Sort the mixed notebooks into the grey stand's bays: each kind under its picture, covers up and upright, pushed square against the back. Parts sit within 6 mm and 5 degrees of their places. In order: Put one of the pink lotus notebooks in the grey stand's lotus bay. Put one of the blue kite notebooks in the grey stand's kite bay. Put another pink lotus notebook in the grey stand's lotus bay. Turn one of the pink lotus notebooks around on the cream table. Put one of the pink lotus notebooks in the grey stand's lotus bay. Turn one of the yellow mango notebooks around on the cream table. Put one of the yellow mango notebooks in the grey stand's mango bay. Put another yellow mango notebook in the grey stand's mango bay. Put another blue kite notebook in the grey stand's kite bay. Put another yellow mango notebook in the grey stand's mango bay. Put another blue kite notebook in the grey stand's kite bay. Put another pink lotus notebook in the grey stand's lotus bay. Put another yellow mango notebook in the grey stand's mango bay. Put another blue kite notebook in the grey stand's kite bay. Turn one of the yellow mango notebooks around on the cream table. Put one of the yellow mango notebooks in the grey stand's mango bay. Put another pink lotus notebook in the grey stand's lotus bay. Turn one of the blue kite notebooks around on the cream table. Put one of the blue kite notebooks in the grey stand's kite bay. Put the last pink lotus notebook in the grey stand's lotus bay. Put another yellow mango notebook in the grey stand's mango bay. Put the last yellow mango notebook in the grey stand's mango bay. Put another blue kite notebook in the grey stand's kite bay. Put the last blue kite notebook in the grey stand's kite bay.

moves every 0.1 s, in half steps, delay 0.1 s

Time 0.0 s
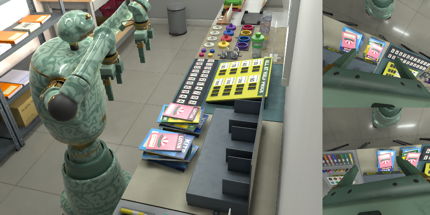C535 R440674530500600500517500598110e407648474 L467668592500600500516500599110e456629661

hold
L498500500
L498500498498500500500
R498498500 L495502493494502503500
L490504487493504505500e502504504
L486506483489506507500e503504506
L481508478485506510500e505506507
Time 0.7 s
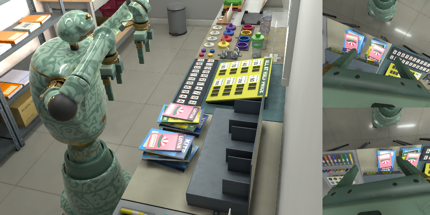C535 R440674530500600500517500598110e407648474 L466669590497600496517505598110e457630661

L477508472479506512500e507510509
L472506465476506515500e507510509
L467504459472506519500e509514511
L461498454468504524500e511516511
L456492451465502526500e514520515
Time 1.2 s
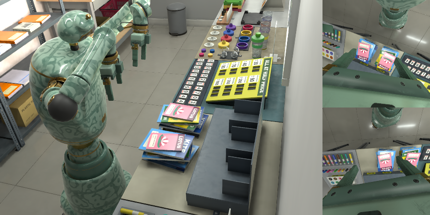C535 R439674530500600500517499598110e407648474 L459671581484596476520527594110e458632664

L452484447461498531500e514522517
L447474446458496537500e514522515
L449462443456490541500e512524521
L453448443455484545500e512524521
L460436446456480551500e514528519
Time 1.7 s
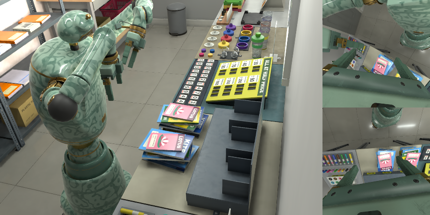C535 R440674530500600500517499598110e407648474 L447664566460572443503562578110e461637667

L472424451456474557500e514530520
L491420455459468563500e515534522
L510416463461464567500e512532521
L531418470466460570500e511532525
L554426478470454574500e511534525
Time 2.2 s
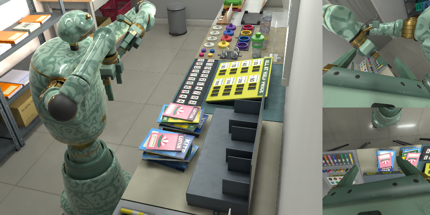C535 R440674530500600500517499598110e407648474 L445645554455522413448573545110e465644672

L575442485477450577500e511536525
L594464495483448578500e509536525
L605488506489446580500
L613516517495444579500
L610542528501444576500e505532524
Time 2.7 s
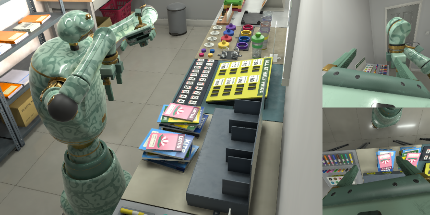C535 R440674530500600501517499598110e407648474 L467635553498488401403522499110e467652678

L605570538508444574500e504534522
L594594548516446571500e503532524
L579612557522448568500e502532518
L558620566525450564500e500528520
L539626574531452557500e498522520
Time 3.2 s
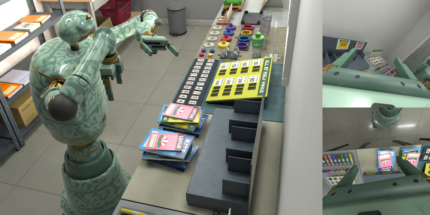C535 R440674530500600501517499598110e407648474 L491657565546513412419466453110e467660684

L521628580534456552500e498522518
L506624584535462546500e498524516
L494614587537466542500e498524516
L484602586538472536500e497520512
L473590584538476532500e497516510
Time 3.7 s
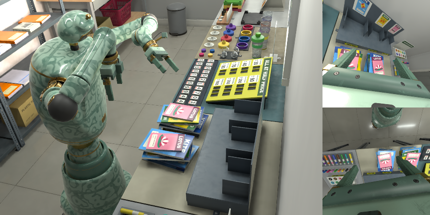C535 R440674530500600501517499598110e407648474 L494689587557558442459458419110e467667689

L471578582537480528500e495510513
L470564576535484522500e495508513
L470552570532488518500e497512508
L473542561530490517500e499510508
L476534553526494513500e499512506
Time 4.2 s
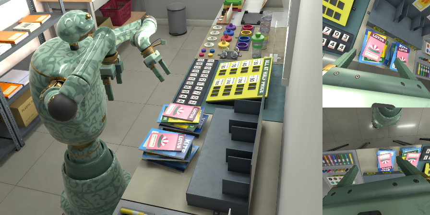C535 R439674530500600500517500598110e407648474 L486706606549582471479478405110e465671693

L479526545521496510500e498508504
L482520536517496508500e498506504
L487514526513498507500e498502502
L490508517508500503500e498502502
L495504509504500502500e500502500
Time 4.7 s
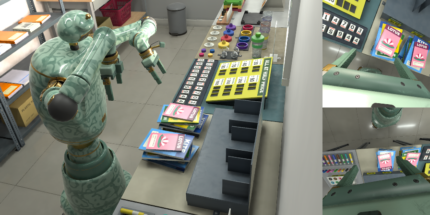C535 R439674530500600500517500598110e407648474 L481712616543589485483492402110e465673695

hold
L500498500
hold
hold
hold
hold
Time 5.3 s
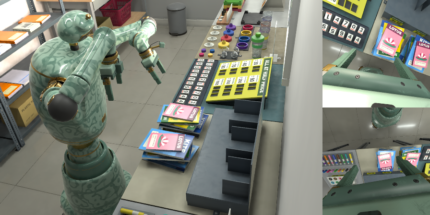C535 R440674530500600500517500598110e407648474 L481712616542590486483493402110e465674695

R500500502
R500502504502498500500
R501504506504496502500
R499508510506496501500e500504498
R500510516510494503500e500504498
R501512522514492502500e502508498
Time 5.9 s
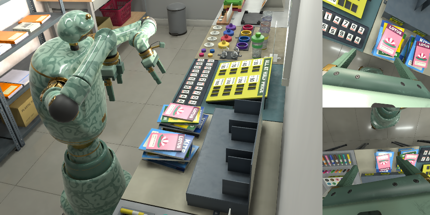C535 R440675532499600504515496599110e408649473 L481712616542590486483493402110e465674695

R501514528517490504500e506512497
R500516534521490506500e506514497
R499516542525492507500e508518497
R496514551531492509500e507522495
R495512559535494510500e506518495
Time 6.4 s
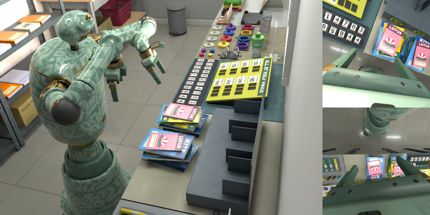C535 R440679541493597522508479597110e409652473 L481712616542590486483493402110e465674695

R491506565542496511500e503522494
R490498572546500515500e505526493
R491490576550504518500e503528492
R493478579555510522500e506528495
R493466581558514528500e503532492
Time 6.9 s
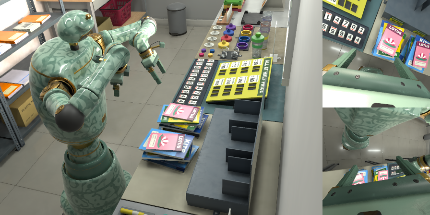C535 R438679559482580557512444582110e411658472 L481712616542590486483493402110e465674695

R501452576562520533500e503532494
R514440571563528537500e501536492
R529432561563534543500e499534492
R544428549562540551500e499534494
R562428535559544558500e499532494
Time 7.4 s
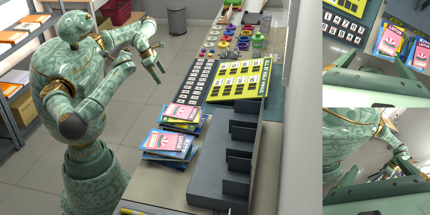C535 R442665577482532593550421537110e412665470 L481712616542590486483493402110e465674695

R581434519557548562500e502532498
R595444507552550565500e504528500
R604460496546552567500e504524500
R607478488542552570500e508520503
R607498482536550572500
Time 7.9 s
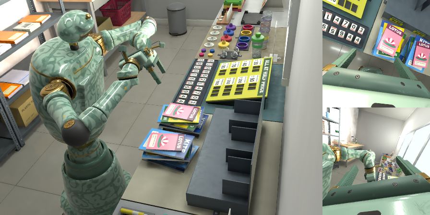C535 R465652580521487597588460476110e413672470 L481712616542590486483493402110e465674695

R602518480531548573500
R592534479522548570500e519504512
R576552479516546569500e519502512
R560568481510542569500e522500514
R546582479506540568500e522500514
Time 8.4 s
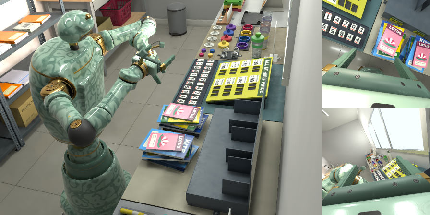C535 R488660575565496576574523437110e417674472 L481712616542590486483493402110e465674695

R530592478500538566500e522498514
R511596477493536563500e522496516
R495596476487534560500e522494514
R483594472482530554500e520494516
R473588471480526551500e520496516
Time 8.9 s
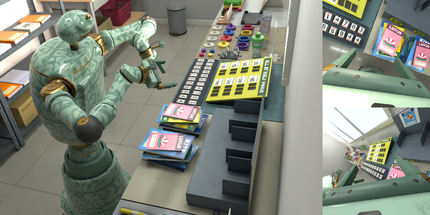C535 R493684568577539551528550418110e422674475 L481712616542590486483493402110e465674695

R464582470477524547500e520498514
R458572469475520541500e518494514
R454560469474516535500e516492514
R454550469473514531500e516494512
R458542469475510529500e514496513
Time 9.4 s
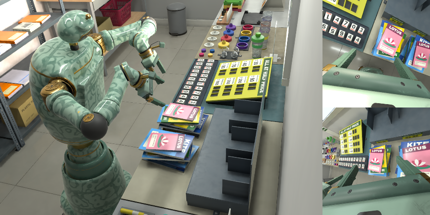C535 R482703560563573525495536407110e426674479 L481712616542590486483493402110e465674695

R461534472477508525500e514498513
R465526474478506521500e511496511
R469520477480504516500e511498511
R474514481481502514500e509496507
R478510484485500510500e507498507
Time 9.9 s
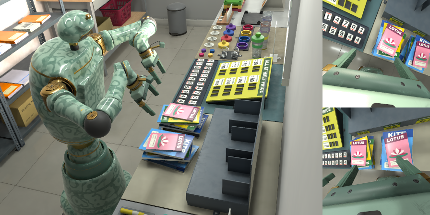C535 R473711553549587506485516402110e429673481 L481712616542590486483493402110e465674695

R484506488489500507500e505498506
R487506491493502505500e504498504
R493502495494502505500e504498502
R496500496
hold
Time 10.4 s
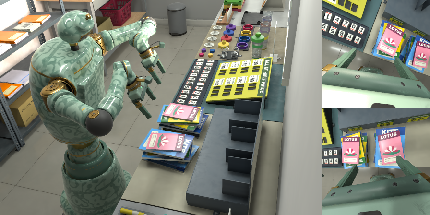C535 R470712551544590499483507402110e430673482 L481712616542590486483493402110e465674695

R498500500
hold
hold
B502499499
B505496497
B509492494
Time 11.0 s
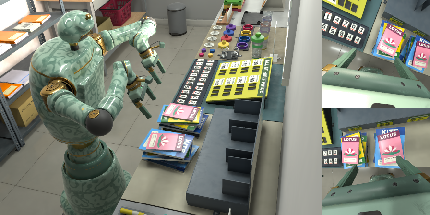C535 R470712551544590499483507402110e430673482 L481712616542590486483493402110e465674695

B513487491
B516484489
B519482487
B522480485
B524478484
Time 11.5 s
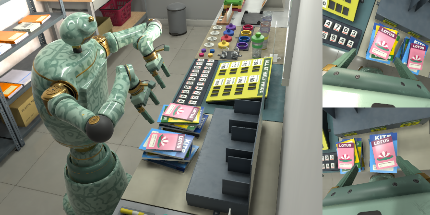C535 R474712539544590497480507402110e432673472 L487712605542590485480493402110e474674684

B525476483
B525476483
B524476483
B523477484
B522479485
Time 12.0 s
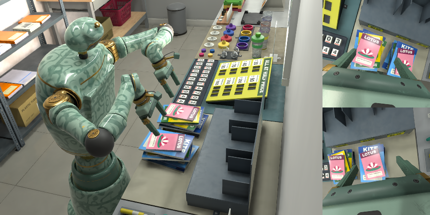C535 R481712519544590495474507404110e434673454 L498712583541590482474493404110e489674663

B520482486
B517485488
B513487491
B509491494
B505495496
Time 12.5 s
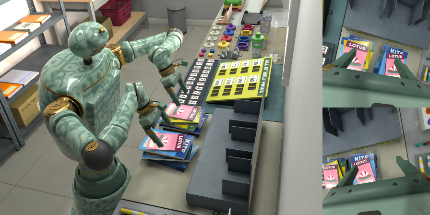C535 R485712503543590493470507405110e435673441 L505712566540590481470493405110e499674646

hold
hold
hold
hold
hold
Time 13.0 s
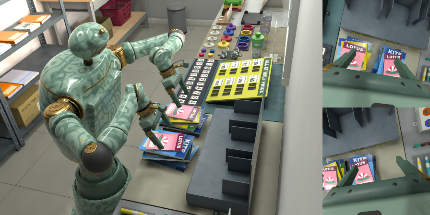C535 R485712501543590492469507405110e435673439 L505712564540590480469493405110e501674644

R495508507500500500460 L490508497500500500460
R487518514500498502460 L479518494500498500460
R479538525501496506460 L460536488500496502460
R472554533503492508460 L444554482500494504460
R465568544503490510460 L429568478503490506460
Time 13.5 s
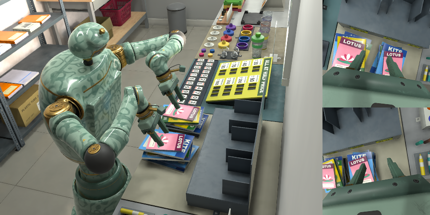C535 R482718504541591493471506405046e437675440 L500718562539590481471493405046e502674641

R461572547503488512467 L421574477503490508467
R461572547503488512500 L423572479501490508500
R465566544505490509500 L429566480501492506500
R472550533503492508500 L446548484500494504500
R480532520 L465532490500496504500
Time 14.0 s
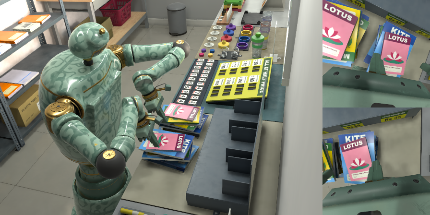C535 R473736516533594500479507402000e443686445 L481736556536592486479493402000e505679622

R489516511 L481516496
L492506499
hold
R500498500
hold
hold
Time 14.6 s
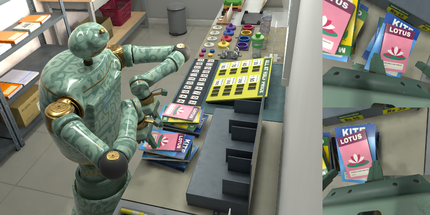C535 R471739517532595500481507402000e444689446 L478739555535593486481493402000e506681617

hold
R496510500500500498500 L496508502
R494520501500498496500 L494518503502498500500e499518492
R492528501498498496500 L492526503e497524488
R494530503498500496500 L494528501502498500500e497524490
R497524506 L496522498
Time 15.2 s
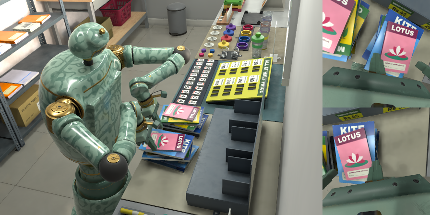C535 R470743517534594500482506402000e443692447 L477742555535593488482494402000e505684616

R499514508 L495514494
R501506510 L497506490
R501502512 L497502488
R502498514e509508511 L496498486
R501498512e507508511 L497498488
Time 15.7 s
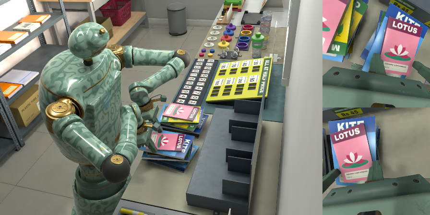C535 R470747519534594499481506402000e445695449 L476746554536593488482494402000e505687613

R501498512e507504509 L497498488
hold
L497498490496500500500
hold
hold
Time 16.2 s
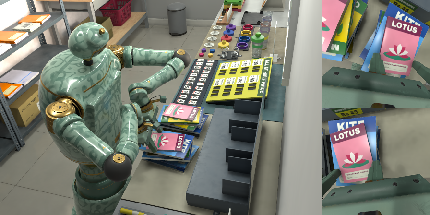C535 R470747520534594497481504402000e446695450 L476746553536593490483496402000e505686611

R499486510 L497486490
R503474506 L503472488
R521462490504500496500 L521460469494502497500
R543458469503500494500 L542458447493504495500
R563460449503502490500 L562460424493506491500e498498484
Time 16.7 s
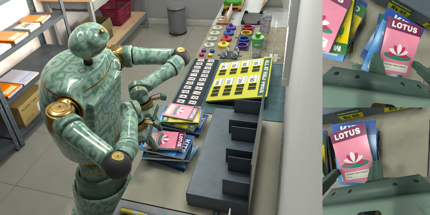C535 R472742518535594497481504402000e446692449 L478742552537593490483496402000e505682611

R574466439503504490500 L575462413493506489500e497510478
R577468437503506492500 L578464409493506489500
R577468437505506493500 L578466409491508489500
R576468439506506495500 L576466409491510491500
R576470439506506497500 L576468409491510493500
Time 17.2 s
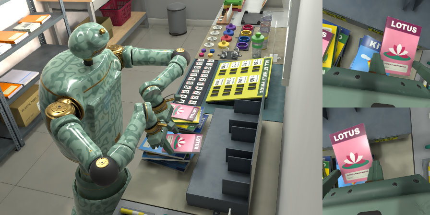C535 R490734500540591494476504403000e436689440 L497734534543589487478497402000e505683606

R578474441506506497500 L576472407491510495500
R578480441506506497500 L576478405491510493500
R578488441506504497500 L576484405491510493500
R578492443506502497500 L572490405491508495500
R576496447506502497500 L566494408491506495500
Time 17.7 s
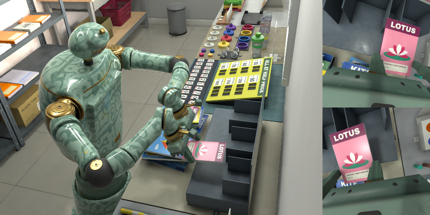C535 R509730480540591491469503405000e434689438 L519728514547587484472497404000e502686594

R571496454 L558494413489506495500
R557496469 L540494431
R539496487 L522494449
R521496506 L504494465
R510496515 L493494475
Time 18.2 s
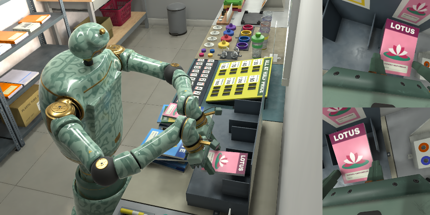C535 R524730465539592490467503406000e438690442 L535728499549585482470497405000e495687579

hold
hold
hold
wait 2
R504498520 L488498479
R504500516506498499500 L487502477
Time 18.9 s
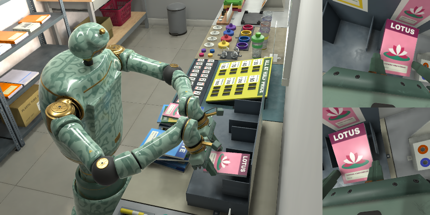C535 R525729464539591489467503406000e438690442 L536728498550585482470497405000e495687578

R506502513 L487504473492504503500
R505502511 L487504473
R506506513506496499500 L489506475493506505500
R504512516 L489512477
R506528517506498501500 L490530481493504507500
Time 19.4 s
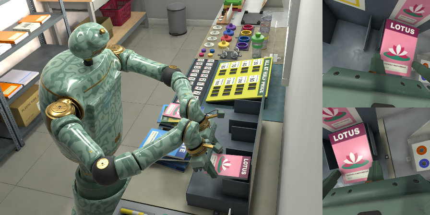C535 R525731462538592488466502406000e439690442 L537730496549585481470496405000e493688576

R506546517508498503500 L488546483495502507500
R506560517508496503500 L490560485495504509500
R506564517508496503500 L490562485495504509500
R506554517 L492552487
R508538517506498501500 L494538487496502504500
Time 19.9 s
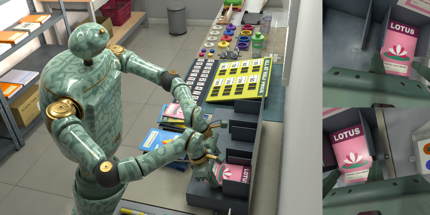C535 R526744462534593490467502406000e439696444 L538743495545587481469495405000e491694575

R510522515 L496524484
R512512513506498499500 L498510484
R510504515 L496502484494504503500
hold
L490500487494502503500
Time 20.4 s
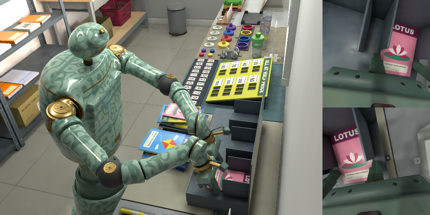C535 R527750461533594491467502406000e441699446 L539749495543588482469495405000e489696572

hold
hold
R503500508 L493500493
R500498500 L496498500
R497492494 L497492506
R493484493 L498484514
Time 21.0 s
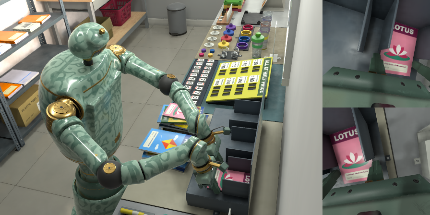C535 R527750461533594492467503406000e440699446 L539749495543588480469494405000e490696573

R479472508 L487472530
R463466530 L471466546500502504500
R444472555 L451472566503502506500
R429484568502502502500 L439484581503502508500
R420492576 L432494590503502510500e533500593
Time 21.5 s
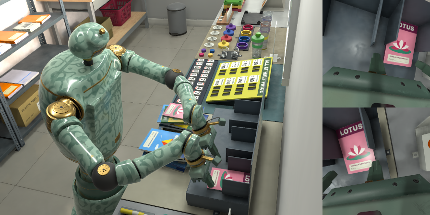C535 R521744466534594493467505406000e436697442 L533743504540589479468493406000e497696586

R418494578502502504500 L430496591505504511500
R418496578 L430494593505504511500
R420496578502502504500 L430496593505504511500
R420494578 L430496593508504513500
R418494578502502504500 L430496591508504513500
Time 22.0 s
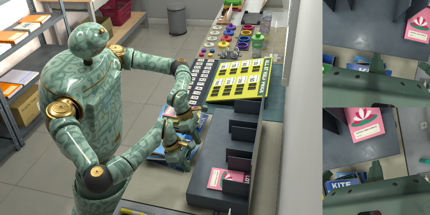C535 R500742485533594494466506406000e432695438 L516742527533592480466492406000e503696609

R418496578 L430494591508502513500
R419496580502502504500 L430494593505502511500
R419494580 L428496593505504511500
R420494578500502502500 L430496591505504511500
R426496573500502502500 L435496584505502509500
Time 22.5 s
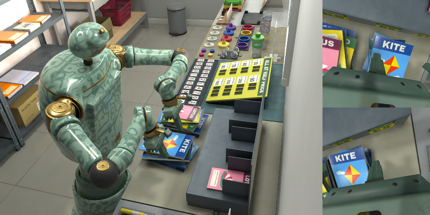C535 R480741505532595495464507407000e437692441 L497740550523596483464492407000e504692628

R433498564 L442498575505502507500
R451504546 L458504555
R469508528500500502500 L474508533
R487508512 L487506514502500502500
L496504504
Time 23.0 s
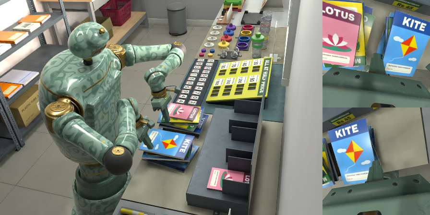C535 R466741519532595495463507407000e448688451 L485741566518597485462493408000e501690641

R498500500
hold
hold
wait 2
R498508496500502504500 L495506493500500498500
R495518493503502508500 L490516485497498494500
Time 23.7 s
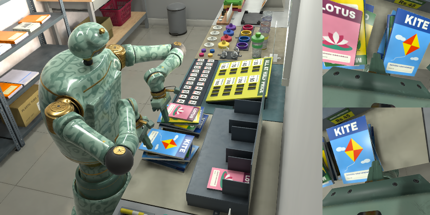C535 R466742520531595495463507407000e448689451 L484741566517597486463493408000e501690641

R493526491503500510500 L486526481497498492500
R495530493501500510500 L486528481497500492500
R498524498 L490524487
R500516504 L495516491
R503506510 L495508491
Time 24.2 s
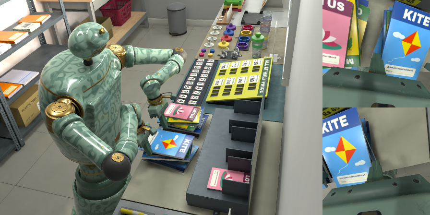C535 R465748518524597496462505408000e445694449 L482748562522596485463494407000e502695635

R504502514 L495502489
R504500514 L495500489
R503498512 L495498489
R503498512502500500500 L495498489498500500500
hold
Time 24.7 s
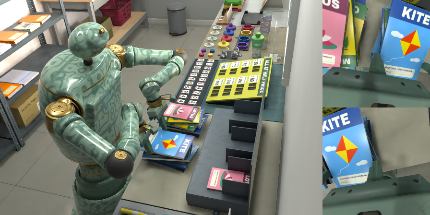C535 R465749520524597494462504408000e447694451 L481748560523596486463495407000e502695632

hold
R503488510 L495488491e502504496
R505476509 L499476494
R524462515e511482507 L516462500494500499500
R547452525503498494500e518476518 L537454508494500497500
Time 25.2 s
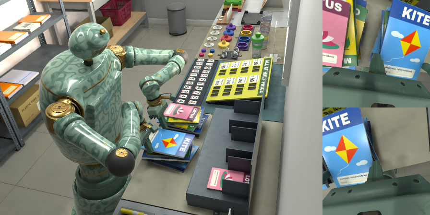C535 R466746520523597494461504408000e449692452 L482746561523596486463496407000e503694632

R570452534501498488500e530476533 L562452517493498495500
R589452542498498482500e537476544 L579454523493498495500
R598454545498498480500e538482552 L588456526493498495500
R600454547498496480500 L590456526493498495500
R600458547498496480500 L588460526
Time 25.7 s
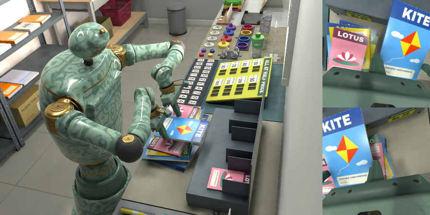C535 R486735527533594490463504407000e456685460 L501735568529595485465496407000e500688645

R602462547500496480500 L588464526494498501500
R602472549500496480500 L590474526
R604480548500496482500 L590484526494498501500
R604488550500496482500 L590490526496498500500
R604492550500496482500 L592494526496498500500
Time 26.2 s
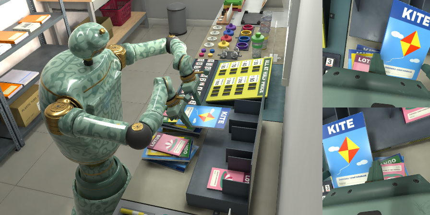C535 R512729536545588486465503406000e463684475 L526729578530594485467496406000e495686656

R603492553500496482500 L591496524494498503500
R601494553502496482500 L591496524494498501500
R590494550502496484500 L583496521
R578494545503496488500 L572496514
R557494538 L551496504
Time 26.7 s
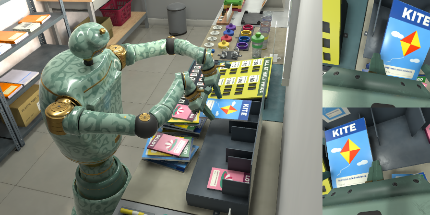C535 R537729545554582484467503406000e467688493 L550728588530594486470496405000e495688656

R536496530 L530496499
R517496522 L511496491
R506494519
hold
hold
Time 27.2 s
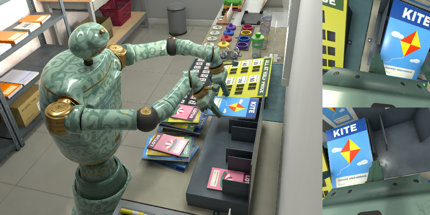C535 R544729548556581483467503406000e468688502 L557728591531594487470496405000e496688654

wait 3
R504500514504496496500 L496500482
R509502511 L500506480492500501500
R509510509504494498500 L502512480490500503500
R507518511 L500518480
R503534512504496502500 L498534482494502505500
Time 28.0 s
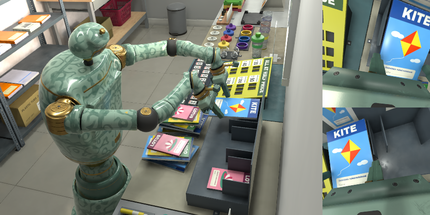C535 R546730547556581483468503405000e468688502 L558730590531594486471495404000e496690653

R501548512506498503500 L496550484497502506500
R501560512506498503500 L496560486497502506500
R501560512506498503500 L499560488497502506500
R501550510 L499550488
R501536510506496501500 L499536488496500504500
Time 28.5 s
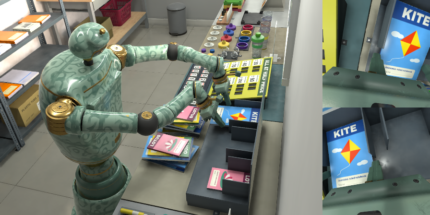C535 R547743546553583484468503405000e467695504 L559743590527595487471495404000e496695651

R505520507 L502520486
R509508507 L504508485
R505502509 L503502488
hold
hold
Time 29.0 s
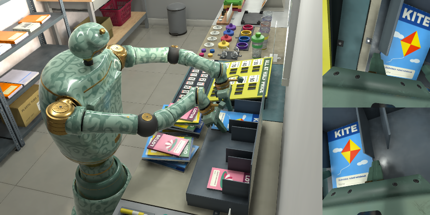C535 R548749546552584486469503405000e466697506 L561749589525596487471495404000e497698648

R499496510
hold
R496496504 L498496496
R494494497 L500494504
R493484493 L501484508
R491472493502500500500 L495472511
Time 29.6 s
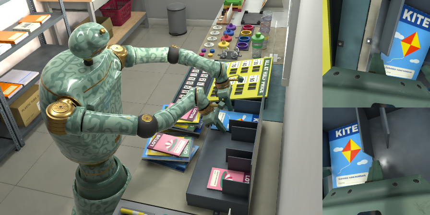C535 R547749545553584487469504405000e466697504 L561749590525596486471493405000e497698649

R467466510502502504500 L470466516498502502500
R437468529503502506500 L440466523500504504500
R414472544503502508500 L417472532502504504500
R405480549503502510500 L405480533502504504500
R401486550505504511500 L401490533503506506500
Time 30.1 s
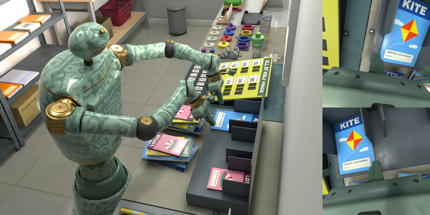C535 R534741551549586489468506405000e466696499 L548741595523596485469493405000e492694658

R399490550506504513500e502488504 L401492533503506508500
R397492550506504513500 L399494536503506508500
R397494552504504514500 L399496536503506508500
R397498552504504514500 L399498536503506508500
R399496552504504514500 L401498533503506508500
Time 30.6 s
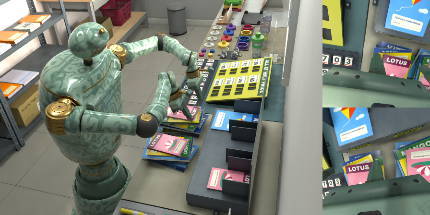C535 R509739564541591491464507407000e467694500 L523740603518597486465493407000e481690673

R405498547503504512500 L407496531
R416496542503502508500 L417498528503504506500
R437498531503502506500 L438498521
R460498521 L461498513500502504500
R481500508 L481500506
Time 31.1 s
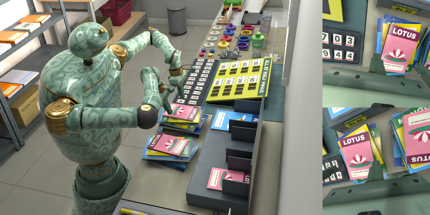C535 R489739575534594493461508408000e468689507 L503739610514598487462493408000e469685683

R490500503 L492500503
hold
hold
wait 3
R500510496498500500500 L494508499500500498500
R499522494e498520498 L490518499500500496500
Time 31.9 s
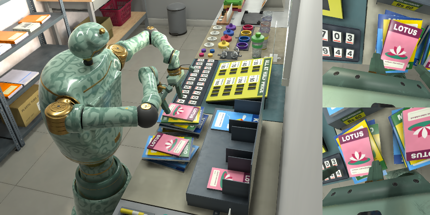C535 R487739575534594493461507408000e468688508 L502739610513598487462493408000e467684684

R499530494498502498500e496526500 L490528499500500496500
R500532496498502498500 L492528499500500496500
R500526500 L493522495
R503514506 L495514493
R503506510 L495506491
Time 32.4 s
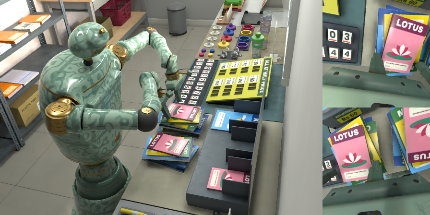C535 R487746574534594491461506408000e467693508 L500745610516598487461494408000e466685685

R503502512 L495502489
R503500512 L494500487
R505498511 L492498487
hold
hold
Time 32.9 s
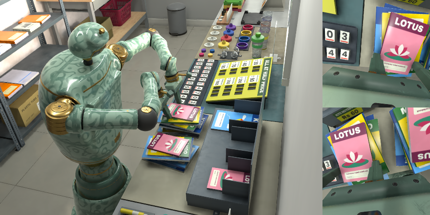C535 R488747576534594490460505408000e466693510 L499746608517598488462496408000e469687683

hold
R501488508 L492488487
R502476504 L494476485
R510464483504498498500 L500466464
R519462456504498496500 L507464437494500501500e552508464
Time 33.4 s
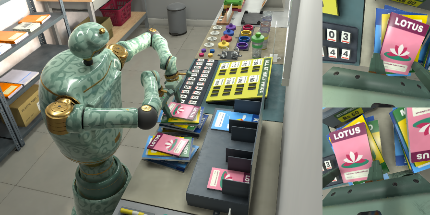C535 R488745576533594489460504408000e467692511 L500744608517598489462496408000e469686683

R530466428501498494500 L516468410492500497500
R536472411501498492500 L520474393491500495500
R538474407501496492500e491504404 L521476387491498493500
R537474405501496492500e483510405 L521476385489498491500
R537474405503496494500 L521476385489500489500
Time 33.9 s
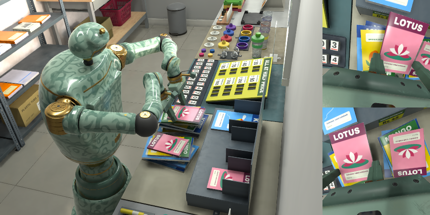C535 R495738556537592488462504408000e467688492 L506737589522597488463496407000e487690667

R538474407503496494500 L519476385489500491500
R536476407504496496500 L519478385489498493500
R536476409504496498500 L519476385489498493500
R536476409 L519476385491500493500
R536478409506496497500 L519478385491500493500
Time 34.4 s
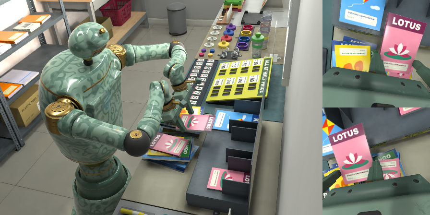C535 R504732530540591488464503407000e460689469 L514732563530594485466496406000e501690643

R536482409506494497500 L521482383491498491500
R536486409e458524446 L521484383489498491500
R536490411504496498500 L519490383489500493500
R536494411506496497500 L519494383491500493500
R536494411506496497500 L521494383491500493500
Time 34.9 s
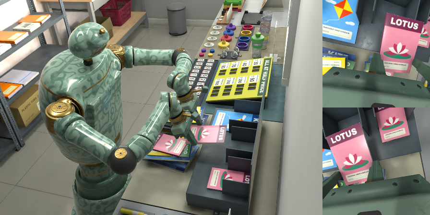C535 R513729503540591489467503406000e449692453 L522728536537591484469496405000e505688617

R536494411506496497500 L519494381491500493500
R536496411 L519496383491500493500
R534496414506496497500 L519496383491502493500
R531496420 L518494389491504495500
R528496432 L513494400491504495500
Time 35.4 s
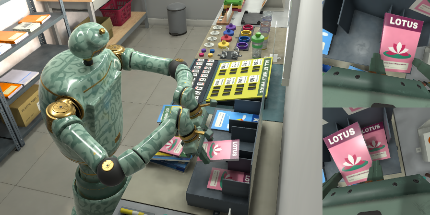C535 R522729476540591490468503405000e441695445 L530728510543589483471496404000e500689591

R523496455 L507494423
R516496478 L500496446
R510494499 L494496466
R505496509 L492496479
hold
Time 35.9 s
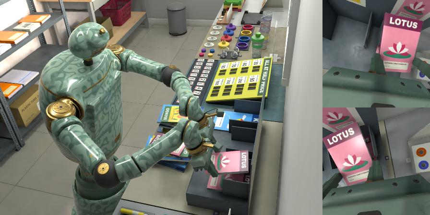C535 R526729462540591490468503405000e439695443 L534728496546587483471496404000e493687576

R502496518 L488496485
hold
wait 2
R500496520506500501500 L490496487494506505500
R500498520507504505500 L492498487497510508500
R499498522509508509500 L496498486497514512500
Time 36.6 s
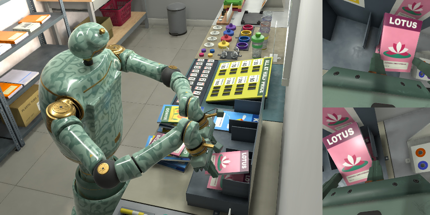C535 R526729461540591489468503405000e439695443 L535728495545587482471496405000e493687575

R499498522511510511500 L496498484500516516500
R499500522512510513500 L496500484500516516500
R498502520509508511500 L494502485500514514500
R500506520509506507500 L494508487497512512500
R502510518509502505500 L492514487
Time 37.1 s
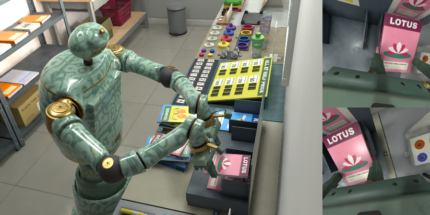C535 R525730462529595489459502409000e443692446 L537729495534592482462496408000e491685572

R504522516508500503500 L490526487497506506500
R504538516506500503500 L490536487497504506500
R506552513506500503500 L492550487497502508500
R505558511506498503500 L493558489497502508500
R507550511 L493554489497502506500
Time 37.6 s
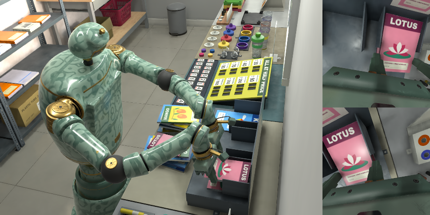C535 R525738462523597491457502410000e444695448 L538737495528594482460495408000e488688569

R507538509506500501500 L495540489497504506500
R511522511 L499526488
R513510509 L500512486496502504500
R511502509 L499502488
R505498511
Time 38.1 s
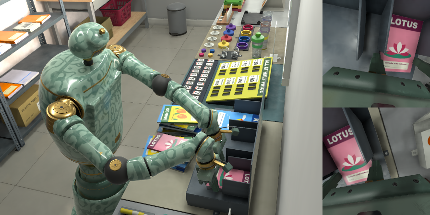C535 R526748461520598492457502410000e445699451 L539747495524595483460493409000e481689561

hold
hold
R500498504 L496500496
R500496498 L498496504
R497484494502498500500 L499484510
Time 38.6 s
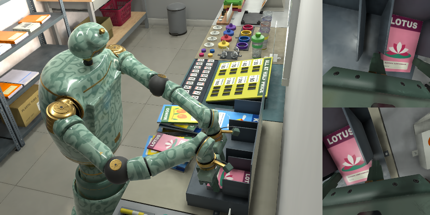C535 R527748461520598493457502410000e445699451 L539747495524595482460493409000e480688560

R494472499502496500500 L498474516e544504549
R484470516500492500500 L490472531498500500500
R474480539500488502500 L480478551
R468488558498482504500 L474482569500498500500
R458494573499472506500 L466488586
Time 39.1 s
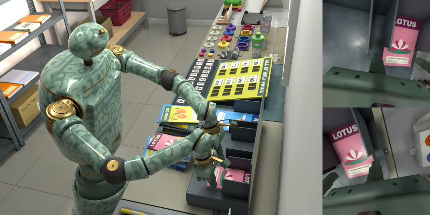C535 R524743464520598495462503408000e444698449 L537742501524595481460492409000e493692577

R449498584499464506500 L457492602500496502500
R446502591497458508500 L454496608
R446502593497454508500 L456496610502496502500
R446502595497452508500 L456496608502496502500
R446502593497450510540 L456496608502496504500
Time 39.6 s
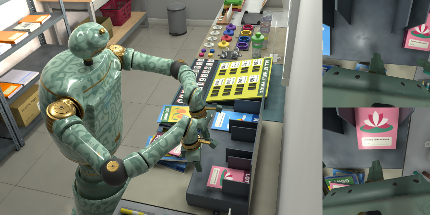C535 R512743485516599498493499400000e443699449 L527740526525595481462492408000e503696607

R446502593497448510540 L454496608502496504500
R446502593497448510540 L456496608502496502500
R446502593497450510540 L456496608502496502500
R446502593497452508540 L456496608502496502500
R446502593497456508540 L456498608502496502500
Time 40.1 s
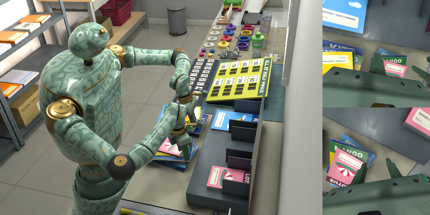C535 R498743509507600501537498407069e449699455 L515739553525595483466492406000e502694634

R448502591499460508530 L458498605502496502500
R451502584499466506500 L459496601502496502500
R456502573499472506500 L464496589
R468500554500482504500 L473496563
R480500535500490502500 L484498540
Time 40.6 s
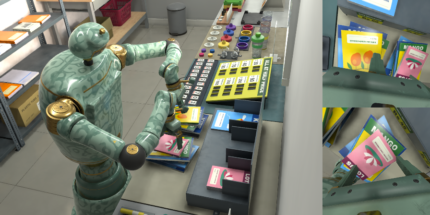C535 R486744531501600500566499425110e457699467 L503738579525596484468492405000e492691659

R490500515 L494500519
R497500506
R498498502 L500498502502498500500
L500498500
hold
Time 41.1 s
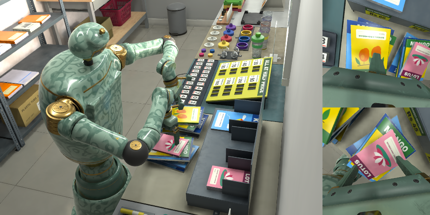C535 R483744536500600500569500428110e458699470 L501738584524596485469493405000e489690664

hold
hold
R499512494
R501524490498500500500
R499530490
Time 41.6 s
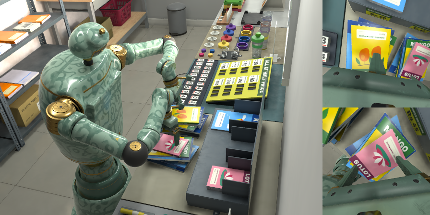C535 R483746535500600500569500428110e458699469 L501738584524596485469493405000e489690664

R499530494498502500500
R500526496e492526503
R500520498500504500500
R500514500500522500500
R500514500500548502500 L500500500
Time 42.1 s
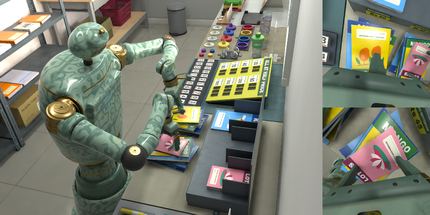C535 R483751534500600498568498426109e456704469 L501738584525596485469493405000e489690664

R498514500500576502500
R498514500500596502500
R498514498500606502500e502486496
R498514498500608502500
R498514498500610502500
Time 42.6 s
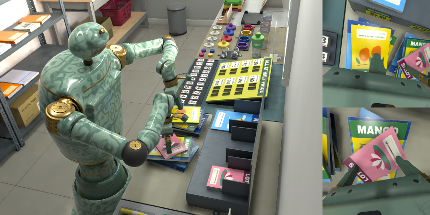C535 R483751534500600498500498400109e458699469 L501738584524596485469493405000e489690664

R498514500500610502500
R500514500500612502500
R498514498500612502500
R498514498500610502500e502486498
R498514498500610502500
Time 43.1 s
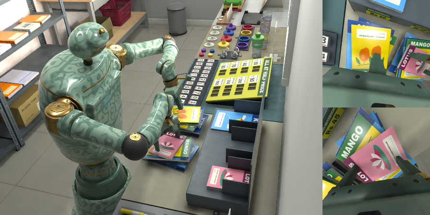C535 R483751534500600498418499442109e460691468 L501738584524596485469493405000e489690664

R498514498500612502500
R498514498500612502500
R498514498500610502500
R498514498500606502500
R498514498500590502500
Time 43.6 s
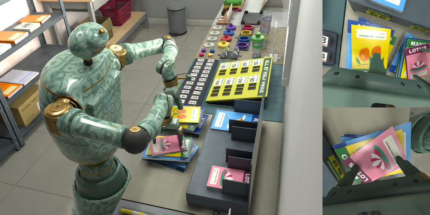C535 R483751534500600498406501533109e460684469 L501738584524596485469493405000e489690664

R498512500500570502500e502496504
R498498498500540502500
R495484494498508500460 L500500498
R486472485492460497460 L495500491500502500500
R477466476485418492460 L484502480498502498500
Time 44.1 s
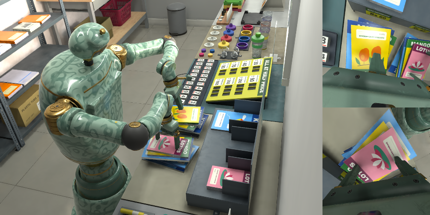C535 R483749533500600497423502563086e461679469 L501738584524596485469493405000e489690664

R473474471481396490460 L471506461498504496500
R474482469479392488460 L461510444497506494500
R474488469479390488460e485512474 L456512433497506492500
R472492469479390488500e480522468 L451512427497506492500
R468498469477390491500e478528462 L451512427497506492500
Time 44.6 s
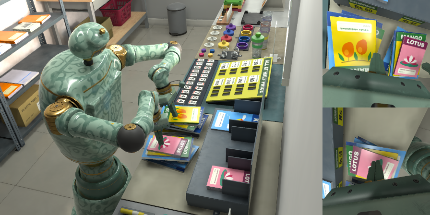C535 R477743526517598487404513474000e458677464 L493741571528594482465493407000e496693652

R468502469477392491500 L456512433497506494500
R473502473481404490500 L466508450498506496500
R477500478485422492500 L476504468498504496500
R485502490491452495500 L488502485498502498500
R494502497496480498500
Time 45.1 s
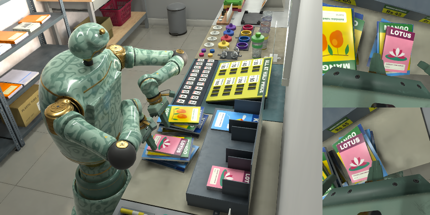C535 R470743519533594492457508410000e451685453 L484743557532592479460493408000e502696632

L500500500
hold
hold
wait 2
R496508502498498500500 L492510499500496500500
R494518505498496500500 L486520500502494500500
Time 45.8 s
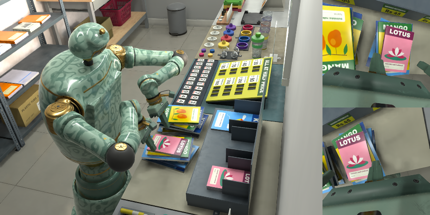C535 R469744519534594493460507408000e449686452 L484743557532593479460493409000e502696632

R495528507498494498500 L484528498502492500500
R497532508 L486532498502494500500
R499526508 L489526495500496500500
R501516508 L493516493500498500500
R501506510500498500500 L495508491
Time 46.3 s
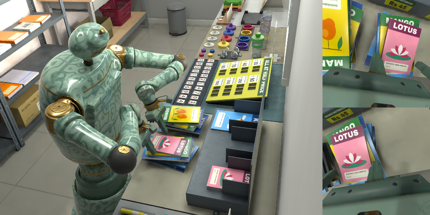C535 R469750521534594492464506407000e450691454 L481750556533593482465494407000e502700627

R501502512 L493502489
R504500514 L493500489
R503500512e505508511 L495498489
R503500512 L495498489
hold
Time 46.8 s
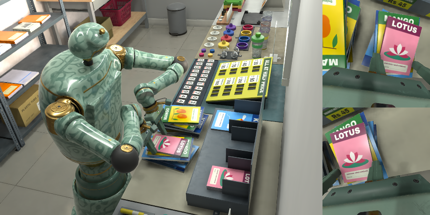C535 R469751522534594491464505407000e452692456 L480751555533593483466495406000e502701624

hold
R503488510 L495488491
R505478506 L499476490
R519462492504500496500 L511462477
R535454474503500494500 L525454457494502499500
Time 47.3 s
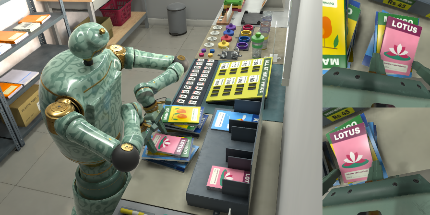C535 R469749522534594491464504407000e452691456 L481749554534593484466496406000e503699623

R555452453501498492500 L543454437493500495500
R566454440501498490500 L556456423493500491500
R571456435501498490500 L561456417491500491500
R573458435501498492500 L561456417491500493500
R573458435503496494500 L561456417491500495500e497498452
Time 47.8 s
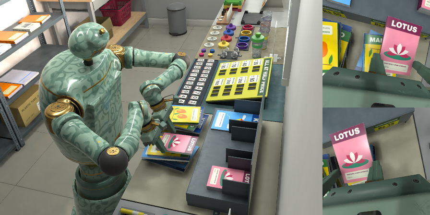C535 R482739508538592489464504407000e443685445 L493739541539591483466496406000e505692615

R573458435 L561458417493500495500e494500448
R573462435 L561462417493500495500
R573466437 L561466415
R573476435504496498500 L561476415494500497500
R573482435 L562484412494500497500
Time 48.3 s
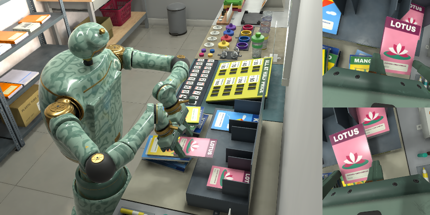C535 R500730489539591489465504406000e435683439 L511730522543589482468497405000e503689602

R575490433504496496500 L562490410492500497500
R573494437 L560492413
R568496442 L555494417494502497500
R561494451 L548494426
R545494469 L532494442
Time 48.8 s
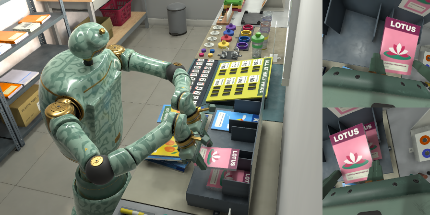C535 R518728469539591490467504406000e435685439 L529728503545588482470496405000e497689584

R529494487 L518494460
R516496500 L503494475
L496496484
hold
L493496489
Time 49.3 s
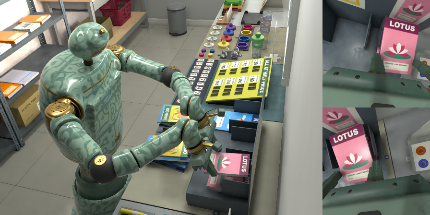C535 R525728462540591489467504406000e438686441 L535728496546587482469496405000e493688576

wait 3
R502500514506500499500 L493498489496504500500
R500502514508504499500 L494502487496508502500
R500506514508504501500 L496506486496510502500
R500510514506504501500 L496508486498510502500
R502516514506502501500 L496514486498506504500
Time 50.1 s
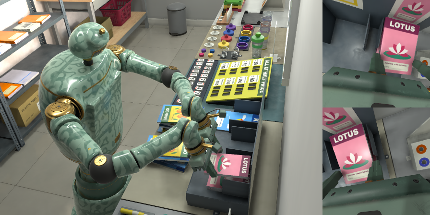C535 R525729462539592489464505407000e438686441 L536729495545587481467496406000e493688575

R504524514506500501500 L494524487497504506500
R506540513506498503500 L495540489497504508500
R506552513507498505500 L495554489499504508500
R507550511506498503500 L495550489499502506500
R507538511506498501500 L495538489496502504500
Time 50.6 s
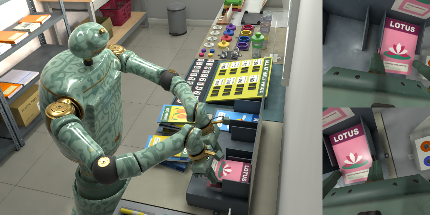C535 R525738462535593490462504408000e439690442 L538738495540590482465497406000e491691573

R509522511504498502500 L499522488496502504500
R511510511 L501512488
R509502511 L499502488
R505498511 L495498489
hold
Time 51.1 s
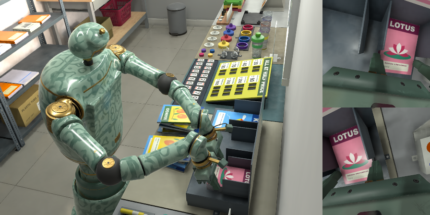C535 R527745461532594491462504407000e441693444 L539744495538591483465497406000e488693570

hold
R501496506 L496498496
R498494498 L498496504
R495488494 L499488510
R493478495 L500478516498502502500
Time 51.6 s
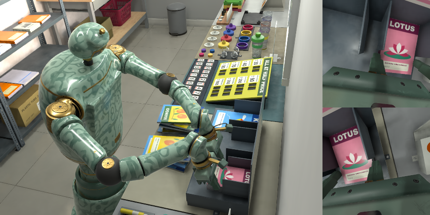C535 R527745461533594492463505407000e440693444 L539744495538591482464496407000e489694571

R486470516502500500500 L492474535500506502500
R475470543 L481474559504512504500
R466478570500500502500 L467484584507520505500
R459488585500498502500 L461494597509524505500
R456494590 L458502605511530507500e536510607
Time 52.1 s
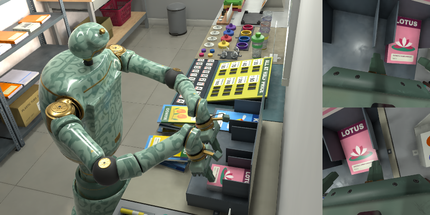C535 R522739468533594493463506407000e439690442 L535739506534592480457497410000e497695586

R456496590502498504500 L458504605513532509500
R456496590502496504500 L458504605515536510500
R456496592502496504500 L458506605517538510540
R454496592 L458504607517540510540
R454496590500498504500 L456504608517540510540
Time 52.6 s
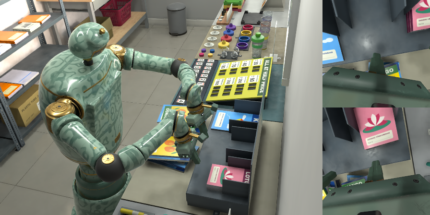C535 R511738491532595495465507407000e442689445 L524740533523596482432502426000e503698613

R454496590500496504500 L456504608517540510540
R456496592 L456506608517540510540
R454496592502498504500 L456504608515538510540
R454496590502498504500 L456504608515538510530
R454496590500496504500 L456504606515536510500
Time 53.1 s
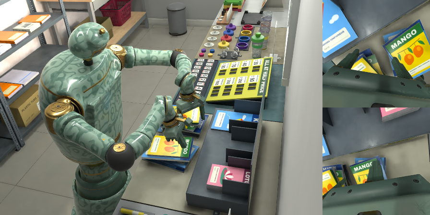C535 R500737514530595496467507406000e451685453 L513741560510599489411504454108e501696637

R456496590 L458504605515532508500
R459496583500498502500 L461504599513526507500
R462496573502498502500 L464504589509520507500
R472498554 L473502565507514505500
R482498534 L483502542504508504500
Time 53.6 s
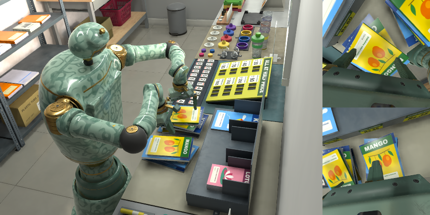C535 R490736536529596497469506405000e460681468 L502742585502600498402501479110e493694657

R492498517 L490500521
R497498506
R498500502
R498500500 L498500500500502500500
hold
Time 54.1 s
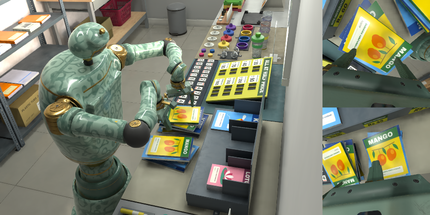C535 R487736541529596498469507405000e462680472 L500742591500600500402500482110e490693662

hold
hold
hold
L503508492502500500500
L506518483502500502500
L506526481
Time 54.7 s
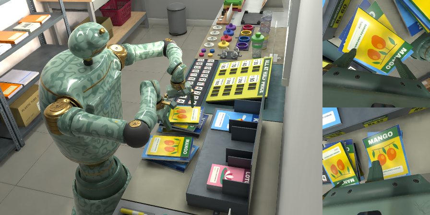C535 R487736541529596498469507405000e462680472 L500743590500600500401500483110e490694662

L503528488
L499524494500498500500
L500520498500496500500
L500512498500478500500
L500512500500452502500
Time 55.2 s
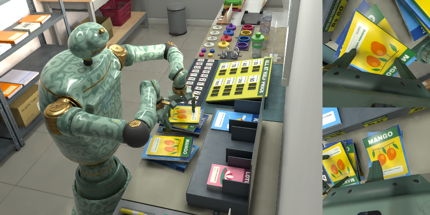C535 R487736541529596498469507405000e462680472 L501748588500600501402500481110e491697658

L500512502500424502500
L498512502500404502500
L496512500500394502500
L498512500502392502500
L498512502500392502500
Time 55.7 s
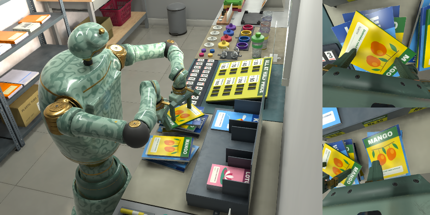C535 R487736541529596498469507405000e462680472 L501748587500600501441500420110e492694658

L498512504500390500500
L498512504500390500500
L498512502500390502500
L498512500500390502500
L498512502500390502500
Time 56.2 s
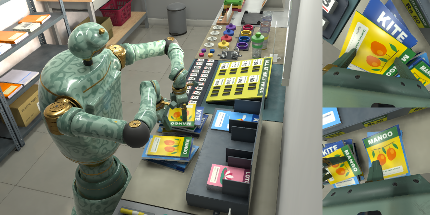C535 R487736541529596498469507405000e462680472 L501748587499600501530501405110e493691659

L500512502500390500500
L500512502502390500500
L498512502500390502500
L498512502500394502500
L498512502500410502500
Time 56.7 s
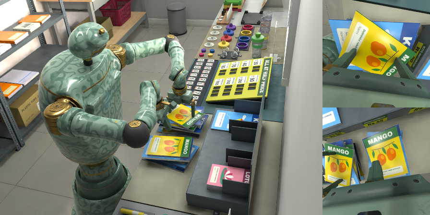C535 R487736541529596498469507405000e462680472 L501748587500600501595501470110e494687658

L498510502502432502500
L498496504500462502500
L497480506500494500460
L496468519500542496460
R498498502 L496466533501584494460
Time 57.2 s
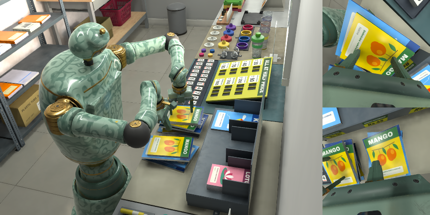C535 R487736541529596498469507405000e462680472 L501746588500600501600500504074e494684659

R499502512 L497476543501606492460
R501506526500498498500 L497484545501610492460
R504512550498494496500 L495490545501612490470
R506516572497492494500 L495492545501612490500
R508518584499492494500 L496498549503614490500
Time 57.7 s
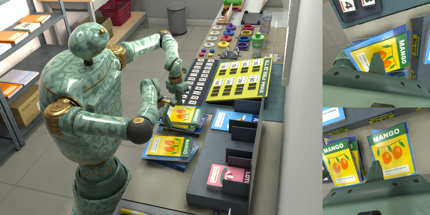C535 R488738548530595498472507404000e464680477 L500741599507600498561494421000e485684670

R507518582499492494500 L494502549503610492500
R505514564500494496500e511520561 L493504543501598492500
R503508544500496496500 L494502535501580494500
R501504522 L497500523502548496500
R501502508 L499500508500520498500
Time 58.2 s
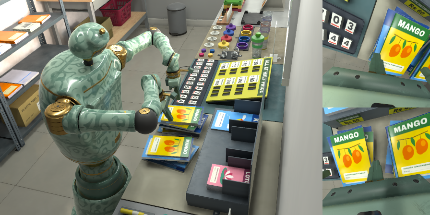C535 R490741565534594498477506403000e468684494 L499741610509599492482494402000e471684682

hold
hold
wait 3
R493508505500502498500 L496508500500502498500
R489518509500504498500 L494520501500504498500
R487528512498504498500 L494530501500504496500
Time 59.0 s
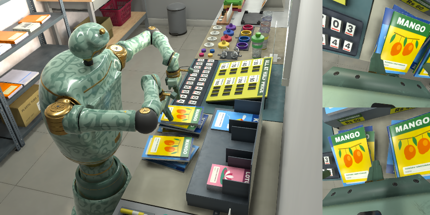C535 R490742565535594498476507403000e468684496 L498742610509599491477493403000e469684683

R489532509498504498500 L496532498500504496500
R493526509 L496524496
R499516508500502500500 L495514493
R503506510 L495506489
R503500512 L494502487
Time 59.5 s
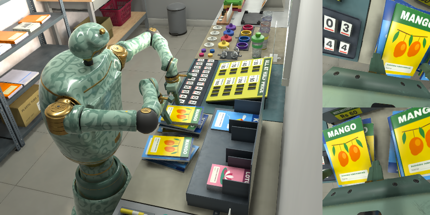C535 R488749568536593496474506404000e468688500 L497748610511599491474494404000e469686683

R502498514 L496500486
R501498512 L497498488
L495498489
R501498510
hold
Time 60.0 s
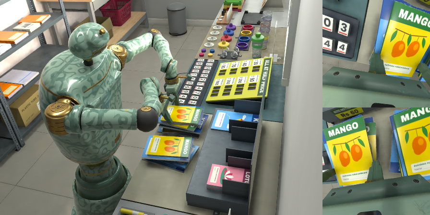C535 R488749570535593495473505404000e468688502 L497749608512599492475495403000e471687682

hold
R501488510 L495488489
R503476506 L496476486
R513462490 L507462469494502499500
R527454471503500494500 L520456447494502497500
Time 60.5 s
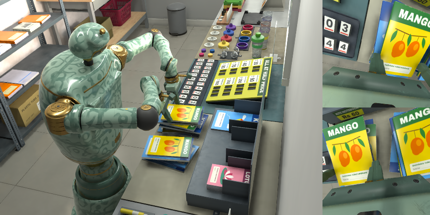C535 R489746569535593494473504404000e468686502 L497746608512599493475496403000e472686681

R542452447503500492500 L536454425493502495500
R555454433503500490500 L546456410491502495500e571496432
R558456427503500492500 L549458404491502495500
R560458427503500492500e486498433 L549458404493504495500
R558460427e482502434 L549462404
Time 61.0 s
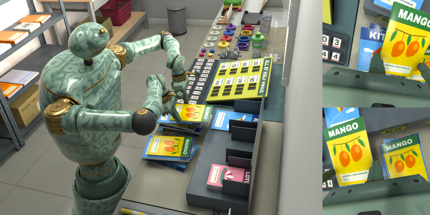C535 R500735552540591492472504404000e467680488 L510735590517598491474496404000e486686668

R558464427504502498500e481502440 L551464402494504501500
R560470427504502498500 L551472400
R560480427 L551480400494504501500
R560486427506500497500 L551488398
R560492427 L550492396492506501500
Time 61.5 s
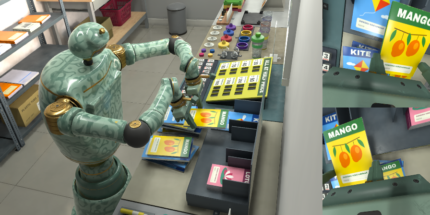C535 R515729530540591491471503405000e462680472 L525729569518598491472496404000e500683646

R560494427506500495500 L550494396
R560494429 L550494396
R557494435506500497500 L545496402
R550496444506500497500 L536496411
R536496464 L522496431
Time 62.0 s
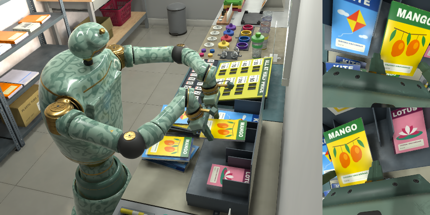C535 R530729508540591490469504405000e458684464 L541729547517598491471496404000e505684622

R524494483 L510494450
R512494503 L500494468
L496496478494504501500
hold
R500496518
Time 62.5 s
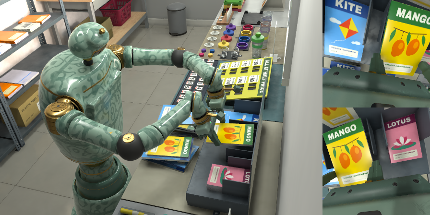C535 R534729502540591490468504405000e457685462 L545729541518598491471496404000e505684611

L488496483
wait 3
R500498520506498497500 L490498485494504501500
R500500520506500497500 L494500485494506501500
R500504520506502497500 L496502484494508501500
R500504518506504497500 L498504484494510501500
R500506518506504497500 L498504482
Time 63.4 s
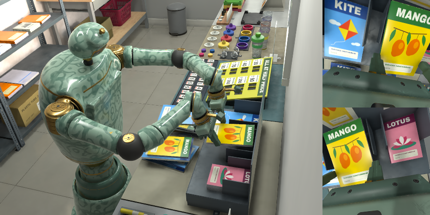C535 R534729502541591489466504406000e457685462 L546729541518598490469496405000e505685611

R502508518506502497500 L496506482494508503500
R502514518506500499500 L494512485
R502520518 L492522485494504505500
R502536516508498501500 L492538487495504507500
R504550514508498503500 L492552485495504507500
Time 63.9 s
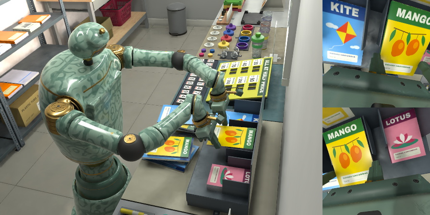C535 R535733502540591488463504407000e457687463 L547733540517598490465496406000e505687610

R503558512506498503500 L494558487497502506500
R504556514506498503500 L495556489497502506500
R503544512 L495546489
R505532511 L497532488496502504500
R507518509504498500500 L498516486
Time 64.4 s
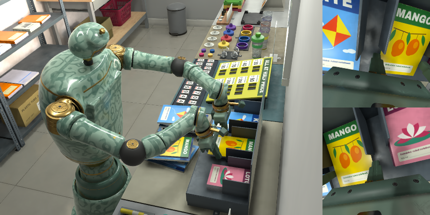C535 R535747502536593490463504407000e457694465 L548747540513599490465495406000e503694608

R509508509 L502506486
R507500509
hold
R501498512 L493498489
R501498512504500500500
hold
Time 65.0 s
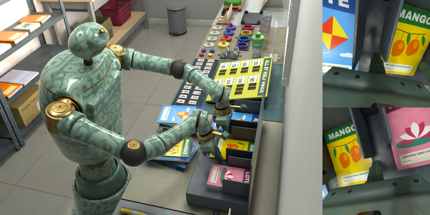C535 R537750501536593490463504407000e458696467 L550750540512599491465496406000e503695605

hold
R498498504 L496498496
R498496498 L496496502
R495488493 L499488508
R493474491 L499474512
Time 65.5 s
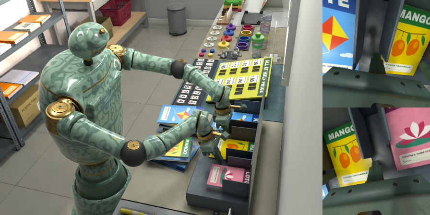C535 R536750501536593491463505407000e457696466 L549750540512599490465495407000e503696606

R483452496502498500500 L489452513
R470438505 L471438513498498498500
R443454515500496500500 L440454519498496496500
R418482523500494500500 L413482530500494496500
R406502527500492502500 L397502536500492496500
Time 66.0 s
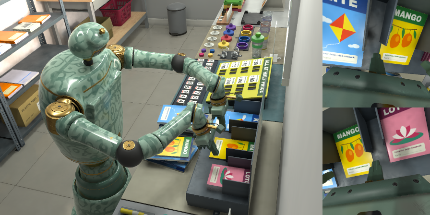C535 R530739501536593493465506407000e455691460 L544739543514598488466493406000e504692615

R405508529500492502500 L395506534497492494500e498494567
R405512529500490502500 L395510534497492494500
R403512529500490504500 L395512536499492494500
R402512527500490504500 L395512534499490494500
R404512527502490502500 L395512534497490494500
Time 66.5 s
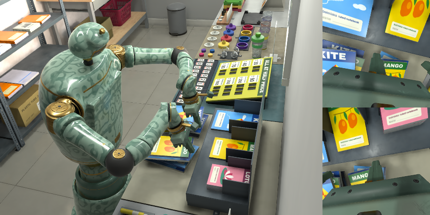C535 R506741508537593496472507404000e447691451 L517741552521597487472494404000e503691631

R404514527502492502500 L395512536497492494500
R404514527500492504500 L397512534499492494500
R410512526500494504500 L403510533500492496500
R420512523500494502500 L415510528500494498500
R442514517 L438512521
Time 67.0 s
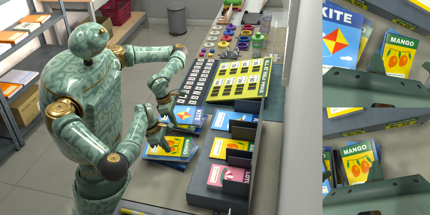C535 R482744515536593500479507402000e443692447 L491743560528595487479493402000e503689634

R463512510 L461512513500498500500
R483508506 L481508506
R494504503
L498500500
R500500500
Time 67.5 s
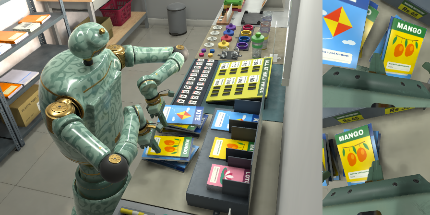C535 R474746518536593500481508402000e443693447 L482746563529595487481493402000e504690632

L500500500
L500500500
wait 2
R496508496498500500500 L495508493500500498500
R491516491 L492516485500500496500
R489526489498502500500 L492526481501500494500
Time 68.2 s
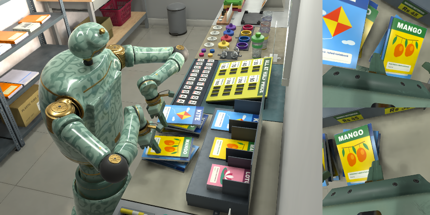C535 R474747518535594500481507402000e443693447 L482746562529595487481493402000e504690631

R491530491498502500500 L492530481501498494500
R496526498 L494526485e497528478
R498516504 L497516490
R499506512 L497506490
R502500514 L495502489
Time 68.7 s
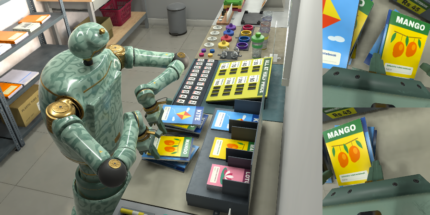C535 R472753516535594498480506402000e442698447 L481753558533594488481494402000e503696624

R502498514 L494500487
R501498512 L497500488
R501498512 L497500488
hold
hold
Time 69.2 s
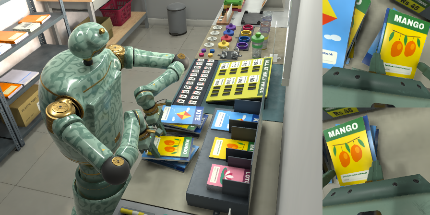C535 R472754518535594497480504402000e444698449 L480753556533594490481496402000e504695621

R501488510 L497488490
R503476510 L501476492
R519460506504500498500 L519460486494502499500
R538448502503500494500 L538448482493502495500
R562442495503502492500 L562442475493504493500
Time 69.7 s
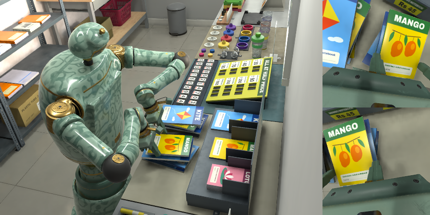C535 R474750517535594496479504402000e445694449 L482749556533594490481496402000e504692621

R577444491503502490500 L579442469493506491500
R585444490503504492500 L589442468493508493500
R586444492503504494500 L591442467493508495500e498492518
R586448492504506496500 L589446466496508498500e499498510
R586454492504506498500 L589452466496508498500
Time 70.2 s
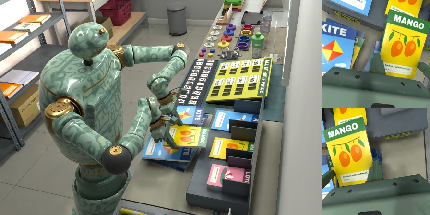C535 R493736513540591493476503403000e447685449 L502736551538592487477496403000e505685626

R590462492506504497500 L592462463494508501500
R592474493506504497500 L594474463494508499500
R594484491506504497500 L596486461494508499500
R594490493506504497500 L594490461494508501500
R590494494 L586492464494506501500
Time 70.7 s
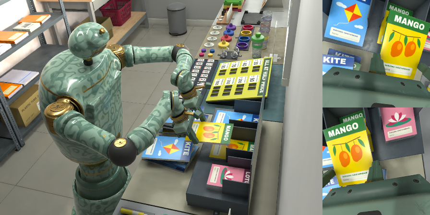C535 R516729507539591490470503405000e452683455 L528728545538591486472497404000e505686625

R580496497504500496500 L573494468
R559496501504500496500 L551496472494504499500
R539494508 L530494476
R519494512 L510494481
hold
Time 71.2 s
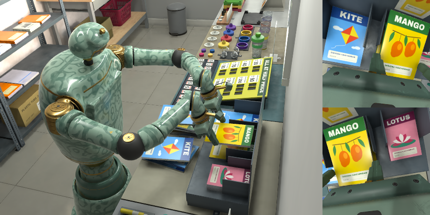C535 R533728503539591489467503406000e457684463 L546728541537592485470497405000e505688618

hold
hold
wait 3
R502502516506496497500 L490502485
R504508514 L492508485492500501500
R505514511 L492514485
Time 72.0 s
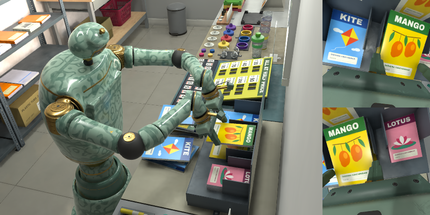C535 R534729502540591489468503405000e457685463 L547728541538591485470497405000e505688617

R504518514506496499500 L492518485494500503500
R502530514506496501500 L492528487496502504500
R502540514506496503500 L495540489497502506500
R503552512506498503500 L495552489497502506500
R503556512506498503500 L497556490497502506500
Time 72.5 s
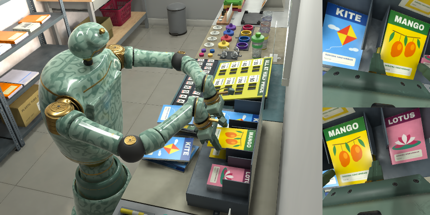C535 R535736502538592490469503405000e457689464 L547735540537592485471496404000e504692617

R503550510 L497548490497502506500
R505536509504498502500 L499536490
R507520507504498502500 L501520488496502502500
R509510507 L503510488496502502500
L501502488
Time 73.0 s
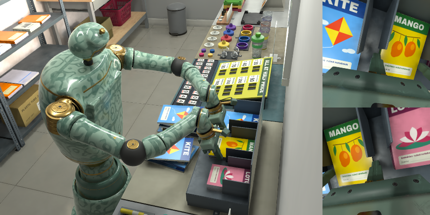C535 R536747501535593492469503405000e458695466 L549747540533593486471496404000e503698615

hold
hold
R498498504 L498498500
R496496496 L499496506
R495482493 L501482510
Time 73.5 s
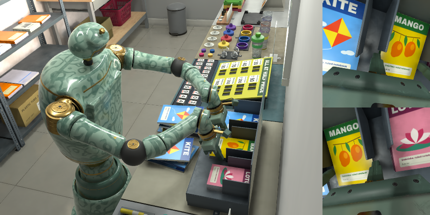C535 R537748501535593492469503405000e458695466 L550747540532593485471495405000e503698614

R493468495 L500466514
R482458516 L485458528500500502500
R468460540 L467460548500498504500
R453476564500498498500 L452476574501498506500
R443494579 L442494591503498508500
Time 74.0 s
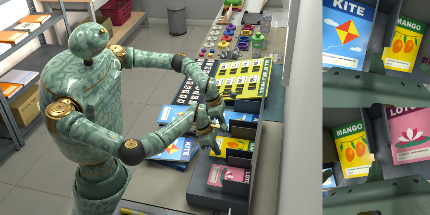C535 R534740503536593493470505405000e457691464 L547740546531594484471493405000e504694622

R439504585500496498500 L437506598503498510500
R440506587500496498500 L435508598503498510500
R438506588500496498500 L433508600503498512500
R436504588500496498500 L433506600503496512500
R436504588502496498500 L433506600503496512500
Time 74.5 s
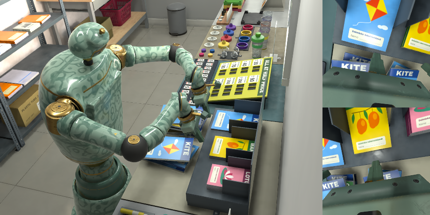C535 R519741525539592494473505404000e459691468 L531740569525596486473493404000e498693647

R437506586500496498500 L435508600505498511500
R437506586500496496500 L435508598506498513500
R438506588 L433508598503498512500
R437506586500496498500 L433506600503496512500
R437504586500496498500 L435506600503498510500
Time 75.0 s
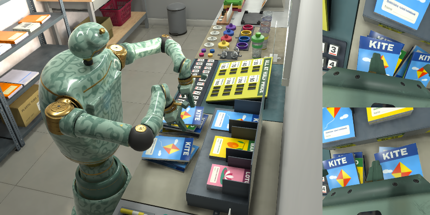C535 R503742547542591496476506403000e464690480 L514742594516598489476493403000e484690670

R441504581e514498573 L438506594503498510500
R446504573500498500500 L443506583503498508500
R460504555500498500500 L457504563
R474502535 L471502542502500504500
R486500518 L484502520
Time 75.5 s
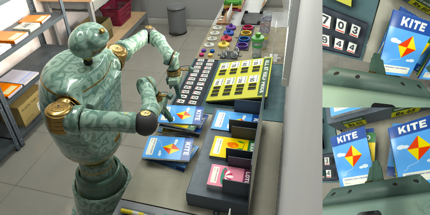C535 R489743567544590496479506403000e468688498 L499743616510599490478493403000e463682687

R495500507 L495500507
L498500502
hold
hold
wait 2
R497508494500500498500 L497508492
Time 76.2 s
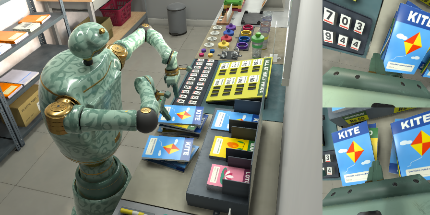C535 R487744569544590496479507402000e468688500 L497744619509599491478493403000e460681688

R495516491 L494516485500498500500
R493526491 L492526479
R495530493498502498500 L492532481500500502500
R498524498 L492526485
R500514504 L497516490
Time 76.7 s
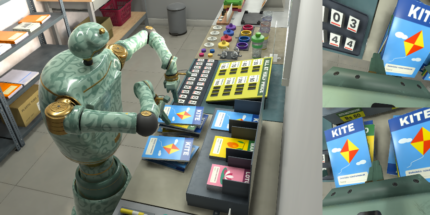C535 R486749567545589495478506403000e467691499 L496750615508599492479494402000e464684686

R501506508 L497506490
R501502512 L497502488
R502500514 L494498487
R502498514 L496498486
L497498488498500500500
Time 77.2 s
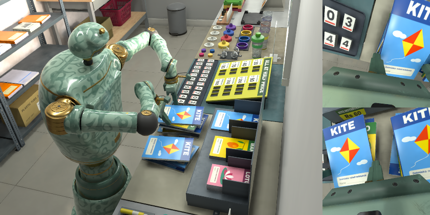C535 R487751569545589494478505403000e467692502 L495751613508599492479494402000e467686685

R501498510
hold
hold
R501486510 L495486489
R505472507 L498472486
R524452501504500496500 L518454480494502497500
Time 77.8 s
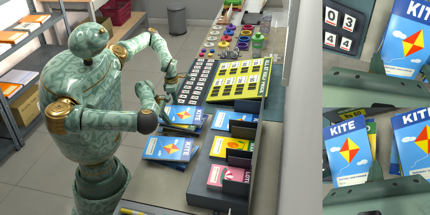C535 R487750570545589493478504403000e467691503 L495750613508599493479495402000e467686684

R547440491503500492500e502476484 L543442469493502495500
R568434482503502488500e501478478 L568436460493504493500
R582436477503504488500 L583436452493506491500
R590438476503504490500 L591440451493506495500
R592444475503504492500 L591444451494506499500e560492447
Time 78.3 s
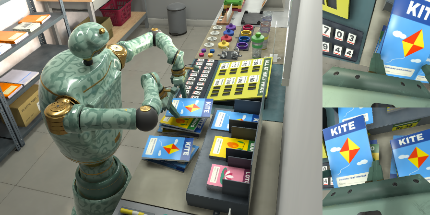C535 R500737565550586491476504403000e468684499 L509737608514599492477495403000e475685679

R594458475503504492500 L595458449494508501500
R598472473503504492500 L599472446494508499500
R600484472503504494500 L602486444494508499500
R600490472503504494500 L600492444496508500500
R596492475503504494500 L595494447496506500500
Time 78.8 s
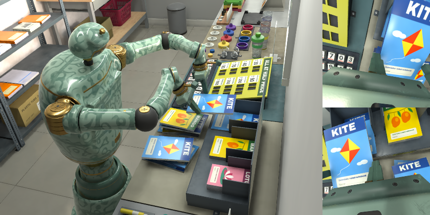C535 R524728555553584487471503404000e468683496 L536728598514599491472495404000e490685664

R590492480505502493500 L587494450
R569494488505500493500 L564494458
R546494497 L541494467
R523494505 L517494476
R507494511504496496500 L504496481
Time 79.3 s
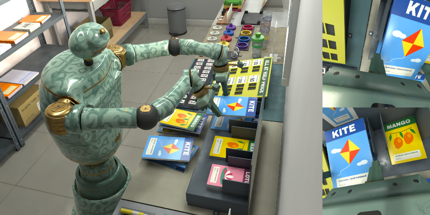C535 R544728547554583485467504406000e468685501 L556728591514599491471496405000e499686647

hold
R500496514
L492496485
hold
hold
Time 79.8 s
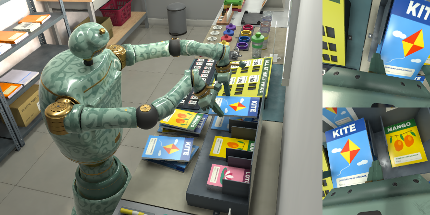C535 R545727547555582485468503405000e468685502 L558728590515599491471496405000e500686646

R500500514504500498500 L496502484494504501500
R502506514504500496500 L500506484492506501500
R504510514504500496500 L502512484492506501500
R503514512504500498500 L500516484
R501526512504500502500 L498526484494504503500
R501538512506498503500 L498536486496502504500
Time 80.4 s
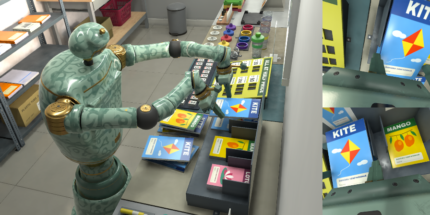C535 R546730547555582483466503406000e468686503 L559731590515598490468495405000e500688645

R501550512506496503500 L498550486497502506500
R501558510506498503500 L498560486497502506500
R503552510506498503500 L499554488497502506500
R505540509 L499540488
R507524507504498502500 L503522488496502502500
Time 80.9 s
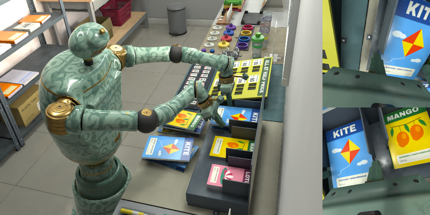C535 R547743546551584484466503406000e467692505 L560744589510599491468494405000e500694642

R507512507 L504510485496502502500
L503502488
R501498510
R501498510 L497498488
hold
R501498508 L497498490
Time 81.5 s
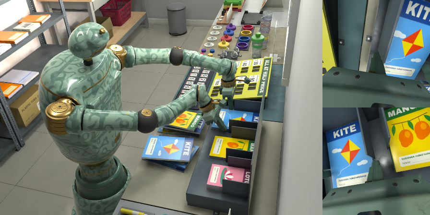C535 R548747546550585485466503406000e467694507 L562747589509599491468494405000e501696639

R498498502 L500498496
R496496496 L500496504
R493486493 L503486508
R489476491502500500500 L497476512
R464472506502500502500 L472470517
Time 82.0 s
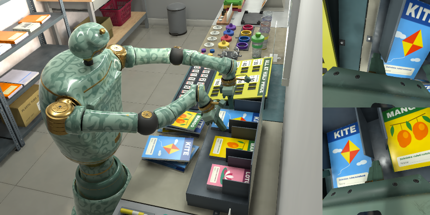C535 R548745545551585486467504406000e467694505 L562746590509599489467493406000e500695640

R436474521502502504500e500488466 L440474525498502498500
R411484534505504506500e501490470 L417484532498504496500
R400496542505504509500 L405494535497506494500
R396504542505506511500 L400502538499506494500
R394506540503506512500 L399504536497506494500
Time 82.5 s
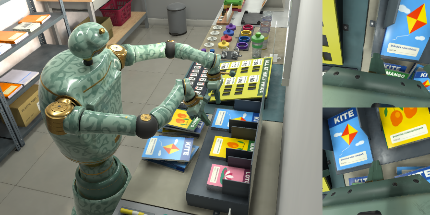C535 R529742552547588488464507407000e467692497 L545742597512598487464493407000e493694657

R392508541503506512500 L399506536497506494500
R392510543505506511500 L399508536498508496500
R394512542505506511500 L400510538498508496500
R396512540503506512500 L402510537498506496500
R402510537503504510500 L407508533498506496500
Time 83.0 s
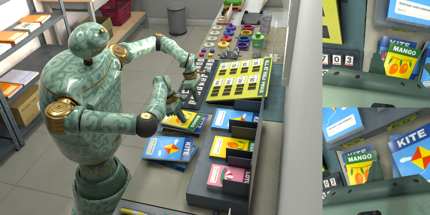C535 R502744562539592490459508409000e467691497 L519744606517597485459493409000e477691676

R411508534503504508500 L417506528
R434506526 L438506521500502498500
R458504517501502506500 L461504514500502500500
R479504508 L481502508
hold
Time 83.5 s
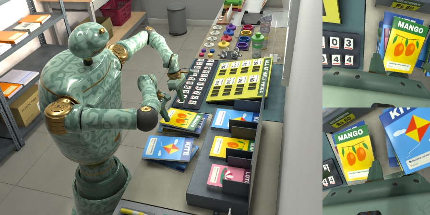C535 R485746569534594491456507410000e468688503 L503745611519597483456493410000e464685686

hold
R498498500
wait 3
R498508496 L495508493
R497518492498500498500 L492518485
R497528492498502498500 L490530481
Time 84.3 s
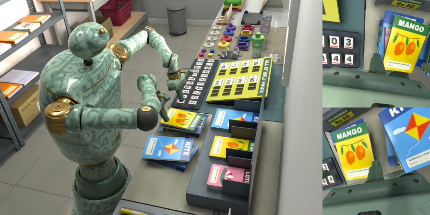C535 R485746569534594491456507410000e468688503 L503746611519597483456493411000e464685686

R495532494 L492532483500498500500
R498526500 L492526487
R500516504 L495516491500500500500
R503506508 L495506491
R505500511e499510510 L493502489
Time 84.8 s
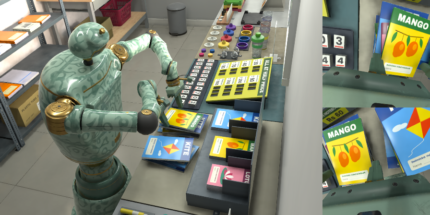C535 R484753568534593489455506411000e467692503 L501753607519597484456493410000e467689684

R506498513 L492500487e511500493
R505500511 L493500489
hold
R503500510502500498500
L493500489
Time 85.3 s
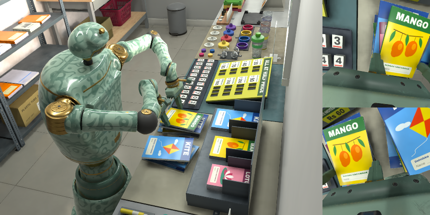C535 R485753570534593488455505411000e467693506 L500753606520597485457495410000e469690683

hold
R503498508 L493498489
R503488508 L493488489
R504476504 L494476487
R517458488504498496500 L503460471494500501500
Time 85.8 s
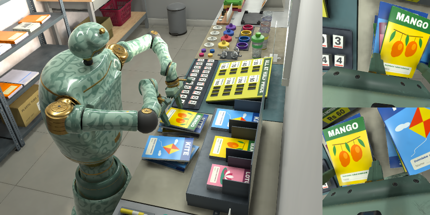C535 R485752570534593488455504411000e467693506 L501752606520597486457495410000e469690682

R531446468501498494500 L517448452494500499500
R546442446501496492500 L532444430492498497500
R557444433501494490500 L543446417491496495500
R562446426501494490500 L544448412491496495500
R562446426501494492500e490492427 L544448412494496497500
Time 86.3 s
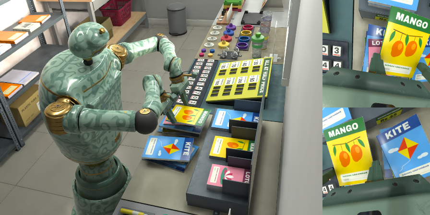C535 R495740557538591487458505410000e468685495 L509739593524596484459495409000e480691674

R562448426501494494500 L544450412494496499500
R564454426504492496500 L544456410494494501500
R568464424504492498500 L546466406494494501500
R568476422504492498500 L547476404494494501500
R568486422504492498500 L547486404494494501500
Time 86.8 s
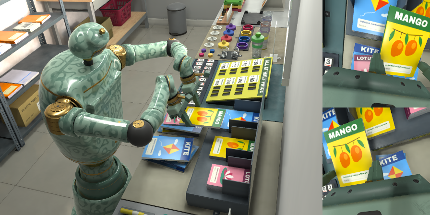C535 R511729535540591488463504407000e464683477 L523729573526595485464495407000e496690654

R568492422506492495500 L547492404494496501500
R568494422506492495500 L549496402494496501500
R566496422 L549496402494496501500
R560496429504496498500 L548496406
R553496438504496498500 L543496415
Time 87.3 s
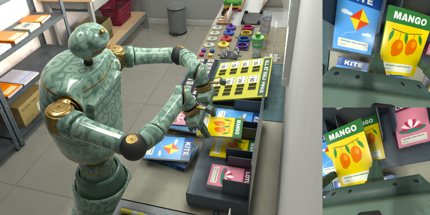C535 R528729512541591490467504406000e459688466 L538729551527595486469495405000e504690630

R539494457 L531496434
R525494475504498496500 L517494454
R513496494 L505494471
hold
R501496512 L494496487496500500500
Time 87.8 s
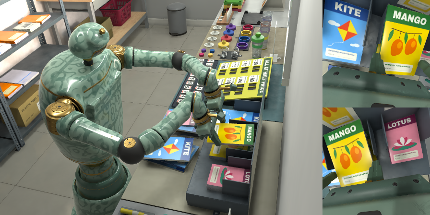C535 R535729502541591490468504405000e457690463 L545729541527595486469495405000e505689615

hold
hold
hold
hold
R498498514504500498500 L495498491494506501500
R496502515504504498500 L497502488494508499500
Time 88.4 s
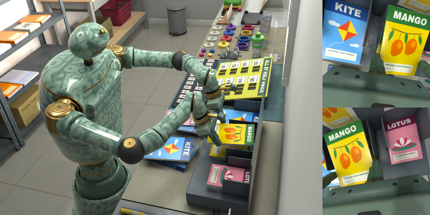C535 R535729502541591490468504405000e457690463 L545729541528595487470495405000e505689614

R496506515504506498500 L501504488496510498500
R498508514504508498500 L501508488496510500500
R500514514 L499514488496508502500
R500520514506502499500 L499522488496506504500
R501538512506500503500 L497538488497504506500
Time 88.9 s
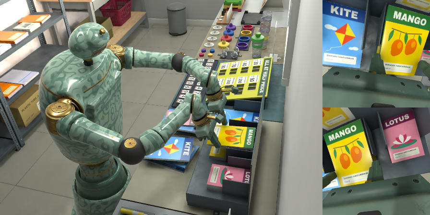C535 R535732502541590487462504407000e457691464 L547732540527595485464495407000e505691614

R503552510507500505500 L497552488497502506500
R505554509507500505500 L497554490499502506500
R505542511506498503500 L501544490499502506500
R507526509 L501528490
R511514507 L503512488496502502500
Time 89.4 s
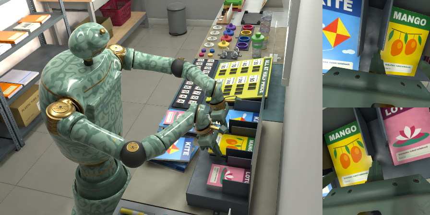C535 R535744501536592489461504408000e457696466 L548744540522597486463495407000e503697612

R509504509504500500500 L501502488
R503498510 L497500490
hold
hold
R498498504 L498498498
R496496496 L499496506
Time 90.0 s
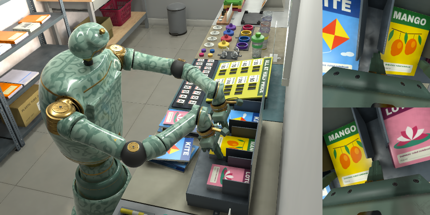C535 R537745501536593489461504408000e457697467 L550745540522597486463495407000e503698611

R493482493 L499482510
R487466493502498500500 L493468511
R460464503502496500500 L462466516498498500500
R427476510500494502500 L424476525498496498500
R405494513500494502500 L401492529500492496500
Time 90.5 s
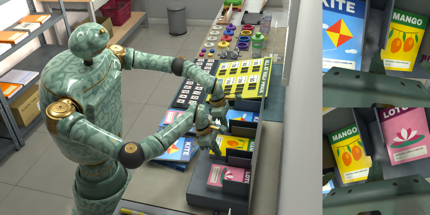C535 R533740500537593492463506407000e455696462 L547740542522596484463493407000e504696615

R397506516500492502500 L393506532500492498500
R395516516502492504500 L391516533500492498500
R393520518503490506500 L389518533500492498500
R393520518501490506500 L389518533500490498500
R393520516501490506500 L389518531500490498500
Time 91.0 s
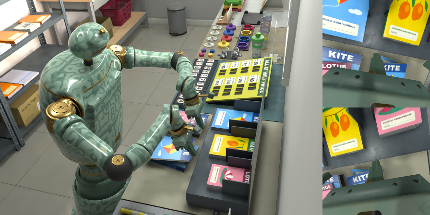C535 R508742504536593495469507405000e445697450 L520741549527595484469493405000e503697629

R395520516501492506500 L389520531500490496500
R395520516502492504500 L391520533500492496500
R401520515500492504500 L395518532500492498500
R409518514500494504500 L405516529500494500500
R431514512500496504500 L428512520500496500500
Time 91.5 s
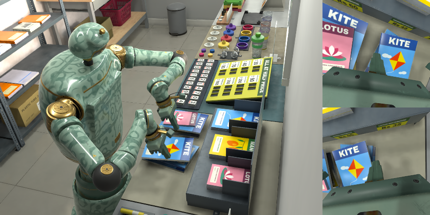C535 R481747508533594499477507403000e437699442 L492746557532594486477493403000e502697632

R453510507 L451508514
R474504505500498502500 L475504507
L488502503
hold
R500500500
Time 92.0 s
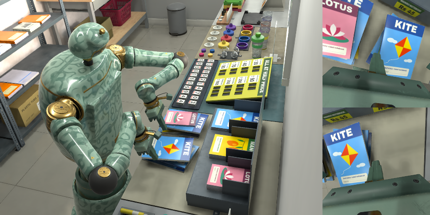C535 R470749510532595500479507403000e434700441 L481748560532594486478493403000e503697628

hold
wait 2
R495508507 L494508505500498504500
R490516515498500500500e508520513 L489518507503498508500
R488526519 L487528508503498510500
R490530517498500500500 L488532503503498510500
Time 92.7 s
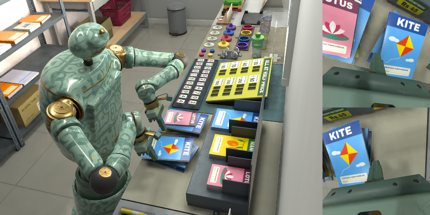C535 R470750511532595500479507402000e435701442 L480750561530595487480493402000e502698629

R493526513498500502500 L492526499
R499516510 L497516494
R501508512 L497506490
R502502514 L497502488
R502498514 L497498488
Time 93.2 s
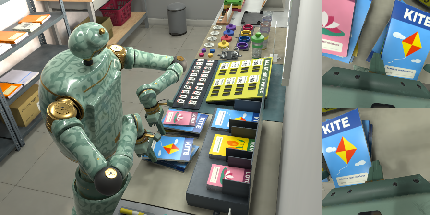C535 R469756515531595499479505402000e437706446 L478756560526596489481494402000e501702628

R501498512 L497498488
hold
hold
hold
R501486510 L497488490
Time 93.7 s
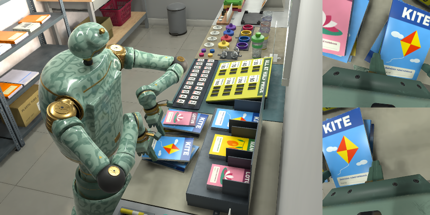C535 R469756516531595497479504402000e439705447 L478756559526596490481495402000e502702626

R503472512 L501474492e504490500
R520454520504498496500 L518454498496502498500e506476515
R541442527503500494500 L541440507496502496500
R565438539503502490500 L566436517493504495500
R580438545502502486500 L583440523493504493500
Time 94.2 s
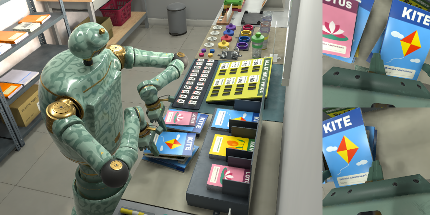C535 R473748518532595496478503402000e444699449 L482748560527596491480496402000e503696628

R586440549500502484500 L592442526493504493500
R588440548500504484500 L592442526493506495500
R588442548502504486500e543478556 L594444526494506497500
R590446550503504488500e539486558 L594448526496506498500
R593458552503504488500 L596460527496506498500
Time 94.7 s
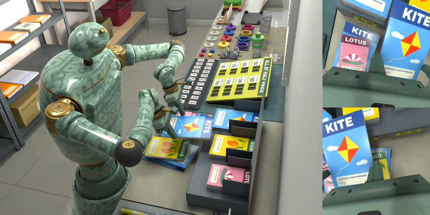C535 R495734527542591492475503403000e456690462 L506734569531594488476495403000e499689647

R597470553502504486500 L598472527496506500500
R597482555502504486500 L600484529496506500500
R599490553503504488500 L602492529494508501500
R599492553503504488500 L602496527
R599492555503502488500 L600496527496506500500
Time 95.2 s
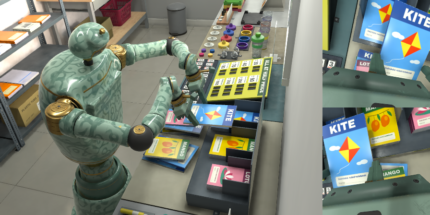C535 R519729537548587487470503405000e464689479 L533728579531594487472496404000e495689655

R595494554503500490500 L594494526
R586494549503500490500 L583494523
R565494541 L562496513
R542494531 L539496504
R521494522 L516496496
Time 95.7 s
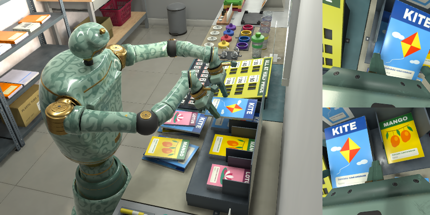C535 R542728546552584484467503406000e468689500 L556728589530594486470495405000e496690652

hold
R502494514
L494496487
hold
hold
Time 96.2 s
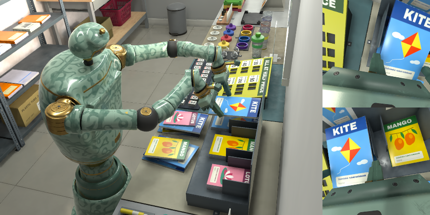C535 R545728547553583484467503406000e468688503 L559728590531594486470496405000e497690652

hold
R501500512504496498500 L492500487
R505506511504494496500 L492506487494500501500
R505510509504492498500 L494510487494498501500
R505514509 L496514484496498500500
R503526510506496501500 L496526486496500502500
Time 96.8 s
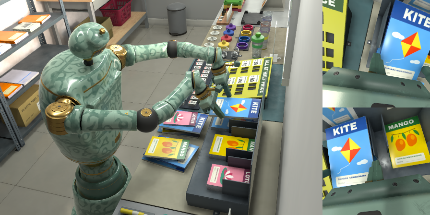C535 R546730547554583485470503405000e468689503 L559730590531594486472495404000e496691652

R501538512506498503500 L496538486497500506500
R501546512506498503500 L497548488497502508500
R501548512506498503500 L497550488497502506500
R503540510506496503500 L496542486498502504500
R503528510 L500528486498500504500
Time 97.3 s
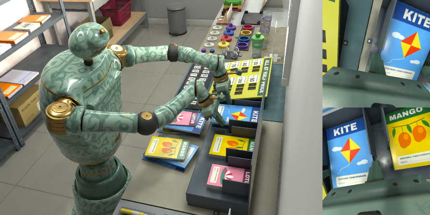C535 R547741547551585487470504405000e467694504 L560741590527595488472495404000e497696650

R507516509504498500500 L502516486
R507508509 L504508485496502502500
R505500509504498500500
hold
hold
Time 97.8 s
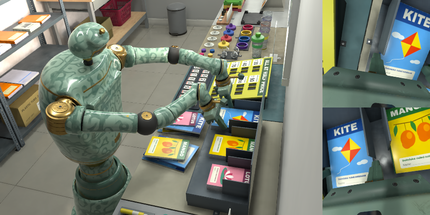C535 R549745546549586488470504405000e466696506 L561745589525596488472496404000e497697647

hold
R496498504 L500498496
R494496497 L502496504
R493486493 L503486508
R491476493 L497476512
R468472506502498502500 L468470518498498502500
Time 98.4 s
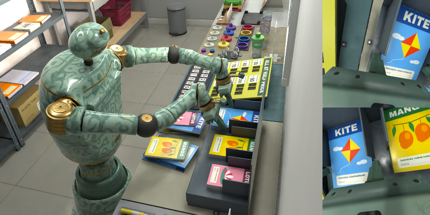C535 R548743545550586489471505405000e466696504 L562743590525596487472494404000e497697648

R440474523502498504500 L434474526500498504500
R418484538503498506500 L409486533501498506500
R407494545503496508500 L396498538501498508500
R403506545503496510500e499504488 L392508539503498510500
R403512545503496512500 L390512539503498512500
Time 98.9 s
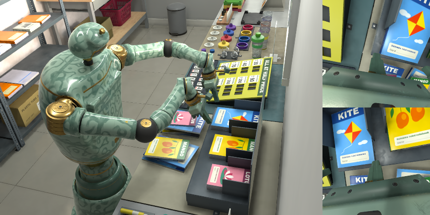C535 R530740553547588493473506404000e466697497 L543740597522597487474493404000e490694661

R403516545501496512500 L390518539503498512500
R401520548501494512500 L390520539501498512500
R401522548503494512500 L392522539501496512500
R403522545503496512500 L393522536503496512500
R410520541503496510500 L399520536503498510500
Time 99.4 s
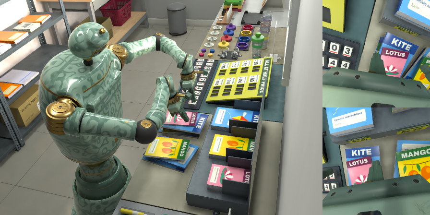C535 R505744565539592497477507403000e466698497 L515744607514598490477493403000e477691676

R420518537501496508500 L409518533501500508500
R439512529501498506500 L430514524501500506500
R458508519 L453510515
R479504508 L477504507
L490502503
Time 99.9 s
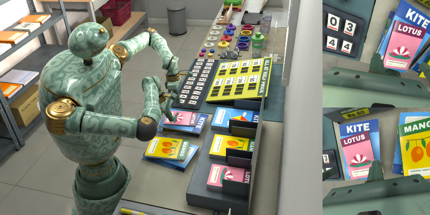C535 R490748572535594499478507403000e466699501 L497748613510599491478493403000e467686685

hold
hold
hold
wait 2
R498510496 L497506490500498502500
R495520493498500500500 L494516483
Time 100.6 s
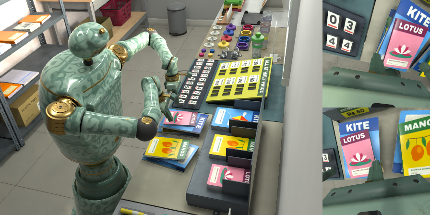C535 R489748572535594499478507403000e466699502 L497748613509599491478493403000e466686685

R493532493e494526497 L492528479502500502500
R495534494498500498500e492530497 L492532481502500502500
R498528498 L494526485
R500516504 L497514488
R501508510 L497506490
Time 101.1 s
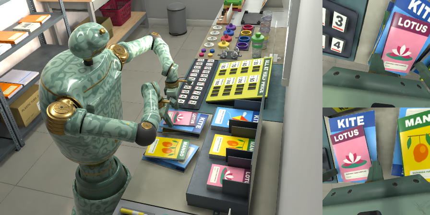C535 R489756571535593497478506403000e464704501 L495755608507599492479494402000e471691681

R501502512 L495502489
R502500514 L494500487
R501498512 L496498486
R501498512
L494500487
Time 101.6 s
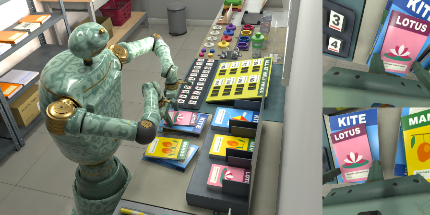C535 R489756572535593496478504403000e464704503 L495756607508599494479495402000e473693680

hold
hold
R499488510 L495488489
R501476506 L496476484
R507460487 L502462466
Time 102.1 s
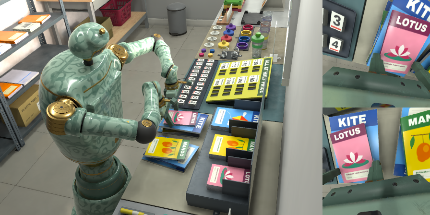C535 R489755572535594495478504403000e464704504 L495754606508599494479496402000e473693679

R514452462504500498500 L510454443494502499500
R523452437504500496500 L518454415493502495500
R529456422503500494500 L525456401493502493500
R532458414503502494500 L528458392493502489500e574502409
R534460412503502492500 L528460390490504487500
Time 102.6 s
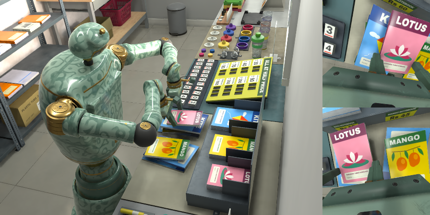C535 R494745557538592494477504403000e465697491 L501744591512599493479496402000e485695668

R532460410503502494500e476494416 L527460388490504487500
R532462410504502496500 L527462388490504487500
R534462412504502498500 L527462388490504487500
R534464412504502498500 L528462390490504487500
R532464412 L528464390491504489500
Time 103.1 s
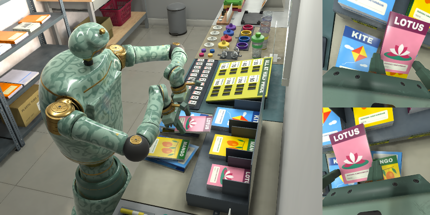C535 R503736531541591492474504403000e460693470 L510735565524597490476496403000e500692644

R532466412504502500500 L527466388491506489500
R534470410504502500500 L529470386490506487500
R534478410504502498500 L529476386490504487500
R534486408504502498500 L527486384490504487500
R534492408506502497500 L527492384491506489500
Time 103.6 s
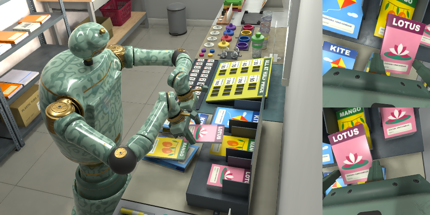C535 R511729505541591491471503404000e450691454 L520729539534593487474496404000e505689620

R536494407506502497500 L527494384491506489500
R536496409504502498500 L527494384491504489500
R536496409 L527494384491504489500
R534496412504500498500 L525494386491504491500
R533496418 L522494395491504493500
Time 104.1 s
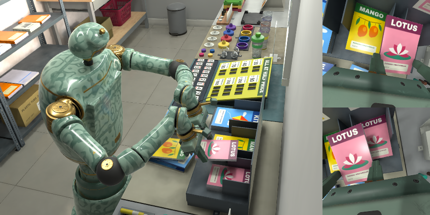C535 R520729479540591490469504405000e441693445 L530728513541590484471496404000e501691595

R530496430504500498500 L519494405491504493500
R523494451 L512496428
R515494474 L504496449
R509494493 L499496470
hold
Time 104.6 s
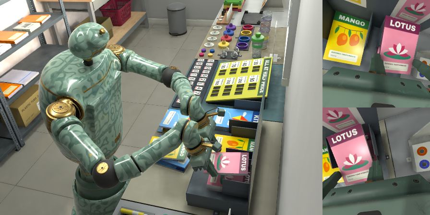C535 R525729462540591490468504405000e438694442 L535728496545588482471495405000e493689576

L493496489
hold
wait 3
R500498514504502502500 L495498491496506502500
R498500514505506506500 L497502488497510506500
R498504516507508505500 L499504488497512508500
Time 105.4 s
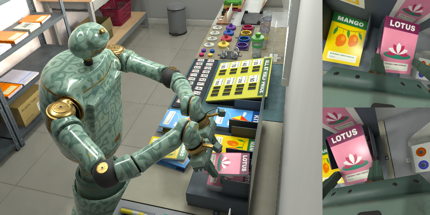C535 R526729462540591490467504406000e438694442 L536728496545588481470495405000e493688575

R500504516507508505500 L499506488497512508500
R502508516507504505500 L497508488497510506500
R502512514504502504500 L495516489497508506500
R504530514506500503500 L495530489499504508500
R505544511507500505500 L495544489499502508500
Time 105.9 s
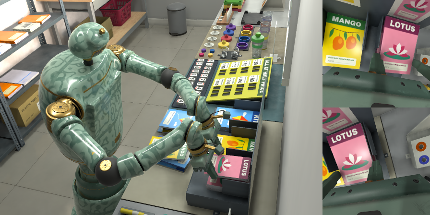C535 R525732462534593488461503408000e440693444 L537731495538590479464494407000e492689574

R507546511507498505500 L494546487499502508500
R510538513506498503500 L497540488497502506500
R511524511506498501500 L498524486496502504500
R511512511504500502500 L500512486496502504500
R509502511 L498502486
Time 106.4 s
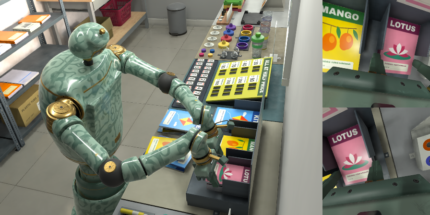C535 R526742462529595490461503408000e442698447 L539742495534592481464494407000e488692570

hold
hold
R503500506 L496498496
R500498500 L496496504
R497490494 L499490508
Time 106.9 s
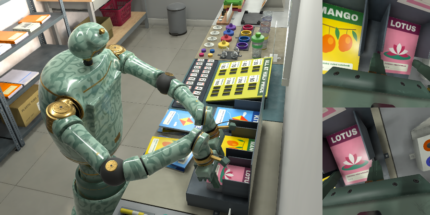C535 R527742461528595490460502408000e443698448 L539742495533593481464494407000e488692569

R491480495 L500480514
R477472511502498498500 L483472528
R461470533 L463470547
R444480555500496500500 L445482565500498502500
R431494566500496500500 L434496578500496504500
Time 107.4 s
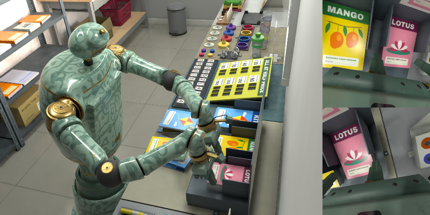C535 R523738463530595492462505408000e440696444 L536737500532592479463492407000e494694579

R426510571502496500500 L429510583502496504500
R426516571502496498500 L427516583502496504500
R428520571502494500500 L427520583502496504500
R428520571500494500500 L427522583503494506500
R428522573500494500500 L427522583505494506500
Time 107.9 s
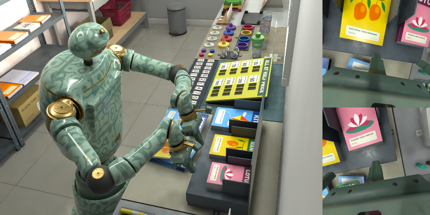C535 R505740481532595494465506406000e433698439 L518739520532593481466492406000e501700602

R426524571502494498500 L427524583505496506500
R426524571502494500500 L427524583503496506500
R428522571500494500500 L427524581503494506500
R428522571500494500500e512522517 L427524583
R427522569e516526520 L429522581504496504500
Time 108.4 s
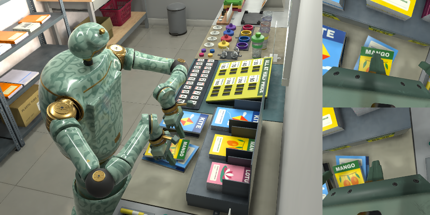C535 R487746499534594496471506405000e432701440 L499745541529594483471492405000e502702619

R433520564502496500500 L434520574502496504500
R442518557 L441518567
R457512543500498500500 L455514549502498502500
R473508527 L471510531
R485504514 L486506516
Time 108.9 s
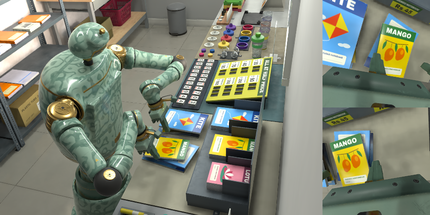C535 R471750514535594497474507404000e437706446 L483749558528595485474492404000e501703630

hold
hold
hold
hold
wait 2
R495508509 L493508505500498502500
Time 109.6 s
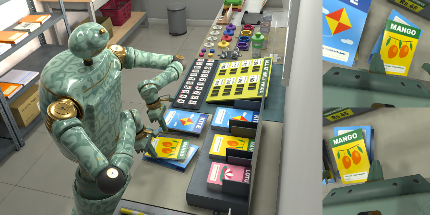C535 R469751516535594497474507404000e438707447 L482750560528595486474493404000e501703631

R492516515 L487518508502498504500
R490526517498500500500 L485528510502498504500
R492530517 L487532506
R496526515 L490526501500500502500
R499514510 L496516496500500502500
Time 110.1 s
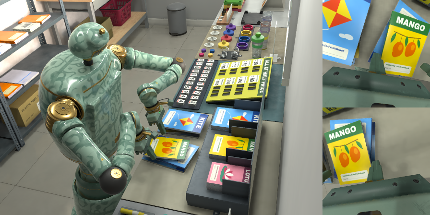C535 R468757519535594497474506404000e439710450 L479756561526596487475494403000e499706632

R501506510 L497506490
R503502512 L494502487
R504500514 L494498487
R501498512 L497498488
R501498512
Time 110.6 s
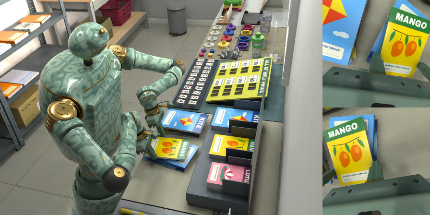C535 R468758521535594496474505404000e441712453 L478758560525596488475495403000e499708629

R501498512502498500500
hold
hold
R501488510 L497488490
R503474508 L499474490
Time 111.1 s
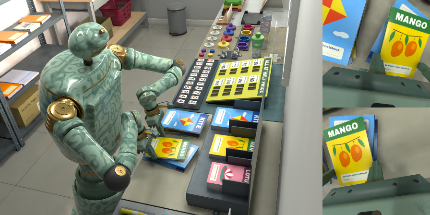C535 R468758521534594494474504404000e442712454 L478758559526596489476496403000e499707628

R523456503504500496500 L519456486496502498500
R544444497503500494500e514468496 L542444479495502494500e510468503
R567436490503500492500e511468495 L565438472493502493500
R581436487503500490500e509468495 L581436467493502493500
R587436484503502492500e512468499 L589436466493504493500
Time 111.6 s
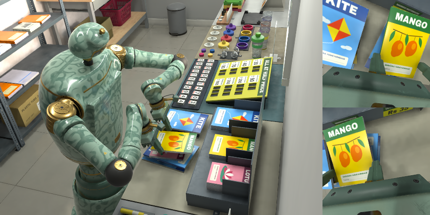C535 R479746519537593493473504404000e445704452 L489746557529595488474496403000e502700628

R589436484503502494500e512470503 L589436466
R589440486504502496500e515474508 L589440466494504499500
R591442484504502496500e517476512 L589442466496504498500
R593452483504502498500e520486518 L590454463496504498500
R597464483504502498500 L596464461496504500500
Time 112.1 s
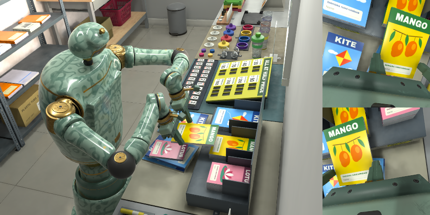C535 R502732512540591491470504405000e449696453 L513732550531594487472496404000e504693628

R599480483504502498500 L600478460494506501500
R601488482 L600488460
R597494485504500496500 L592494463
R587496486 L581496467496502498500
R564496493 L559496471
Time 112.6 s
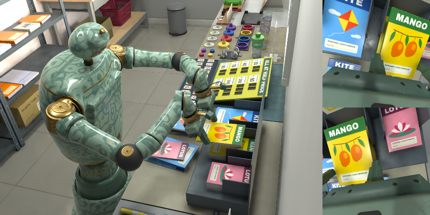C535 R527729505539591490468504405000e454695461 L539728543530594486470495405000e504693620

R542494499 L536496478
R521494506 L514494484
hold
R501496512
hold
hold
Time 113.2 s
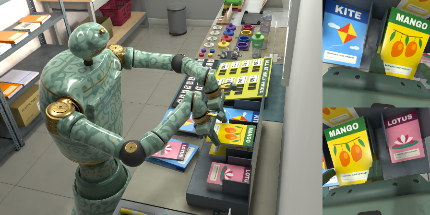C535 R534729502540591490468504405000e457695465 L547728541531594486469496405000e504693614

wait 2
R501502510 L495502489
R503508508504498498500 L495508489496500498500
R505516507 L495516489496500500500
R505522509506496499500 L495522489496500502500
R503536510506496503500 L497536488497500506500
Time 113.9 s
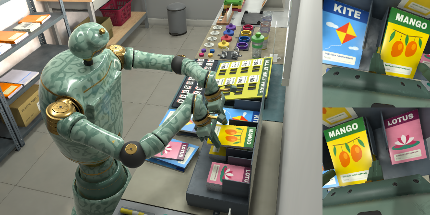C535 R535732502540591490468504405000e457696465 L547731540532594486470496405000e504694614

R503546510507498505500 L497548488497502508500
R505546509 L499546488499502506500
R507536511506498503500 L499536490498502504500
R507522509 L501522488496502504500
R509510509 L503510488
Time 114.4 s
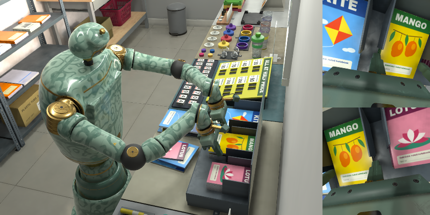C535 R536742501536593492469504405000e457701467 L548742540527595487470496405000e503699612

L501502488496500502500
R503498512
R501498512504500500500
hold
hold
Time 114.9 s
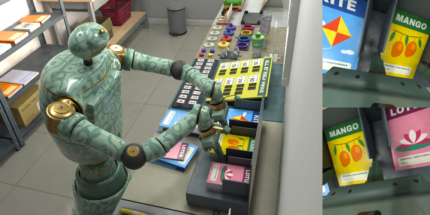C535 R537743501535593492468504405000e457702469 L550743540526596487471495404000e502700610

R498498504 L496500498
R498496498 L498498504
R495486493 L501488510
R493474493 L500476514
R481468514 L487468530
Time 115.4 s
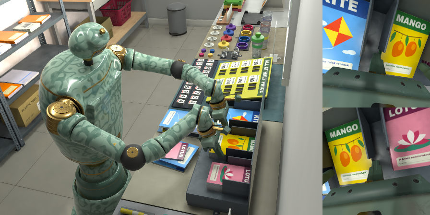C535 R537742500536593494469506405000e456702467 L550741541526596486470494405000e503700612

R468468540 L473468549500502500500
R453482564500500498500 L458480573
R441496579500502498500 L448494589500502502500
R435508586 L442508595502502504500
R436512588500504498500 L442512595502504504500
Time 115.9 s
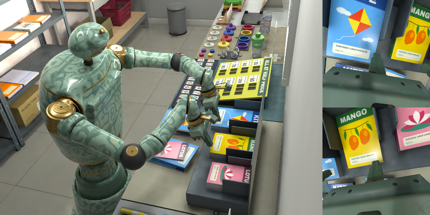C535 R526737514537593494468506405000e456700467 L540737557526596485469494405000e502698629

R438516588 L442518595
R438520588498502498500 L441520597500504504500
R438522588498502498500e515512545 L441522597
R436522588500504498500e516512551 L442524595500504504500
R435522586500504498500e516510554 L442524595
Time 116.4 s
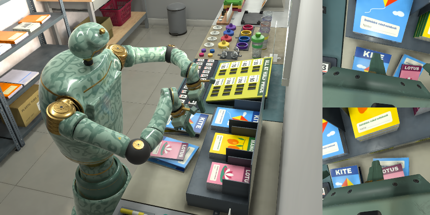C535 R510742536540591492466506406000e460702475 L525742581523596485466493406000e493699655

R437522586500504498500 L442524595502504504500
R437522586500502498500 L442522595
R439520583500502498500 L444522593502502504500
R441520579 L446522589500502504500
R448518570500502498500 L453518578500502502500
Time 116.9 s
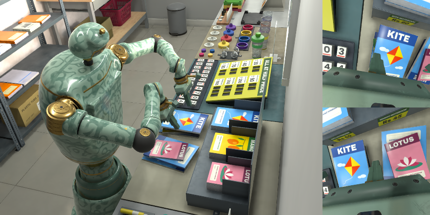C535 R495748558543590490464507407000e464703491 L511748605521597485464493407000e474694678

R460514553e502506552 L464512558
R474508535e498506534 L476508537
R488504516e498504518 L488504517
R497500506 L495502507
R498500500
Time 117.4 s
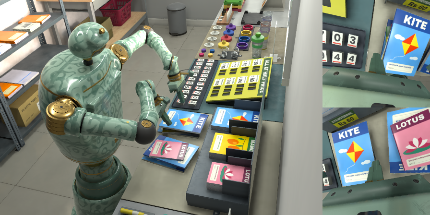C535 R487751568543590490463507407000e464704503 L504750616520597485464493407000e461684688

hold
hold
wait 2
R498508496498500500500 L497508492500502500500
R495516491 L494516485
R495526491498502500500 L494526481502500502500
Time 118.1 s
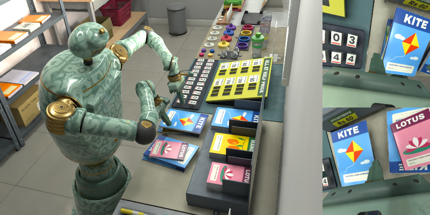C535 R487752568543590489463507407000e464704503 L503752615520597485463493407000e461684688

R495530493498502500500 L494530483502500502500
R498524498 L494526487
R500514504 L495516491
R501506510 L495506491
R503502512 L495502489
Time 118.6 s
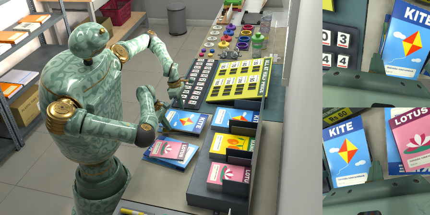C535 R486758567543590488462505407000e463707502 L502758612519597486463494407000e465690685

R506500513 L492500487
R505498511 L495498489
R503498510 L493498489
hold
hold
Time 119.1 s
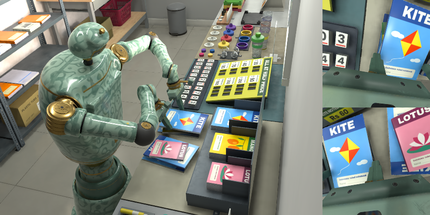C535 R487758569542590487462504408000e463707505 L502758610520597487463495407000e466691684

R501488508 L493488489
R501474508 L493474489
R503448508502500496500 L497450488494502501500
R509428505501498494500e515458504 L502430486494502497500
R530416497501498490500e514454496 L522418477493500495500
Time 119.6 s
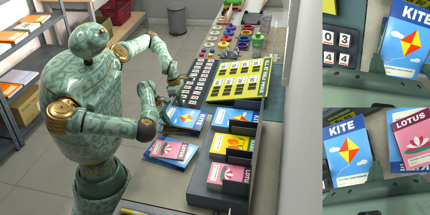C535 R488751569543589486462503408000e464704505 L502751610521597487463496407000e466690684

R555416488499498488500e511456489 L545418469491500493500
R576424479499496488500e508468483 L564426460491500495500
R586436476501496490500e504484479 L572438458494498497500
R592446473503496492500e500498480 L579450455494498501500
R595454471503496492500 L583458452494498501500
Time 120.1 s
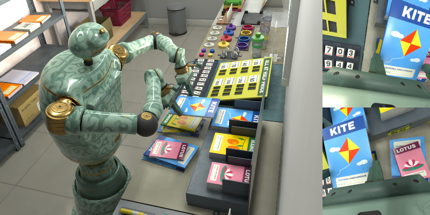C535 R504733563549585484464503407000e467694502 L518733604526595486465496407000e474690679

R599470471503494492500 L585472450494498501500
R602482472503494494500 L587482450494496501500
R602490472503494494500 L589492450
R600492472503494492500 L589494450496498500500
R592494477 L581496452
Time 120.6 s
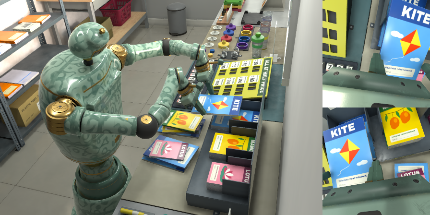C535 R529729553552584484466503406000e467694500 L542728595526596486468495405000e489693664

R580494481503496494500 L571496456
R559494491 L552496464
R538494500 L531496470
R517494508 L512496479
L500496484
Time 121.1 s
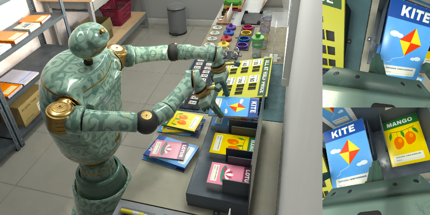C535 R546729546553583484467503406000e467692504 L557728590526596487469496405000e497695650

R500494514 L496496486
hold
hold
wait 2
R498500514504500496500 L496502486492504501500
R498504516502502496500 L500508486492506499500
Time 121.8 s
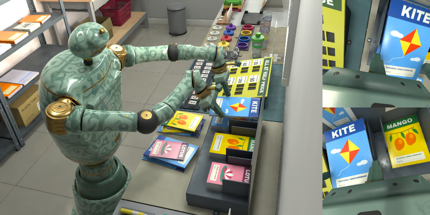C535 R546728546554583484467503406000e467692504 L558728589527595487468496405000e497695649

R500510516502502498500 L500516486492506501500
R500518514 L500520486
R501534512506500501500 L498534486494504505500
R501546510507498505500 L498548486497504508500
R503546510507498505500 L501548488497502508500
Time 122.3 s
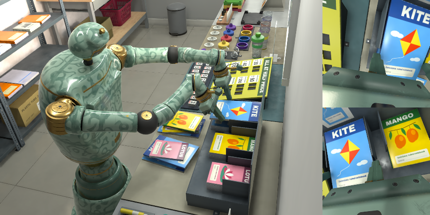C535 R546735546553583482464502407000e467694506 L560735589525596485466494406000e497698648

R505536509506498503500 L501538488499502506500
R507522509 L503522488
R507510507504498500500 L504510485496502502500
R505502509 L503502488
hold
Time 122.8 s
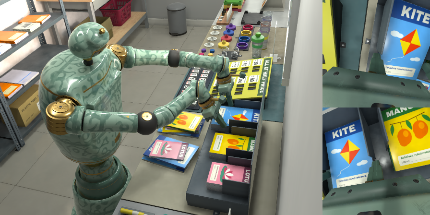C535 R548742546550585483464502407000e466697508 L561743589521597486466494406000e497701645

hold
L497498488
R499496510 L497498490
R498496504 L500498496
R496494498504498500500 L502496502
R493486493 L503488508
R489478489 L497478510498502500500
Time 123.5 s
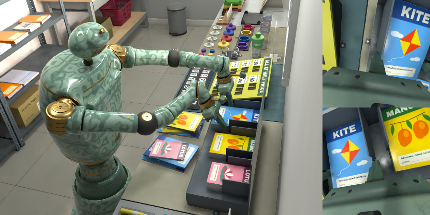C535 R548742546550585484465503406000e466697507 L562743589521597485465493407000e497701645

R469472491502500502500 L471474509502512502500
R441472497503498506500 L440476507506522501500
R415480500503498510500 L414488506508536503500
R401492499505498511500e491514441 L398502508513548505500
R397506500506498513500 L392518508515556506500
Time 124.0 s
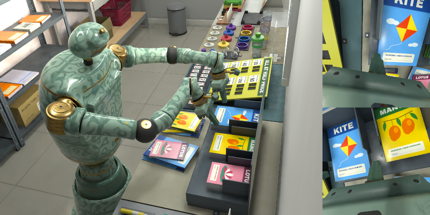C535 R537736544548587487466504406000e466698497 L552738591518597485452495413000e495699652

R397516498506498515500 L392526508515560508540
R397522498506498517500 L394532508515562508540
R397528500506496517500 L396536508515562508540
R399528499506496517500 L396538508515558506540
R401528499506498515500 L398536508515554506540
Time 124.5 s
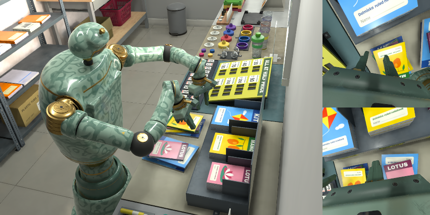C535 R511740544538592493468506406000e462702483 L525744592506599491415501448043e489701660

R409526498504498514500 L406534509513544507538
R419524499503498510500 L418530507509534505500
R442518501503500508500 L440520505504522504500
R462510502 L460514503504512502500
R482506500 L482506502502506502500
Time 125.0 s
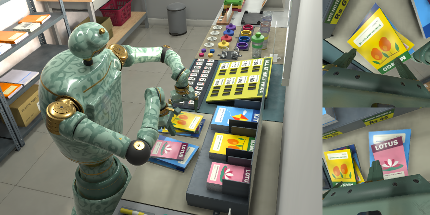C535 R490747544529596498469507405000e459705476 L503752594501600499402500481110e485704664

Re498508500 L494502501
R498500500 L498500500
hold
hold
hold
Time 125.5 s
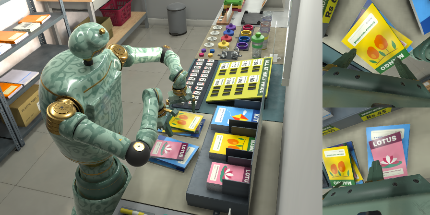C535 R488747544528596498468507405000e459706476 L501753594500600500401500484110e485704664

hold
L499508492
L500520484502498502500
L500528484
L501528488
L501524494
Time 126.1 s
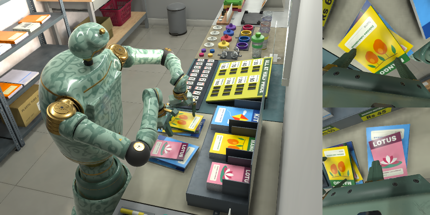C535 R488747544528596498468507405000e459705476 L501758591499600501401499483110e486707661

L500518498500496500500
L498512500500476500500
L498512500500450502500
L500512502500420502500
L498512502500400502500
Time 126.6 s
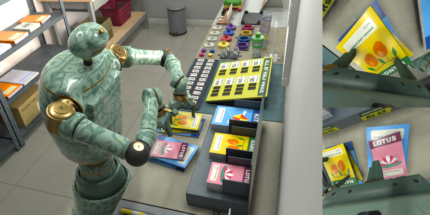C535 R488747544528596498468507405000e459706476 L501760590500600501408500460110e486708660

L498512502500392502500
L498512500500390502500
L498512500500388502500
L496512502500386502500
L496512502500386502500
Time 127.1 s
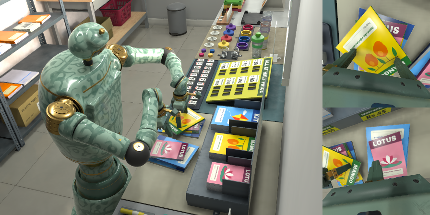C535 R488747544528596498468507405000e459706476 L502760590500600501479501402110e487705661

L498512502500386502500
L498512502500386502500
L498512502500386502500
L498512502500386502500
L498512502500386502500
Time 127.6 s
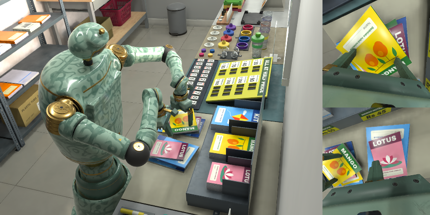C535 R488747544528596498468507405000e459706476 L502760590499600501570501429110e488702661

L498512502502386502500
L496512502502390502500
L496512502500406502500
L498510504500428502500
L498498504500458502500
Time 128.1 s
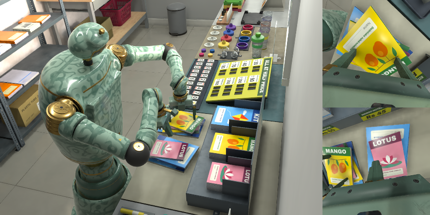C535 R488747544528596498468507405000e459706476 L501760590500600501599500510110e489699661

L498482504502490500460
L500470514502536496460
L501466528503576492460
R497502508 L502476538505598487460
R498504520 L502484538505606487460
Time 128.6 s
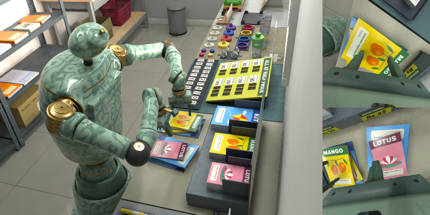C535 R488747544528596498468507405000e459705476 L502754595504600502599496486053e488697664

R499508540498502498500 L502488536505608487461
R496510557498504496500 L502490538505608487500
R496514571499504494500 L501494540506608485500
R497516575499504494500e511510575 L501498540506608485500
R494516573499504494500e507512576 L501500540505608487500
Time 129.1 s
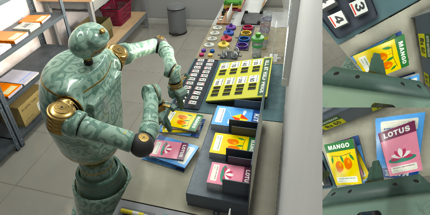C535 R487750557531595496466507406000e462705487 L502752604515599497544490411000e478694675

R495512565499504494500e506508568 L501502540505604487500
R495510547e503504548 L498502534505592489500
R497506529500502498500e499502530 L499500526503572492500
R499502512 L500500516501542494500
L499500506500518498500
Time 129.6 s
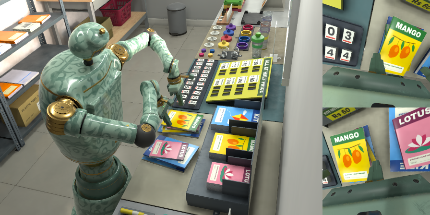C535 R487753570534594493464507407000e463707502 L502752613517598487468493406000e465687685

hold
hold
hold
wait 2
R495508507500502500500 L498510502502502500500
R491518513498506500500 L494520503502504500500
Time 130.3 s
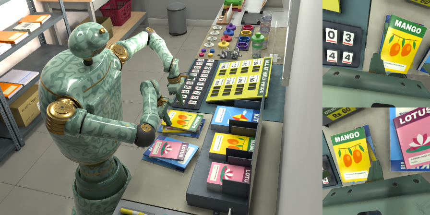C535 R487753570534594494464507407000e463707502 L502752614516598486464493407000e464686686

R490528517498506498500 L494530503500504500500
R492532515498506498500 L494532501500504498500
R495526511 L496526498
R501516508 L495514494500502500500
R503506510 L495506491
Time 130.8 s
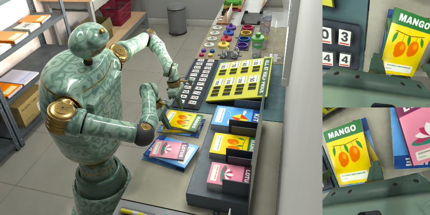C535 R485760573534593491460506409000e462710507 L501759614517598486461494408000e464688686

R503502512 L495502489
R504500514 L494500487
R503500512 L493500489
R503498510 L493500489
hold
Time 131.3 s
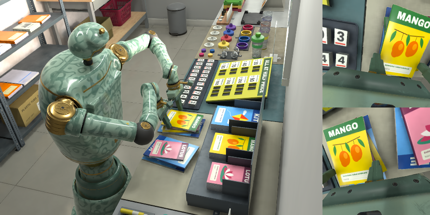C535 R486761575534593490460505409000e461710510 L500760612517598487461495408000e466690685

hold
R501488508 L493488489
R503474506 L492474487
R510450497 L499452476496502500500
R516432484502500496500 L506434463494500499500
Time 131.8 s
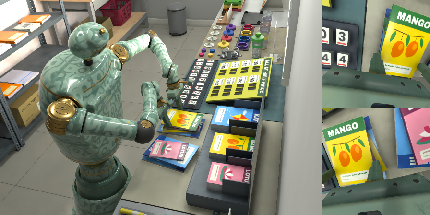C535 R486759575534594489460504409000e462709510 L500758612517598488461496408000e466689685

R526420467501498492500e516456468 L516422448492500497500
R537416453501496490500e515458454 L525418437491500495500
R547424440501496492500 L531426422491500495500
R553438432501496492500 L538440413491498495500
R556450425 L542452407
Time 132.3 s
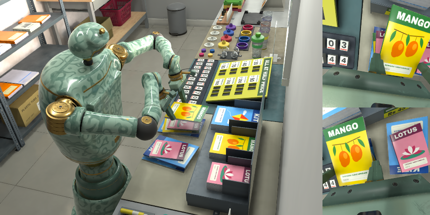C535 R494740564538592488461504408000e466697500 L507740601522597487462496408000e476690678

R560456423504496496500 L543458404494498501500
R561462420504494498500e484510433 L543464402494498501500
R561468420504494498500e481516440 L543470400494498501500
R559476419504494498500e479520444 L543478400494498501500
R561484419 L545484398494498501500
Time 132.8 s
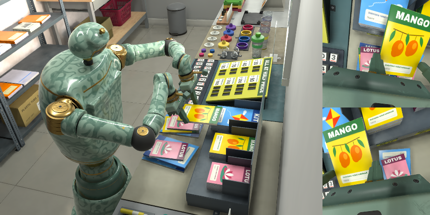C535 R508731543540591488464504407000e464696483 L521730580524596487465496406000e494692657

R561490419506496497500 L545490398494498501500
R561492419506494495500 L545494398494498501500
R561494420 L545496398
R559496421504496496500 L545496398496500500500
R556496427504496498500 L543496404
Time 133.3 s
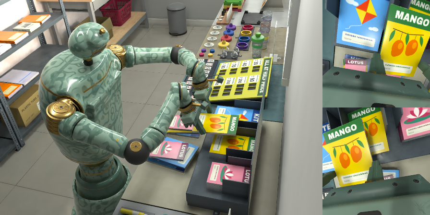C535 R524729519540591490467504406000e459700471 L535729558524596488469496405000e503691632

R549496436 L536496413
R535494458 L525496433
R524494477504498496500 L513496452494502499500
R511494495 L503496470
hold
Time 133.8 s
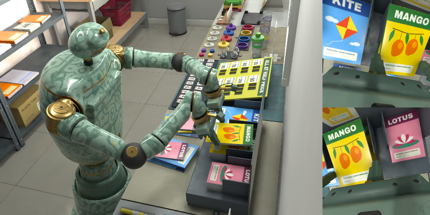C535 R534729502540591490468504405000e457700468 L545729541524596489470496405000e505691613

hold
L493496489
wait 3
R500498514504500498500 L493498489494504501500
R500502516504502498500 L497502488494508501500
R498504518504504498500 L499504490494510501500
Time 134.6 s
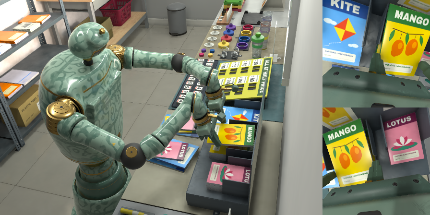C535 R535729501541591490468504405000e457700467 L546729540525596488470496405000e504691612

R498504518504506498500 L499504490494510501500
R498506516504506498500 L499506490494508501500
R500510514 L497512488496506502500
R503524512506500501500 L497526488496504504500
R505536511507498505500 L497538488499504508500
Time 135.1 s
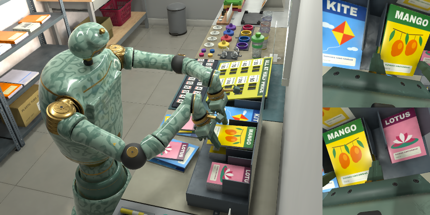C535 R534732502541590487463503407000e457701468 L547731540524596486465495407000e504693612

R505538509507498505500 L499540488499504508500
R507532509506498503500 L499534488499502506500
R509518509504500502500 L501520488496502504500
R509508509504500502500 L503508488496502504500
R507500509504498500500 L499502488
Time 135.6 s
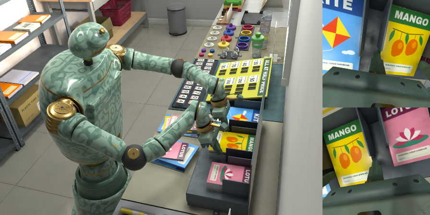C535 R536740502536593489462503408000e457704471 L549740540520597487464495407000e503697609

hold
R501498510
hold
R501498510 L493498491
R498498504 L496498496
R498496496 L498496504
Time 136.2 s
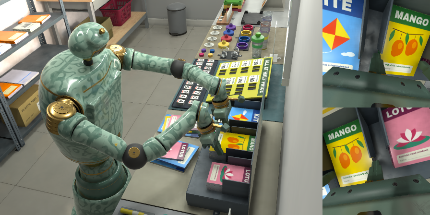C535 R537741501535593489463503407000e457704471 L550741540519597487464495407000e503697608

R495488493 L501488508
R491478491 L497478512
R470472501 L474472515498500498500
R445474514500498500500 L444472521498498498500
R422486525500496502500 L418484523500496496500
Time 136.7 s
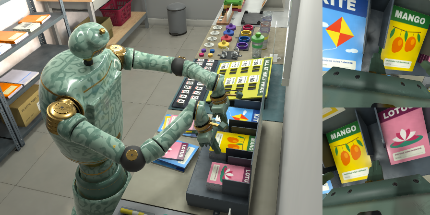C535 R533737501536593491463505407000e456703468 L547737542519597485464493407000e504696613

R409500529502496502500e470518463 L404500527500496496500
R405516529502496502500 L401516529500496496500
R405524529500494502500 L401526529500494496500
R407530529500494504500 L400530528500494496500
R407532529502494504500 L402532527498494496500
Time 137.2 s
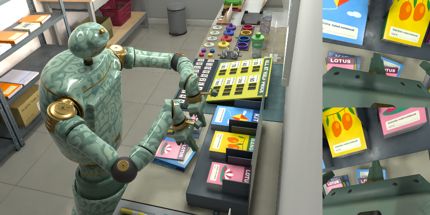C535 R510739508537593493467506406000e448707458 L523739549525596485467494406000e503698627

R407534529502494504500 L402534527498494496500
R407534531e474524487 L403534529500494496500
R407536531500496504500 L403534529500496496500
R409534529500494504500 L404534527500496498500
R416530526 L410532524500496498500e493524495
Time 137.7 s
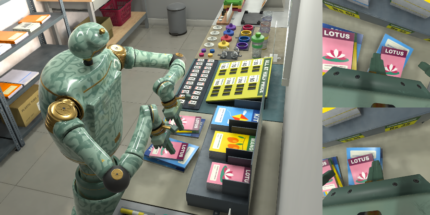C535 R486748516535593496471507404000e441713454 L498747556530594485471493404000e501702633

R426528523500498502500 L422526521500496498500
R444522519 L444520517
R465512512 L465512512
R483506506 L482506504
L492502501
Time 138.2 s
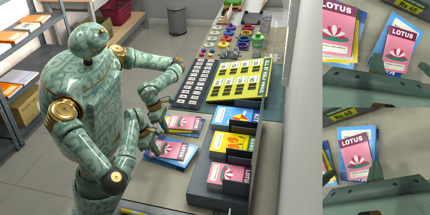C535 R472753520535594497473507404000e438716453 L483753560532594485473493404000e499706632

hold
hold
R500498500500498500500
hold
hold
R494510503 L496508496500498498500
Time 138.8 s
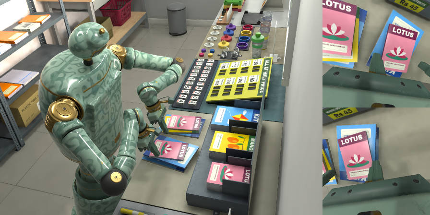C535 R472753520535594497474507404000e438716453 L482753560531594485473494404000e499706631

R492520503 L491518493500498496500
R492528503498500500500e485528508 L491526491500500496500
R494530503 L493528493500500496500
R497524506 L493524495
R501514508 L495514493
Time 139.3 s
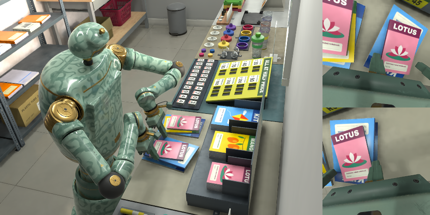C535 R470759521534594496474506404000e435721454 L481759558534593485474494404000e498710629

R503506512 L497506490
R502502514 L497502488
R502500514 L494500487
R501498512 L495498489
L495498489
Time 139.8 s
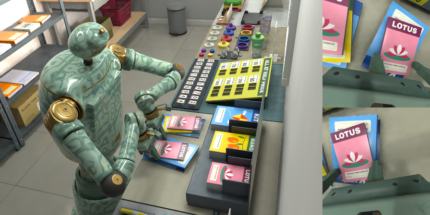C535 R471761523534594495474505404000e436722457 L480760556535593486474495404000e498712626

hold
hold
R501488510 L495488491
R503474508504500498500 L499474488
R515454494504500496500 L511454475494502499500
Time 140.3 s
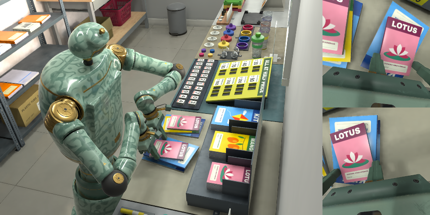C535 R471759523534594494473504404000e438722457 L480759556535593487474496403000e498711625

R528440479503500494500 L523438459494502497500
R544432459503500492500 L540430441493502495500e516460460
R554430447501500492500 L550428428493502491500e513462454
R560430443501500492500 L556430423493502491500e509466453
R562432441503500492500 L557432421493502493500e505470453
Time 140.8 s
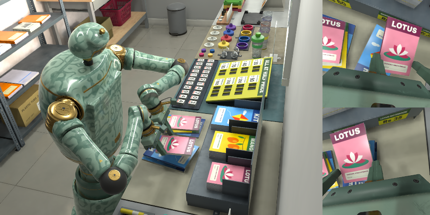C535 R481744512538592492472503404000e439711451 L490744545540591486474496404000e503701617

R563440438 L559438419493504495500
R565448436504500498500e486484480 L563446414
R567456434 L565454414494504497500
R569464434504502498500 L566460412494504497500
R573472431 L566468410493504495500
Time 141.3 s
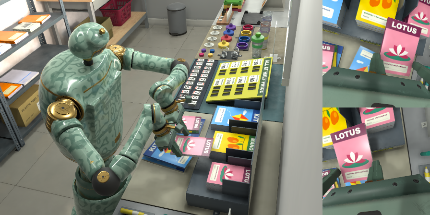C535 R498732493540591491471504404000e435704444 L508731526543589484472496404000e503694605

R572480429 L566478408
R574488429504500498500 L566488408494504497500
R573494431 L566492408
R569496436 L560494413494504497500
R562496445504500496500 L551494422
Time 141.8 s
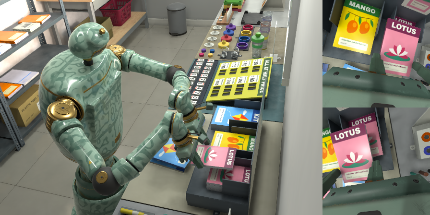C535 R516729472539592491469504405000e436703444 L527728505545588483471497404000e498694587

R548496462 L535494440
R532496480 L521494455
R518494496 L507494473
L498494482494504499500
hold
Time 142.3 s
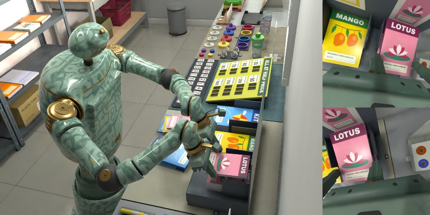C535 R525729462540591491468504405000e439703446 L536727496546587483470496405000e492690574

hold
hold
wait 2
R504500514504498500500 L493502491494502503500
R506504513502498502500 L495508491493502505500
R508510513502498504500 L497514490
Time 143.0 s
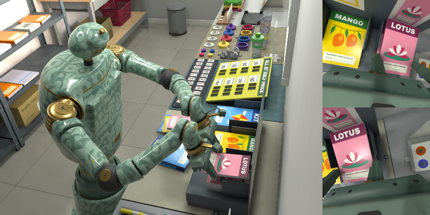C535 R525729462539591490468503405000e439703446 L536728495546587481470495405000e492690574

R506514513 L497516490494502505500
R505524511504498504500 L495526489497502506500
R505534511507498505500 L495534489499504510500
R507536511507498505500 L497534488
R509528511506498503500 L499526488497502506500
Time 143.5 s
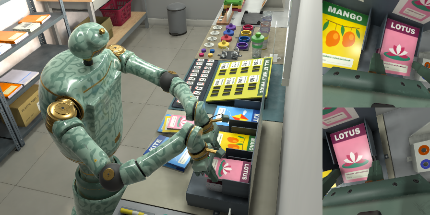C535 R526736462534593491468502405000e441704448 L538735495541589482470494405000e491692573

R511516511504498502500 L501516488497502506500
R511508511504498502500 L501508488
R509502511 L499500488
hold
hold
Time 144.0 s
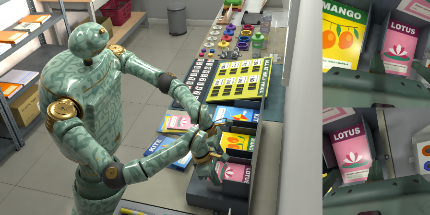C535 R527740461532594491468502405000e442705450 L539739495539590482470494405000e489693571

R502498504 L496498496
R500496496 L496496504
R497488492 L499488508
R493478495502498498500 L500478516
R482474518500494500500e496498496 L492470535
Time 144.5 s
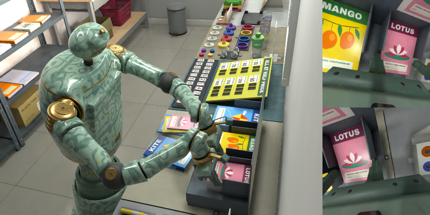C535 R527738460532594493469503405000e442705450 L539738496538590480469492405000e490694573

R473474545498488504500 L481472559500500502500
R464484573499480506500 L471480584500500504500
R457496585497472508500 L465492599502500504500
R452506590497468510500 L464500605503500506500
R452510590497464512500 L462504605503500506500
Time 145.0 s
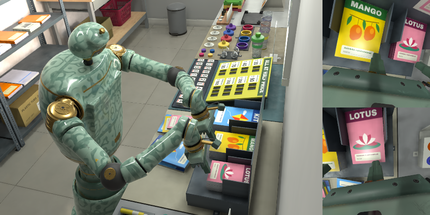C535 R519735475529596496485501401000e441705449 L533733514537591480469492405000e499697592

R452518592495462513500 L462510605503500506500
R454524592495460513540 L461518603505500507500
R454530590495458513540 L461524603505500507500
R454532588498458514540 L463526601505500507500
R454532588496458515540 L461528603503500508500
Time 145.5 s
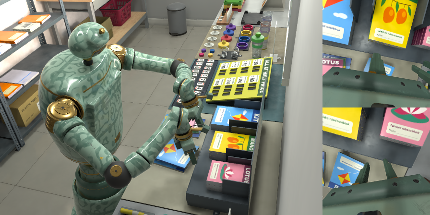C535 R507741498519598501520497402053e444707453 L523737540532593482469492405000e502702618

R454532588495460513540 L461528603503500508500
R454532588497460512530e523522544 L461528603503500506500
R454532588497462512500e524524548 L463528601505500506500
R456532588497466510500 L463528601505502506500
R456532588497468510500 L463526601503502506500
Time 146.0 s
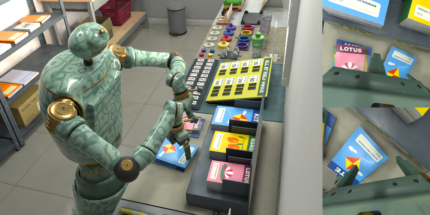C535 R496750521507600502553498415110e450711463 L513744566528595484469493405000e497704644

R459528581497474508500 L465524595503500506500
R462524571499480506500 L469522582
R472518552500486504500 L477518559
R482512532500492502500 L486512538
R492506515 L492506519
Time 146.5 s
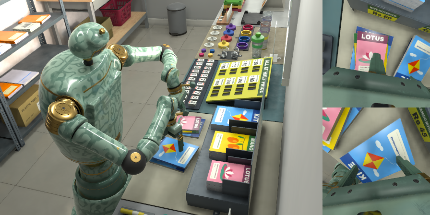C535 R487756538500600501568500427110e454715475 L505749586525596485469493405000e484703665

R497502506 L497500508
L498500502500500502500
hold
hold
hold
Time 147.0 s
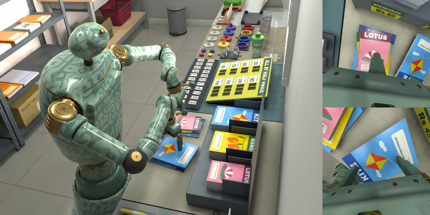C535 R486757540500600501569500427110e454716477 L505750588524596485469493405000e482702668

hold
R499508490498498500500
R500518480496498500500
R499524478496498500500
R498526484e484522498
R499526492498500500500e486524502
R500520498498504500500e490518503
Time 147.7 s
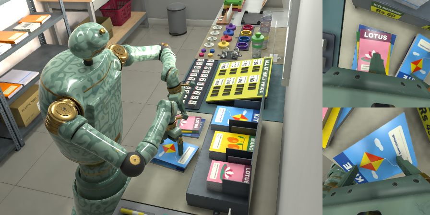C535 R486761536500600498570499428110e452719475 L505750588524596485469493405000e482702668

R500512500500522500500
R500512500500548500500
R498512500500576500500
R498512498500594500500
R498512498500602500500e501492494
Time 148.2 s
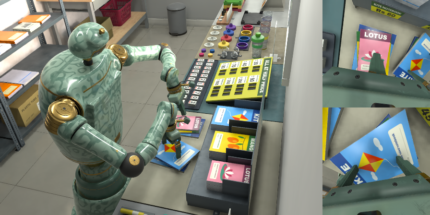C535 R486763536500600498545498411110e452718475 L504750588524596485469493405000e483702668

R498512500500606500500e502494496
R498512500500606500500e504492496
R498512500500606500500e503490494
R498512500502606500500
R498512500502608500500
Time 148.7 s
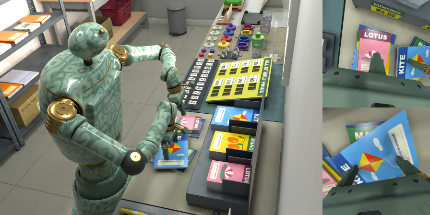C535 R486763536500600497456498410110e454714474 L504750588524596485469493405000e483702668

R498512500502608500500
R498512500502608500500
R498512500502608500500e502494496 L500498500
R498512500500608500500e502496498
R498512500500608500500e502492498
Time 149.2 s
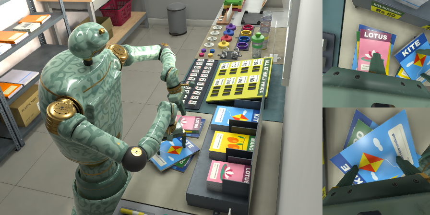C535 R486763536500600497402499482110e456708472 L504750588524596485469493405000e483702668

R498512500500604500500e502490496
R498512498500588500500
R498508498500568500500
R498496498500540500500
R496480496498510498460 L500500498
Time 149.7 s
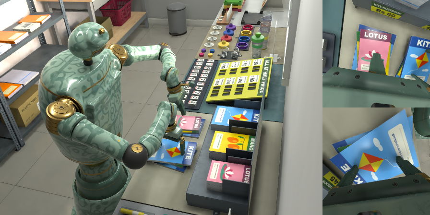C535 R486763536500600498418501557110e457705472 L504750588524596485469493405000e483702668

R486468483491462495460 L493500493
R473466471483422492460 L486502481500502498500
R468474463479400488460e491492477 L474506465500504498500
R467482461477394489460e485504474 L464510448500506498500
R467488459475392489470e478510468 L456514437500508498500
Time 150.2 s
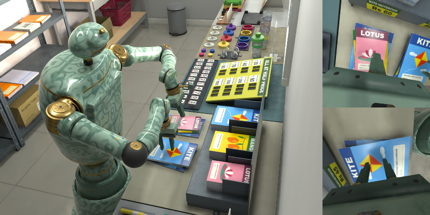C535 R482756531508599489403510520030e457700468 L502751584525596484468493406000e485704664

R465492460475392489500e469516461 L454514433500508498500
R463498460477392489500 L454514435500506498500
R461502462477394489500 L457512439498506498500
R466502466479406488500 L466508454498504498500
R473502473483426492500 L479506472500504498500
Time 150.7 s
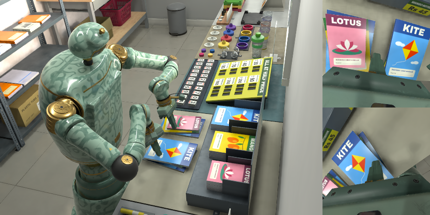C535 R473755521529595487430512429000e448706457 L491754567526595482462493408000e492712647

R484500484489456495500 L490502487
R493500495496482498500
R498500500498496500500
hold
L498500500
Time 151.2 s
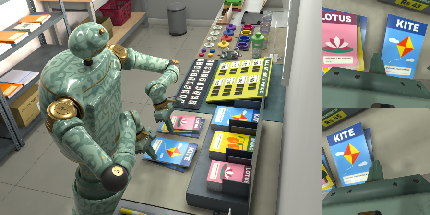C535 R469755517537593491461507408000e441708451 L489755563526595482460494408000e493714642

hold
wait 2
R498510502500498498500 L492508501500496500500
R498520504498494498500e491524505 L484518502500494502500
R497530506498494500500e489532507 L480528502500492502500
R499532508498494500500 L482532500500492502500
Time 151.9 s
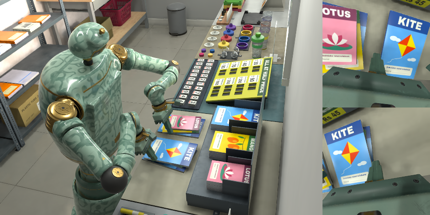C535 R469758517537592491463506407000e440711451 L486758564526595483463493407000e492715642

R499526506 L488526497
R501514506 L493514495
R503506510 L495506491
R504502514 L495502489
R504500514 L495500489
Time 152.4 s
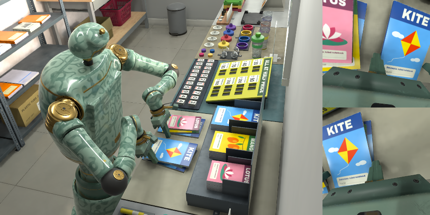C535 R469763520537592491465505406000e439715453 L484763562526595484465493406000e491719640

R503498512 L495500489
R503498512 L495500489
hold
hold
R501486510 L495488491
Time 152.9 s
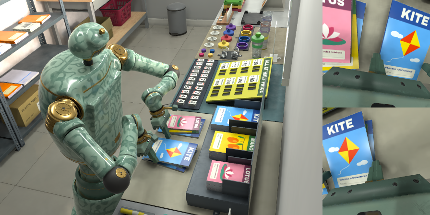C535 R469763520537593490465504407000e441715455 L484763562527595485466495406000e492719638

R503470510 L497472492
R507442511504498496500 L501442494496500498500e517472494
R516420514501498494500 L510420499494500497500
R537410522501498490500 L531410507493502495500
R560410531501498488500 L556412514493502493500
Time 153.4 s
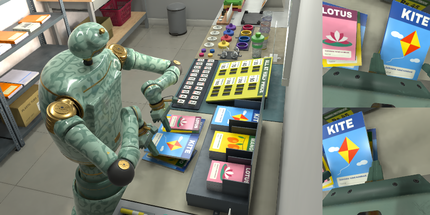C535 R472750521538592489465503406000e446707455 L486750562529595485466495406000e495713637

R579418537501498488500e547450539 L575420520493500495500
R589428542501498488500e541466544 L583430525494498497500
R598440543501498488500e536480548 L588440528
R602446545501498490500e530490553 L592448528496500498500
R604458546501498490500e527504557 L596460529
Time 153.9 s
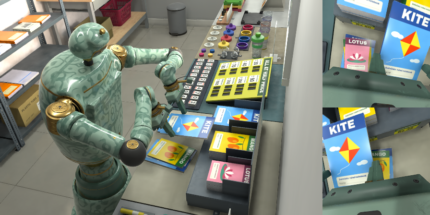C535 R493733529546588486466503406000e457694465 L507733570532593483467495406000e496700648

R606468548503496490500e525514564 L600472529496498500500
R608480550503496490500e524522568 L602484529
R610488550503496490500 L602492529
R608492550503496490500 L600494529496500498500
R606492550503496490500 L600494529
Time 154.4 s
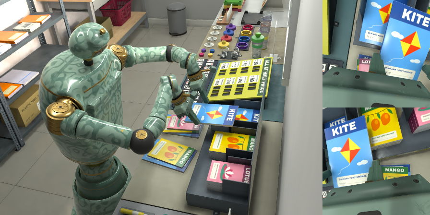C535 R521728539551585485467503406000e464696481 L535728581533593484468495405000e494698654

R600494549 L596494525
R592494546503498492500 L587496522496500500500
R569494538 L564496513
R546492531 L541494503
R523494522504496496500 L518494496
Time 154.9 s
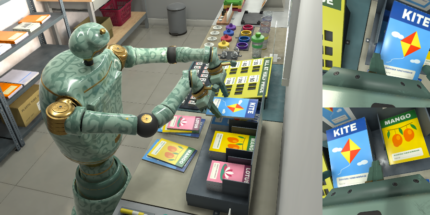C535 R544728547553583484467503406000e467694501 L557728589533593485469495405000e495699651

R508494517
L497496488
hold
hold
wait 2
R501502512506496497500 L494500487496500500500
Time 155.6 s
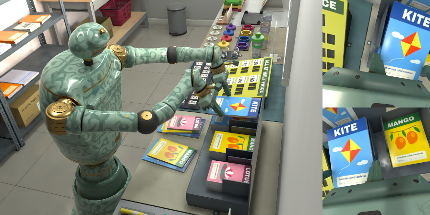C535 R546727547554583485468503405000e467692504 L559728590533593485469496405000e496699650

R503508510 L494504487
R505512509506496497500 L494510485496500500500
R505516509506496499500 L496514486498500502500
R503528510506496501500 L496528486498500504500
R503538510507496505500 L498538486499502508500
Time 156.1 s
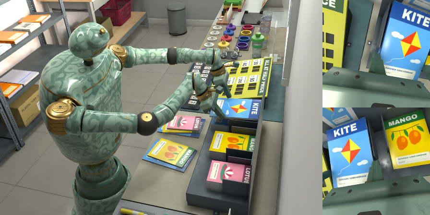C535 R547731547554583486469505405000e467694503 L559731590533593487471497404000e496700650

R503540510507498505500 L498540486497502508500
R505534509506498503500 L501532488497502506500
R507522509506498501500 L503522488496502504500
R509508509 L506510485
R505500509504498500500 L502502486
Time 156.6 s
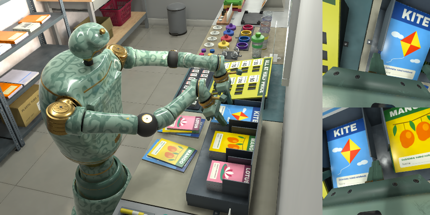C535 R549740546550586488469505405000e466697506 L561740589529595488471497404000e496703647

L498498486496500500500
hold
hold
R498498502 L500498496
R496496496 L502496502
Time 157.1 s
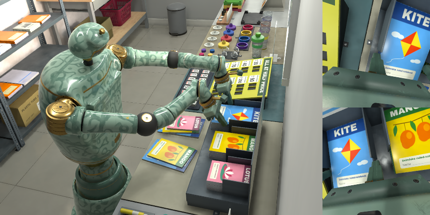C535 R549740546550586488469505405000e466697506 L561740589528595488471497404000e496703646

R493486493 L503486508
R489476493 L497476512498500500500
R466472506502498502500 L468472520500500502500
R440474525502498504500 L436474525500500504500
R420484537501498508500 L411486534500498504500
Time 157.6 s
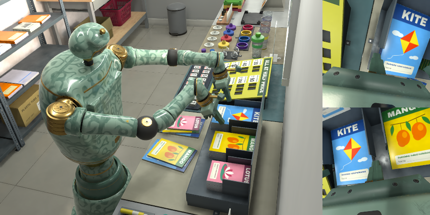C535 R544736546550586491471507405000e466697501 L558736592527595487471495404000e495702649

R409498547501496510500 L398500538501496506500
R405516547503496510500 L394516540501496510500
R407528545503496510500 L396528538501498510500
R408540545501494512500 L400538538501498510500
R411548546501494512500 L401546535501498510500
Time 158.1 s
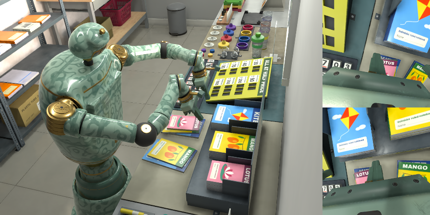C535 R521739557544590495473507404000e465702498 L532739601523597488474494404000e485699667

R411552546503496512500 L401550535501496510500
R412550542503496510500 L403550535501496508500
R418546540503496510500 L409546533501498508500
R428540536501498508500 L419542529
R447530526501498506500 L440532523500500504500
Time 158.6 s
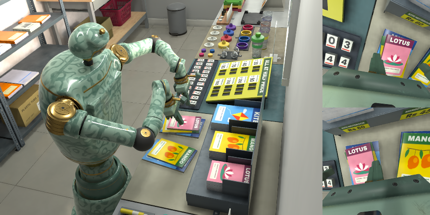C535 R499752568537593498477507403000e462710500 L508751610517598489477493403000e471695680

R466520518 L459520515
R483510508 L479508506
L492504501500500502500
R498500500 L498500500
hold
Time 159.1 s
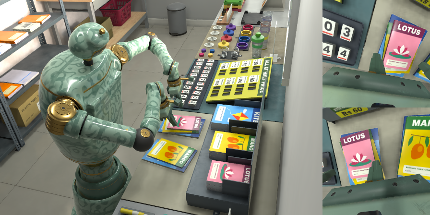C535 R493755572535594499477507403000e461713503 L501755612515598489477493403000e466692684

hold
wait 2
R496508496 L497508492
R493518493498500500500 L494516483
R493530491 L492526479500498500500
R495534493496500500500 L492532481502498500500
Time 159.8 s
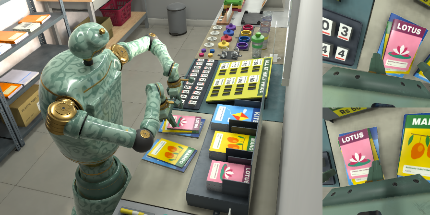C535 R492757571535594498477507403000e460714502 L500757611515598489477493403000e467694683

R498526498 L492526485
R498516504 L495516491
R501506510 L497506490
R502502514 L496502486
R502500514 L496498486
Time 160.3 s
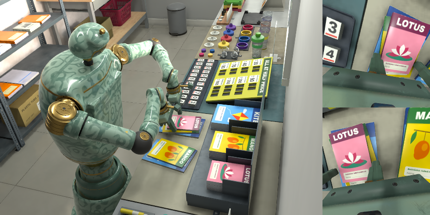C535 R492763571535594496477505403000e459716503 L499762607515598490478494403000e469700681

R501500512 L496498486
R501500512
hold
R501500512504500498500
hold
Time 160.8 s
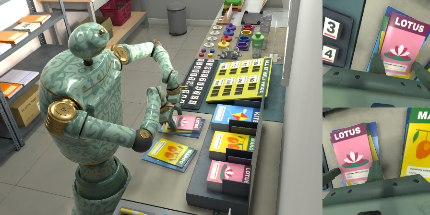C535 R492763572535594495477503403000e459716505 L499762606516598493478496403000e470701679

hold
R499488510 L493488489
R499474506 L494474485
R503450494 L499450472
R509430477504500498500 L503432455494502501500
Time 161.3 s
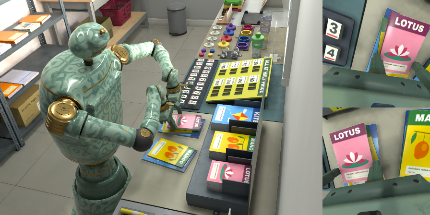C535 R493760572535594495477503403000e460715505 L500759606516598493478496402000e471700679

R515418458504500496500 L509420437494502497500
R520414443503500494500 L513416424493502493500
R522420431503500494500 L518420411491502491500
R525430423503500494500e498468428 L519430403491502489500
R528446414503500494500e487484423 L522448395491504489500
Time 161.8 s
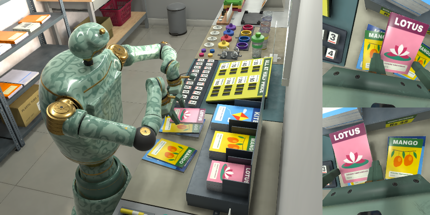C535 R498741556539592494476504403000e464703492 L505740590522597491478496403000e483700668

R530460408504502496500e481494420 L525460386491504489500
R531472404504502498500e475498420 L527470382491504491500
R531474404504502498500e469502425 L527474382493504491500
R531474404e466504431 L525474382493504491500
R529476404504502500500e464506436 L525474382491504491500
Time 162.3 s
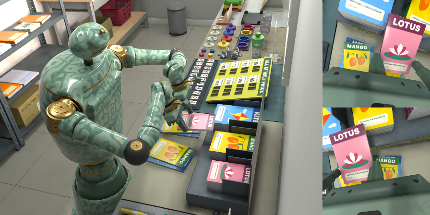C535 R505732530541591492474504404000e459700472 L513731564531595488475496403000e499699642

R531482404504502500500 L527478382491504491500
R531486404504502498500 L527484382491504491500e504514395
R531490404504502498500 L525488382491506491500e496518396
R531492404 L525492380491504491500e490518396
R533496404504502500500 L525496380491504491500
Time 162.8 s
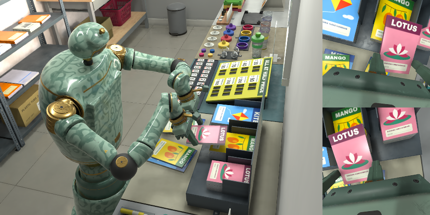C535 R513729503541591491471504404000e449701456 L522728536537592485473495404000e503700616

R533496404504502498500 L525496380491504491500
R531496404 L525494380491504491500
R531496406504500498500 L523494383491504491500
R532496412 L521496389493504493500
R529496422 L519496399493504495500
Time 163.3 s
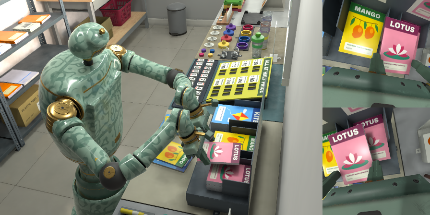C535 R522729475540591490469504405000e441703448 L531728509544588482471495404000e498699590

R522496445 L511494422
R515496470 L504494445
R509494491 L498494468
L494496481
hold
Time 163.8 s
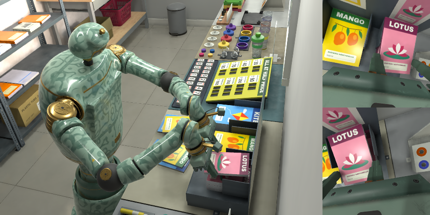C535 R526729462540591490469504405000e439702446 L535727496545587482471495404000e491694574

hold
R502498514
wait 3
R500498514504502500500 L495498489494506501500
R498500514502506500500 L497502488494508503500
R498502514502506500500 L499504488494510503500
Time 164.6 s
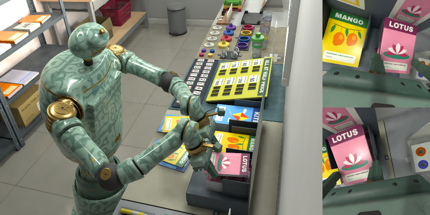C535 R525729462540591489467503406000e439702446 L536728496545587481469495405000e491694574

R500504514504506502500 L499506488494512505500
R500504514504506502500 L497506488494510505500
R502506514504504502500 L497508488494508505500
R503514512504502504500 L495516489496506504500
R503524512505500506500 L495524489497504508500
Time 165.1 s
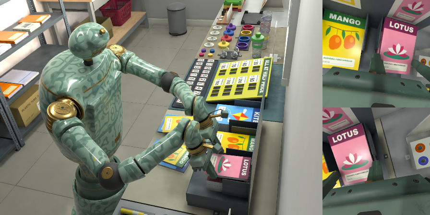C535 R525731462537592486462502408000e440702447 L537730495542588477464493407000e491694575

R505528511507498505500 L497528488497502510500
R509524511507498505500 L499524488497502508500
R511516509 L501516488499504506500
R513508509 L503508488
R509502509504498500500 L499500490496502502500
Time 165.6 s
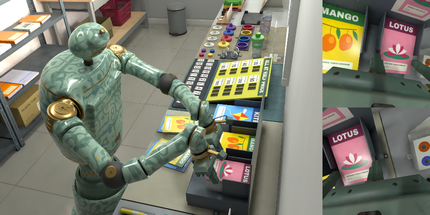C535 R527737461532594488461501408000e442703449 L539736495537591479463493407000e490695572

hold
L493498491
hold
L493498493
R500500504 L496498498
R498498498 L498496504
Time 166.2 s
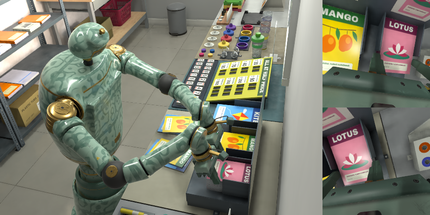C535 R527737461531594488462501408000e443703450 L539737494537591478463493407000e489694572

R495488494 L499486508
R491476495 L498476514
R474470517502502500500 L484472532
R453474544 L466476552500502502500
R437486564500504500500 L450488572502504502500
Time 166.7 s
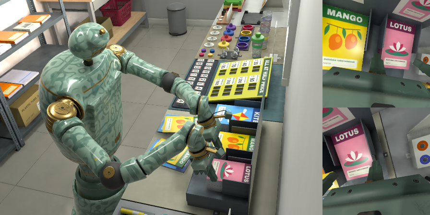C535 R524733463532594490461503408000e441702448 L537732499536590477463491408000e492696577

R428502573500506500500 L441504581502506502500
R424520577502506500500 L439522583502506504500
R424532575502506502500 L441532581502506504500
R426538575502506502500e484522498 L441538579504508504500
R428538575502506502500e490524503 L441540579505508506500
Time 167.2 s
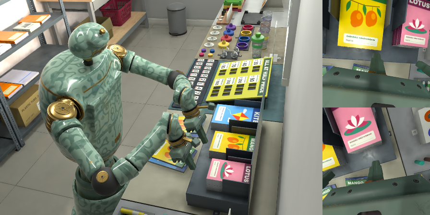C535 R506736481533594488457504410000e435703443 L522736519534591476458491410000e498706599

R428540575504506502500 L441542579505506506500
R428542575502506502500 L441544579504506504500
R428540573502506500500 L443542579504508504500
R426540575502506500500 L441542579502508504500
R426540573502506502500 L441542579502506504500
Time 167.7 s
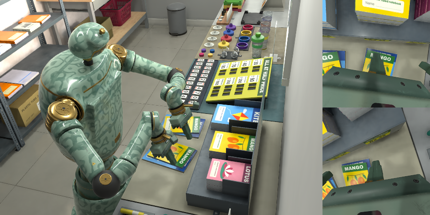C535 R487747500533594488452506412000e434709445 L507746539530592476452492412000e497714619

R430540572502506502500e520528534 L442542577504504504500
R435536568e520530538 L446538573504504504500
R440532559500504500500 L453534564502504502500
R457522543 L463526548
R473514527 L475518531502502502500
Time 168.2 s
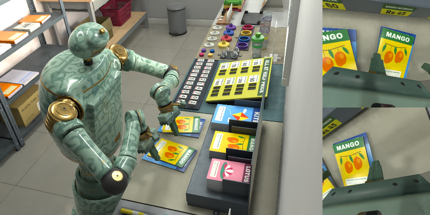C535 R471756517533594488449507414000e439715453 L493756557527593476449493414000e491720638

R485508514502500502500 L487508514
hold
hold
L500500500
hold
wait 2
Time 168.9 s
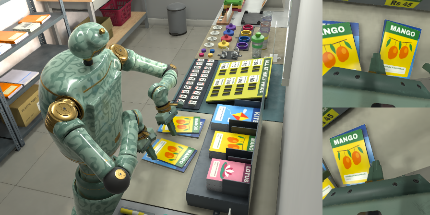C535 R468758519533594488449507414000e440717456 L491757559526594477448493415000e489720642

R495508509498502500500 L495508507
R494518517 L489518511
R493526523498500498500 L487528512
R494530521498500498500 L487532510
R498526514 L490526503
R501516510 L494516499
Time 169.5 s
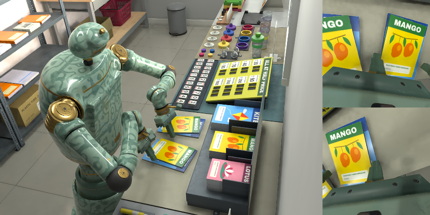C535 R467763523533593486448506415000e442720460 L489763561526594477448493415000e486723644

R503508510 L493506491
R505504511 L493502489
R507500511 L493500489
R507498511 L493500489
R505498509500500500500e503506510
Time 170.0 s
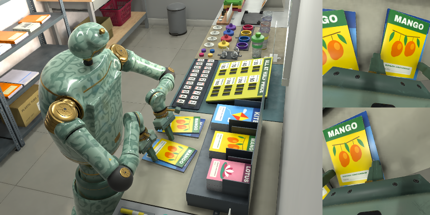C535 R468765526533593486448505415000e442722463 L488765560527594477449494414000e485725643

L493498491498500502500
hold
hold
R503488508 L491488491
R503474508 L491474491
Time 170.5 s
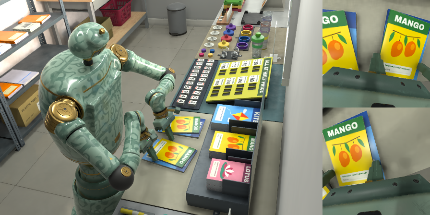C535 R468765526532594485448504415000e443722464 L488765560527594479449496414000e486725641

R507448507502498496500 L493450491
R511426505501498494500 L499428488494500499500
R526410499499498492500 L512412484492500497500e532458482
R543406493499496490500 L528408479491498495500e534452480
R563412487499492490500 L545414475492496497500e534450478
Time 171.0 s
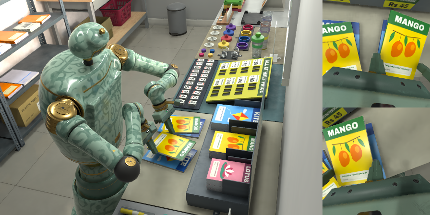C535 R470752525534593483448504415000e451709463 L490752559530593478450496414000e492718639

R578422481501492492500e502474486 L557424469494494499500e530454478
R590434476501490494500e492498487 L565438466494494501500
R594444475504488496500 L568446464494492501500
R596456475504486496500 L570456464494490501500
R600464474504486496500 L572464462496488502500
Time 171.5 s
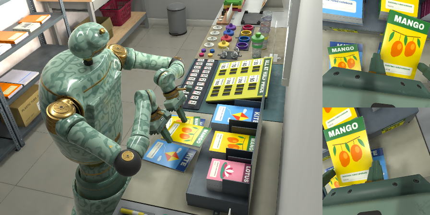C535 R490734519538591484454503411000e452701460 L507734554534591478455495411000e499706633

R604472474504486496500e501538524 L574474461496488502500
R604480474506486495500e504542534 L576482461494490501500
R602490476506486495500e509538539 L580488459494492501500
R600494476504488496500e513524541 L580492459494492501500
R594496479504490496500e519510540 L576494459496494500500
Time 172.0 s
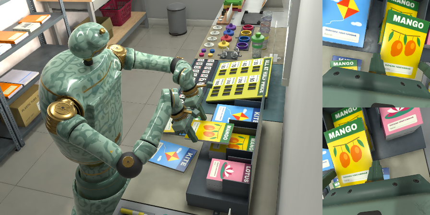C535 R516729510539591489464504407000e453708465 L528729547536592482466495406000e502703624

R583496482e520498536 L566496462496496500500
R561496491504496496500 L549496468
R540494499 L529494474
R519494508 L512494483494502499500
hold
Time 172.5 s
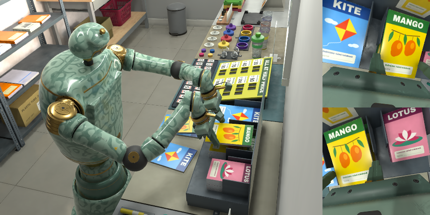C535 R534729503540591490468503405000e457707473 L545729541536592484470496405000e502702614

hold
hold
hold
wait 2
R501500512 L494500487496504498500
R499504512504500496500 L496502486
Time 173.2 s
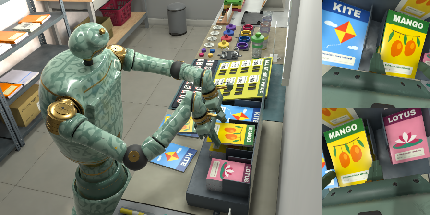C535 R535729503541591489468503405000e457707473 L546728541537591484470495405000e502702614

R499508512503502494500 L496506486496506498500
R499510512505502493500 L494508487494506499500
R501516510506500497500 L494516487
R503522510506500501500 L497522488496504504500
R505530509507500505500 L499530488499502508500
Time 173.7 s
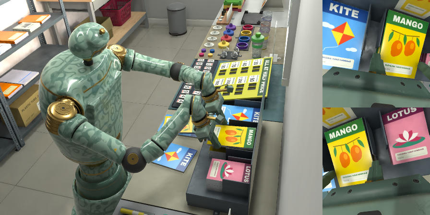C535 R535732502542590489466504406000e456710472 L547732540538591483467496406000e502704614

R507532509507498507500 L501532488499502510500
R509524507507498505500 L502524486
R511512507 L502512486496502504500
R507502509504498500500 L499504488
R503498512
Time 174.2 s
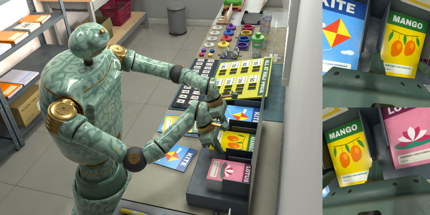C535 R537739501537592491465505406000e456711474 L549738539534593484467496406000e501706611

L495498491
hold
R501498510 L495498493
R498498504 L496498498
R496496496 L498496504
R495484493 L499484510
R492472497 L498472516
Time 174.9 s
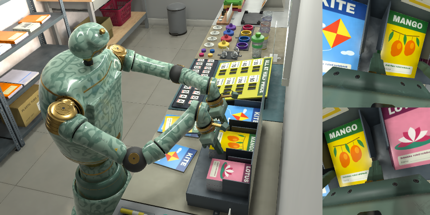C535 R537739501538592492466505406000e456711474 L549738540533593483467495406000e501706612

R476468523500498500500 L478470537500498504500
R460476553500496502500 L457476561501496506500
R448486574500494502500 L441486583501496508500
R443496585500494502500 L434498592503496510500
R442510587500494502500e501520524 L432512594503494512500
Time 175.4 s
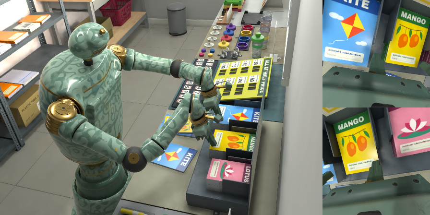C535 R530733509538592493468506405000e456710474 L542732551531594483469493405000e501704625

R442522587502492502500 L432522592504492514500
R441532585502490504500 L432534592504492514500
R443536583500490504500 L434540590504492514500e462510587
R445540581500492502500 L434542590504492516500e455510586
R445540583502492502500 L436542590504492516500
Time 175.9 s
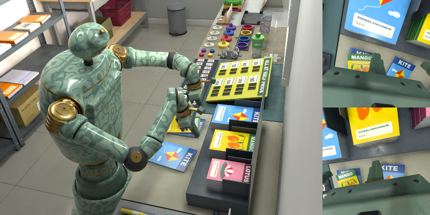C535 R515739531537593496475506403000e456716480 L525739574522597487475492403000e494705649

R445540581502492502500 L436542588504492514500
R445540581500492502500e491528547 L436544588504494514500
R445540581500492502500e490530551 L434544588504494514500
R447540581500492502500 L436542588503494512500
R448538574500494502500 L439538581503494510500
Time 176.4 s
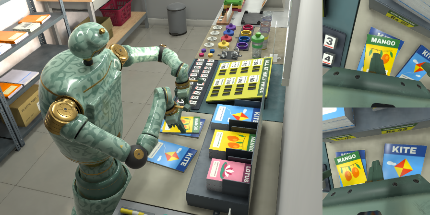C535 R501750552536593500482506402000e454723491 L508750597512599490483492402000e479704671

R453534568502496502500 L446534575503496508500
R465526550502496502500 L458526555
R478516533 L474516535500498504500
R488506516 L488508517
R497502506
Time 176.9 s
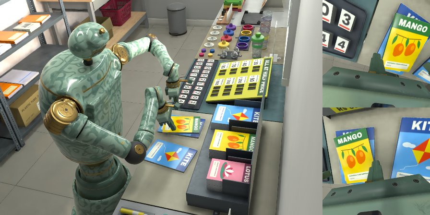C535 R491758568535594502486507401000e452727501 L496758613506599492486492401000e465694684

hold
L498498500
hold
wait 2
R493508495498500500500 L497508492
R489516491 L492516483502500502500
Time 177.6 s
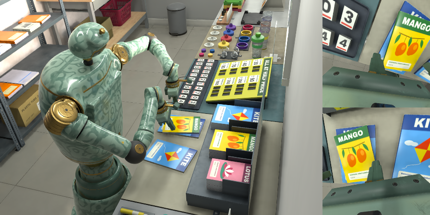C535 R490759568535594502486507401000e452727502 L495758614506599492487492401000e464693685

R487526489498500498500 L490526479503502506500
R489530491498500498500 L492530481503500506500
R494526499 L494526487
R498516504 L495516491
R499506510 L497506490
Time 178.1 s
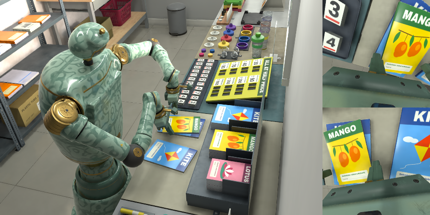C535 R488765566535594500486505401000e449730500 L494764610502600493487494401000e467700681

R501502512 L496502486
R502500514 L498500486
R502498514 L499500488
R499498512 L497498488
hold
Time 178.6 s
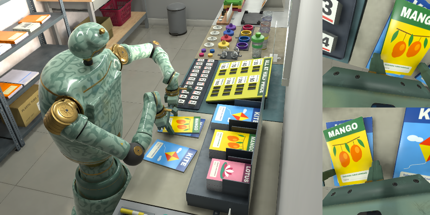C535 R488766569535594499486504401000e449730502 L493765608503600494487495401000e469703679

hold
R497488510e499502508 L495488489
R499472508e503498508 L496474486
R504448502504500498500 L504448479496502500500
R511426491504500496500 L510428469496502498500
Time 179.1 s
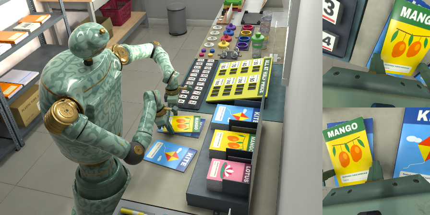C535 R489764569535594498486503401000e450730503 L493763608503600495487496401000e470703679

R518410480503500494500 L517412458493504495500
R525404471503500494500e544430465 L524406449493504493500
R530406462503502494500e543422457 L531406440493504493500
R535414454503502494500 L538414431493504495500
R542434443504504496500 L547434420494506497500
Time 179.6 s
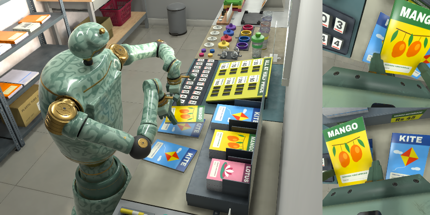C535 R495743561540592496484503401000e459716496 L500742599508600495485496401000e480699672

R551452434504506498500 L554454411496508500500
R554464427504506500500e495494456 L560466405496510500500
R556470427506508499500 L559470403494510501500
R556476427506508497500 L559476403494510501500
R556482427504508498500 L559482403494510501500
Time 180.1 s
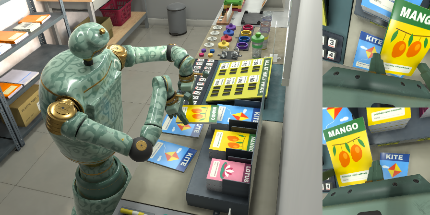C535 R508731541541591494478503403000e460709484 L515731580509599494479496402000e496697651

R556490425504506498500 L561490400494510501500
R558494425504506498500e486514481 L561492400494510501500
R558496425504506498500e488512485 L559494401494510499500
R558496427504506498500e492504487 L559496401494508499500
R557496431504504498500e496498486 L554496405494506499500
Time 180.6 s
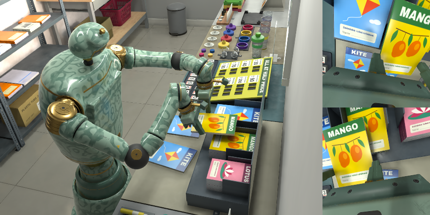C535 R522729520540591491471503404000e457710477 L533728558508599493471496404000e503696625

R551494438e499496490 L547496414
R539494457 L530496432
R528494477 L519496452
R513494494 L505496471
L498496482496502500500
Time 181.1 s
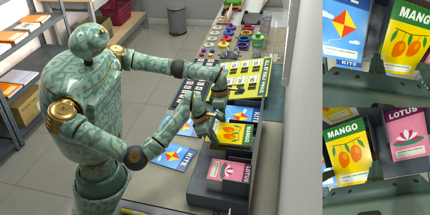C535 R534729503539591489468503405000e457709474 L545728541508599493469496405000e503694603

R501496512
hold
L493498489494502501500
hold
hold
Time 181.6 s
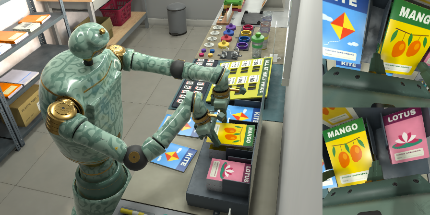C535 R534729502540591489468503405000e457709474 L546728541508599493469496405000e503694602

L491496489
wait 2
R502500514504500496500 L495504489494502501500
R503504512502502496500 L499510488492504499500
R503510512 L499516488
R503514512502500500500 L499518488492504503500
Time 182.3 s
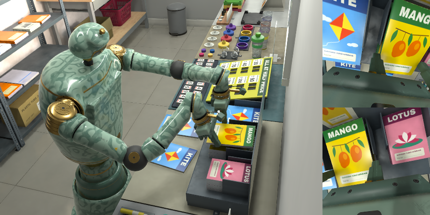C535 R535730502541591488467502406000e457709474 L547730540509599492468495405000e502695602

R505522509504498504500 L498524486495502507500
R507526509507498507500 L501526488497502510500
R511520509 L502520486499502508500
R513510509504498504500 L505510487497502506500
L501502488
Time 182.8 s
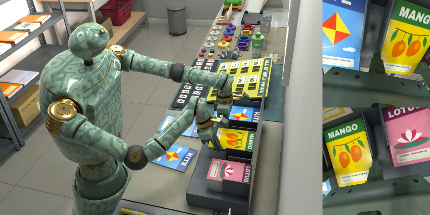C535 R536736502536592488467501406000e457710476 L549736540504600492468494406000e501697599

hold
hold
R498496502 L496498496
R496494496 L498496504
R495486493 L501486508
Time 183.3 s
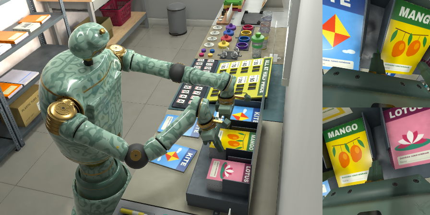C535 R537736501535593489467501406000e458709477 L549737540503600491467493406000e501696598

R489476491 L499476512498500498500
R464470500502502500500 L474470517498502496500
R433474512502504502500 L444474523497502494500
R408488521502506502500 L421488529497504492500
R396504522502506504500 L409504533497506490500e497538577
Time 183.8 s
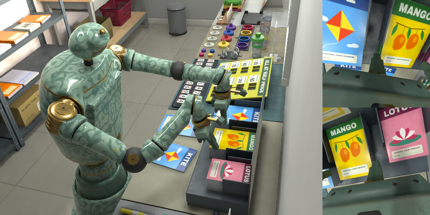C535 R530731501536593490466503406000e455710472 L544731543505599489466491406000e503698606

R392526522503506506500 L405524531497506490500e488546572
R396540524505506507500 L409538531497506490500
R398550524505508507500 L413548530495506491500
R400554524505508507500e461526472 L415554528495506489500
R402556521503508506500e459530478 L415556528495506489500
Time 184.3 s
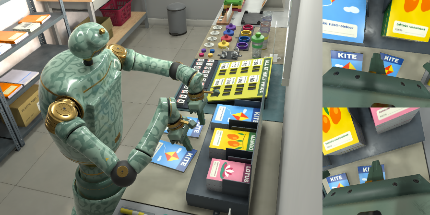C535 R504738507533594491461505408000e445715460 L522738550515598485461492408000e499709625

R402558521503508506500e460530480 L415554528497508488500
R402556521503506506500e460528482 L415552528497506490500
R404556523505506506500e458532489 L416554526497506490500
R408552523505506506500e461532492 L422550525497504492500
R418548519e463530496 L430544524497504494500
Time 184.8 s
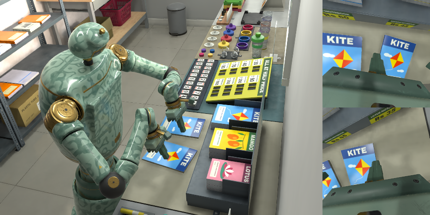C535 R479752513530595492455507411000e435723455 L500752557524595480455493411000e490722637

R439534513500502504500e472522499 L450532518
R461522509 L467522510500502498500
R480512504500502502500 L483512506
hold
L498500500
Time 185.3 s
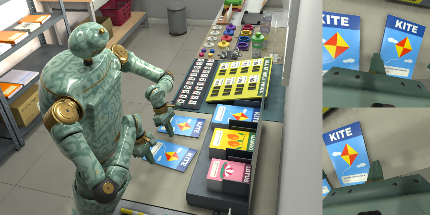C535 R465760516527596493453507412000e428728455 L488760561527594478452493412000e483729641

hold
hold
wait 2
R495506509498500498500 L496508504500500502500
R494516517498500496500 L493518509502498504500
R492526521496500496500 L491526509502498504500
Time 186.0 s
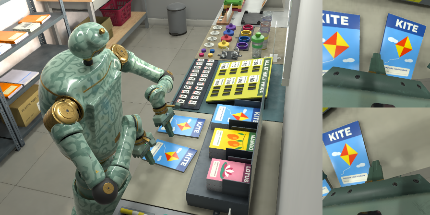C535 R465761516528596492453507412000e428728455 L488760561527594478452493412000e482729642

R494530519496500496500 L493530505502500504500
R496524515 L492524501
R501516510 L494516497
R503508510 L493506491
R505502511 L493502489
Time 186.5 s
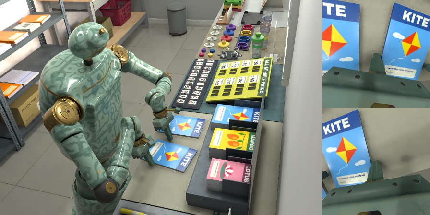C535 R464767520530595490453505412000e427733460 L486767562524595480453494412000e480731643

R505498511 L495498489
R505498511 L495498491
L493498491
L491498491498500502500
hold
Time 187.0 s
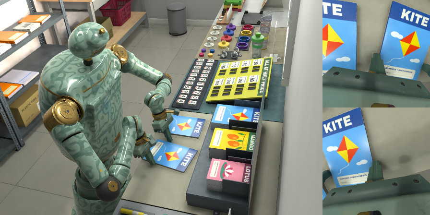C535 R465767522529595489453504412000e429733462 L485767560525595481453495412000e480732640

hold
R503486510 L491488491
R503470510502498498500e528478497 L491472491e507498491
R503442510e559440487 L491444491494502503500
R503420512501498494500e583402484 L493420491494502501500
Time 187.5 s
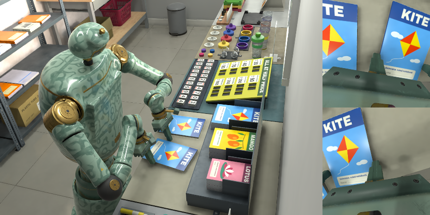C535 R465765522529595488453504412000e432731462 L485765560525595482454496411000e481731639

R516402514501498492500e594374493 L506402495494500497500
R532396518499498490500e586370508 L520398502492500497500
R553400526499496488500 L542402511492500497500
R572410534498496486500 L556412518492498497500
R587426536499494488500 L569428522494496499500
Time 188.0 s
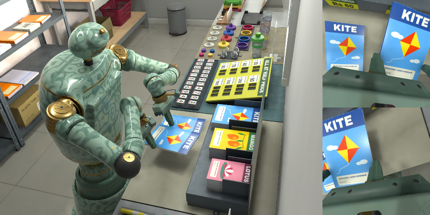C535 R471742524535593486454503411000e453701461 L491742562529593480454496411000e493716639

R599438537499492488500 L577442525496496500500
R605454540501492490500e525496543 L586458526496494502500e495488529
R609466542501490488500e522512550 L588472528496492502500
R612478544503490488500e517532556 L590482528496492502500
R612484544503490488500e513544565 L590488528496492500500
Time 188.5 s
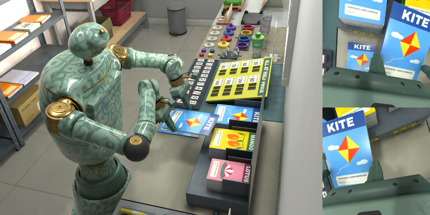C535 R496729532542590484459503409000e460694472 L513729571532593481460496409000e494708647

R612490546503490490500e512546573 L590494526494492501500
R612494546503490490500 L590496526494494503500
R610496548503490488500 L592496526496494502500
R606494548503490488500 L591496524496494500500
R600494549503492490500 L587496522
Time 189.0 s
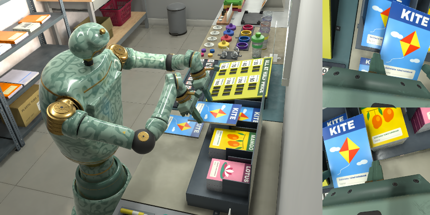C535 R524728540547587485465503406000e464702489 L538728582533593484467495406000e492709649

R590492546503494492500 L578496517
R567494541 L559496509
R544494531 L538496500
R521494524505496493500 L515496492
R508494519 L503496488494500501500
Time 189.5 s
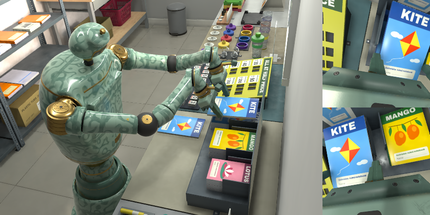C535 R544728547550585485468502405000e467695506 L557728589533593485469496405000e495709644

hold
L494496485494502501500
L492498485
hold
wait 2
R500500514 L492502485494502501500
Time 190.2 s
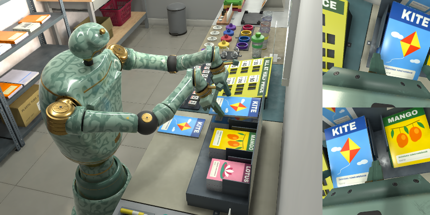C535 R546728547552584485468503405000e467695506 L559728590534593485470496405000e495709644

R502506514 L494506485
R501510512 L496512484
R501514512506496499500 L496516484494502503500
R501524512506496503500 L496524486497502506500
R503532510507496505500 L498530486497502508500
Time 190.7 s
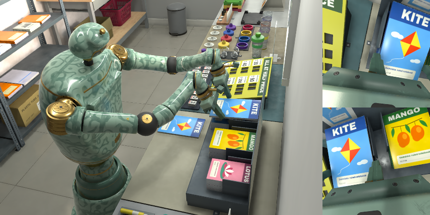C535 R546731547551585486469503405000e466696506 L559731589533593485470495405000e494710644

R505530509509498505500 L501530488497502508500e498516480
R505522509506498503500 L503524488497502506500
R505512507 L503514488
R507506507504498500500 L505506487498500502500
hold
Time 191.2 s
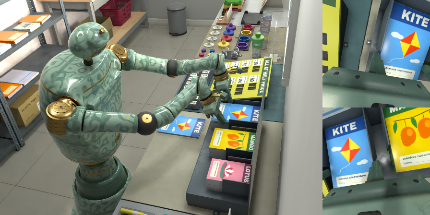C535 R548738546547587488469503405000e466697508 L561738589529595486470495405000e494713640

R503496510 L499498488
L497498490496502500500
hold
hold
R499496508 L497498490
R496496502 L500498496
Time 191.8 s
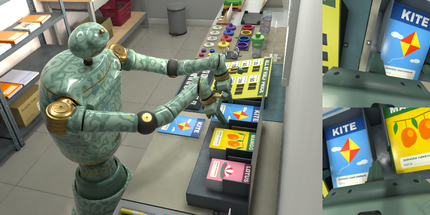C535 R548738546547587488469503405000e466697509 L561738589528595487470495405000e494713639

R496496496 L500496504
R495486493 L503486508
R491474491 L499476512
R474464501502500502500 L480466516
R453464513 L456462523500500502500
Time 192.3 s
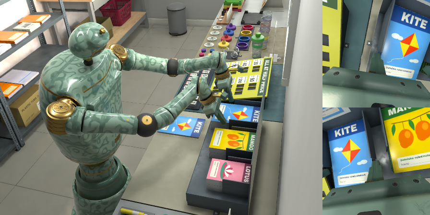C535 R547735545548587489470505405000e466697506 L562736590528595485470494405000e495711640

R429480528502500504500 L429478532501502506500
R409504535 L410502541501502508500
R400524540503500506500 L403524545503502508500
R402534537503502508500 L405534545503502510500
R406546537503502508500 L406544541503502510500
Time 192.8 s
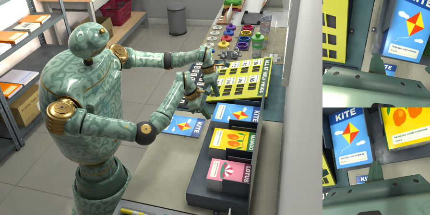C535 R529733552546588491470506405000e464704500 L544733598525596485469494405000e488710657

R410554537501502508500 L410552539501502510500e443506563
R410556537501500508500 L412556540503502510500e439504561
R410556537503500508500 L412556540503502510500e438496559
R410558537503502508500 L412556540503502510500
R411558534 L414556538503502510500
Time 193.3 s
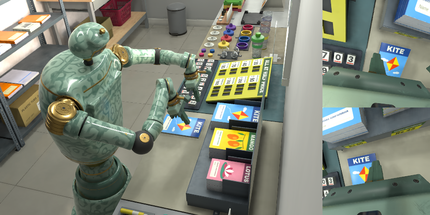C535 R506746561541591493469507405000e460714500 L521746608517598487468493405000e472710674

R419552533500500504500 L421550535
R427544531500500504500 L429544530501500506500
R446532522500500504500 L446532522
R465522512 L466522516
R485512506 L485510508500502502500
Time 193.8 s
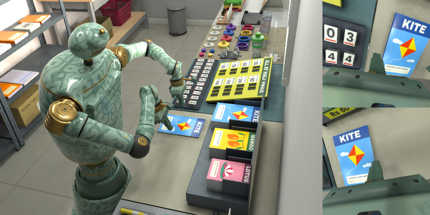C535 R486759569539592494468507406000e456722503 L502758616512599488468493406000e459701685

R494504503 L494502503
R498500500
hold
hold
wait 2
R498508496 L495508494
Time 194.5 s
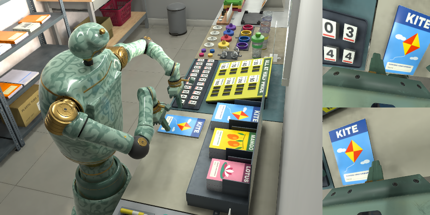C535 R484760570538592494468507406000e455723503 L500760618511599488467492406000e458699687

R495516493498502496500 L490518487502500500500
R493526493 L488528483
R495530494496502496500 L490530483502500500500
R498524500 L492526487
R501514506 L497516490
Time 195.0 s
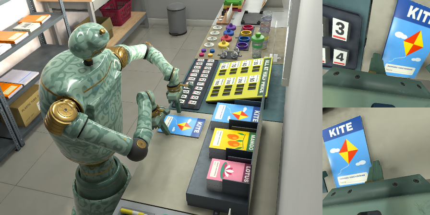C535 R483766568540591491467505406000e454725503 L498766614511599490467494406000e458706684

R501506510 L497506490
R503502512 L495500489
R503498512 L494498487
R503498512 L495500489
L495500489
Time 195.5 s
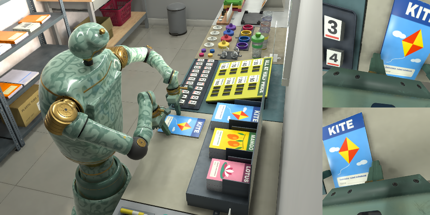C535 R484768570540591490467504406000e453725505 L497767612511599491467495406000e459710682

R501498510 Le497512494
L495500491496500502500
hold
L493500489
hold
L493498489
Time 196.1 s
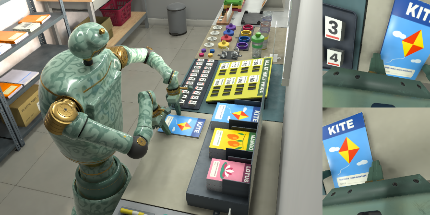C535 R484767570540591489467503406000e453725506 L498767612512599492468496405000e459711681

R501488508 L493490489
R501474508 L493474489
R505448507504498496500 L496450486494500501500
R511424505503498494500 L502428484494500499500
R516404500501500492500 L510408481494500497500
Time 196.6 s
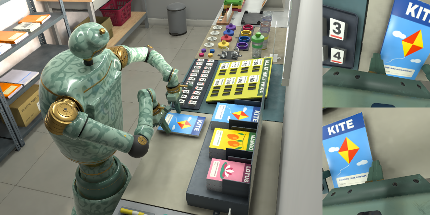C535 R485763570540591489467503406000e455723506 L498762612512599492468496405000e460709682

R524396499501500490500e544418497 L516398480491502495500
R534396496501498490500e545396491 L528398477491502495500
R545402491501498490500e536400484 L537406472494502497500
R566420480501498492500e518440482 L558424463494500499500
R584440474e506482483 L575444455
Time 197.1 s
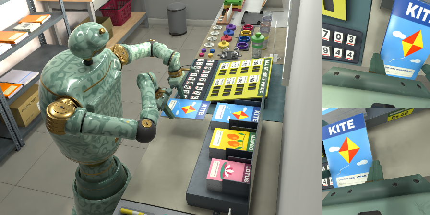C535 R492739568546588487467504406000e465701504 L505738609518598490468496405000e469701680

R597460471504498496500 L587460452
R601470468503498494500 L591472451
R601480468503498492500 L593480451494500501500
R601486470 L593488449e553518417
R603492470503496494500 L593492449496500500500e548520412
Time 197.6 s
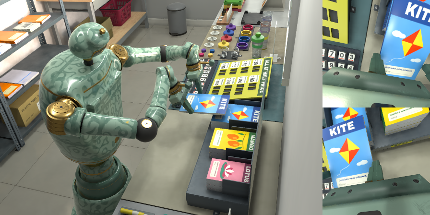C535 R516729558549586486467504406000e466699501 L529729600517598490469495405000e486704663

R601494470503496494500 L593496451496500500500
R594494473503496494500 L587496452
R582494479503496494500 L578496457
R559494489503498494500 L554496466
R538494496 L533498474
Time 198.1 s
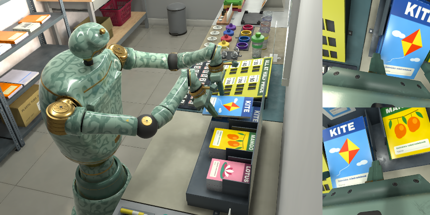C535 R541729549550585486468503405000e466696504 L553728591517598490470495405000e497706642

R519494504 L514498482
R507494509
hold
hold
hold
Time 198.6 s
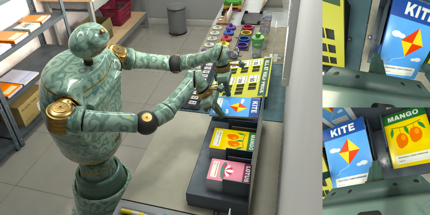C535 R546729546551585486468504405000e467694505 L558728589518598490470496405000e498705637

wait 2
R497500512502500498500 L497504488492504501500
R498502514500502496500 L501510490492506501500
R498508514500502498500 L501516490492506501500
R499514512502502502500 L501520488494504503500
R503522510505500506500 L500524486495504509500
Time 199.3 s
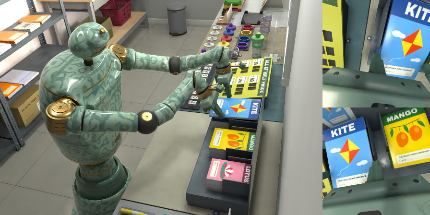C535 R546730547551584483466502406000e467695507 L559731589517598487468494406000e498707637

R507526509507498507500 L502526486497502510500
R509520509507498505500 L506520485499502508500
R509508507504498504500 L506510485
R505498509 L503502488496502502500
hold
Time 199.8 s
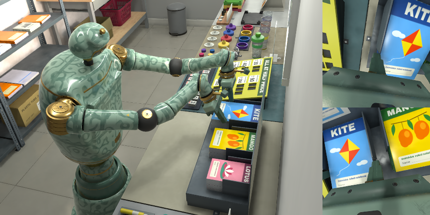C535 R548735546546587484465501406000e466694511 L561736589512599489467493406000e499708632

hold
R501498510
hold
R498496502 L500498496
R496494496 L500496504
R493484491 L501484508
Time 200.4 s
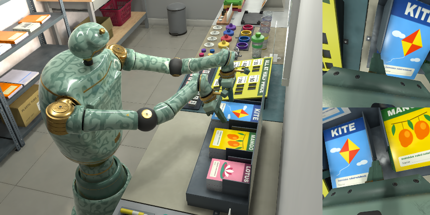C535 R548735546546587485466501406000e466694511 L562736589511599488467492406000e499707632

R487472489 L495470511
R460460486504500502500 L467460508498498496500
R429456482505498506500 L436458507497498494500
R405460477505498507500e493514422 L412460506497498492500e478500569
R395466476505498511540 L402466507499498492540
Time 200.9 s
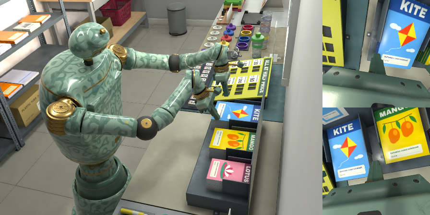C535 R538727543545588488467504406000e466697500 L554728591515598486467492406000e498706640

R389470477506498513540 L398470506499498492540
R389470477506498515540 L396470506497498492540
R388470475506498515540 L396470506497498492540
R389470477506498513540 L398470508497498492540
R397472478505498511530 L406472507499500494540
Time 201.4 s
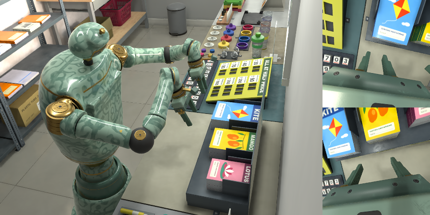C535 R510719537537593494468507405093e464694480 L528720592524596485469493405043e490702657

R409476480503498512500 L416474506500500496540e487472530
R434484485 L438482503500500498538
R457490491501500506500 L462490502
R477494497 L482496502
hold
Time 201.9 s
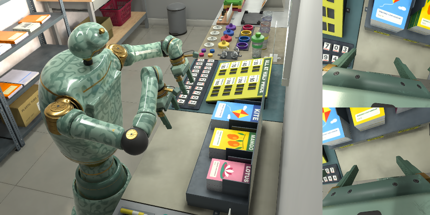C535 R493715533532595497469508405110e460684468 L512715593528595485469494405110e487696665

hold
R500500500
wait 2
L500496500
hold
L498498498
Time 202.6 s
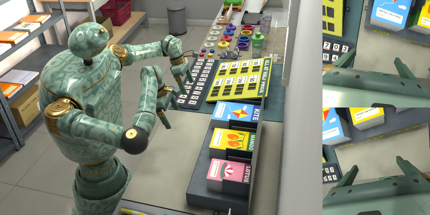C535 R492715533531595497469507405110e460683468 L512715593527595485469494405110e487695665

hold
L498498500
hold
hold
hold
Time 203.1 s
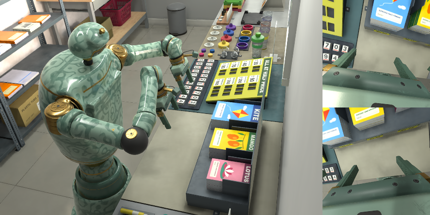C535 R492715533531595497469507405110e460683468 L512715593527595485469494405110e487695665

hold
hold
hold
hold
hold
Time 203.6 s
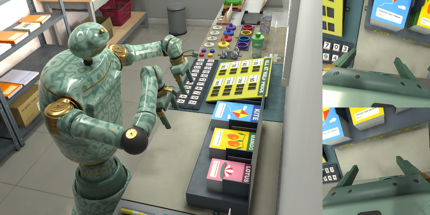C535 R492715533531595497469507405110e460683468 L512714593527595485469494405110e487695665

done
